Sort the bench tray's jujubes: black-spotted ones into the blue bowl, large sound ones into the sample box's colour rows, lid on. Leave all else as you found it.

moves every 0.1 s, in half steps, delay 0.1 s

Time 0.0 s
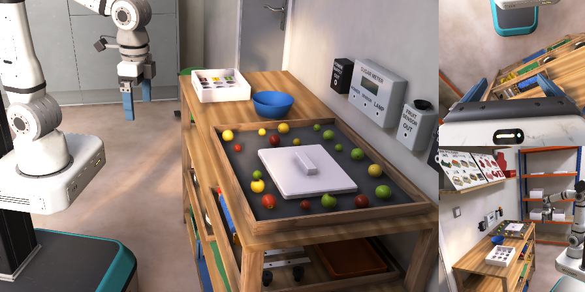C528 R452602488499600500517500599110e368521519

hold
R500500500498498499500
R503500499496496498500
R505498498495490496500
R506498496492484494500
R508498497484480491500
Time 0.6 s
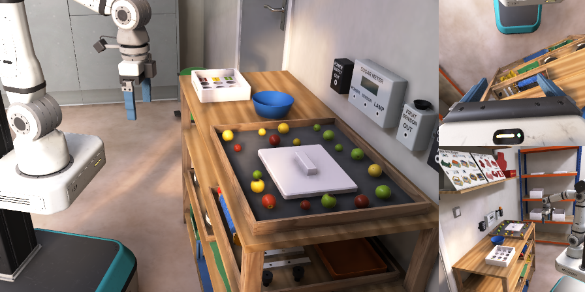C528 R453602488501600497512503599110e367521520

R511498496482474487500
R513496495480468487500
R514498493478466486500
R516496494477464488500
R516496494477464488460
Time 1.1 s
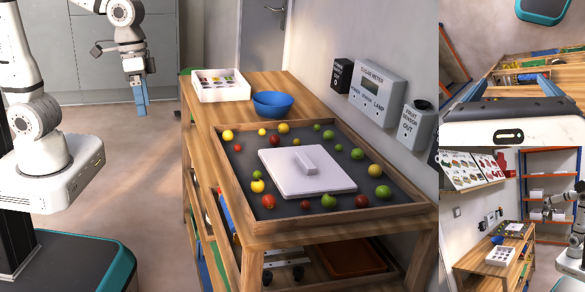C528 R456601487514598483489519598110e361521521

R516496494477464488460
R516496494476466489460
R516496494474466489460
R516496494474464490460
R516496494475464491461
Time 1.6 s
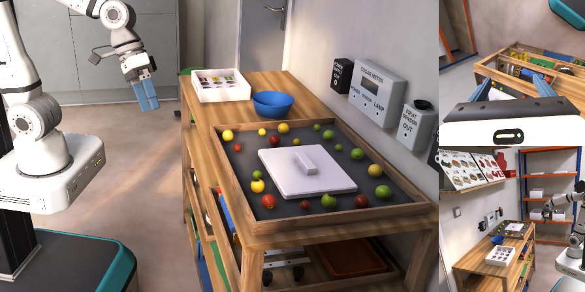C528 R461601485534589469458544579086e354522522

R518496495475466491500
R518496495475466493500
R516494494475464493500
R516494494474466495500
R518494495472466494500
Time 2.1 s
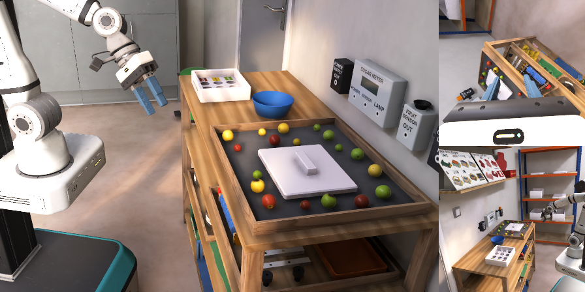C528 R466599483552577464440563549052e349523523

R520496496472466494500
R518496493472466494500
R518496495473466497500
R518494495473466497500
R518494495471468496500
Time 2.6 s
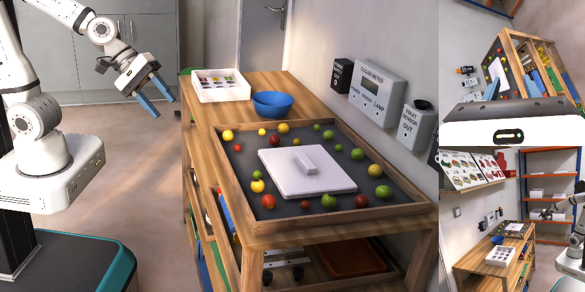C528 R471598482567566464433574510052e348524524

R518496493471468496500
R520496496470466498500
R518494493470466498500
R518494493470468498500
R520496496472468499500
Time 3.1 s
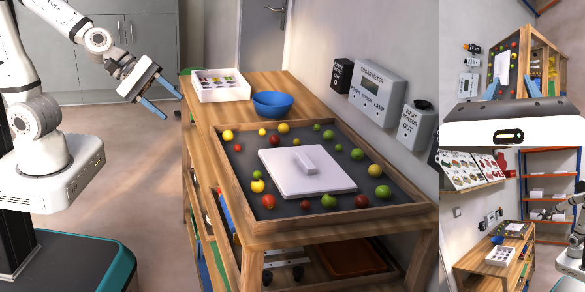C528 R476597480579554471439572469052e351523525

R520494496472468499500
R518494495470466498500
R520494494471466496500
R520496494473466497500
R520496496473466497500
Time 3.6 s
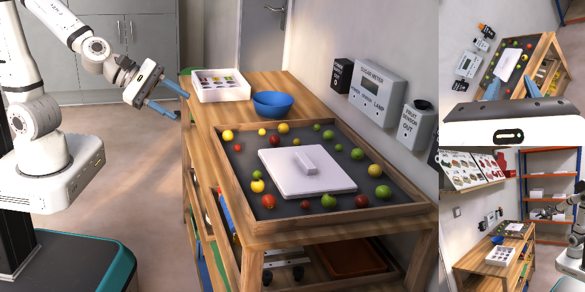C528 R481596479586547483454562436052e358522525

R520494496473466497500
R520494496473466497500
R520496496474466495500
R518496495474464495500
R518496495474464495500
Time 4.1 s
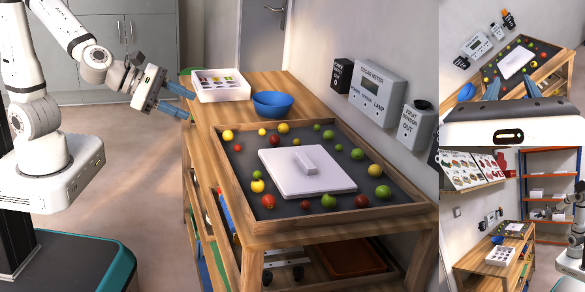C528 R487595478591542503484541410052e367521521

R519498497476464494500
R519498497477464492500
R518496495477464492500
R517496497479462493500
R516496498480462491500
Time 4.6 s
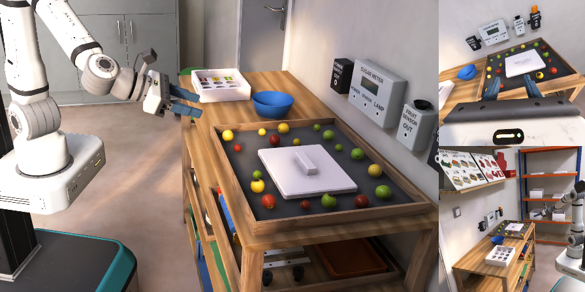C528 R492594477589539525519520404052e378521513

R517498497481464489500
R514498498483468490500
R510498498486474492500
R505498498491482496500
R503498499
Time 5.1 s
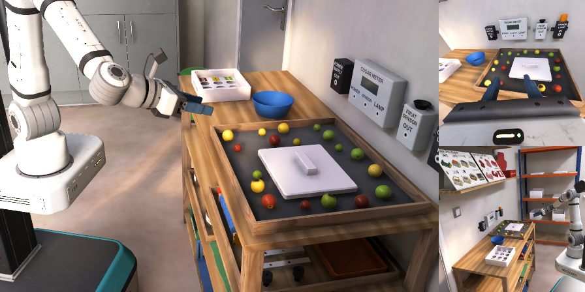C528 R495593476581537545547502412052e388523504

hold
hold
hold
R502500501501498498500
R502500501499494497500
hold
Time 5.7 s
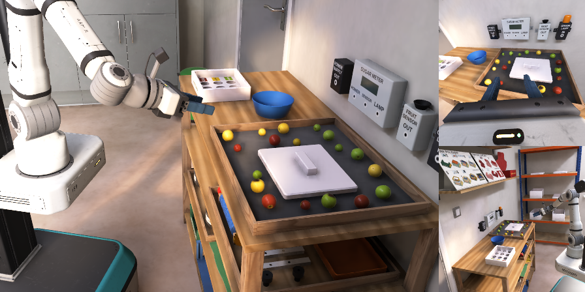C528 R495593476581538546549501413052e389523503

hold
hold
B503500500
B512500500
B524500500
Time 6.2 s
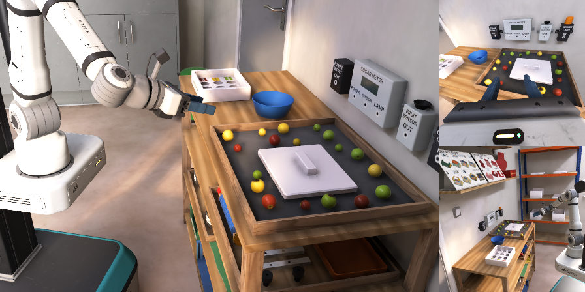C528 R496593476580537548551500414052e390524502

B534500500
B540500500
B542500500
B539500500
B531500500
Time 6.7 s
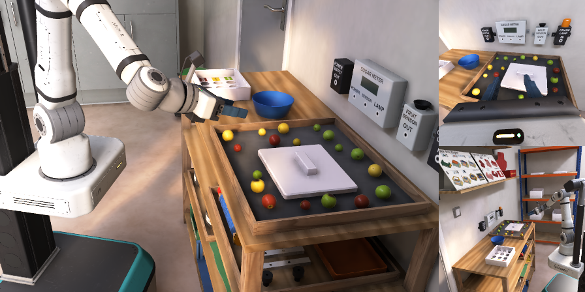C528 R516593473580537548551501414052e408524499

B519500500
hold
hold
R500498500
hold
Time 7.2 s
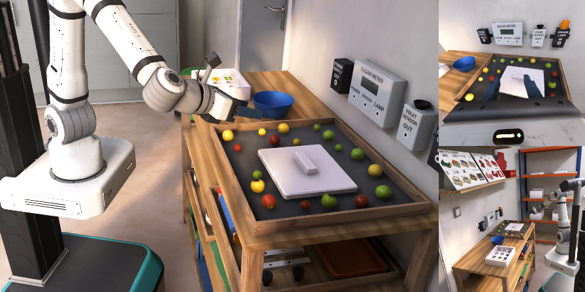C528 R523593472580537548551500414052e417524497

R500500500
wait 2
R500508496499502502500
R498518490498506505500
R497534481493512510500
R497546472492516514500
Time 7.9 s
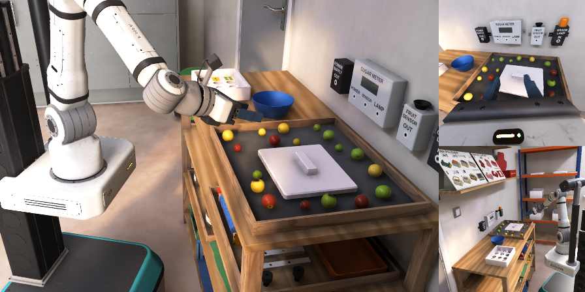C528 R523595471580539546549501413052e417524497

R498560466492520518500
R498570464491522520500
R499572467490522522500
R500570470492522523500
R504560477494520519500
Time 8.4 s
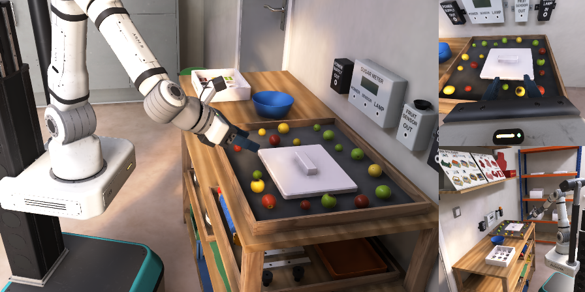C528 R522612462579555528533500406052e419524495

R506548487496516514500
R505532494498510510500
R503520497498506505500
R503508499498504504500
hold
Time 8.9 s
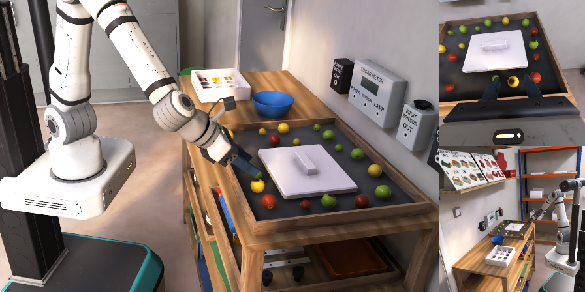C528 R523623459574565516521500402052e423526494

R500498500500500500500
hold
R500502500
R504514500
R511526500
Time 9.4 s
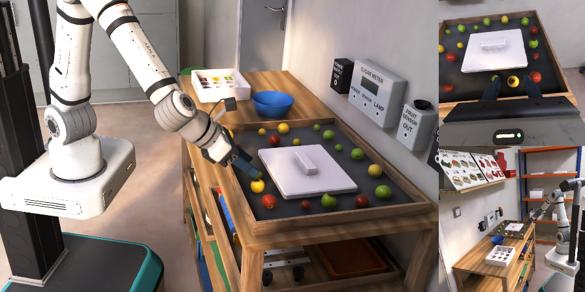C528 R524624459574566515520500402052e424526494

R517540501
R522548501
R519546502
R516536503500500500477
R510522502
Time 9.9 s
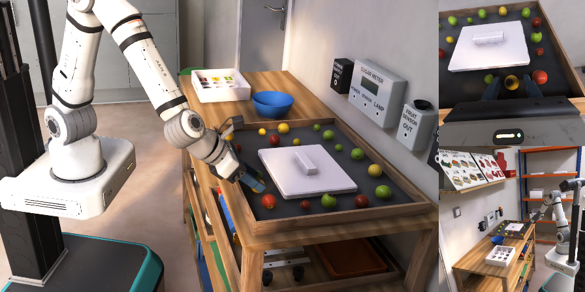C528 R528635459574566515520500402052e432529489

R504512500
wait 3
R500500500500500500494
hold
hold
R499490502
R499476502
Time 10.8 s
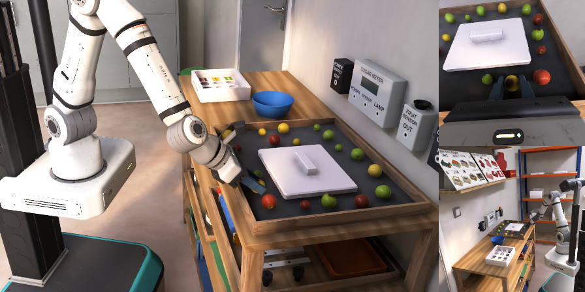C528 R529637459574566515520500402032e434531487

R501454507
R503438517500498500500
R508434545500494500500
R513442574500492500500
R517456589500490500500
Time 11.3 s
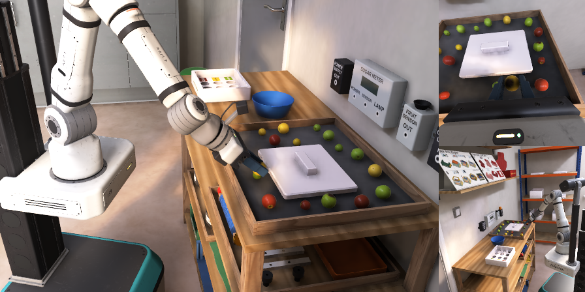C528 R530625464573566517522500402032e428527494

R518470596501488498500
R519482600502486501500
R518486602502486501500
R519490600500486500500
R519494600500484500500
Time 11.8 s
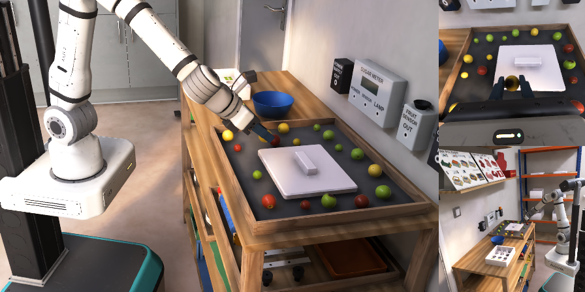C528 R535617490571566524532500405032e423524504

R519496600499484502500
R519498600499484502500
R518498602499484502500
R518500602498484504500
R519500600500484504500
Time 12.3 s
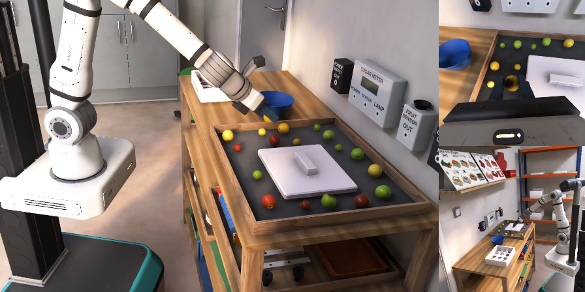C528 R540616515566567533544500410032e425524509

R519500600500484504500
R519498600498484505500
R519500600495484506500
R519502600495484506500
R517504600495486506500
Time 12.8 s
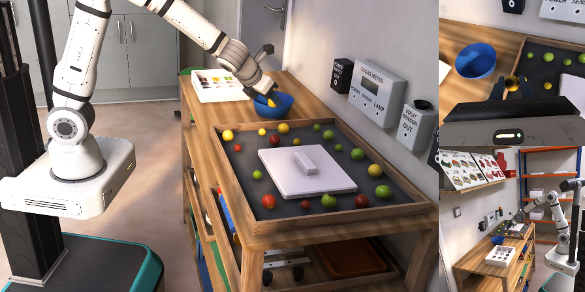C528 R545617545557572541558500419032e432526516

R518504598495488506500
R518504598495488506500
R518510596495490506500
R517514589496490505500
R516516573498492504500
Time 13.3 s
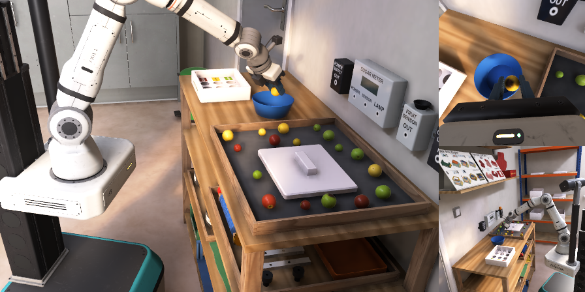C528 R550618572547578542567500426032e442531525

R512518556498494504500
R509516535
R505514518
R502506505500500500500
R499502502
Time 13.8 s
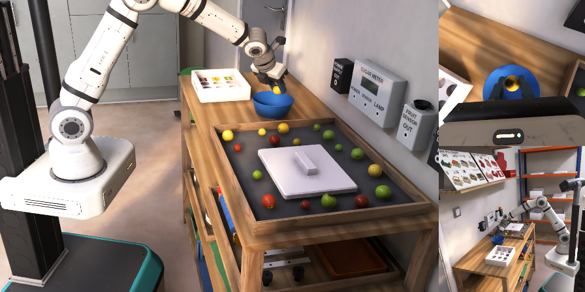C528 R553623585543579543571500429032e449536531

hold
hold
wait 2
R500512500
R501526503
R501538507499498502500
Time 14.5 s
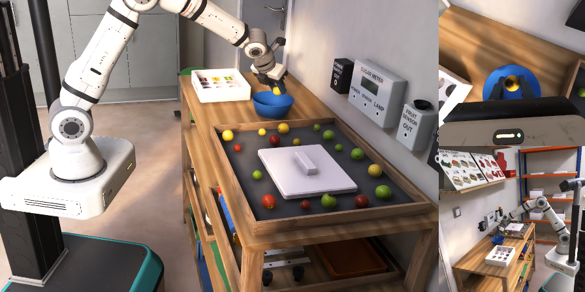C528 R553624585543580543571500429032e450536532

R501544507
R502544505
R502538505
R502528505
R503520503500500500510
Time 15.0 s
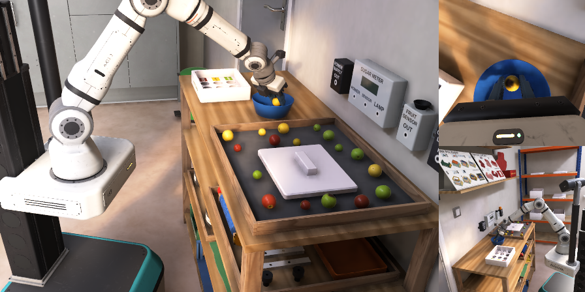C528 R554635587542580543571500430032e455540534

R502510501500500500507
R500504500
hold
R500500500
hold
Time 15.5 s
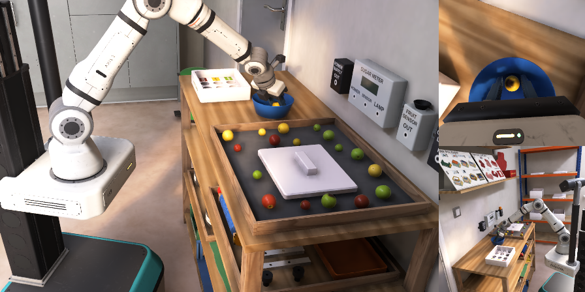C528 R554638587542580543571500430039e456541535

R500500500
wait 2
R498490499
R498476499501502498500
R499452497
R500436491501502498506
R502430461504504495500
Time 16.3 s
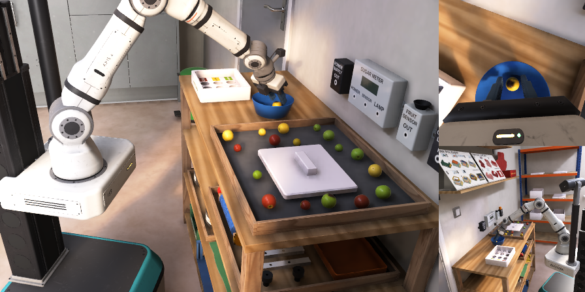C528 R554631587543580543571500429039e454539534

R503438429506506492500
R504454408508508493500
R505470401508510493500
R507482396509510491500
R505486395507510490500
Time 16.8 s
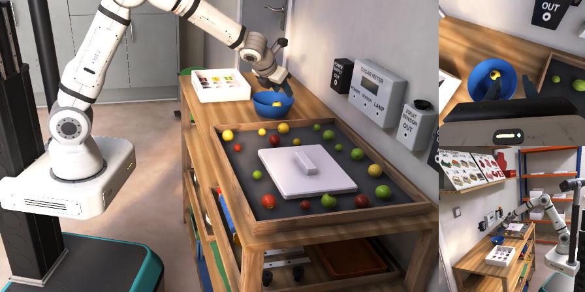C528 R555618566551573544565500424045e445532524

R504490392506512492500
R504494392506514492500
R506498393506514492500
R505500395506514492500
R504500392503514493500
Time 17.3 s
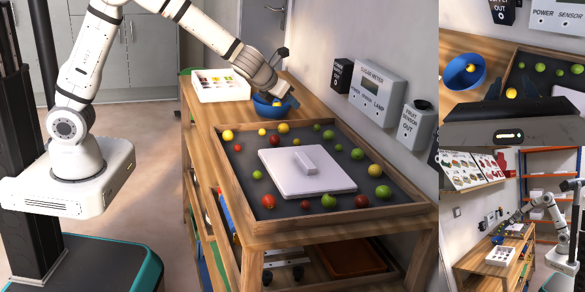C528 R557616537562566542556500417045e440530514

R504500392502514495500
R504500392502514495500
R506500393502516496500
R504498392502516496500
R505500391502514496500
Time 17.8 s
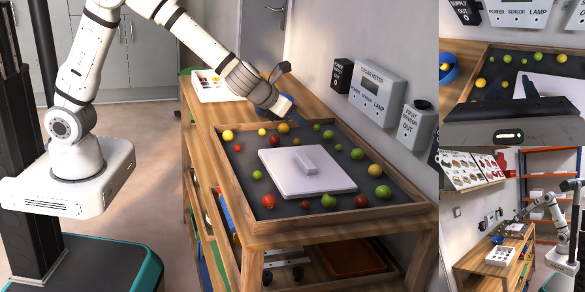C528 R558616507571561535544500410045e440530505

R505500391501514498500
R504500392498514499500
R504500392498514499500
R507504391501514498500
R509506392501512498500
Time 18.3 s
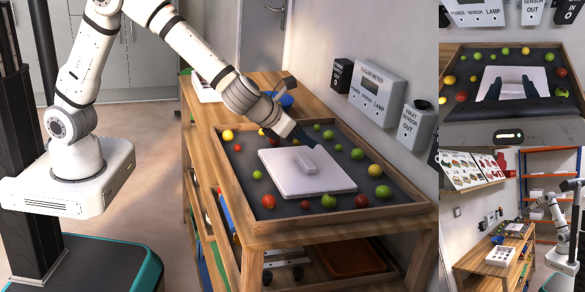C528 R559616481575560527534500406045e442532495

R508508394500512500500
R508510398500510500500
R509512407498508499500
R510518423498506499500
R509522445500506500500
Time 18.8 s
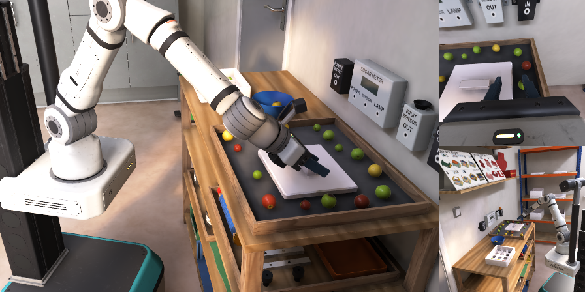C528 R562619450578560519524500403045e447538483

R508522467
R508516486
hold
hold
hold
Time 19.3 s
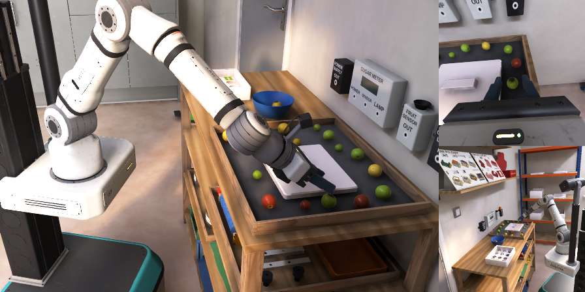C528 R564623444578560518522500403045e451542479

R500500500
R500502500
R504512500
R510524502
R515536505
R517542506
R515540505
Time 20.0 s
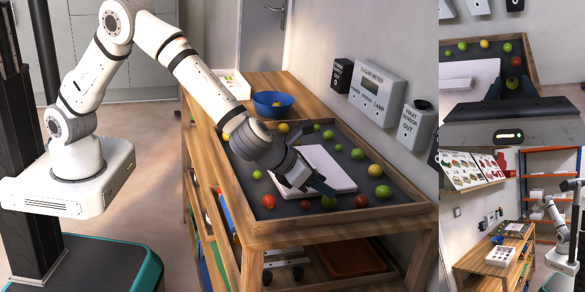C528 R566628445578560518522500403045e453544478

R514536504
R510526502
R508518501500500500483
R504508500
R502504501
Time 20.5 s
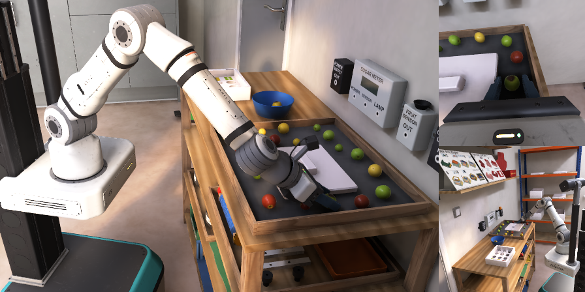C528 R569637446578560518522500403045e458549476

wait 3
R500500500500500500494
hold
hold
R498488499
R498472499
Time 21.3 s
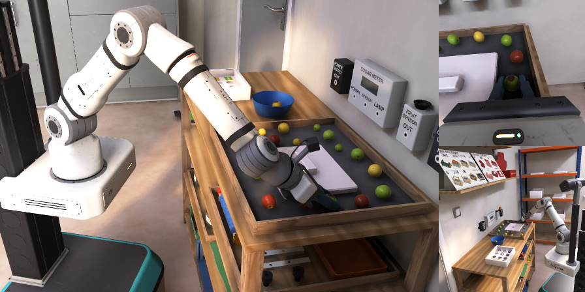C528 R569637446578560518522500403032e459549476

R498450505500498500500
R496436518500496500500
R492434547500494500500
R488442576500490500500
R484456596500486500500
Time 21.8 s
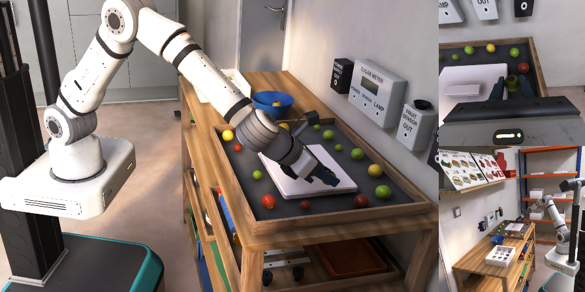C528 R568623453578560521526500403032e453543480

R481470601499486502500
R481480606499484502500
R480486607500482500500
R481492606502482501500
R480496607501482503500
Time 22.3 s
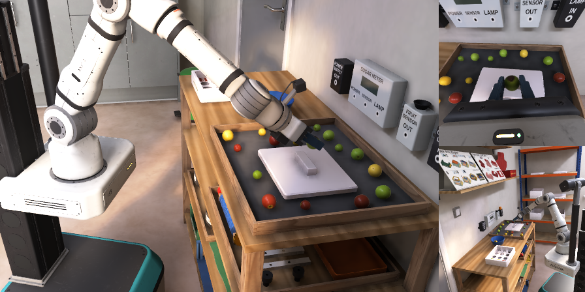C528 R563617478574560530538499407032e446535493

R480498607498480504500
R480498607498480504500
R480498607498480505500
R479500607498480505500
R479500607495480506500
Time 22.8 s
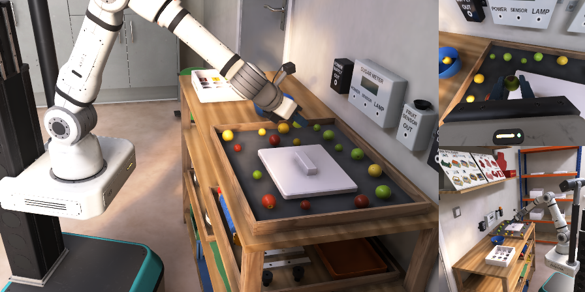C528 R558616510565563542555500417032e442531502

R481500606494480508500
R481500606494480508500
R479500605493482510500
R479502605491482509500
R481504606491482509500
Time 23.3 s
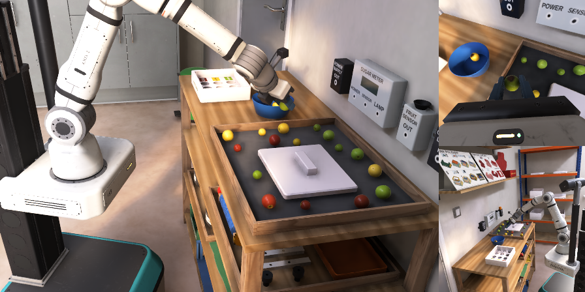C528 R552616539551571548569500428032e441530511

R481506606491484511500
R480506603489486510500
R482508599490488509500
R483512591491490509500
R488518576492492507500
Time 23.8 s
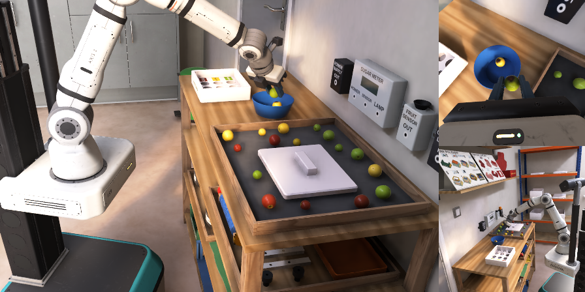C528 R547618567538580547578500437032e442531521

R493520556494494504500
R496518533497496503500
R498514519
R499506506500498500500
R499502502
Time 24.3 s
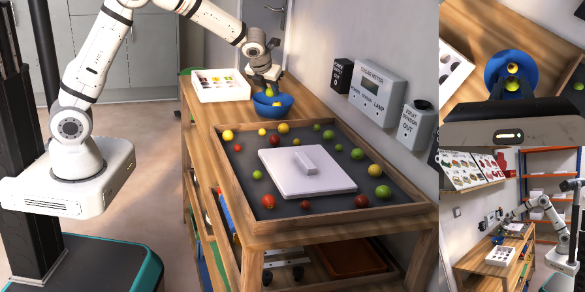C528 R546623578533583545581500441032e446533527

hold
hold
R499512502
R501528503
R503540503
R504544506
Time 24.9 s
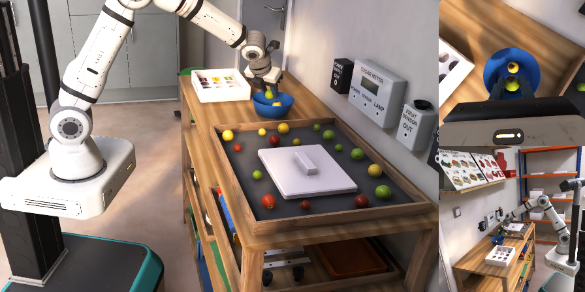C528 R546625578533583545581500441032e447534528

R504544506
R504540506
R503528503
R501520503502500501510
R499510502502500501507
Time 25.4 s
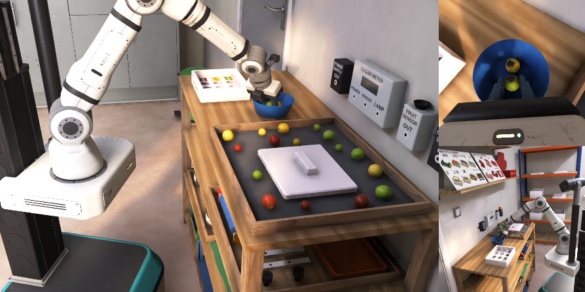C528 R547637580533583545581500441032e453538530

R500504500
hold
hold
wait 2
R502488501498500499500
R502474501
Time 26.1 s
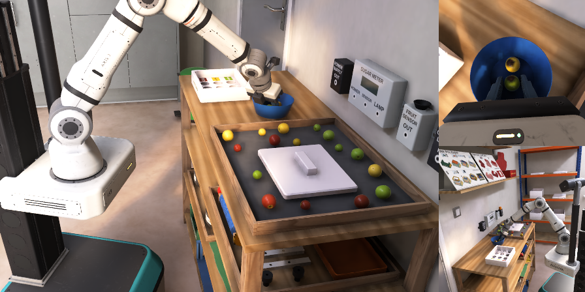C528 R547639580533583546581501441039e454538530

R498452499
R498436490503502499513
R495432463506506496500
R490438434508508493500
R487454415510510491500
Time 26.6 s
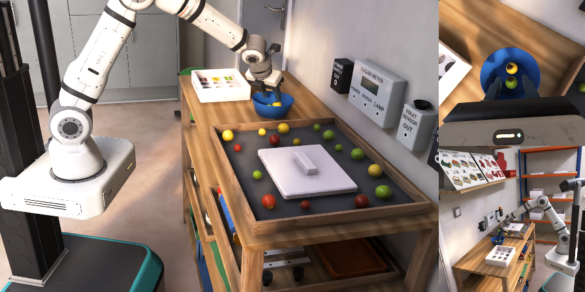C528 R547626577535582546580500439049e447534527

R487468407510512491500
R485480401510514491500
R483486400510514491500
R486492399509514491500
R486494399509516491500
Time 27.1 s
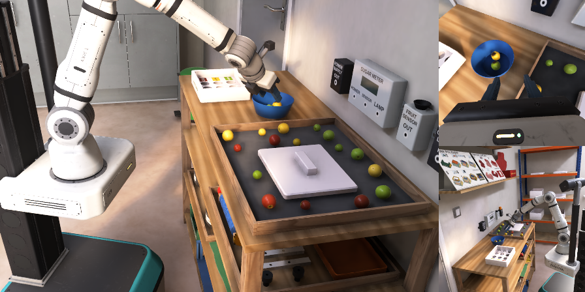C528 R543617551547573549572500431052e435527516

R484496399509518491500
R484498399506518492500
R487500398506518492500
R485500397505518494500
R485500397502518495500
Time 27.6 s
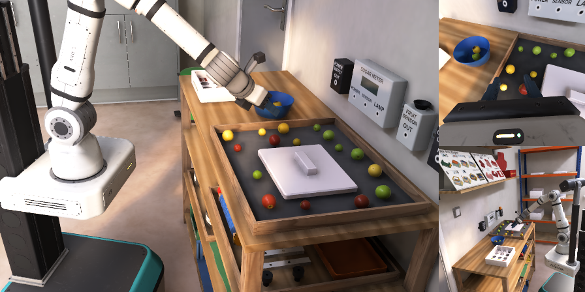C528 R539616524561565546560500420052e427525509

R484500399502518495500
R485500397502520496500
R485500397502520496500
R485500397501518498500
R485502397501518498500
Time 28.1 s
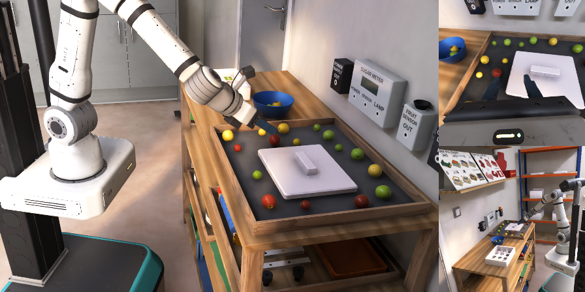C528 R534616495571560536545500411052e424524503

R485502397498518499500
R485502397498516499500
R486504395500514500500
R487508396500514500500
R489510401500514500500
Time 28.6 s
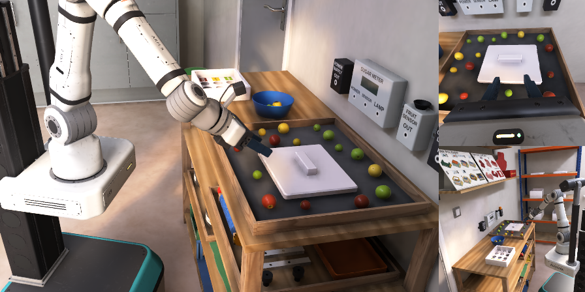C528 R530617467576560525531500405052e425526495

R491516408500512500500
R495520423500508500500
R499522443498506499500
R504520467
R505516485500504500500
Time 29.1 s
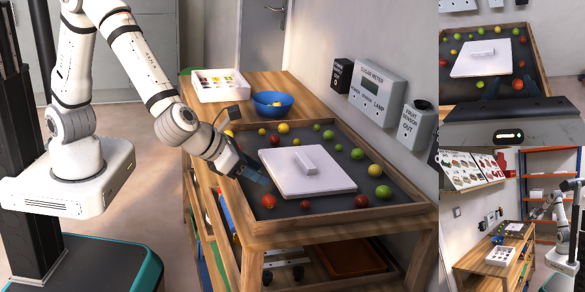C528 R528621445578559518523500403052e429530485

R502510495
hold
hold
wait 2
R505512502
R512526503
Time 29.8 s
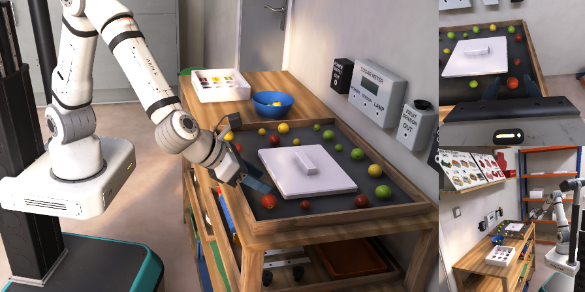C528 R529624442579559517521500402052e430531483

R518542504
R520546505
R518544504
R516536503500500500476
R510522502
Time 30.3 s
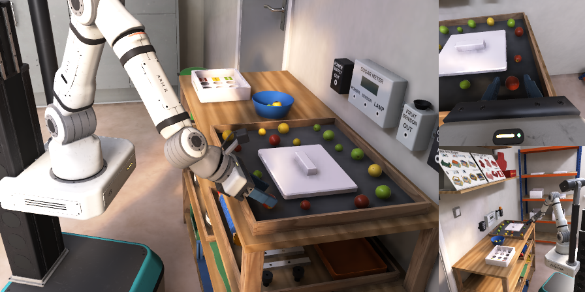C528 R533634443579559517521500402052e437535479

R504512502
hold
R500500500
hold
hold
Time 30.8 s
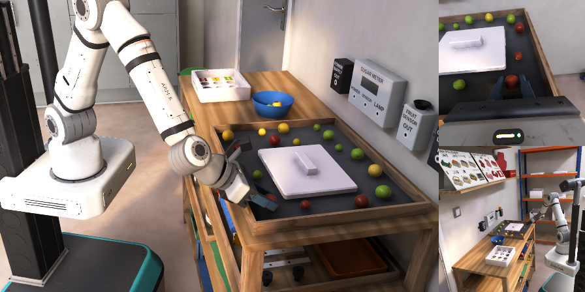C528 R535637444579559517521500402032e439536477

hold
R500500500500500500494
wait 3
R500488500
R500474500
R497454507500498500500
R494438517500494500500
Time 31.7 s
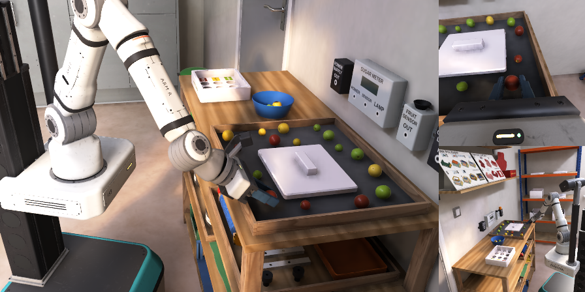C528 R535634444579560517521500402032e438535478

R490432548500490500500
R484440576500488500500
R479456596500486500500
R478470604500484500500
R477480610500482500500
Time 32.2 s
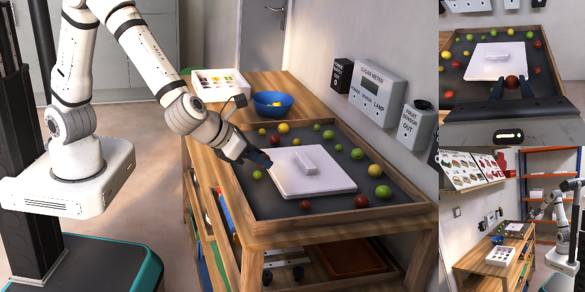C528 R531619462576560525531500405032e428528490

R476486612500482500500
R475492609501480503500
R475496609501478503500
R475498609499478502500
R474500611499478502500
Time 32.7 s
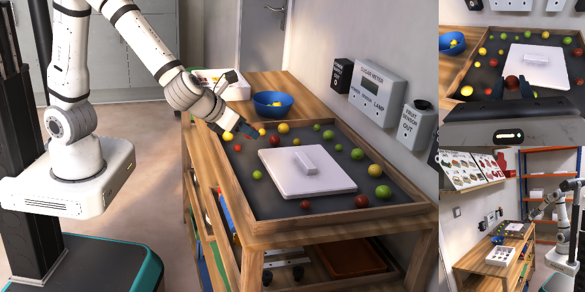C528 R524616492570560538547500412032e419523503

R474500611498478504500
R477500610498476504500
R476500612498476504500
R474500611498476505500
R475500609495476506500
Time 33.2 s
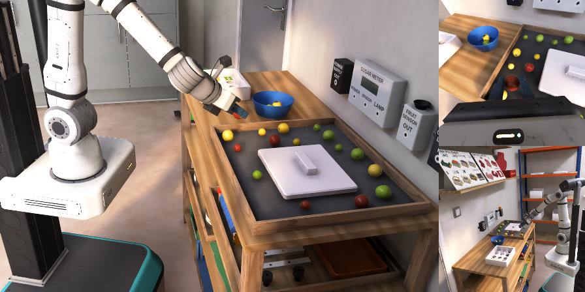C528 R517616522559564550565500424032e412522510

R475500609495476506500
R475500609494476508500
R475500609492476507500
R475500609490476507500
R476500608490478509500
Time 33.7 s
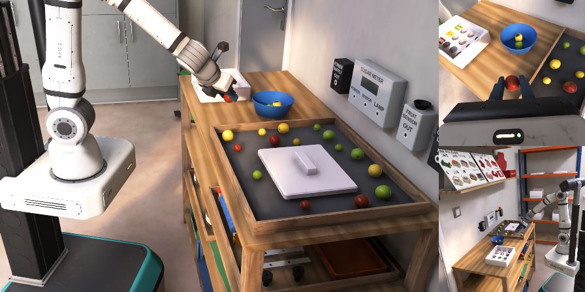C528 R510616552543571556580500440032e409521514

R476500608489478510500
R476500608488480508500
R476500608486480507500
R477500606486482507500
R477504606487484510500
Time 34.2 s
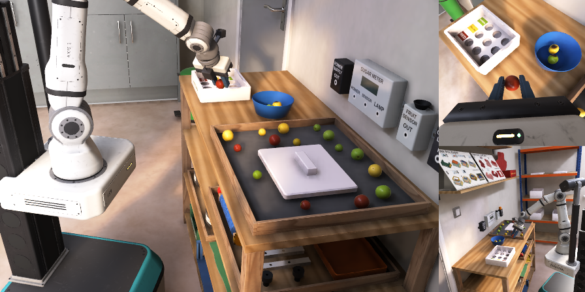C528 R503616581527580553590499456032e413522518

R477504606488484508500
R477506599487486505500
R479508591488488503500
R484508576491490505500
R488510560494494504500
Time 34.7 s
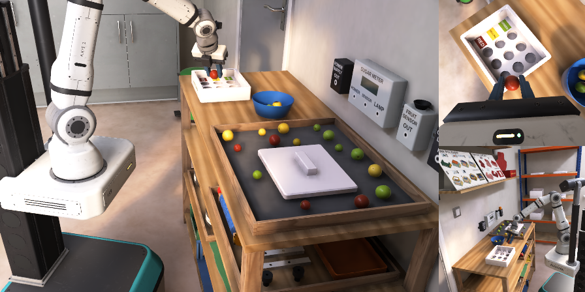C528 R498618605517587546594499467032e421524529

R492512538497496501500
R495510522
R499506506500498500500
R499502502
hold
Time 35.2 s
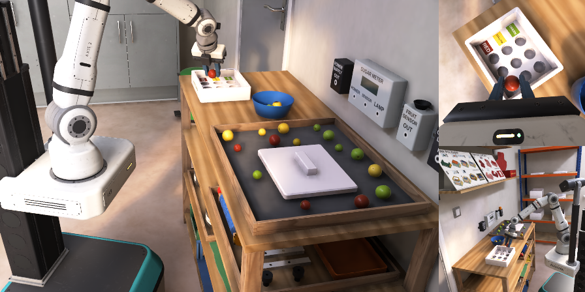C528 R496621615513589544596500471032e425527535

hold
R501510498
R499522497
R499534497499502502500
R498538499
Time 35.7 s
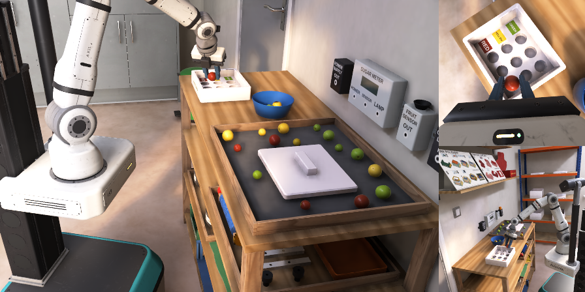C528 R496624614513589543596500471032e425527536

R500538500
R500534500
R500524500
R500516500500500500510
R500510500500500500505
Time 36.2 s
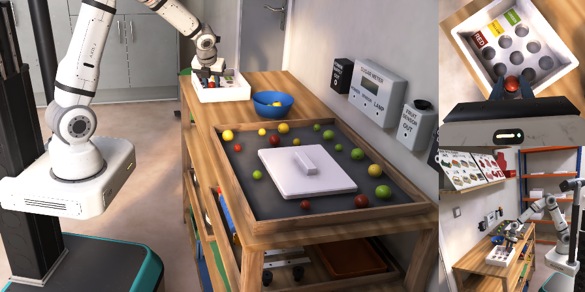C528 R495633614513589543596500471032e429529538

hold
hold
hold
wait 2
R498490499501500498500
R498476499
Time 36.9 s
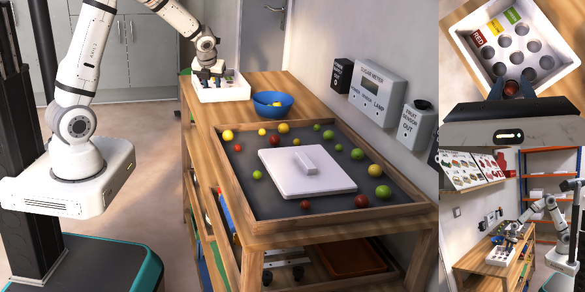C528 R496634614513589543596500471037e429529539

R500454496
R507440485503502499515
R520442456508510497500
R530458428513516495500
R539472412516520494500
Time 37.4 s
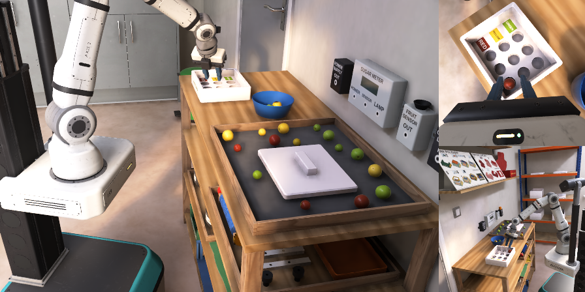C528 R497622610516588545595500467038e424526533

R541482409516524494500
R541490409517526492500
R541492409516528489500
R541494409514528489500
R538496410514530489500
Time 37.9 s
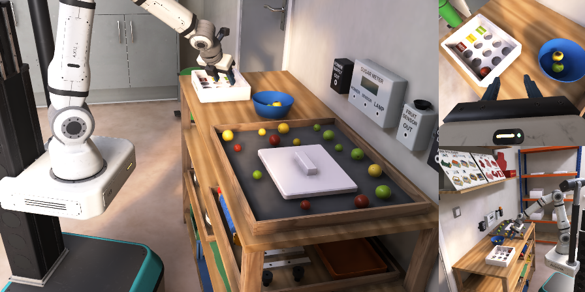C528 R508617585533578553585500447052e417523521

R538498410513530490500
R540500411511530490500
R540500411509532489500
R541500409507532490500
R542500405507532490500
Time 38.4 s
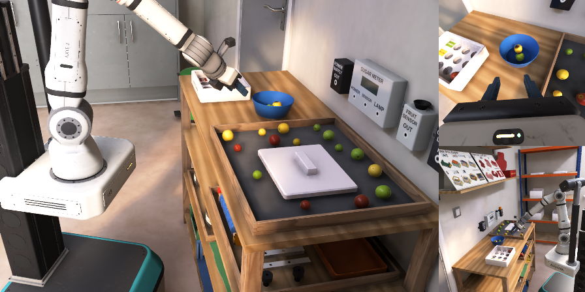C528 R519616561555567549567500426052e413522516

R544504401506532492500
R544506401503530493500
R545506404501528494500
R545510409502526496500
R544514417501522498500
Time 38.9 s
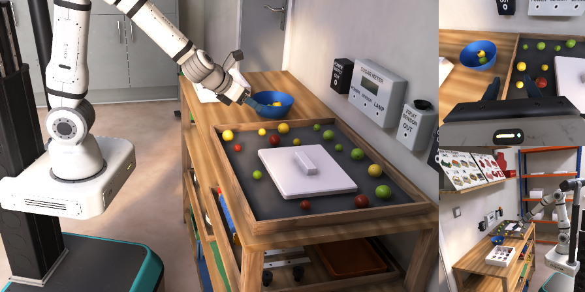C528 R530618534571561534543500410052e417522513

R539520432499516497500
R532522453499512497500
R520520474
R510512491500504500500
R505504498
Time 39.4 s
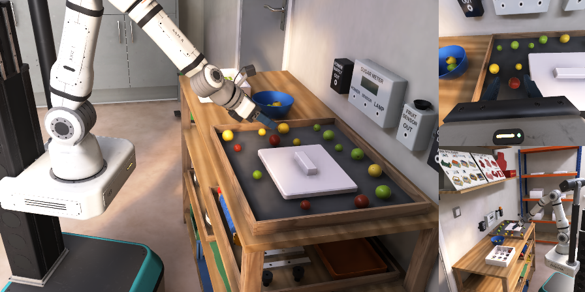C528 R540623518576560525531500405052e427525511

R502500501
hold
hold
R504514502
R510528502
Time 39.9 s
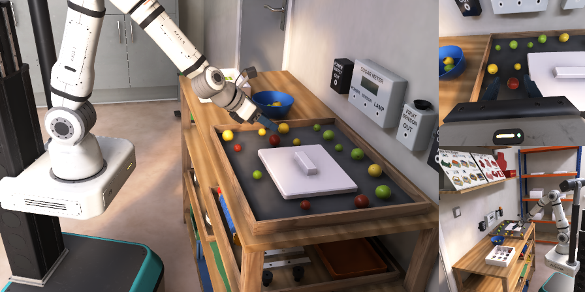C528 R540624518577560524530500405052e428525511

R518542504
R520546505
R517544506
R515536507500500500476
R509524504
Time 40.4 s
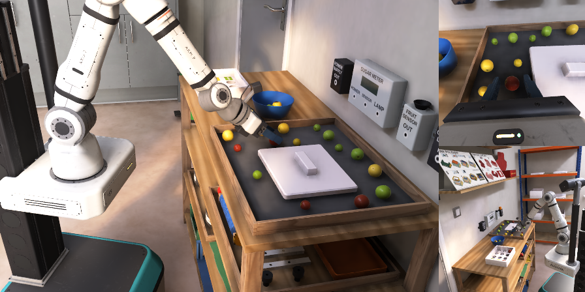C528 R545635519577560524530500405052e438529510

R504512502
R500504500
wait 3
R500500500500500500494
hold
hold
R501488498
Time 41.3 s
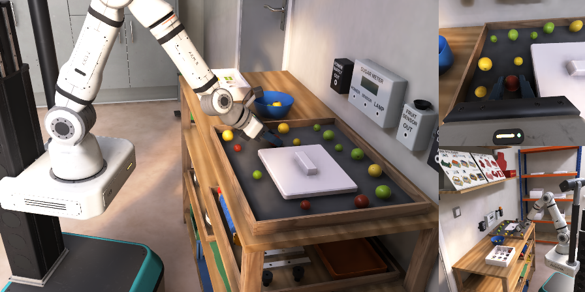C528 R546638520577560524530500405032e442530510

R500472500
R496448509501500498500
R488432521500500496500
R478432545
R465444568502498501500
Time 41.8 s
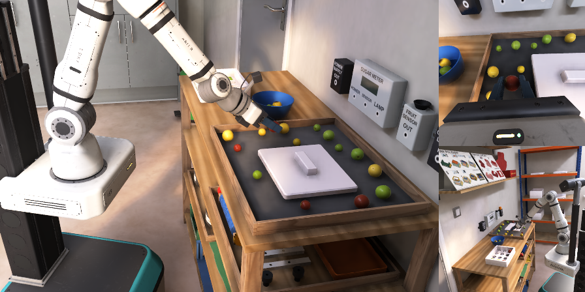C528 R545628522577559524530500405032e434527511

R459460582504496506500
R456472588503496508500
R455484591502498510500
R455490591501500512500
R454494589501500512500
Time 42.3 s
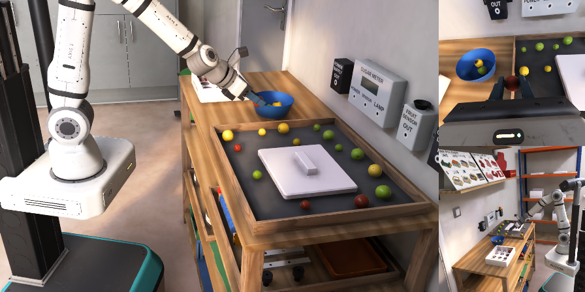C528 R533617546574563526531503405032e419523516

R455498590500500511500
R455502590499502513500
R455502591500502511500
R452502592500502509500
R453502591499504508500
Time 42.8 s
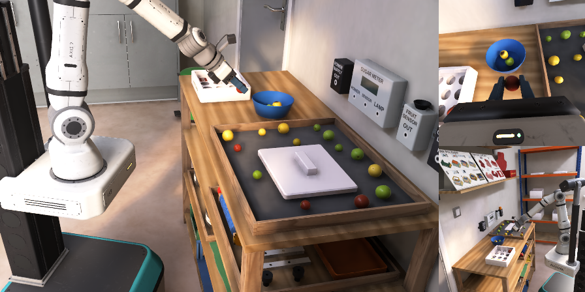C528 R520616570567570524529505404032e413522520

R453504591497504507500
R453504591498504505500
R454504589497504503500
R455502590497504501500
R455504590
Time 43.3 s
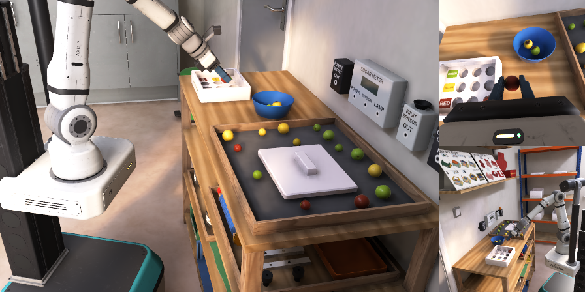C528 R508617594565573518524503403032e414523527

R455506590500502500500
R457508586498502499500
R460510579
R467512564
R473514549498498499500
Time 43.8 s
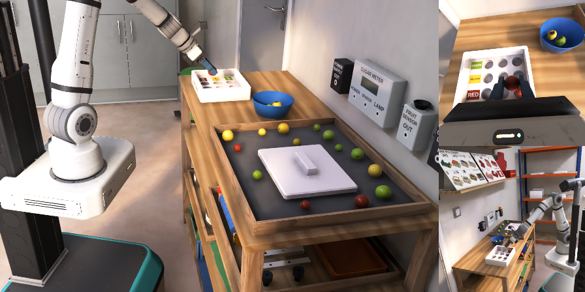C528 R496619617566573516522501402032e416526540

R483516532
R492514518
hold
hold
R500500500
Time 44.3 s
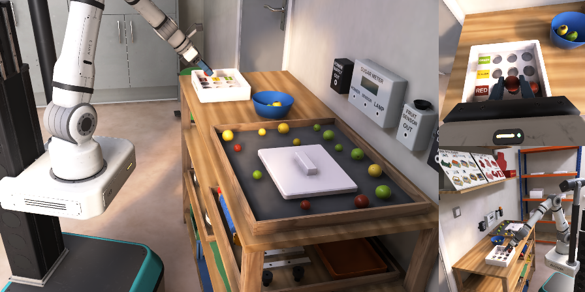C528 R493622623566573516523500403032e417528546

hold
R500500500
hold
hold
R501498498
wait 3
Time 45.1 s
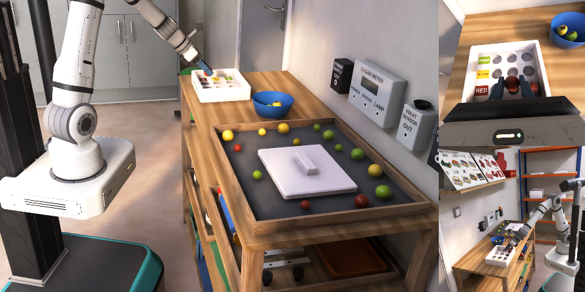C528 R493622623566573516523500403032e417528546

R502510501
R502522501497500501500
R503534499497502501500
R503538499
R502538501
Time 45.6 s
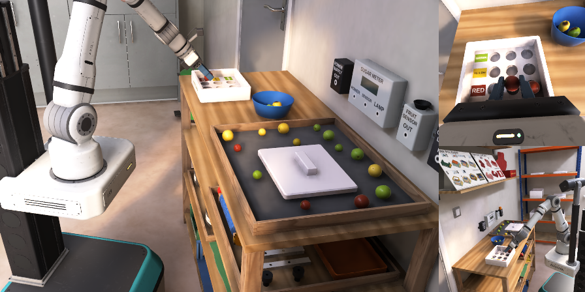C528 R494627623566574515522499402032e418529548

R500532500
R498524499
R498516499500500500510
R500510500500500500505
hold
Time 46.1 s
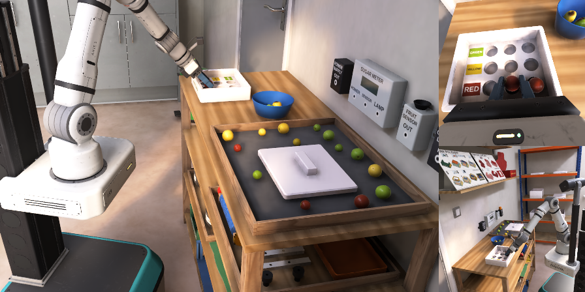C528 R494634623566574514522499402032e420531552

hold
hold
R500500500
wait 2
R500490500
R500474500501500498500
R502452496
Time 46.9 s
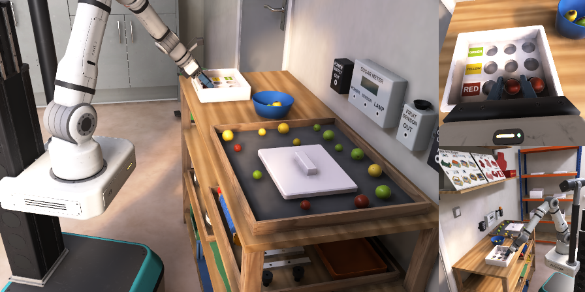C528 R494634623566574514522499402037e420531552

R509438489501502498515
R533438465502508495500
R558450438501512492500
R573466425500516489500
R577478421501518487500
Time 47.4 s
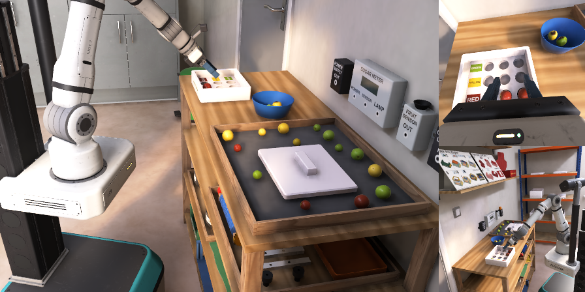C528 R501620616570570512517500402052e418527543

R578486419501520487500
R579490417500522489500
R579494417500524489500
R579496417500526489500
R579498417498526490500
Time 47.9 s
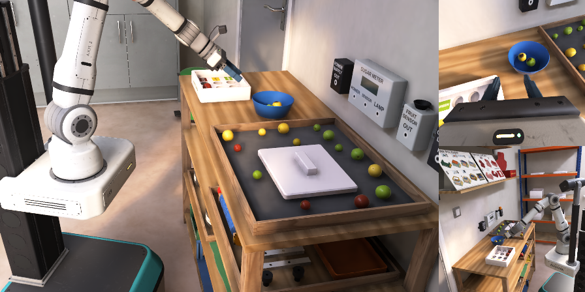C528 R522616594578563499498500400052e423527538

R578500419497526492500
R578500419498526495500
R578500419500526496500
R578500419500526496500
R576500418497524497500
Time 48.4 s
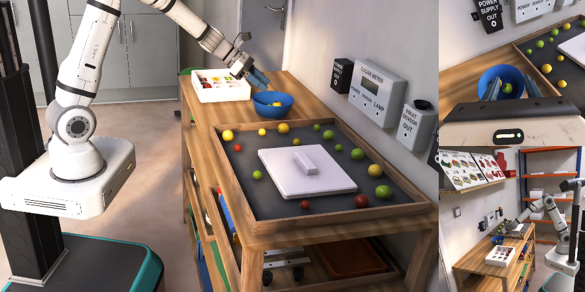C528 R544616571579558479474500403052e434530538

R576502418499524497500
R578504419499524497500
R577506421498522499500
R575508422498518499500
R570510426501516498500
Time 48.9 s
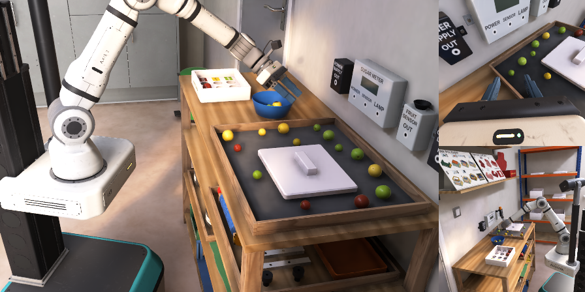C528 R565617549573557461454499411052e449537537

R565514433501514498500
R554518448500512500500
R542520460498508499500
R526518477
R512514488500502500500
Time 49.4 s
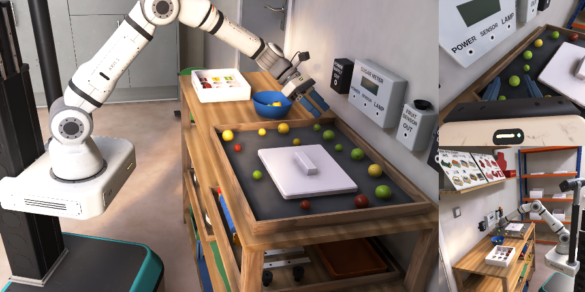C528 R581621533568556453443500418052e462546534

R504506495
hold
hold
hold
hold
R503512497
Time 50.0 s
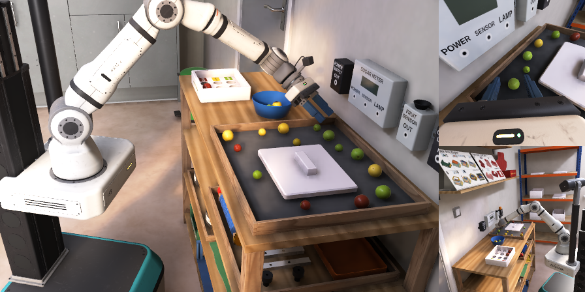C528 R583623531567556452442500418052e464548534

R508528493
R512542488
R513546486
R514544489501500498500
R512536492501500498476
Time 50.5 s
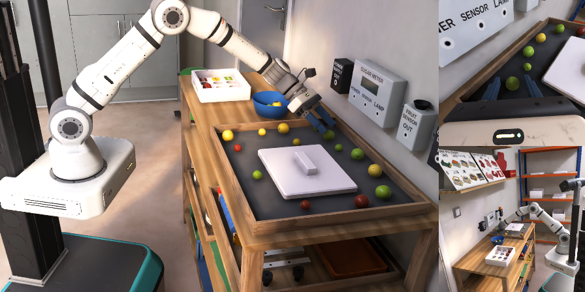C528 R585632528567556452442500418052e468551534

R507522494
R503510497
R501504498
hold
hold
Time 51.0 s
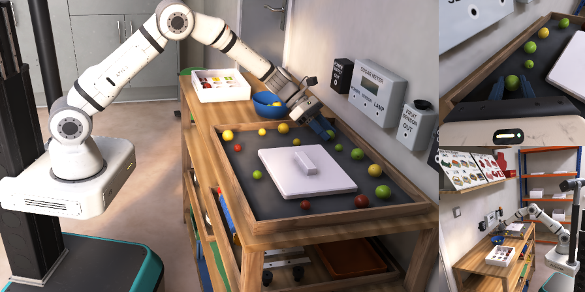C528 R587637528568556452442500418033e471554534

hold
hold
R500498500500500500494
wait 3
R500488500
R499476502499500502500
R495454506
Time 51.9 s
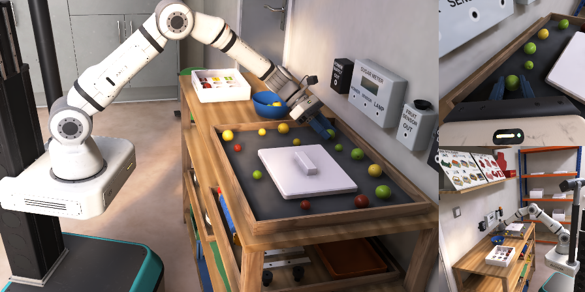C528 R587635527568556452442500418032e471554534

R487438514
R470432537500498500500
R453440560500496500500
R442456577500496500500
R437470581501496503500
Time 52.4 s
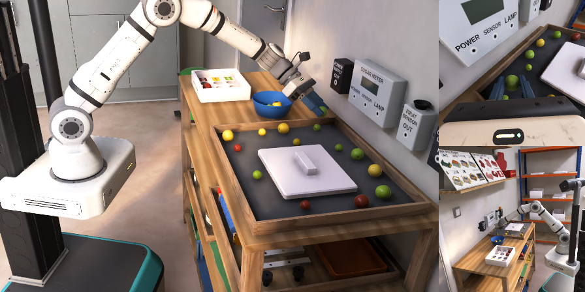C528 R579620537568556454444500417032e462546535

R436482585501494503500
R436486585
R436492585500496500500
R435496587500494500500
R433498586500494500500
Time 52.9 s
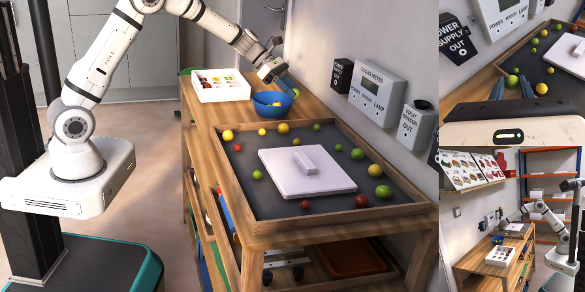C528 R562616560570557457448499415032e451540543

R433500586501494503500
R435502587501494503500
R436500585500494500500
R435500587500494500500
R435502587502494501500
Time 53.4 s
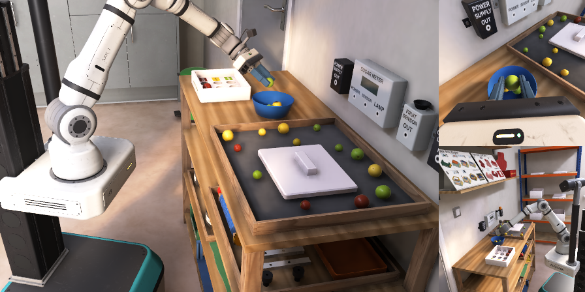C528 R543616584572557461453499412032e441538551

R436504585502494501500
R436504585500496500500
R437506581500496500500
R442510575500496500500
R453512562
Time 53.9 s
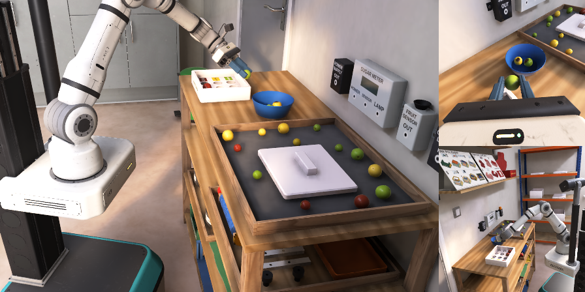C528 R526617607574557464457500410032e435540560

R464514547499498502500
R478514530
R489512515
R495508506
hold
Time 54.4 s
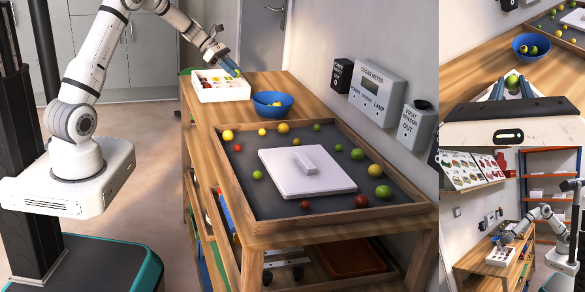C528 R519620616574558465458499409032e432543567

hold
hold
R500510500
R502522501
R502534501501498498500
R503538499
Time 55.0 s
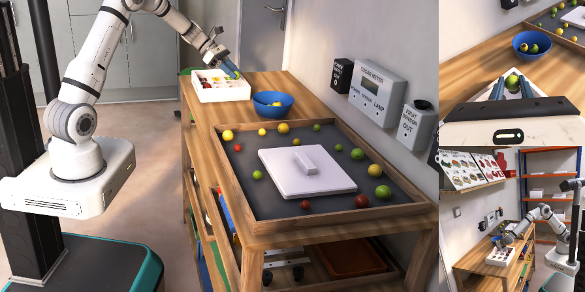C528 R519623617574558465458499409032e433544568

R500538500
R500534500
R500524500
R500516500500500500510
R500510500500500500505
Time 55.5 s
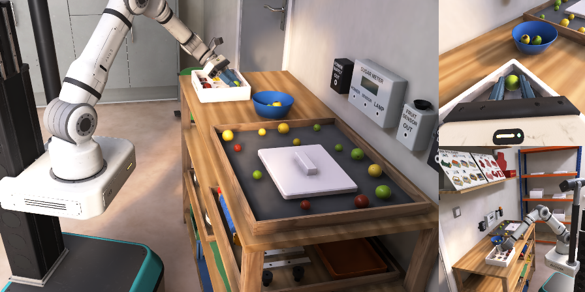C528 R519632616575557466459500409032e435547570

hold
R500500500
hold
hold
hold
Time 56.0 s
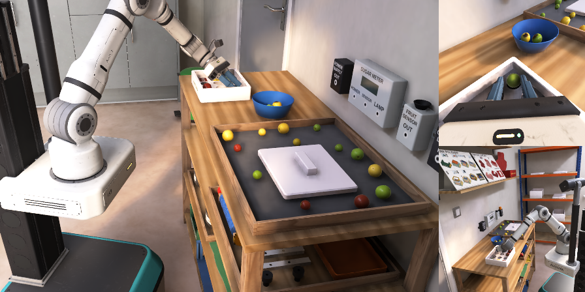C528 R519633616575557466459500409037e435547571

hold
R498488499
R498474499500502500500
R500454496
R506440487499502502515
R518440455500504500500
R530454424500506500500
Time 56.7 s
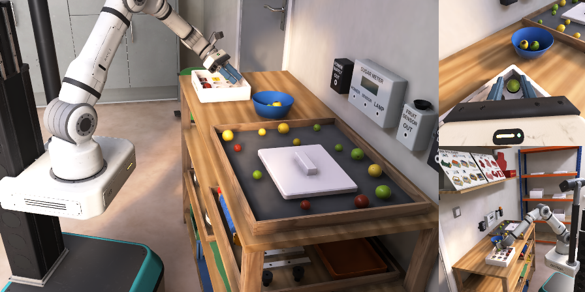C528 R519624615574557465458500409037e433544567

R536470404500508500500
R537480403500508500500
R538488401500508500500
R539492399500510500500
R538494401500510500500
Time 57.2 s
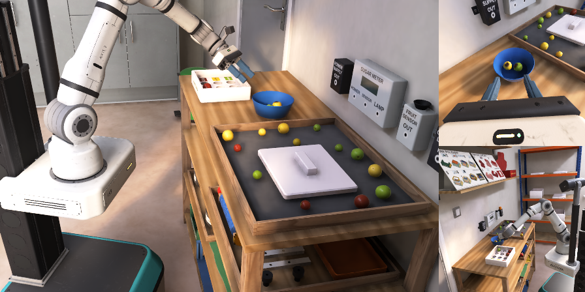C528 R529616591572558460452500412052e434536553

R538496401500512500500
R538498401500512500500
R538500401500512500500
R538498401500512500500
R539498399500512500500
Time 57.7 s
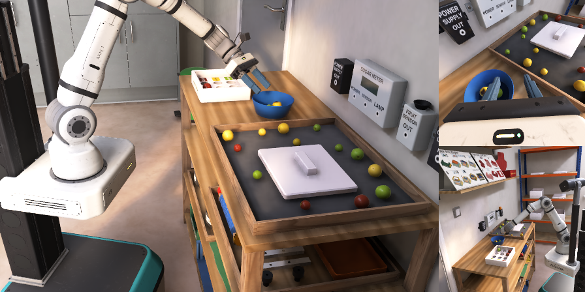C528 R539616564567558453443500418052e437533543

R539500399498512499500
R538500401498514499500
R538498401500514500500
R538498401500512500500
R536498400500512500500
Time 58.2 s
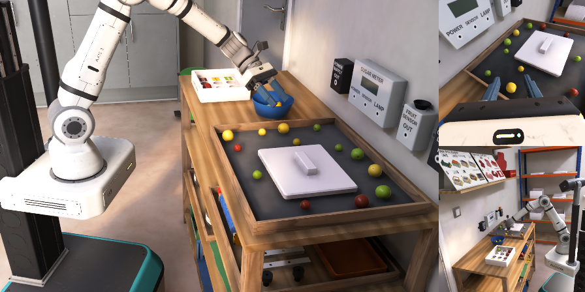C528 R550616537561558446433500425052e443533534

R536500400500514500500
R538500401500514500500
R538500401502512501500
R538498401502512501500
R538498401500512500500
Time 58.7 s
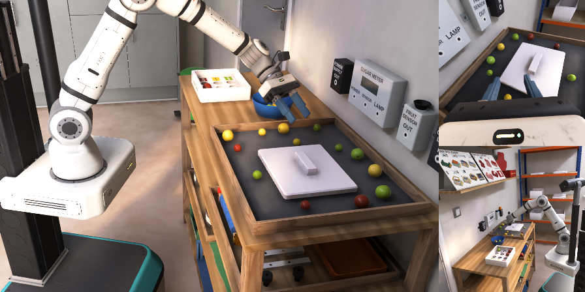C528 R560616509553559439425500434052e450535526

R537500403500510500500
R535500402500510500500
R536500400500510500500
R538504401502510501500
R538506401502510501500
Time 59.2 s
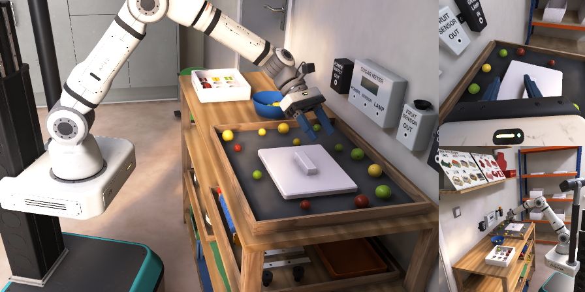C528 R570616482546560435418500442052e459541516

R537506403500508500500
R536510409500508500500
R534514414500506500500
R527518429500504500500
R521520448500504500500
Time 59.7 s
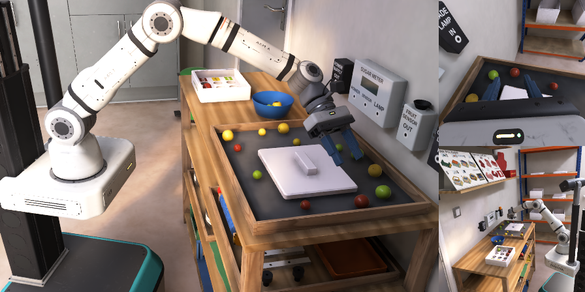C528 R580618459541561432414500449052e470551506

R514516469
R507514484
R502506495
R501502498
hold
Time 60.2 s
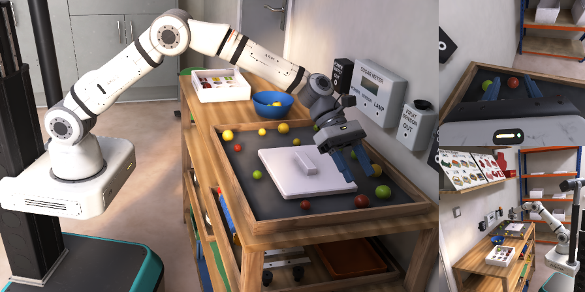C528 R584623448539561431413500450052e474556502

hold
R502514496
R504528491
R507542485500502500500
R507544484
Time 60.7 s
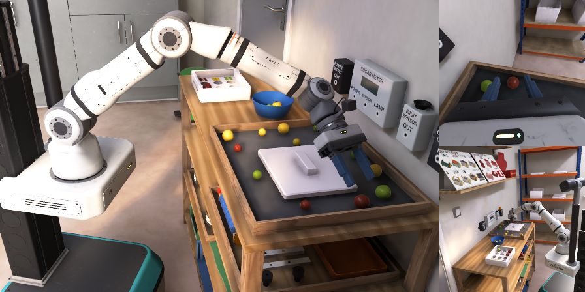C528 R585626447539561431413500450052e476557501

R509544484
R508536486500500500476
R504524491
R502510496
hold
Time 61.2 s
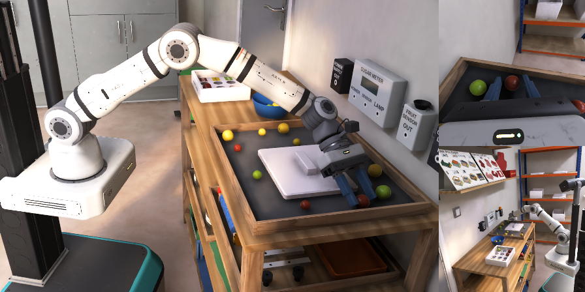C528 R587636443538561431413499451041e480563499

hold
R500500500
hold
R500500500500500500494
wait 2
R500490500
R500476500499498497500
R498454505499496497500
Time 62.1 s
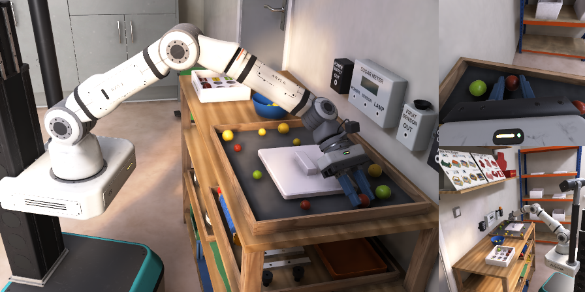C528 R587635443539561431413500451032e480563499

R491436516500494500500
R478432545500492500500
R464440571500490500500
R456454588500488500500
R454470593502486501500
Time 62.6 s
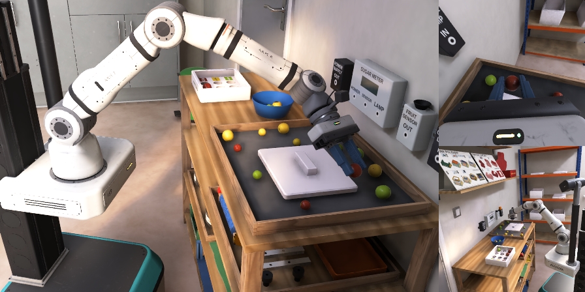C528 R581620455545560434417500444032e471552503

R452482597501486503500
R450488598499484502500
R449492600500484500500
R451496601502482501500
R451498601502480501500
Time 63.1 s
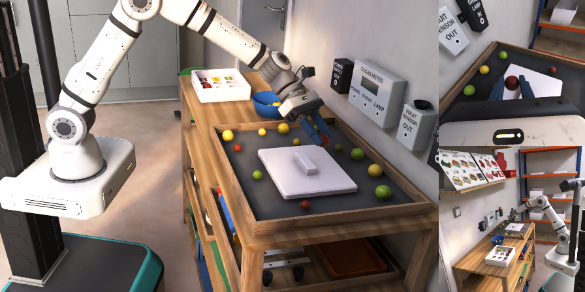C528 R568616481554560441426500433032e455538513

R451500601502480501500
R451500601502480501500
R451502601499480502500
R451502601499478502500
R450500602502478501500
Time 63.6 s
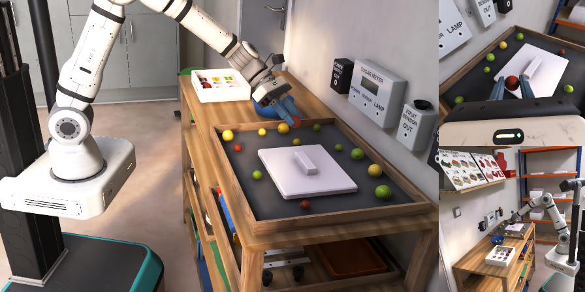C528 R554616509564561453441500420032e441530521

R450500602502478501500
R450500602501476503500
R452500603501476503500
R450500602503476503500
R450502602503476503500
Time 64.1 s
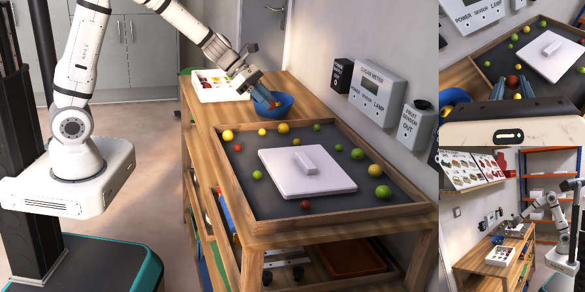C528 R540616537572562468459500409032e429526525

R450500602501476503500
R451500605501476503500
R451500605502478505500
R450500602502478505500
R450500602502478505500
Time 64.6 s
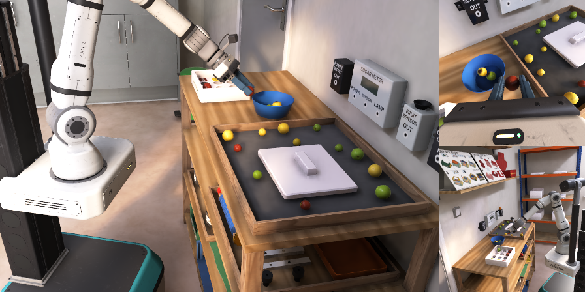C528 R526616565575565484480500402032e421524529

R449500604500478504500
R451502605500478504500
R451502605502478505500
R449500604502480505500
R449500604499480506500
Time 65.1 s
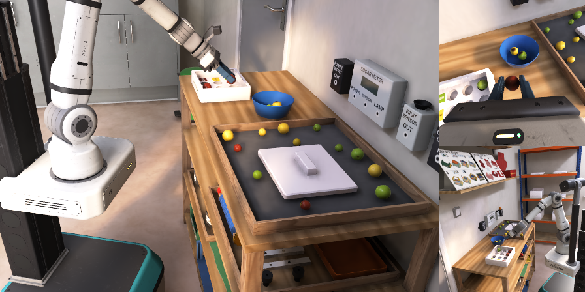C528 R512616592574568500500500400032e418525534

R449502604499482506500
R450504602502484505500
R451506601502484505500
R453510595500486504500
R456512588500488504500
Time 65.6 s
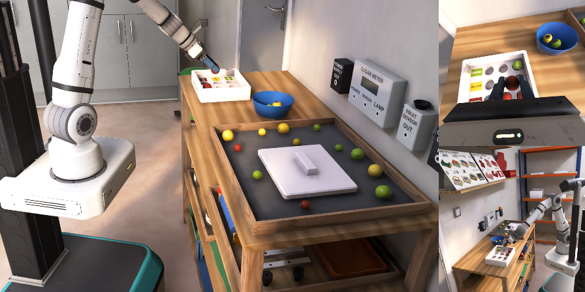C528 R498617620569571511515500401032e417527544

R464512571500490504500
R474514554499492502500
R483516534499496502500
R491514520
R497508507502498501500
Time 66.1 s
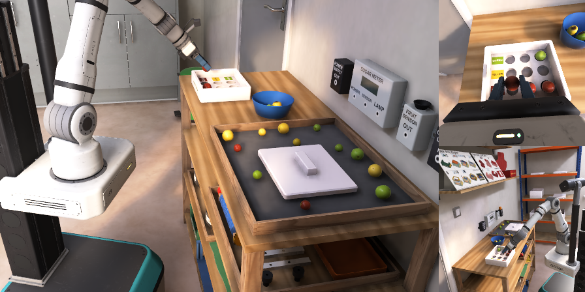C528 R491620635567573514521499402032e418531553

hold
hold
hold
R501510498
R501522498
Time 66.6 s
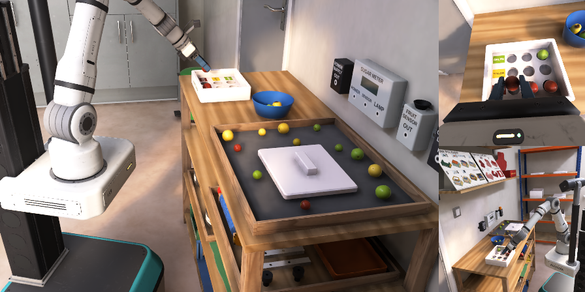C528 R491622636567573515522500402032e418531554

R502534501498500499500
R502538501497500501500
R500538500
R500532500
R500524500
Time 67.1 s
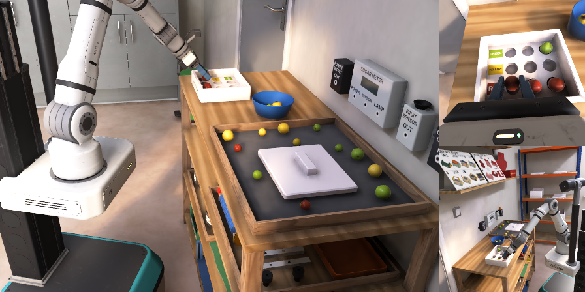C528 R491631636566573514522499402032e420534558

R500518500500500500510
R500508500500500500505
R500504500
hold
hold
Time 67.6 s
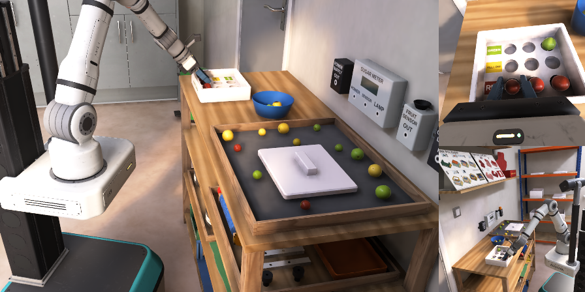C528 R491634636566573514522499402037e421535560

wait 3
R500488500
R500472500501500498500
R501450498
R507436490501502498515
R528440462502506496500
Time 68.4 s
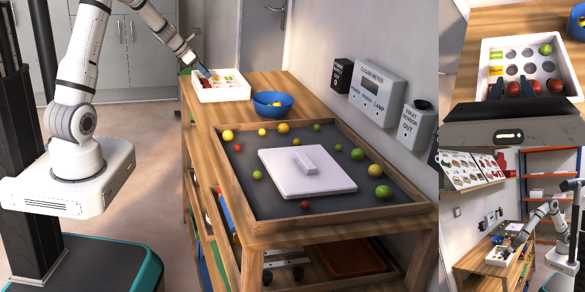C528 R491627636567573515522499402037e420533557

R550452437502508495500
R563466423501510494500
R565478418501512494500
R566488416501512492500
R567492414500514491500
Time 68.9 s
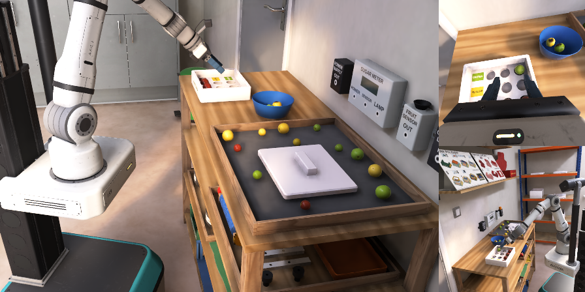C528 R506617617572569510513500401052e420528546

R566494416499516493500
R566494416501516494500
R565498413501516492500
R567500414499516493500
R566500416499518493500
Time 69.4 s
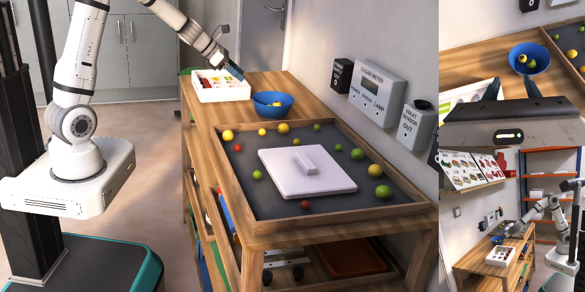C528 R524616594577564500499500400052e423527539

R566498416499518493500
R566498416498518495500
R566498416500518496500
R566500416500518496500
R565500413499518497500
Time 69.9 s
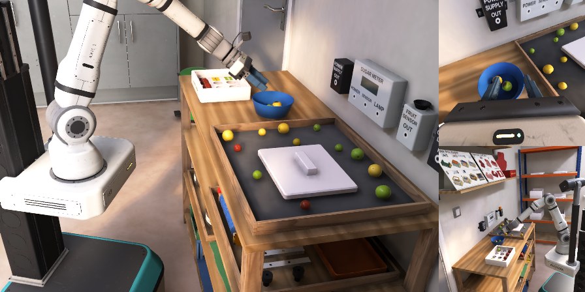C528 R542615571579560487483500401052e431528536

R566498416499518497500
R564498415499518497500
R564498415499518497500
R564500415499518497500
R565500418499518497500
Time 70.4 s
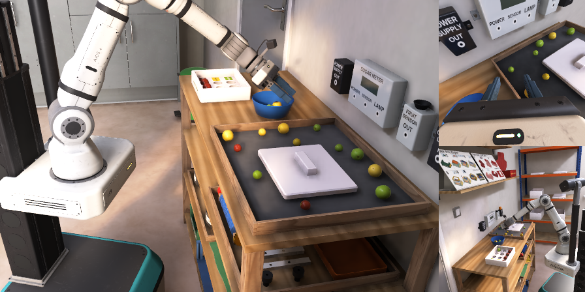C528 R560615548576559473467500406052e441532532

R565500418498516499500
R564500415498514499500
R564502415500514500500
R565506418501514498500
R565508419499512497500
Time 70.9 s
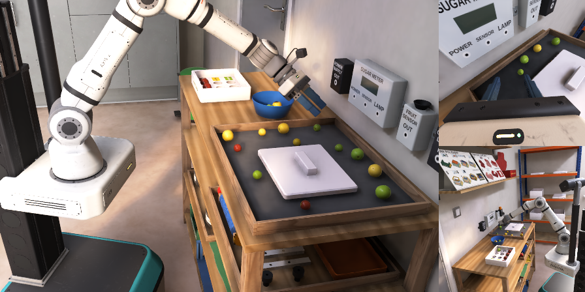C528 R578616525572559462453500411052e454538528

R561510422498510499500
R558514429500510500500
R549518443500508500500
R537520457
R523516473499502497500
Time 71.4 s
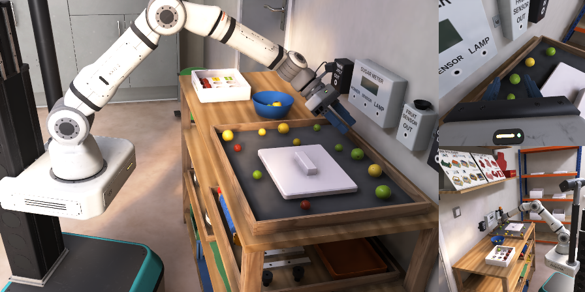C528 R593620507568559456446500416052e468548522

R513514486
R506506496500502500500
hold
hold
R497500501
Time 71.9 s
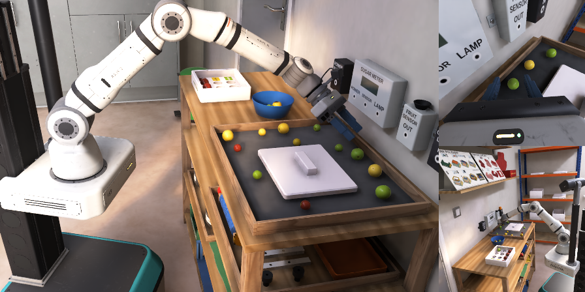C528 R596623503568558455445500417052e471552521

R500502500
R503514497
R508528493
R513540490
R516546489
R516546489
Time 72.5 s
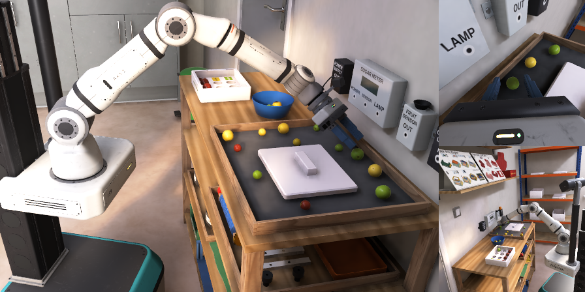C528 R598630502568558455445500417052e474555520

R511536490500500500476
R507522494
R503512499
R500504500
R500500500
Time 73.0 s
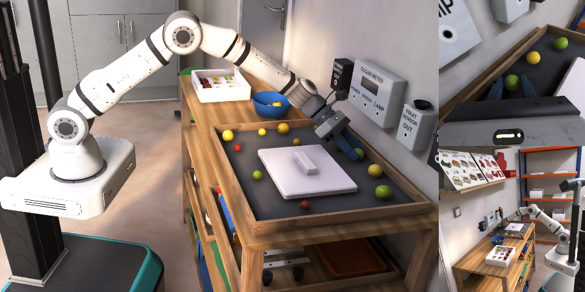C528 R601637500568558455445500417034e478560520

hold
hold
R500498500500500500494
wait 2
R498488499
R498474499
R496454505500498500500
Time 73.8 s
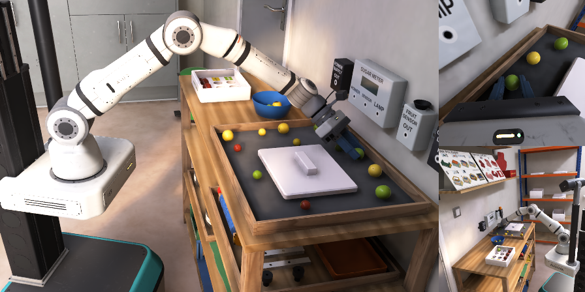C528 R601636500568558455445500417032e478560520

R491438516500496500500
R473432541500494500500
R455440565500492500500
R445454583500490500500
R442470590500488500500
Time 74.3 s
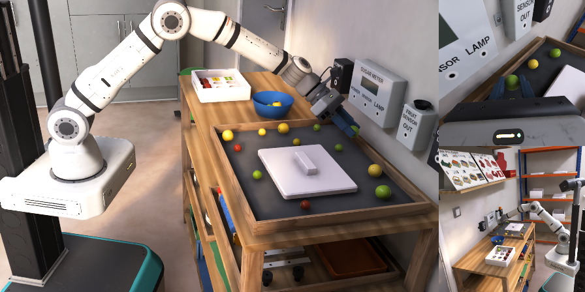C528 R595621508570558458449500414032e469550522

R443482593500488500500
R440488594500486500500
R440492596500486500500
R440494596500484500500
R440498596500484500500
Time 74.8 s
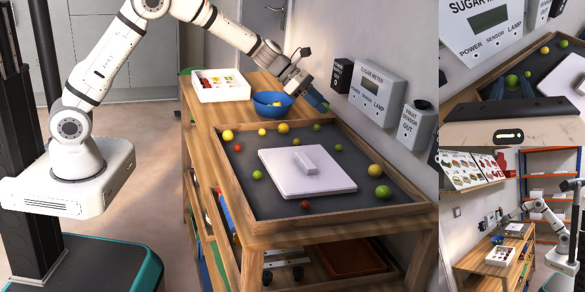C528 R579616533575557467459500409032e455540530

R439500593500484500500
R440500596500484500500
R440500596500482500500
R440502596502482501500
R440500596502482501500
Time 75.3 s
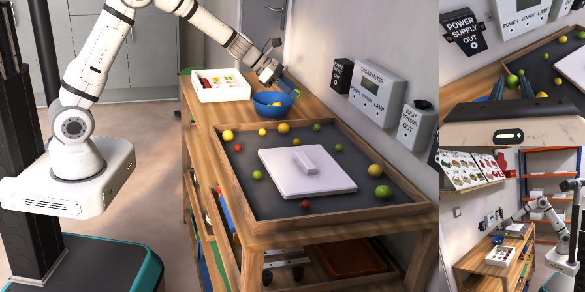C528 R562615560579557478474500403032e444534536

R440500596499484502500
R438500595499484502500
R438500595500484500500
R438502595500484500500
R440502596500484500500
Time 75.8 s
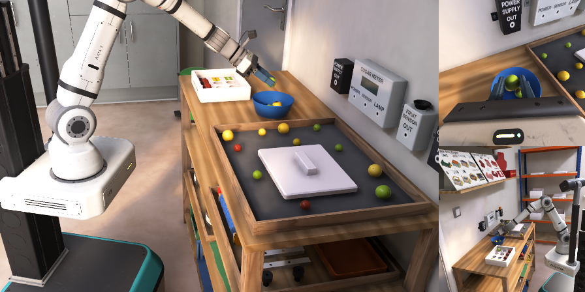C528 R545615586582557491489499401032e436532542

R440502596502484501500
R440504596502486501500
R440504594500488500500
R443508588500488500500
R446510581502490501500
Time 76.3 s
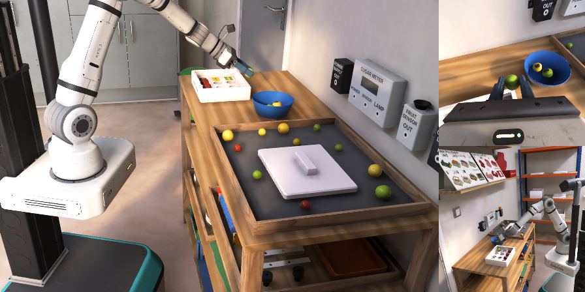C528 R529616612582557502502499400032e430533550

R457512566500492500500
R468516551500494500500
R482516531
R490514517500498500500
hold
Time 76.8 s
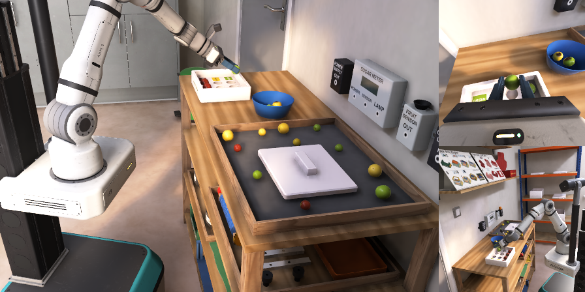C528 R518620628582557507509500400032e428536558

hold
hold
R500512500
R500524500
R499534502
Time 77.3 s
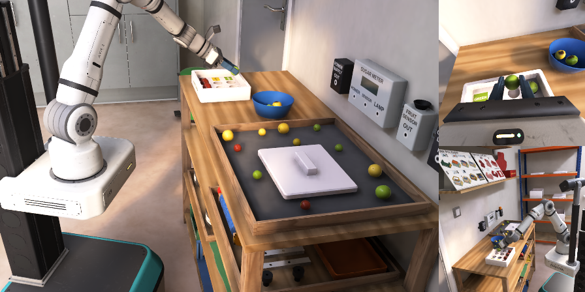C528 R518622629582557508509500400032e428537559

R499540502
R499540502
R500534500
R498524499
R500516500501500503510
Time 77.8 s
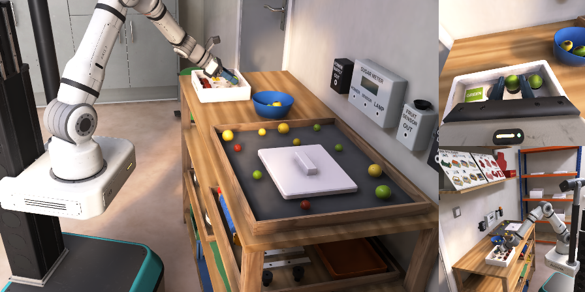C528 R518632629582557507509500400032e431540563

R500510500501500503505
R500506500500500500500
hold
hold
hold
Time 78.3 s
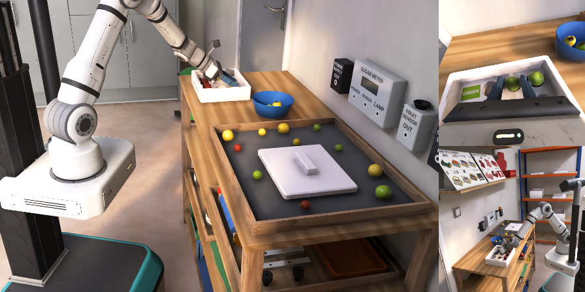C528 R518634629581558508509500400037e432541564

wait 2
R501486498
R503470499
R506446492503498499500
R512430479503498497515
R526436448503500497500
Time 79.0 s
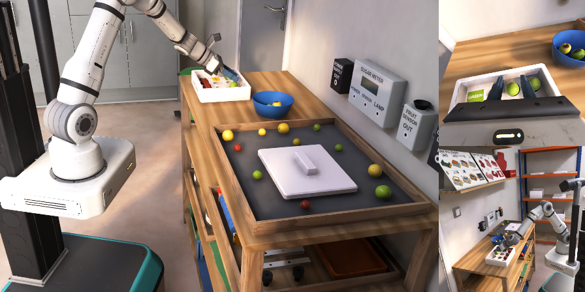C528 R519626628582557509510501401037e430538561

R541456422504502500500
R551474407
R551482405501502503500
R550490404
R550492402499502502500
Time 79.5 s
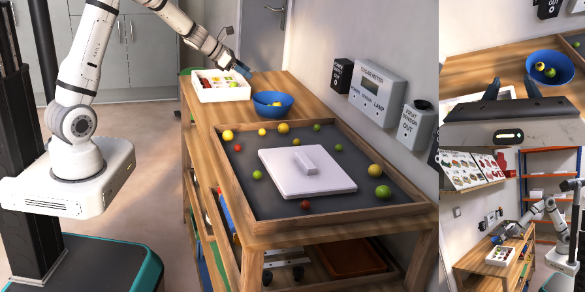C528 R531617606581557509509504400052e429531546

R550494402499500502500
R551498405501500503500
R552500403500500504500
R552498403500498504500
R550498402501498503500
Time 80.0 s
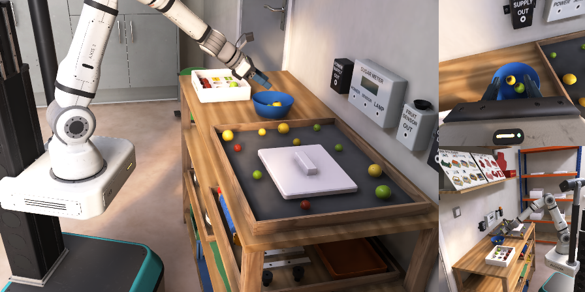C528 R545616579579560510509504401052e432529534

R550500404501498503500
R550500404501496503500
R551500405
R550500404499496502500
R551498405500494500500
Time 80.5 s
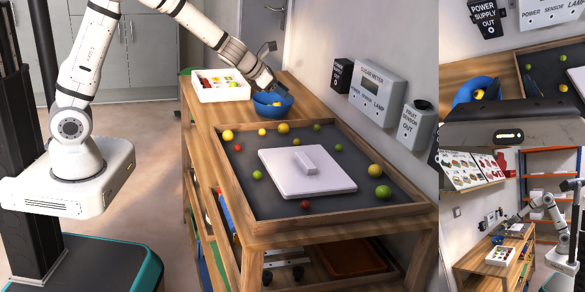C528 R557616555578561513512506401052e437529525

R549498406500494500500
R546500411499496502500
R549498410500496500500
R551498407500494500500
R551498405498494499500
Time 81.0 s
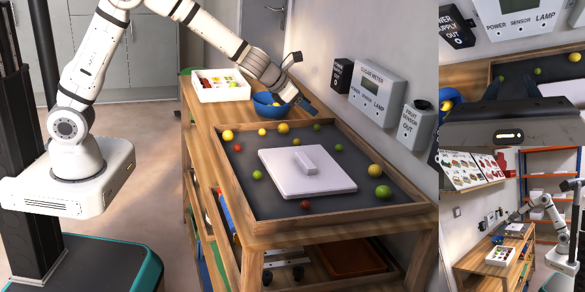C528 R572616528576562518518506402052e446532516

R550500404498494499500
R551502405498494499500
R552502403496496498500
R553504406497496497500
R553506406497496497500
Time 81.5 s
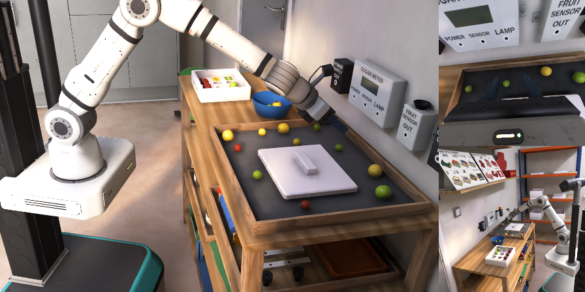C528 R586617502575562521523504403052e457540504

R550512413495496496500
R547514425
R540516441497498497500
R532520457
R521518477
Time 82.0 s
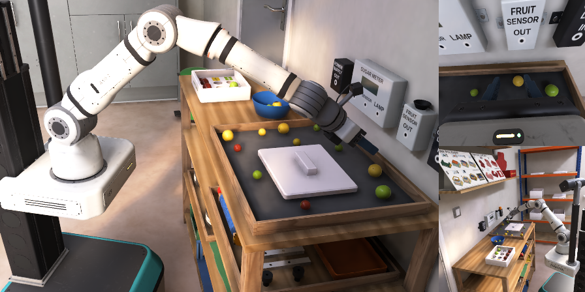C528 R599621481576561522527501404052e469552493

R512514488498498499500
R506508496
hold
hold
hold
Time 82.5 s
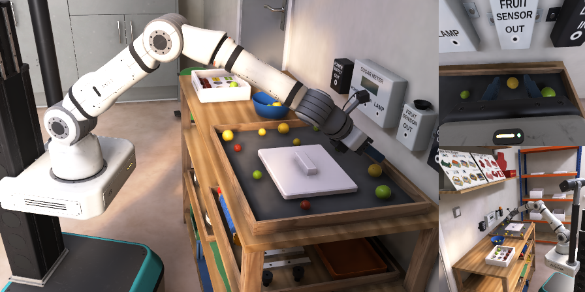C528 R601624479576561522528500404052e472556491

R504512502
R510526502
R515540505501502498500
R517546506
R517544506
R516536503500500500476
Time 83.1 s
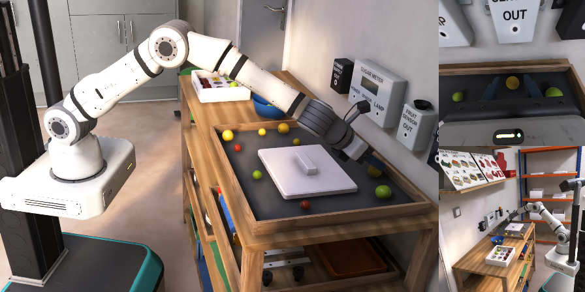C528 R604631480577560521527500404052e476561491

R510522502
R504512502
hold
hold
hold
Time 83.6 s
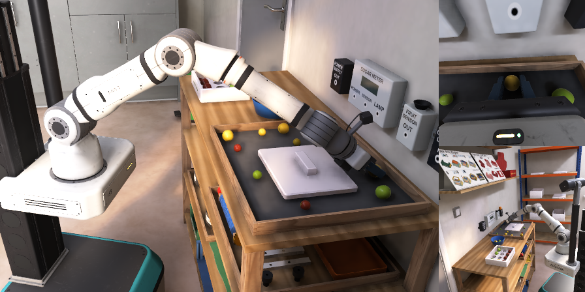C528 R606637480577560521527500404033e479565491

hold
R500498500500500500494
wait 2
R500490500
R499476502
R495452506500498500500
R489436515499494502500
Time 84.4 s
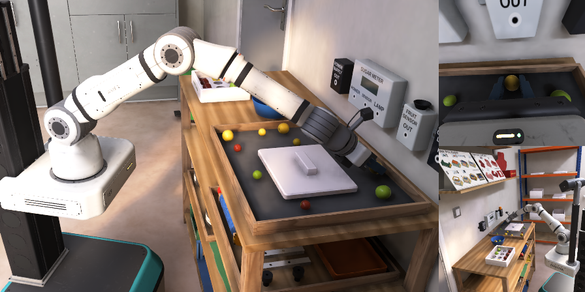C528 R606634481577560522527500404032e478564491

R469432539499488502500
R451440566500484500500
R439454582500480500500
R436470590502478501500
R434482593501474503500
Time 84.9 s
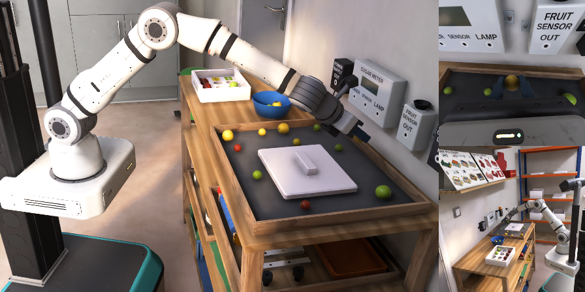C528 R595618496573561531540500408032e469551496

R432488594499472502500
R429494595499472502500
R429498595499470502500
R431500596498468504500
R431500596498468504500
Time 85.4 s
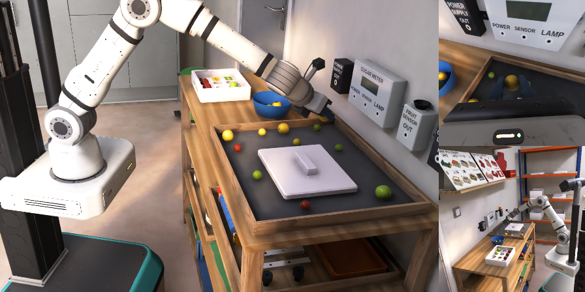C528 R576616522562562548562500421032e458540504

R428500597498466505500
R429500595496466505500
R432502594494466504500
R429502595494466504500
R429502595493466506500
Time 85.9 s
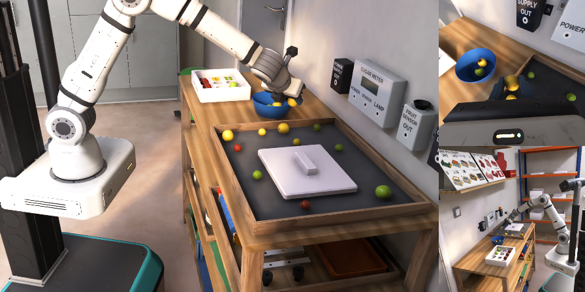C528 R557616547543566562583499444032e450535512

R430500593493466506500
R430500593490468507500
R431500592489468506500
R431500592489468504500
R433502591489470504500
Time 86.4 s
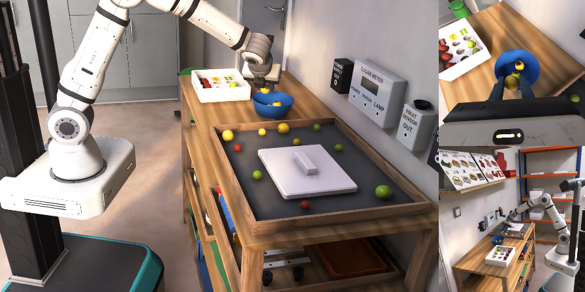C528 R538616573520573565596500471032e445532520

R431502590488472503500
R431502590488474501500
R431502590488476501500
R434504589488478501500
R438508584490480502500
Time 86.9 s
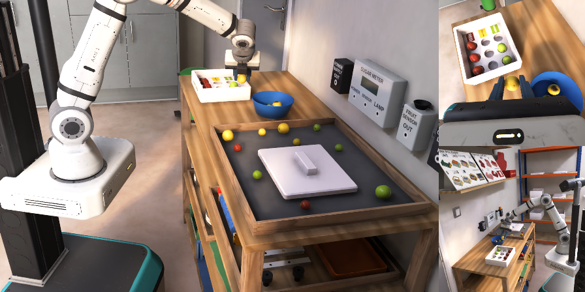C528 R520617597503581559600500496032e440531529

R442512575491484500500
R453514562494488499500
R465514548496490500500
R480514530
R488512517498498499500
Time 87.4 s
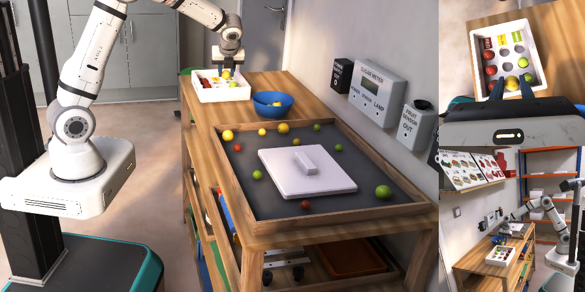C528 R507621615495585553600500509032e438532538

R494508504
hold
hold
hold
R500510500
R500522500
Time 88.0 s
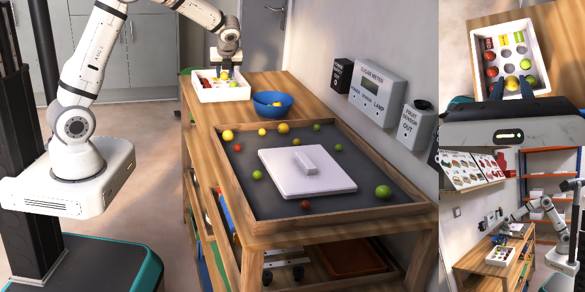C528 R506622616495585552600500509032e438532539

R502534501
R500538500499498502500
R500538500
R500534500
R500524500
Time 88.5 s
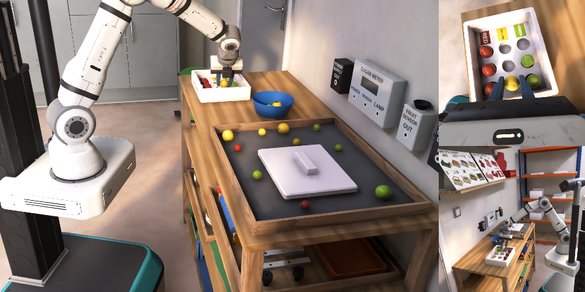C528 R506631616494585552600501510032e442535541

R500514500501500498510
R500508500500500500505
R498506499500500500500
hold
hold
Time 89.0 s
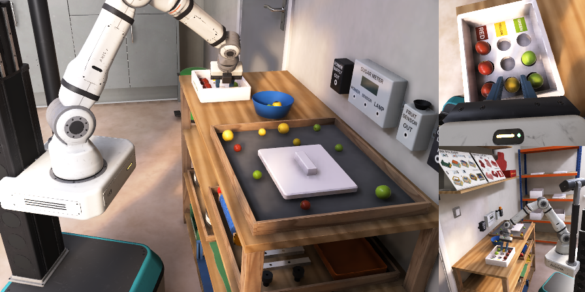C528 R506635616494585552600501510037e443536542

hold
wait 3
R500488500
R501474498
R502452496502502501500
R507436490504502500515
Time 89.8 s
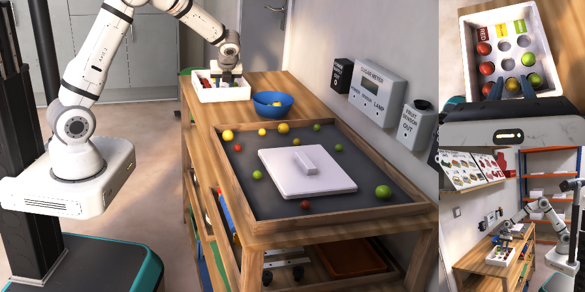C528 R506633616495585552600500510037e442535541

R519438462511504500500
R536450435517504501500
R545466419521506503500
R547478416522508501500
R547488414522508501500
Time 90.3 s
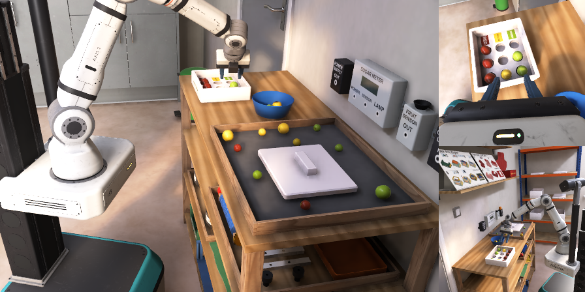C528 R513618603496578562600500506052e439531532

R547490414520508500500
R548494412517510501500
R548496412515510500500
R548498412513510499500
R548500412512510499500
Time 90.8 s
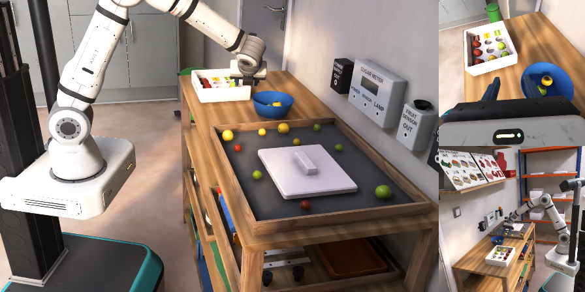C528 R526616580502566575600501497052e445532521

R549502410509510500500
R551502411504510500500
R550504413503510499500
R550506413503508499500
R549512415502508501500
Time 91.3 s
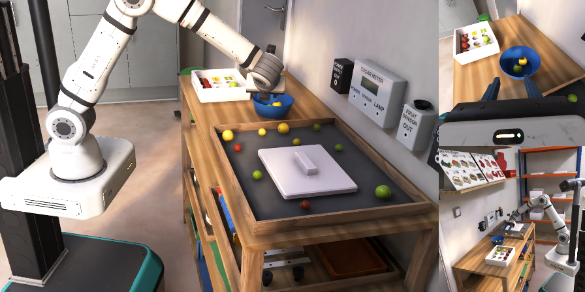C528 R539616555510560580599500488052e452536511

R547514420500508500500
R539518437
R531522455500504500500
R521524477
R510518491
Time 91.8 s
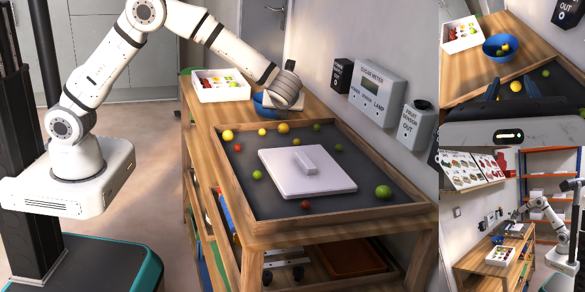C528 R551621536514559580598501482052e461543503

hold
R500502500
hold
hold
R499514506
R501528513
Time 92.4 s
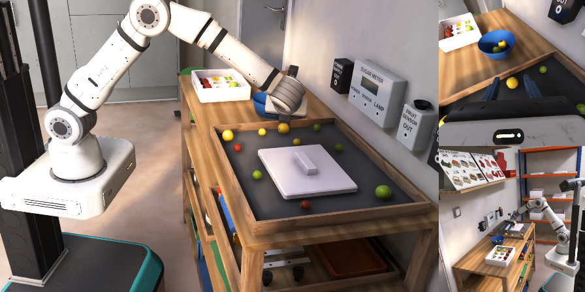C528 R552623535514559579598501482052e463545502

R503540519
R503546519501500498500
R502544516
R502538516500502500476
R501522512
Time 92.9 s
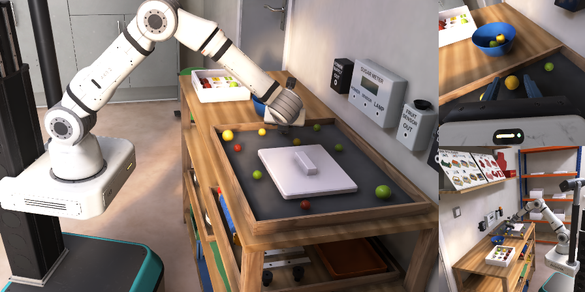C528 R553634540514559580598500482052e467548504

R500512504
R500504500
hold
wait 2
R500500500498500499494
hold
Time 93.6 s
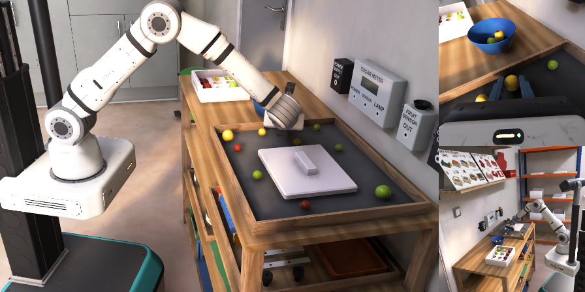C528 R553637541515559579598500481032e468549504

hold
R500490500502498501500
R500476500
R498454505
R491436516
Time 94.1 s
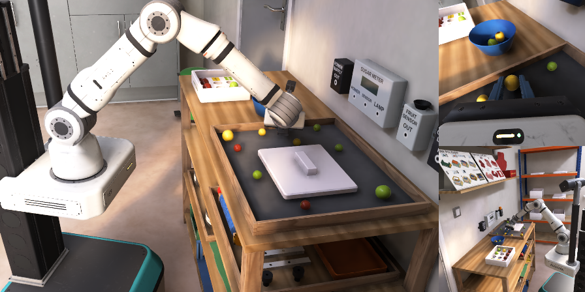C528 R553635541514559580598501482032e468548504

R475432541
R461440568
R451456585500498500500
R449470589
R448480593
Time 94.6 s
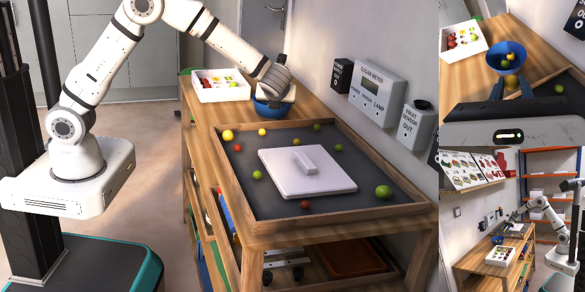C528 R547620552514559579598500482032e456539511

R447486594
R445492594497500501500
R446494592
R447496594497498501500
R447500594496498500500
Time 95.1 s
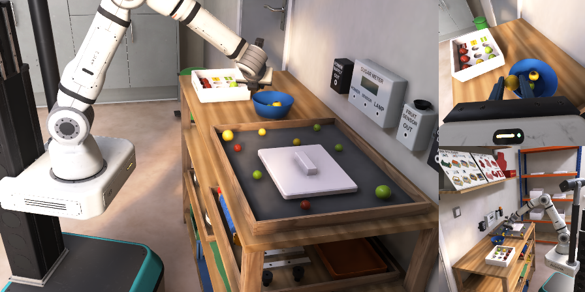C528 R531616580514560579598500482032e445532521

R447500594496498500500
R445500594495500502500
R446502592493500501500
R446506592493500501500
R450508587493500501500
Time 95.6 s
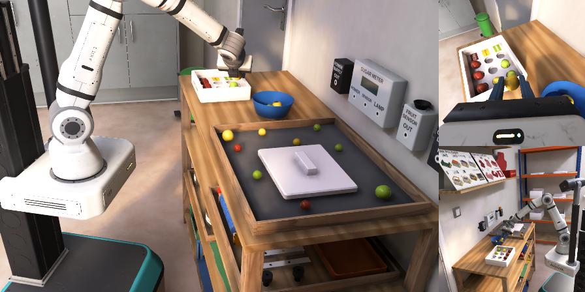C528 R516617606513565575599500483032e437529530

R455510581493500501500
R462512566495498502500
R468514551497498501500
R482516531497500501500
R491512516
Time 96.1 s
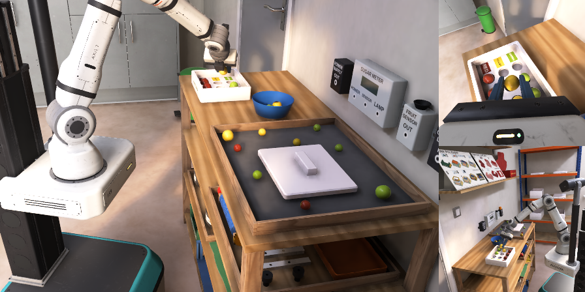C528 R505620625511569571599500484032e434530538

R498506505
hold
hold
hold
R500512500
R500524500
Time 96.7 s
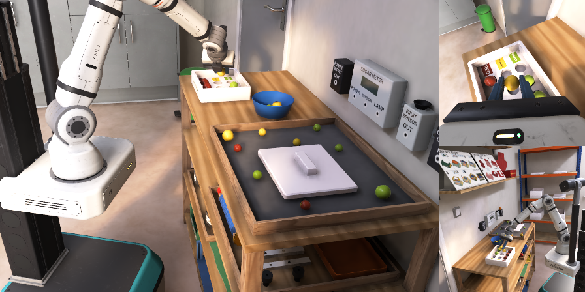C528 R504622628511570571599501484032e434531539

R499534502
R498538499
R500536500
R500532500
R500524500498500499500
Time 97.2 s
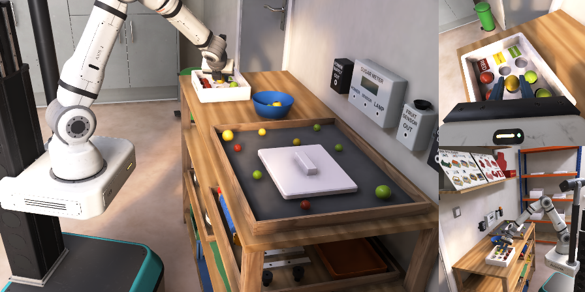C528 R503630628511570571599501484032e438533542

R500516500498500499510
R500510500500500500505
hold
hold
R498500499
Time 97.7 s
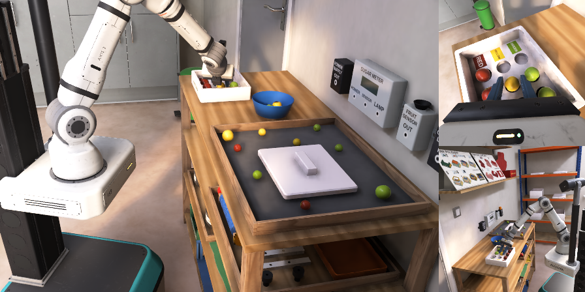C528 R504635628511570571599500484040e439534543

hold
hold
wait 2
R500488500
R502474501501502498500
R502452496
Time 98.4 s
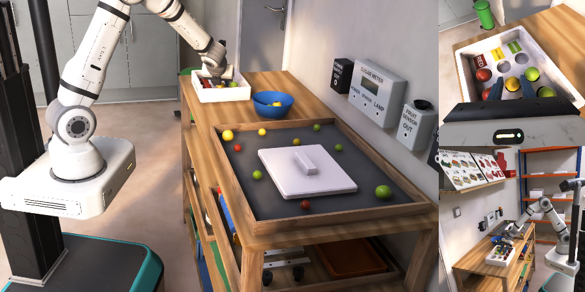C528 R503634628511570571599500484037e439534543

R506438487500502500515
R521438457503506499500
R538450429504510500500
R548466412506512501500
R548480408505514498500
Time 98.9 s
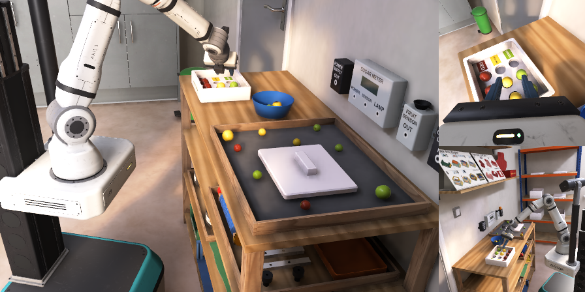C528 R508620619516568571598500479046e433529535

R549488406505516498500
R550492404505516498500
R552494403505516498500
R551496405505518498500
R551500405505520498500
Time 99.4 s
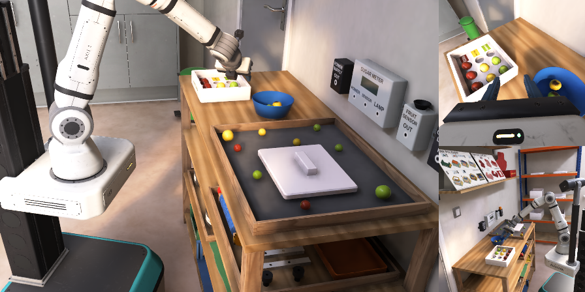C528 R522616593527564572594500465052e433527525

R551500405505520498500
R552500403503520497500
R550500402503522497500
R550500402503522497500
R550498402503522497500
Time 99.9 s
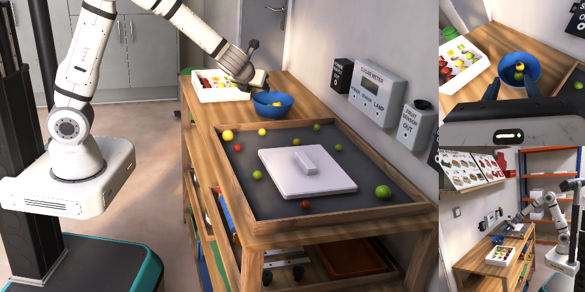C528 R536616567541560569585500448052e435528517

R552498403502522496500
R552500403502524496500
R552500403503524499500
R551500400501524498500
R551500400501524498500
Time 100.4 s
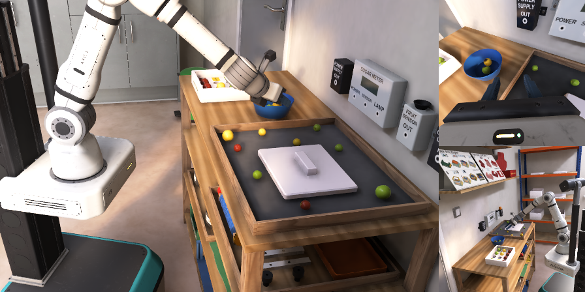C528 R550616540556557560573501431052e440530510

R551500400501524498500
R551500400501522498500
R550498402501522498500
R550498402501522498500
R550500402498522499500
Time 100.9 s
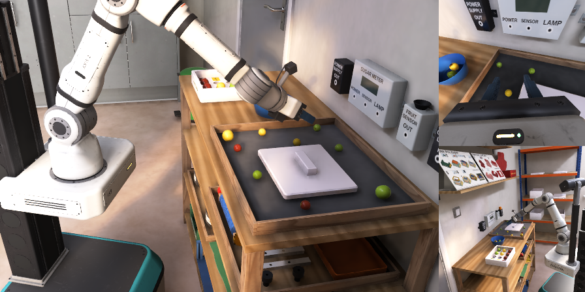C528 R564616513568555548557501418052e447533502

R551502400498522499500
R552500403501520498500
R550500402501518498500
R550502402500518500500
R552504403500518500500
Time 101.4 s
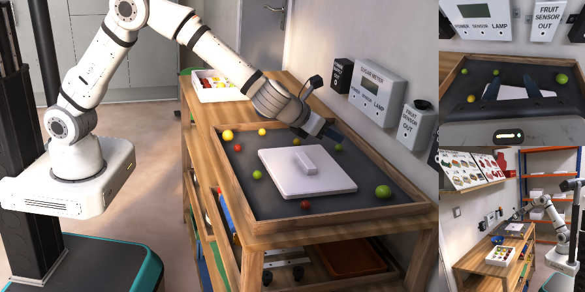C528 R578616486576555534541500409052e455540493

R553508406500516500500
R551512411498514499500
R549514419498512499500
R542518436501510498500
R534522454501508498500
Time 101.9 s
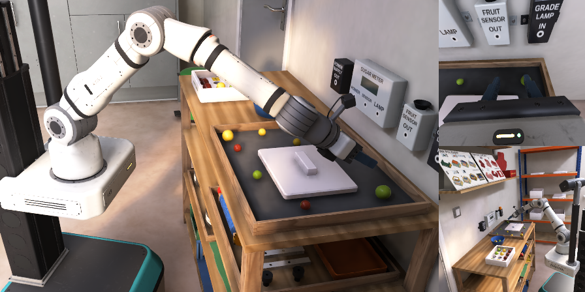C528 R592619461580555523528500404052e466552483

R524518476
R514514489
R506508496500502500500
hold
hold
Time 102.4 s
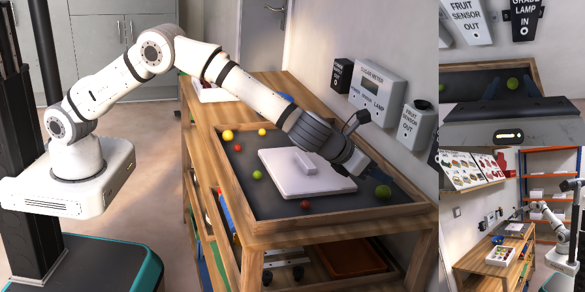C528 R598624454581555520524500403052e471560479

hold
R505512502
R512526503
R517540506
R519546506
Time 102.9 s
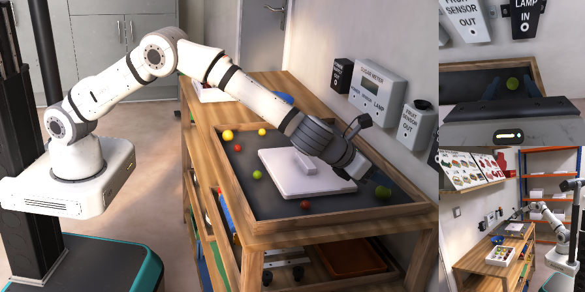C528 R600627455581555520524500403052e472561479

R519544506
R515536505500500500476
R510522502
R504510500
hold
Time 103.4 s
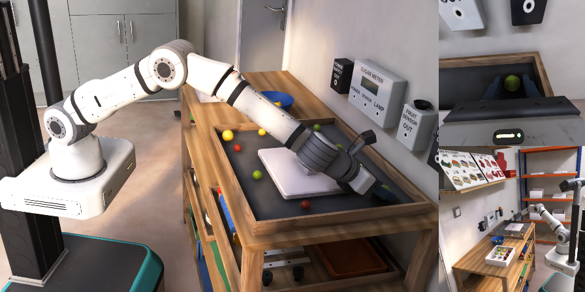C528 R604637456581555520524500403043e477568479

R500500500
R500500500
hold
R500500500500500500494
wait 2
R500490500
R500476500
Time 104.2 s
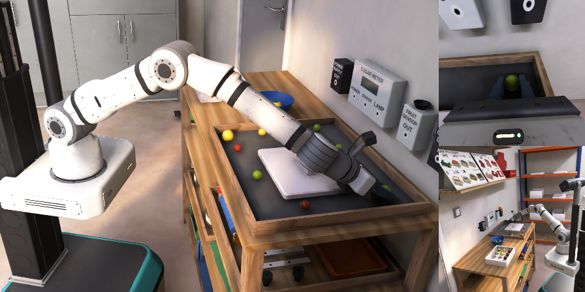C528 R604637456581555520524500403032e477569479

R498452505499500497500
R491434516498502495500
R479430543499502497500
R467440569502502501500
R459456587503502503500
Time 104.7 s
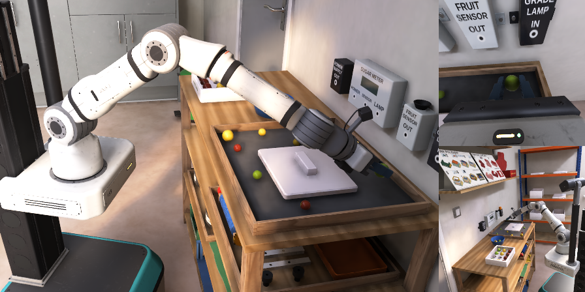C528 R601623462583553519523499403032e473560483

R456470594504500506500
R455482596503500508500
R454488598503502508500
R454492598502502505500
R454494598502500505500
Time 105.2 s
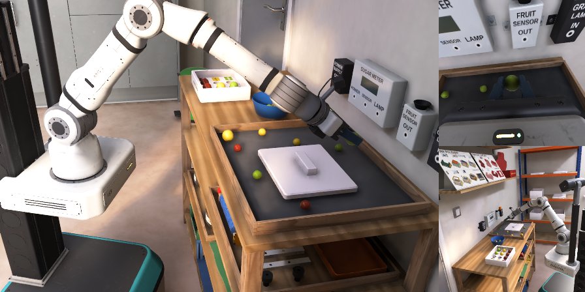C528 R589616488580557519521503402032e461544496

R452498597502500505500
R451500599502502505500
R453500600502502505500
R454500598500500504500
R454500598498500504500
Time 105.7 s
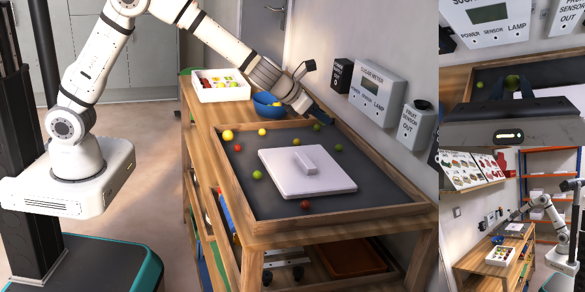C528 R576616515578560518519505402032e450535509

R454500598498500504500
R454502598
R452502597499498502500
R452500597
R454500598499498502500
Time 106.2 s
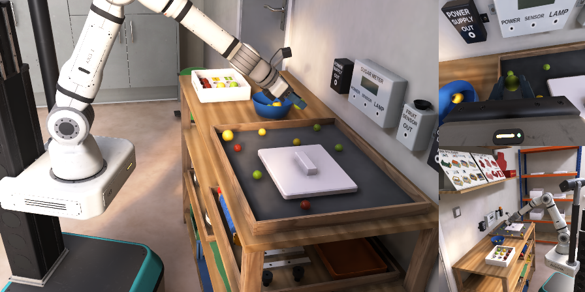C528 R563616541577562517519504402032e441530518

R454502598
R454500598498498499500
R452500597498496499500
R452502597498496499500
R454500598499496497500
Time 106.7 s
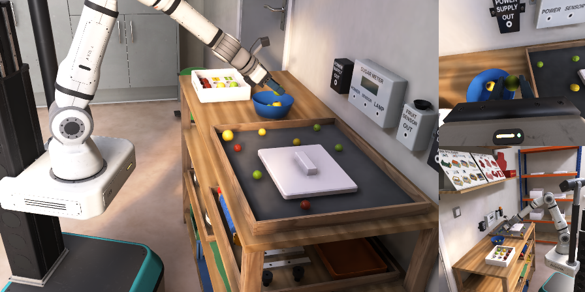C528 R552616565576562518521502402032e434528527

R453498600499496497500
R453500600499496497500
R454500598501494498500
R454500598501494498500
R454500598499494497500
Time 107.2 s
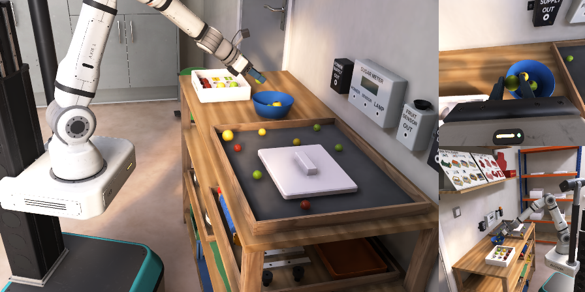C528 R538616594577560520525501403032e431528535

R453500600499494497500
R453500600502494496500
R452504597502494496500
R454504598502494496500
R456508594501492498500
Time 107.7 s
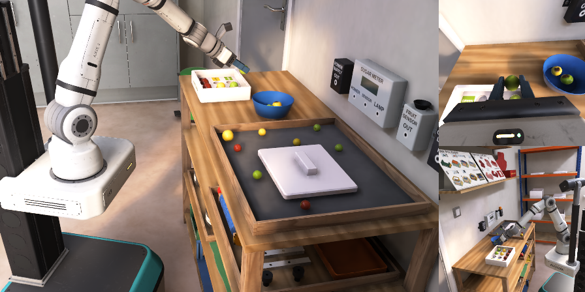C528 R525616621578558524530500404032e429531546

R459510587501492498500
R466512570
R474514554501496498500
R484514535500496500500
R492514518
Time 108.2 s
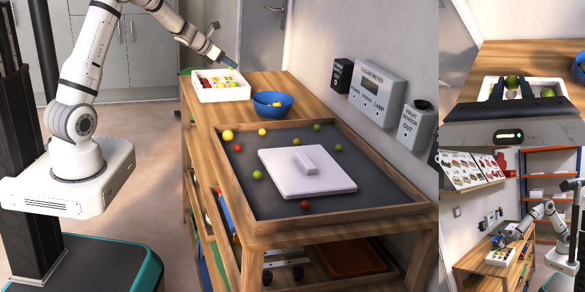C528 R516620641577557528534500406032e428536558

hold
hold
hold
R500512500
R498524499
R498536499
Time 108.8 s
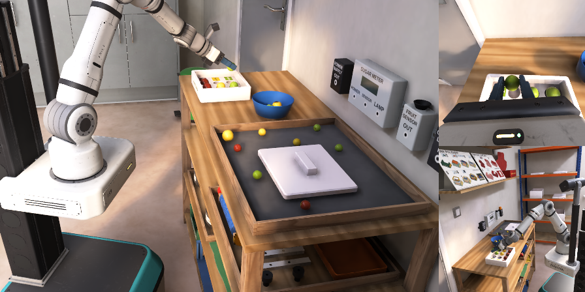C528 R515622642577557528535500406032e428537560

R498538499501500503500
R500538500
R500534500
R500526500
R500516500500500500510
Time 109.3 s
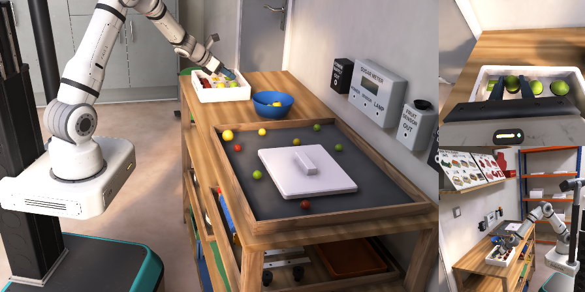C528 R515632642576558529535500406032e431540563

R500510500500500500505
hold
hold
hold
hold
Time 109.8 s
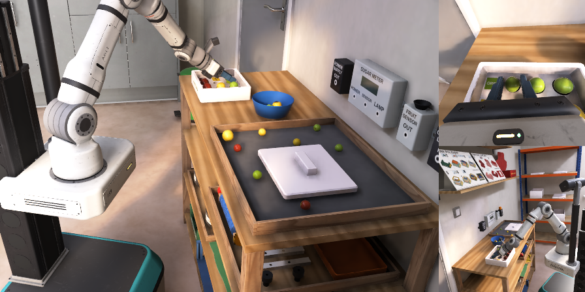C528 R515634642576558529535500406037e432541565

hold
R500490500
R500478500499500497500
R499458497
R498442490503498499504
R497438462503496499500
R496450430502494501500
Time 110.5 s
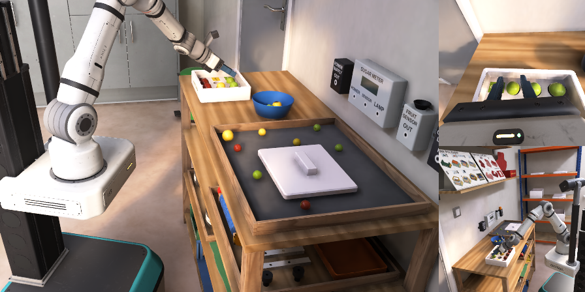C528 R515626641577557529535500406039e429538561

R494464410501494503500
R493478403498492504500
R492486400497492503500
R493492398498492505500
R493494398497492507500
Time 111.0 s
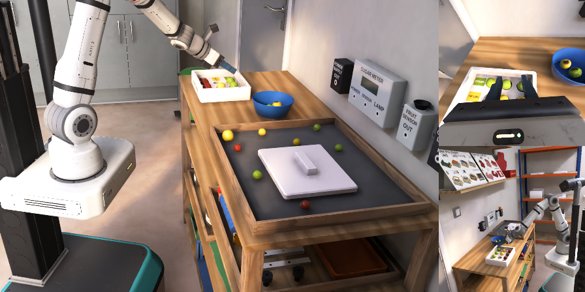C528 R513617618574558534542501409041e422527541

R493498398497492507500
R493500398497494507500
R494500396494496508500
R494502396494496508500
R494502396496498509500
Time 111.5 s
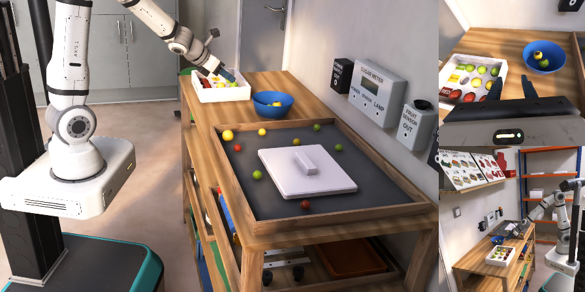C528 R511616590567564537548501412041e412522523

R493504398493500510500
R493506398493502510500
R494506396491504511500
R495506395490506513500
R495508393490508513500
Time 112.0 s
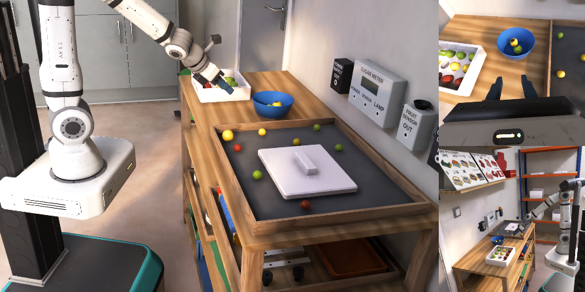C528 R509616563561572534548501412041e402521514

R496510391490510513500
R497512394490512513500
R497514398492514514500
R500518412492512512500
R502522431494510513500
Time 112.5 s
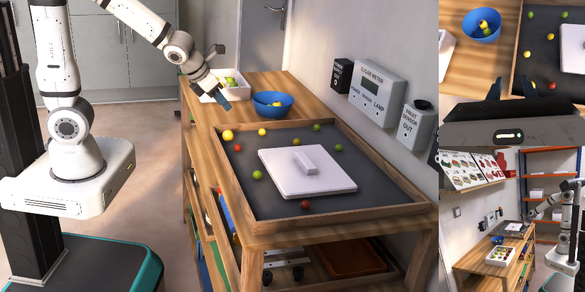C528 R507619534554581523540500408041e397521513

R504522456495508511500
R506518476497504507500
R501510492
R501504498
R500500500
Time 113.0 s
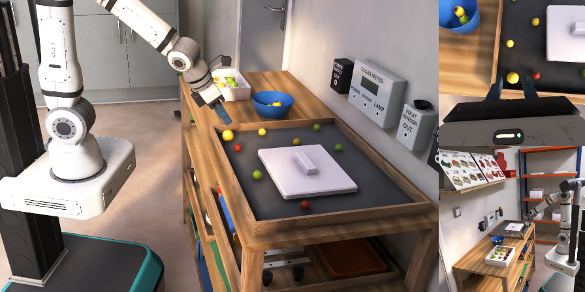C528 R507623523548586518535500406041e402521513

hold
R500502500
R502510501
R506522501
R510536502
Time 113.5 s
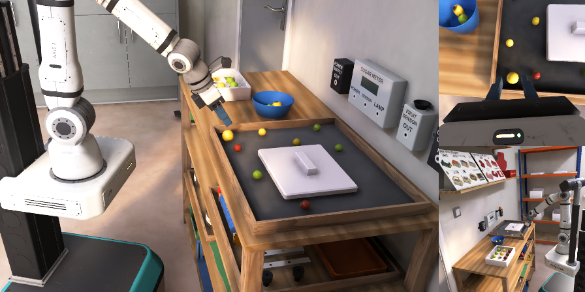C528 R507624524548586518535500406041e403521513

R512544503500502500500
R512542503
R509536504
R505528502
R504520502500500500487
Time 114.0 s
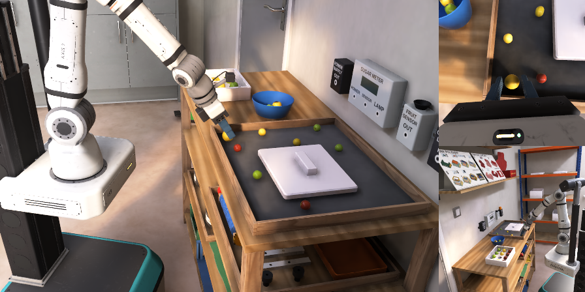C528 R510636524548586517535500406041e413522513

R502510501
R502504501
hold
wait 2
R499500502500500500494
hold
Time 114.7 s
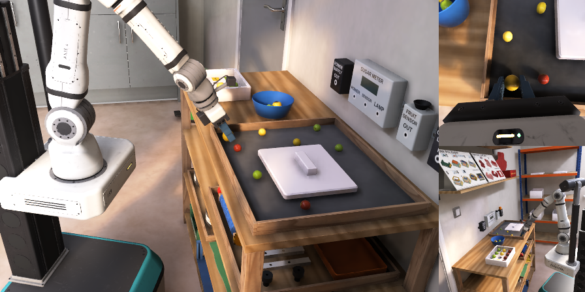C528 R511638525548586517535500406032e416522513

R500500500
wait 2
R500494500
R500486500502498501500
R499464502502496501500
R499446508501496498500
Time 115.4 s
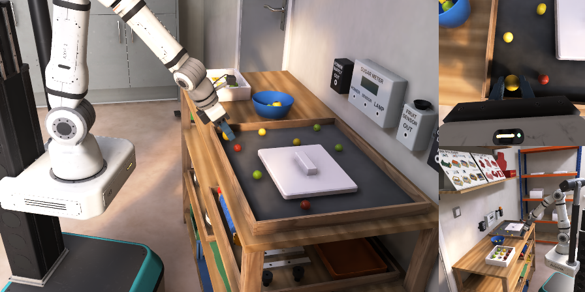C528 R511636525548586518535500406032e415522513

R496434533500492496500
R495434561502486495500
R494448583502482495500
R492464595505480494500
R492476602505478494500
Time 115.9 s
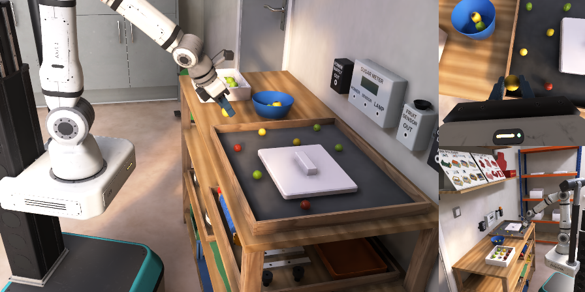C528 R510621536549584524544500410032e404521514

R491482603505478494500
R492488606505476494500
R492492606506474496500
R492496606506472496500
R490498605504472495500
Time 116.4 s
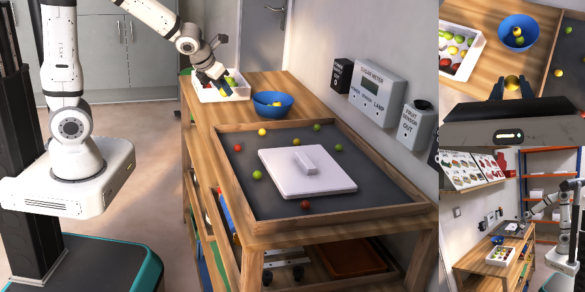C528 R508617564547580537562500422032e406521516

R490500605503472497500
R490498605503472497500
R493500604505472498500
R491500603504472500500
R491502603503472499500
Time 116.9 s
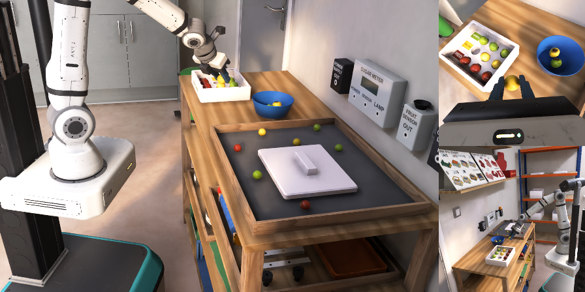C528 R505616592538578550580500440032e415522522

R491502603503474499500
R491504603502476501500
R492506602500478500500
R493508600501480498500
R493510593503484499500
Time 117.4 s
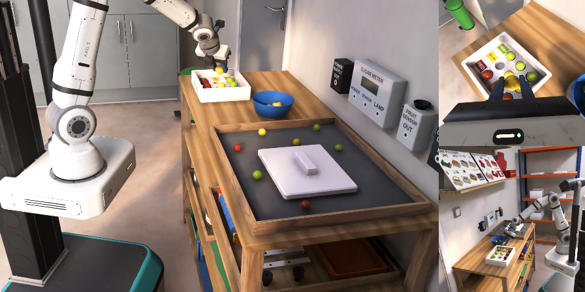C528 R503617620525578558592500460032e425526534

R494514578502488501500
R495516561502490501500
R496516538
R498514519500498500500
R501506507500498500500
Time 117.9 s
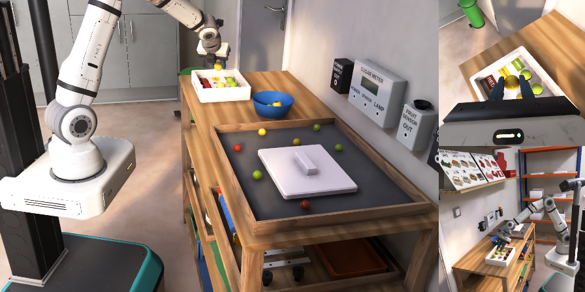C528 R501621639519577561596500470032e432532545

hold
hold
hold
R500510500
R500522500
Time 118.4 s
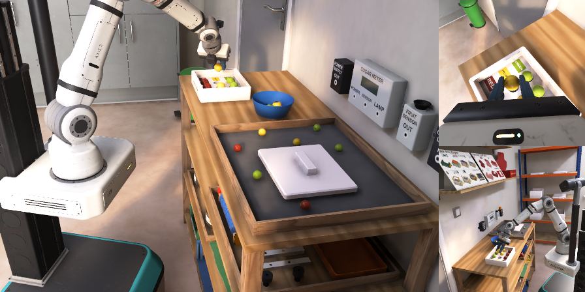C528 R501622640518577561596500471032e432532546

R500534500501502498500
R500538500
R499538502
R500534500
R500524500
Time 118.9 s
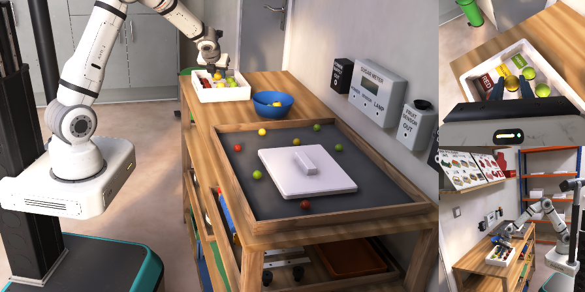C528 R501632640519577561596500470032e435534549

R500514500500500500510
R500510500500500500505
hold
hold
hold
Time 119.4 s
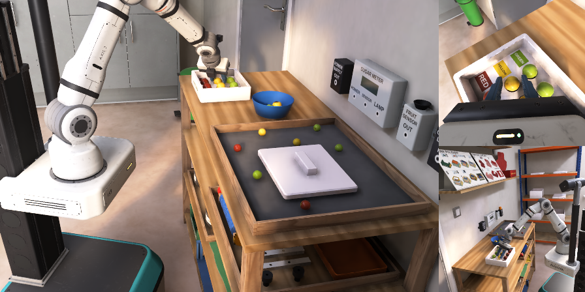C528 R501635640519577561595500470037e436536551

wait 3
R500490500
R498476499499500502500
R500454496
R505438485502502501540
R517440453505506498540
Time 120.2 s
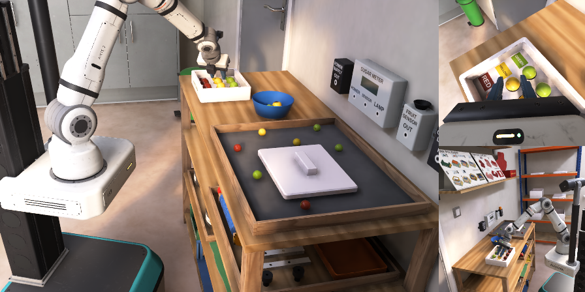C528 R501630640519577561596500470037e435534549

R527454420506510496540
R533468403508514497540
R535480397508516497540
R536490396508518497540
R537494394509520495500
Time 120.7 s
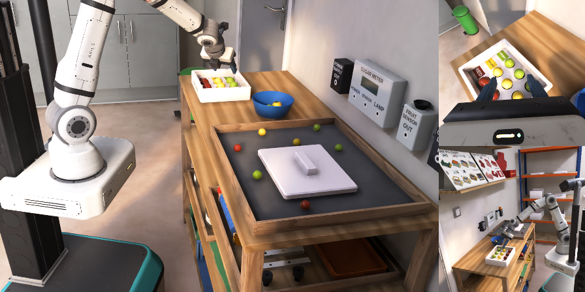C528 R508618619527572564592500461071e428527535

R537496394509520495500
R537496394506522496500
R537498394506522496500
R537500392506524496500
R537500392504524495500
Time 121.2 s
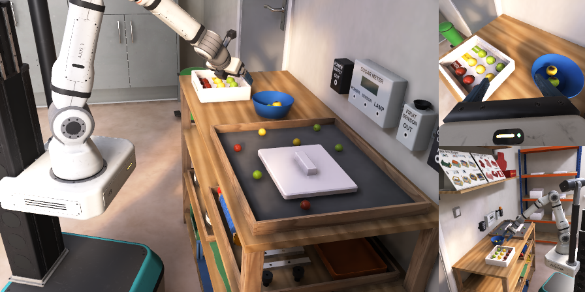C528 R518617590542566562583501444102e424524524

R537500392502526495500
R537500392504526495500
R538500390503526497500
R538500390502526496500
R537500392502526496500
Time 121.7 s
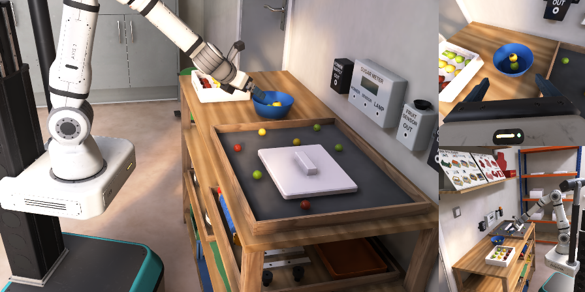C528 R528617560558561554567501426102e422523517

R538500390501526498500
R538500390500524500500
R536500389498524499500
R538500390499524497500
R537500392501524498500
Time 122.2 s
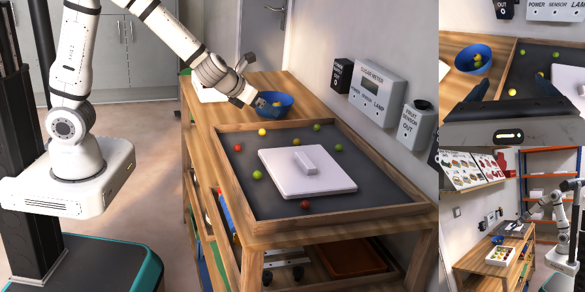C528 R538617530570560539549501413102e424524512

R537500392500522500500
R537500392498520499500
R537502392500518500500
R535502397500516500500
R532502405500514500500
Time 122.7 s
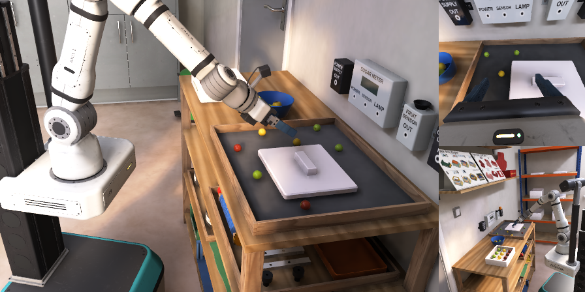C528 R548617501576559526531501405102e431526505

R526504422498512499500
R522506440498508499500
R515504463500506500500
R510504478
R504504491
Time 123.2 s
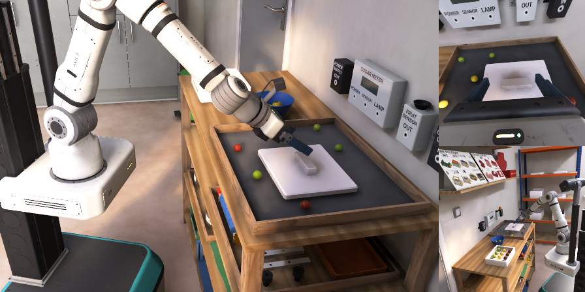C528 R555618482578559519522501403102e438530498

hold
hold
hold
R505510502
R510522502498500499500
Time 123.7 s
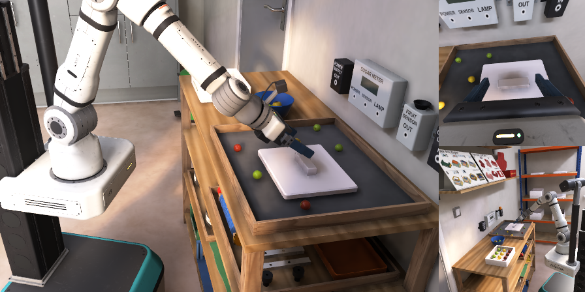C528 R556619481579559518522501402102e439530498

R516536503
R516542503498500499496
R518540504
R514534504
R510524502500500500496
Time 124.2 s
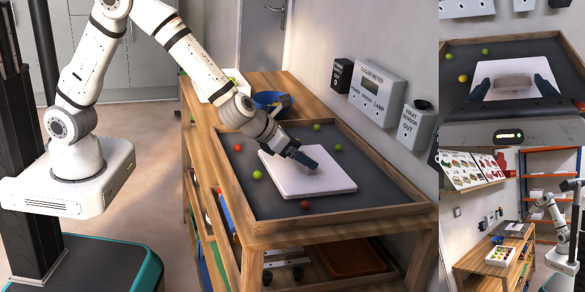C528 R560629482579559517522499402098e446534496

R506516501
R504510502500500500496
hold
R500502500500500500496
hold
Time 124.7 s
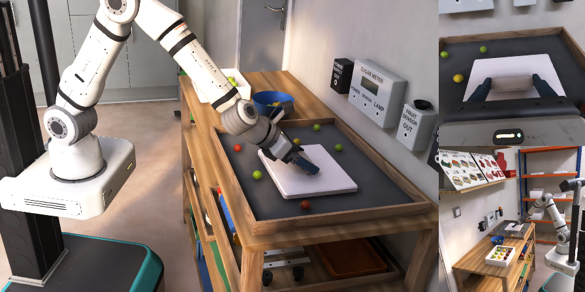C528 R561632482579559517522499402090e449536495

R500500500500500500496
hold
R500500500500500500496
R500492500
R500482500500500500506
R500464500
R498448504501500498506
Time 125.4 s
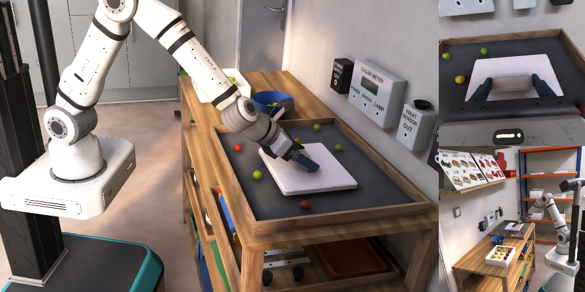C528 R561630482579559517522499402086e448535495

R490432522500502496500
R482426545498502495506
R473440571497500497500
R466458590498500499506
R461474601501500503500
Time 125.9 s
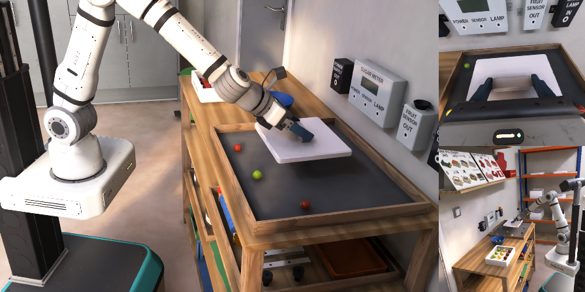C528 R557613493581557516521498402084e436528503

R460482605502498505506
R460490605502498505500
R460494605500500504506
R460496605500500504500
R460498605502498505506
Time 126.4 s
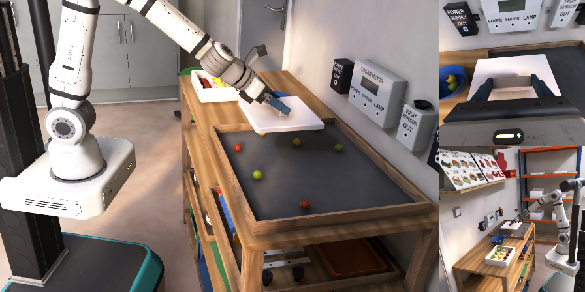C528 R546609522579560516521499402082e423524512

R458502604502498505500
R458502604500500504500
R460502605500500504506
R460502605500500504500
R460502605
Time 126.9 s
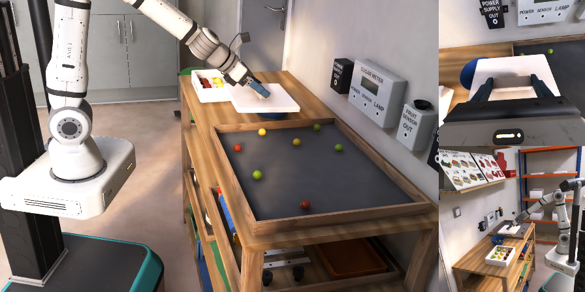C528 R536609547576563516521500402081e415522518

R460502605501500503506
R460502605
R460502605
R460500605501498503506
R461500603
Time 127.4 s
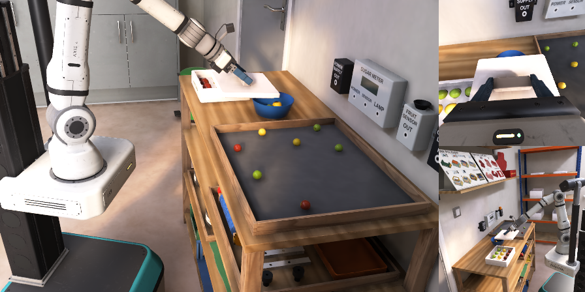C528 R524610579575564515520500402080e415522523

R461500603
R460502605
R460504605503500499506
R460504605
R461508603501498498500
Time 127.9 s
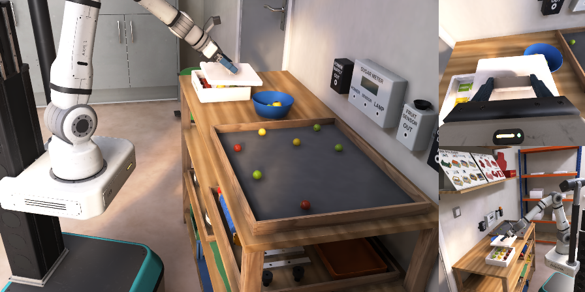C528 R513610607575564516520501402079e417525534

R462510599
R467514584502496501500
R472518567
R483518543500498500506
R492516523
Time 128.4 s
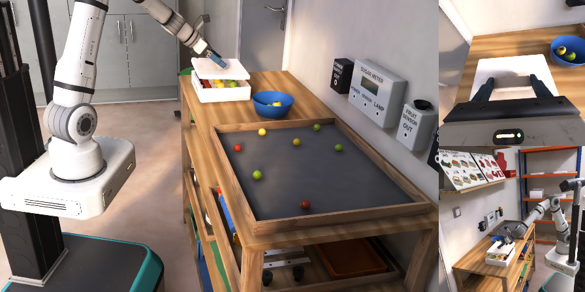C528 R504614629575564518522501402078e420529548

R497510507
R499502502
R500500500497500501500
hold
R500500500500500500500
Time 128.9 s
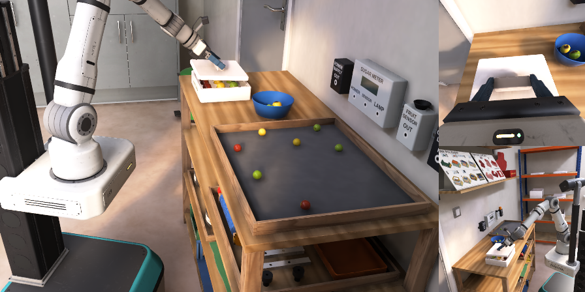C528 R503616631574565517522500403078e420531551

hold
hold
R503504499
R503512499
R501518498
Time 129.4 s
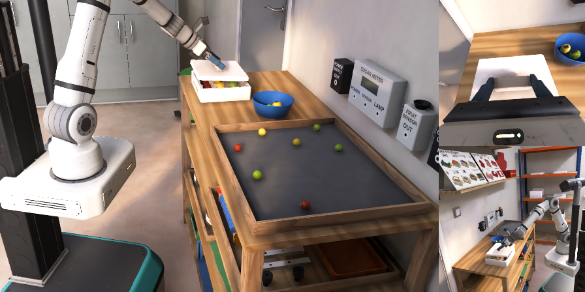C528 R503616631575564517522500403078e420531551

R500520500
R500516500
R502512501
R506506501
R508502501501500498500
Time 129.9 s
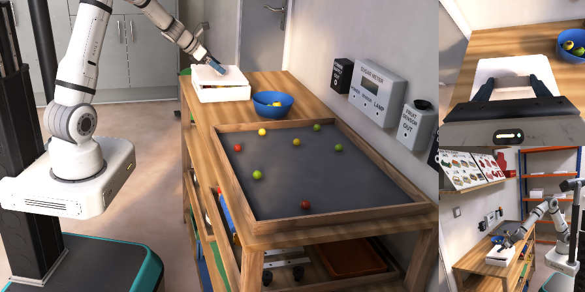C528 R504621631575564517522500403078e422532553

R505504502500500496500
R502506501501500494500
R500510500501500492500
R498510499503500493500
R498512499502500495500
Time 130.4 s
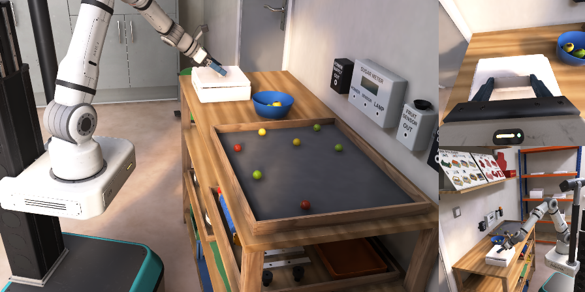C528 R505622631578560518522499403078e422533555

R498512499
hold
hold
hold
hold
R500502500499500502524
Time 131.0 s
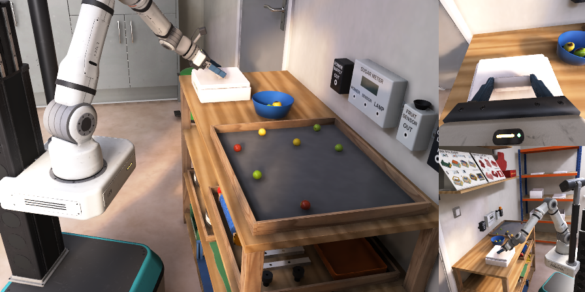C528 R504623631579558518522500403078e422533556

hold
R502498501
hold
R501496498
hold
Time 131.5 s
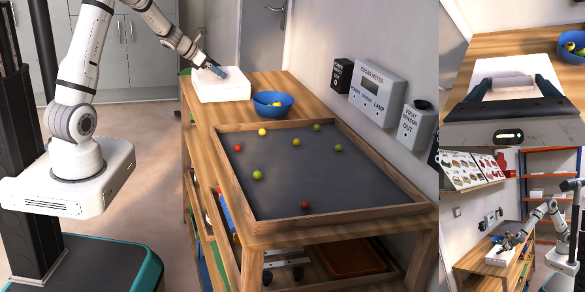C528 R505623631579559518522500403102e422533556

hold
hold
R500488500
R497476501
R486460498
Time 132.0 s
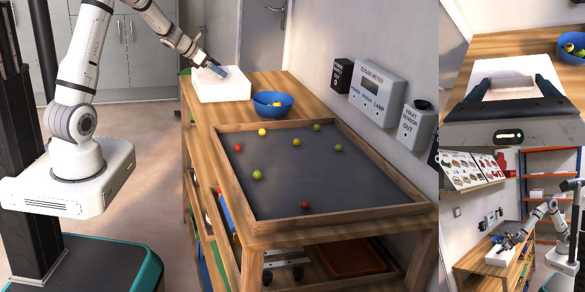C528 R505621631579559518522500403102e422533555

R472448494
R450444489501500498500
R434448486
R429450483
R427450483
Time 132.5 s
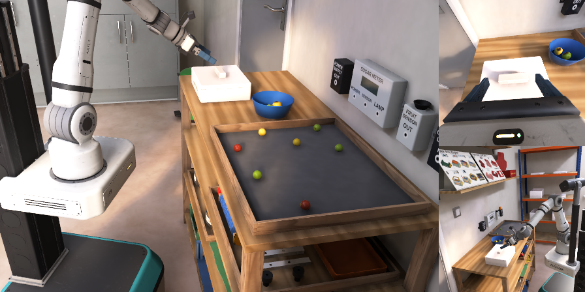C528 R493608629580558518522500403102e414527546

R429452483
R430454484
R439460486
R450466489
R466478493500500500500
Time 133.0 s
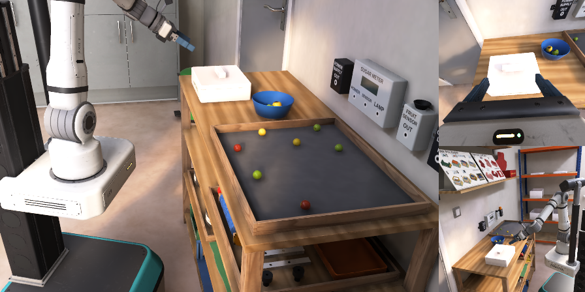C528 R476597625580558518522500403102e405523533

R479488497
R492494499
hold
hold
hold
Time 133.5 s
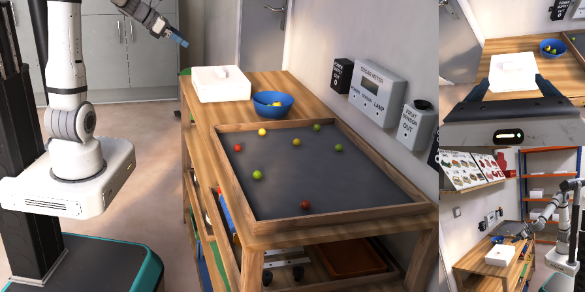C528 R470593624580557518522500403102e403522530

hold
hold
hold
hold
hold
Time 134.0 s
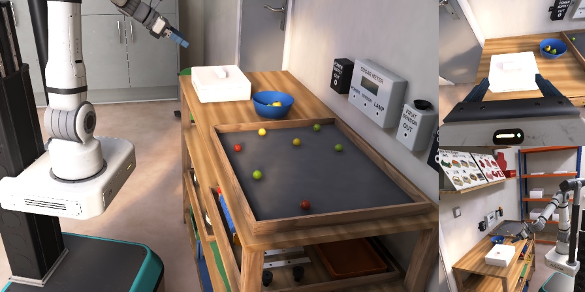C528 R471593624580557518522500403102e403522530

hold
hold
hold
hold
hold
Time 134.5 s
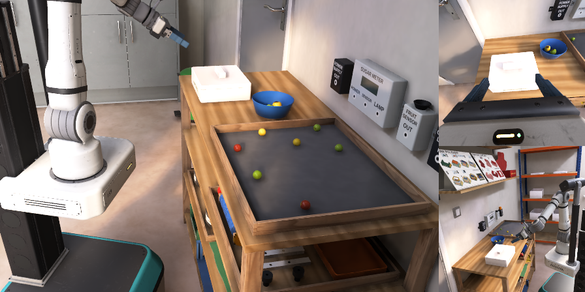C528 R471593624580557518522500403102e403522530

done
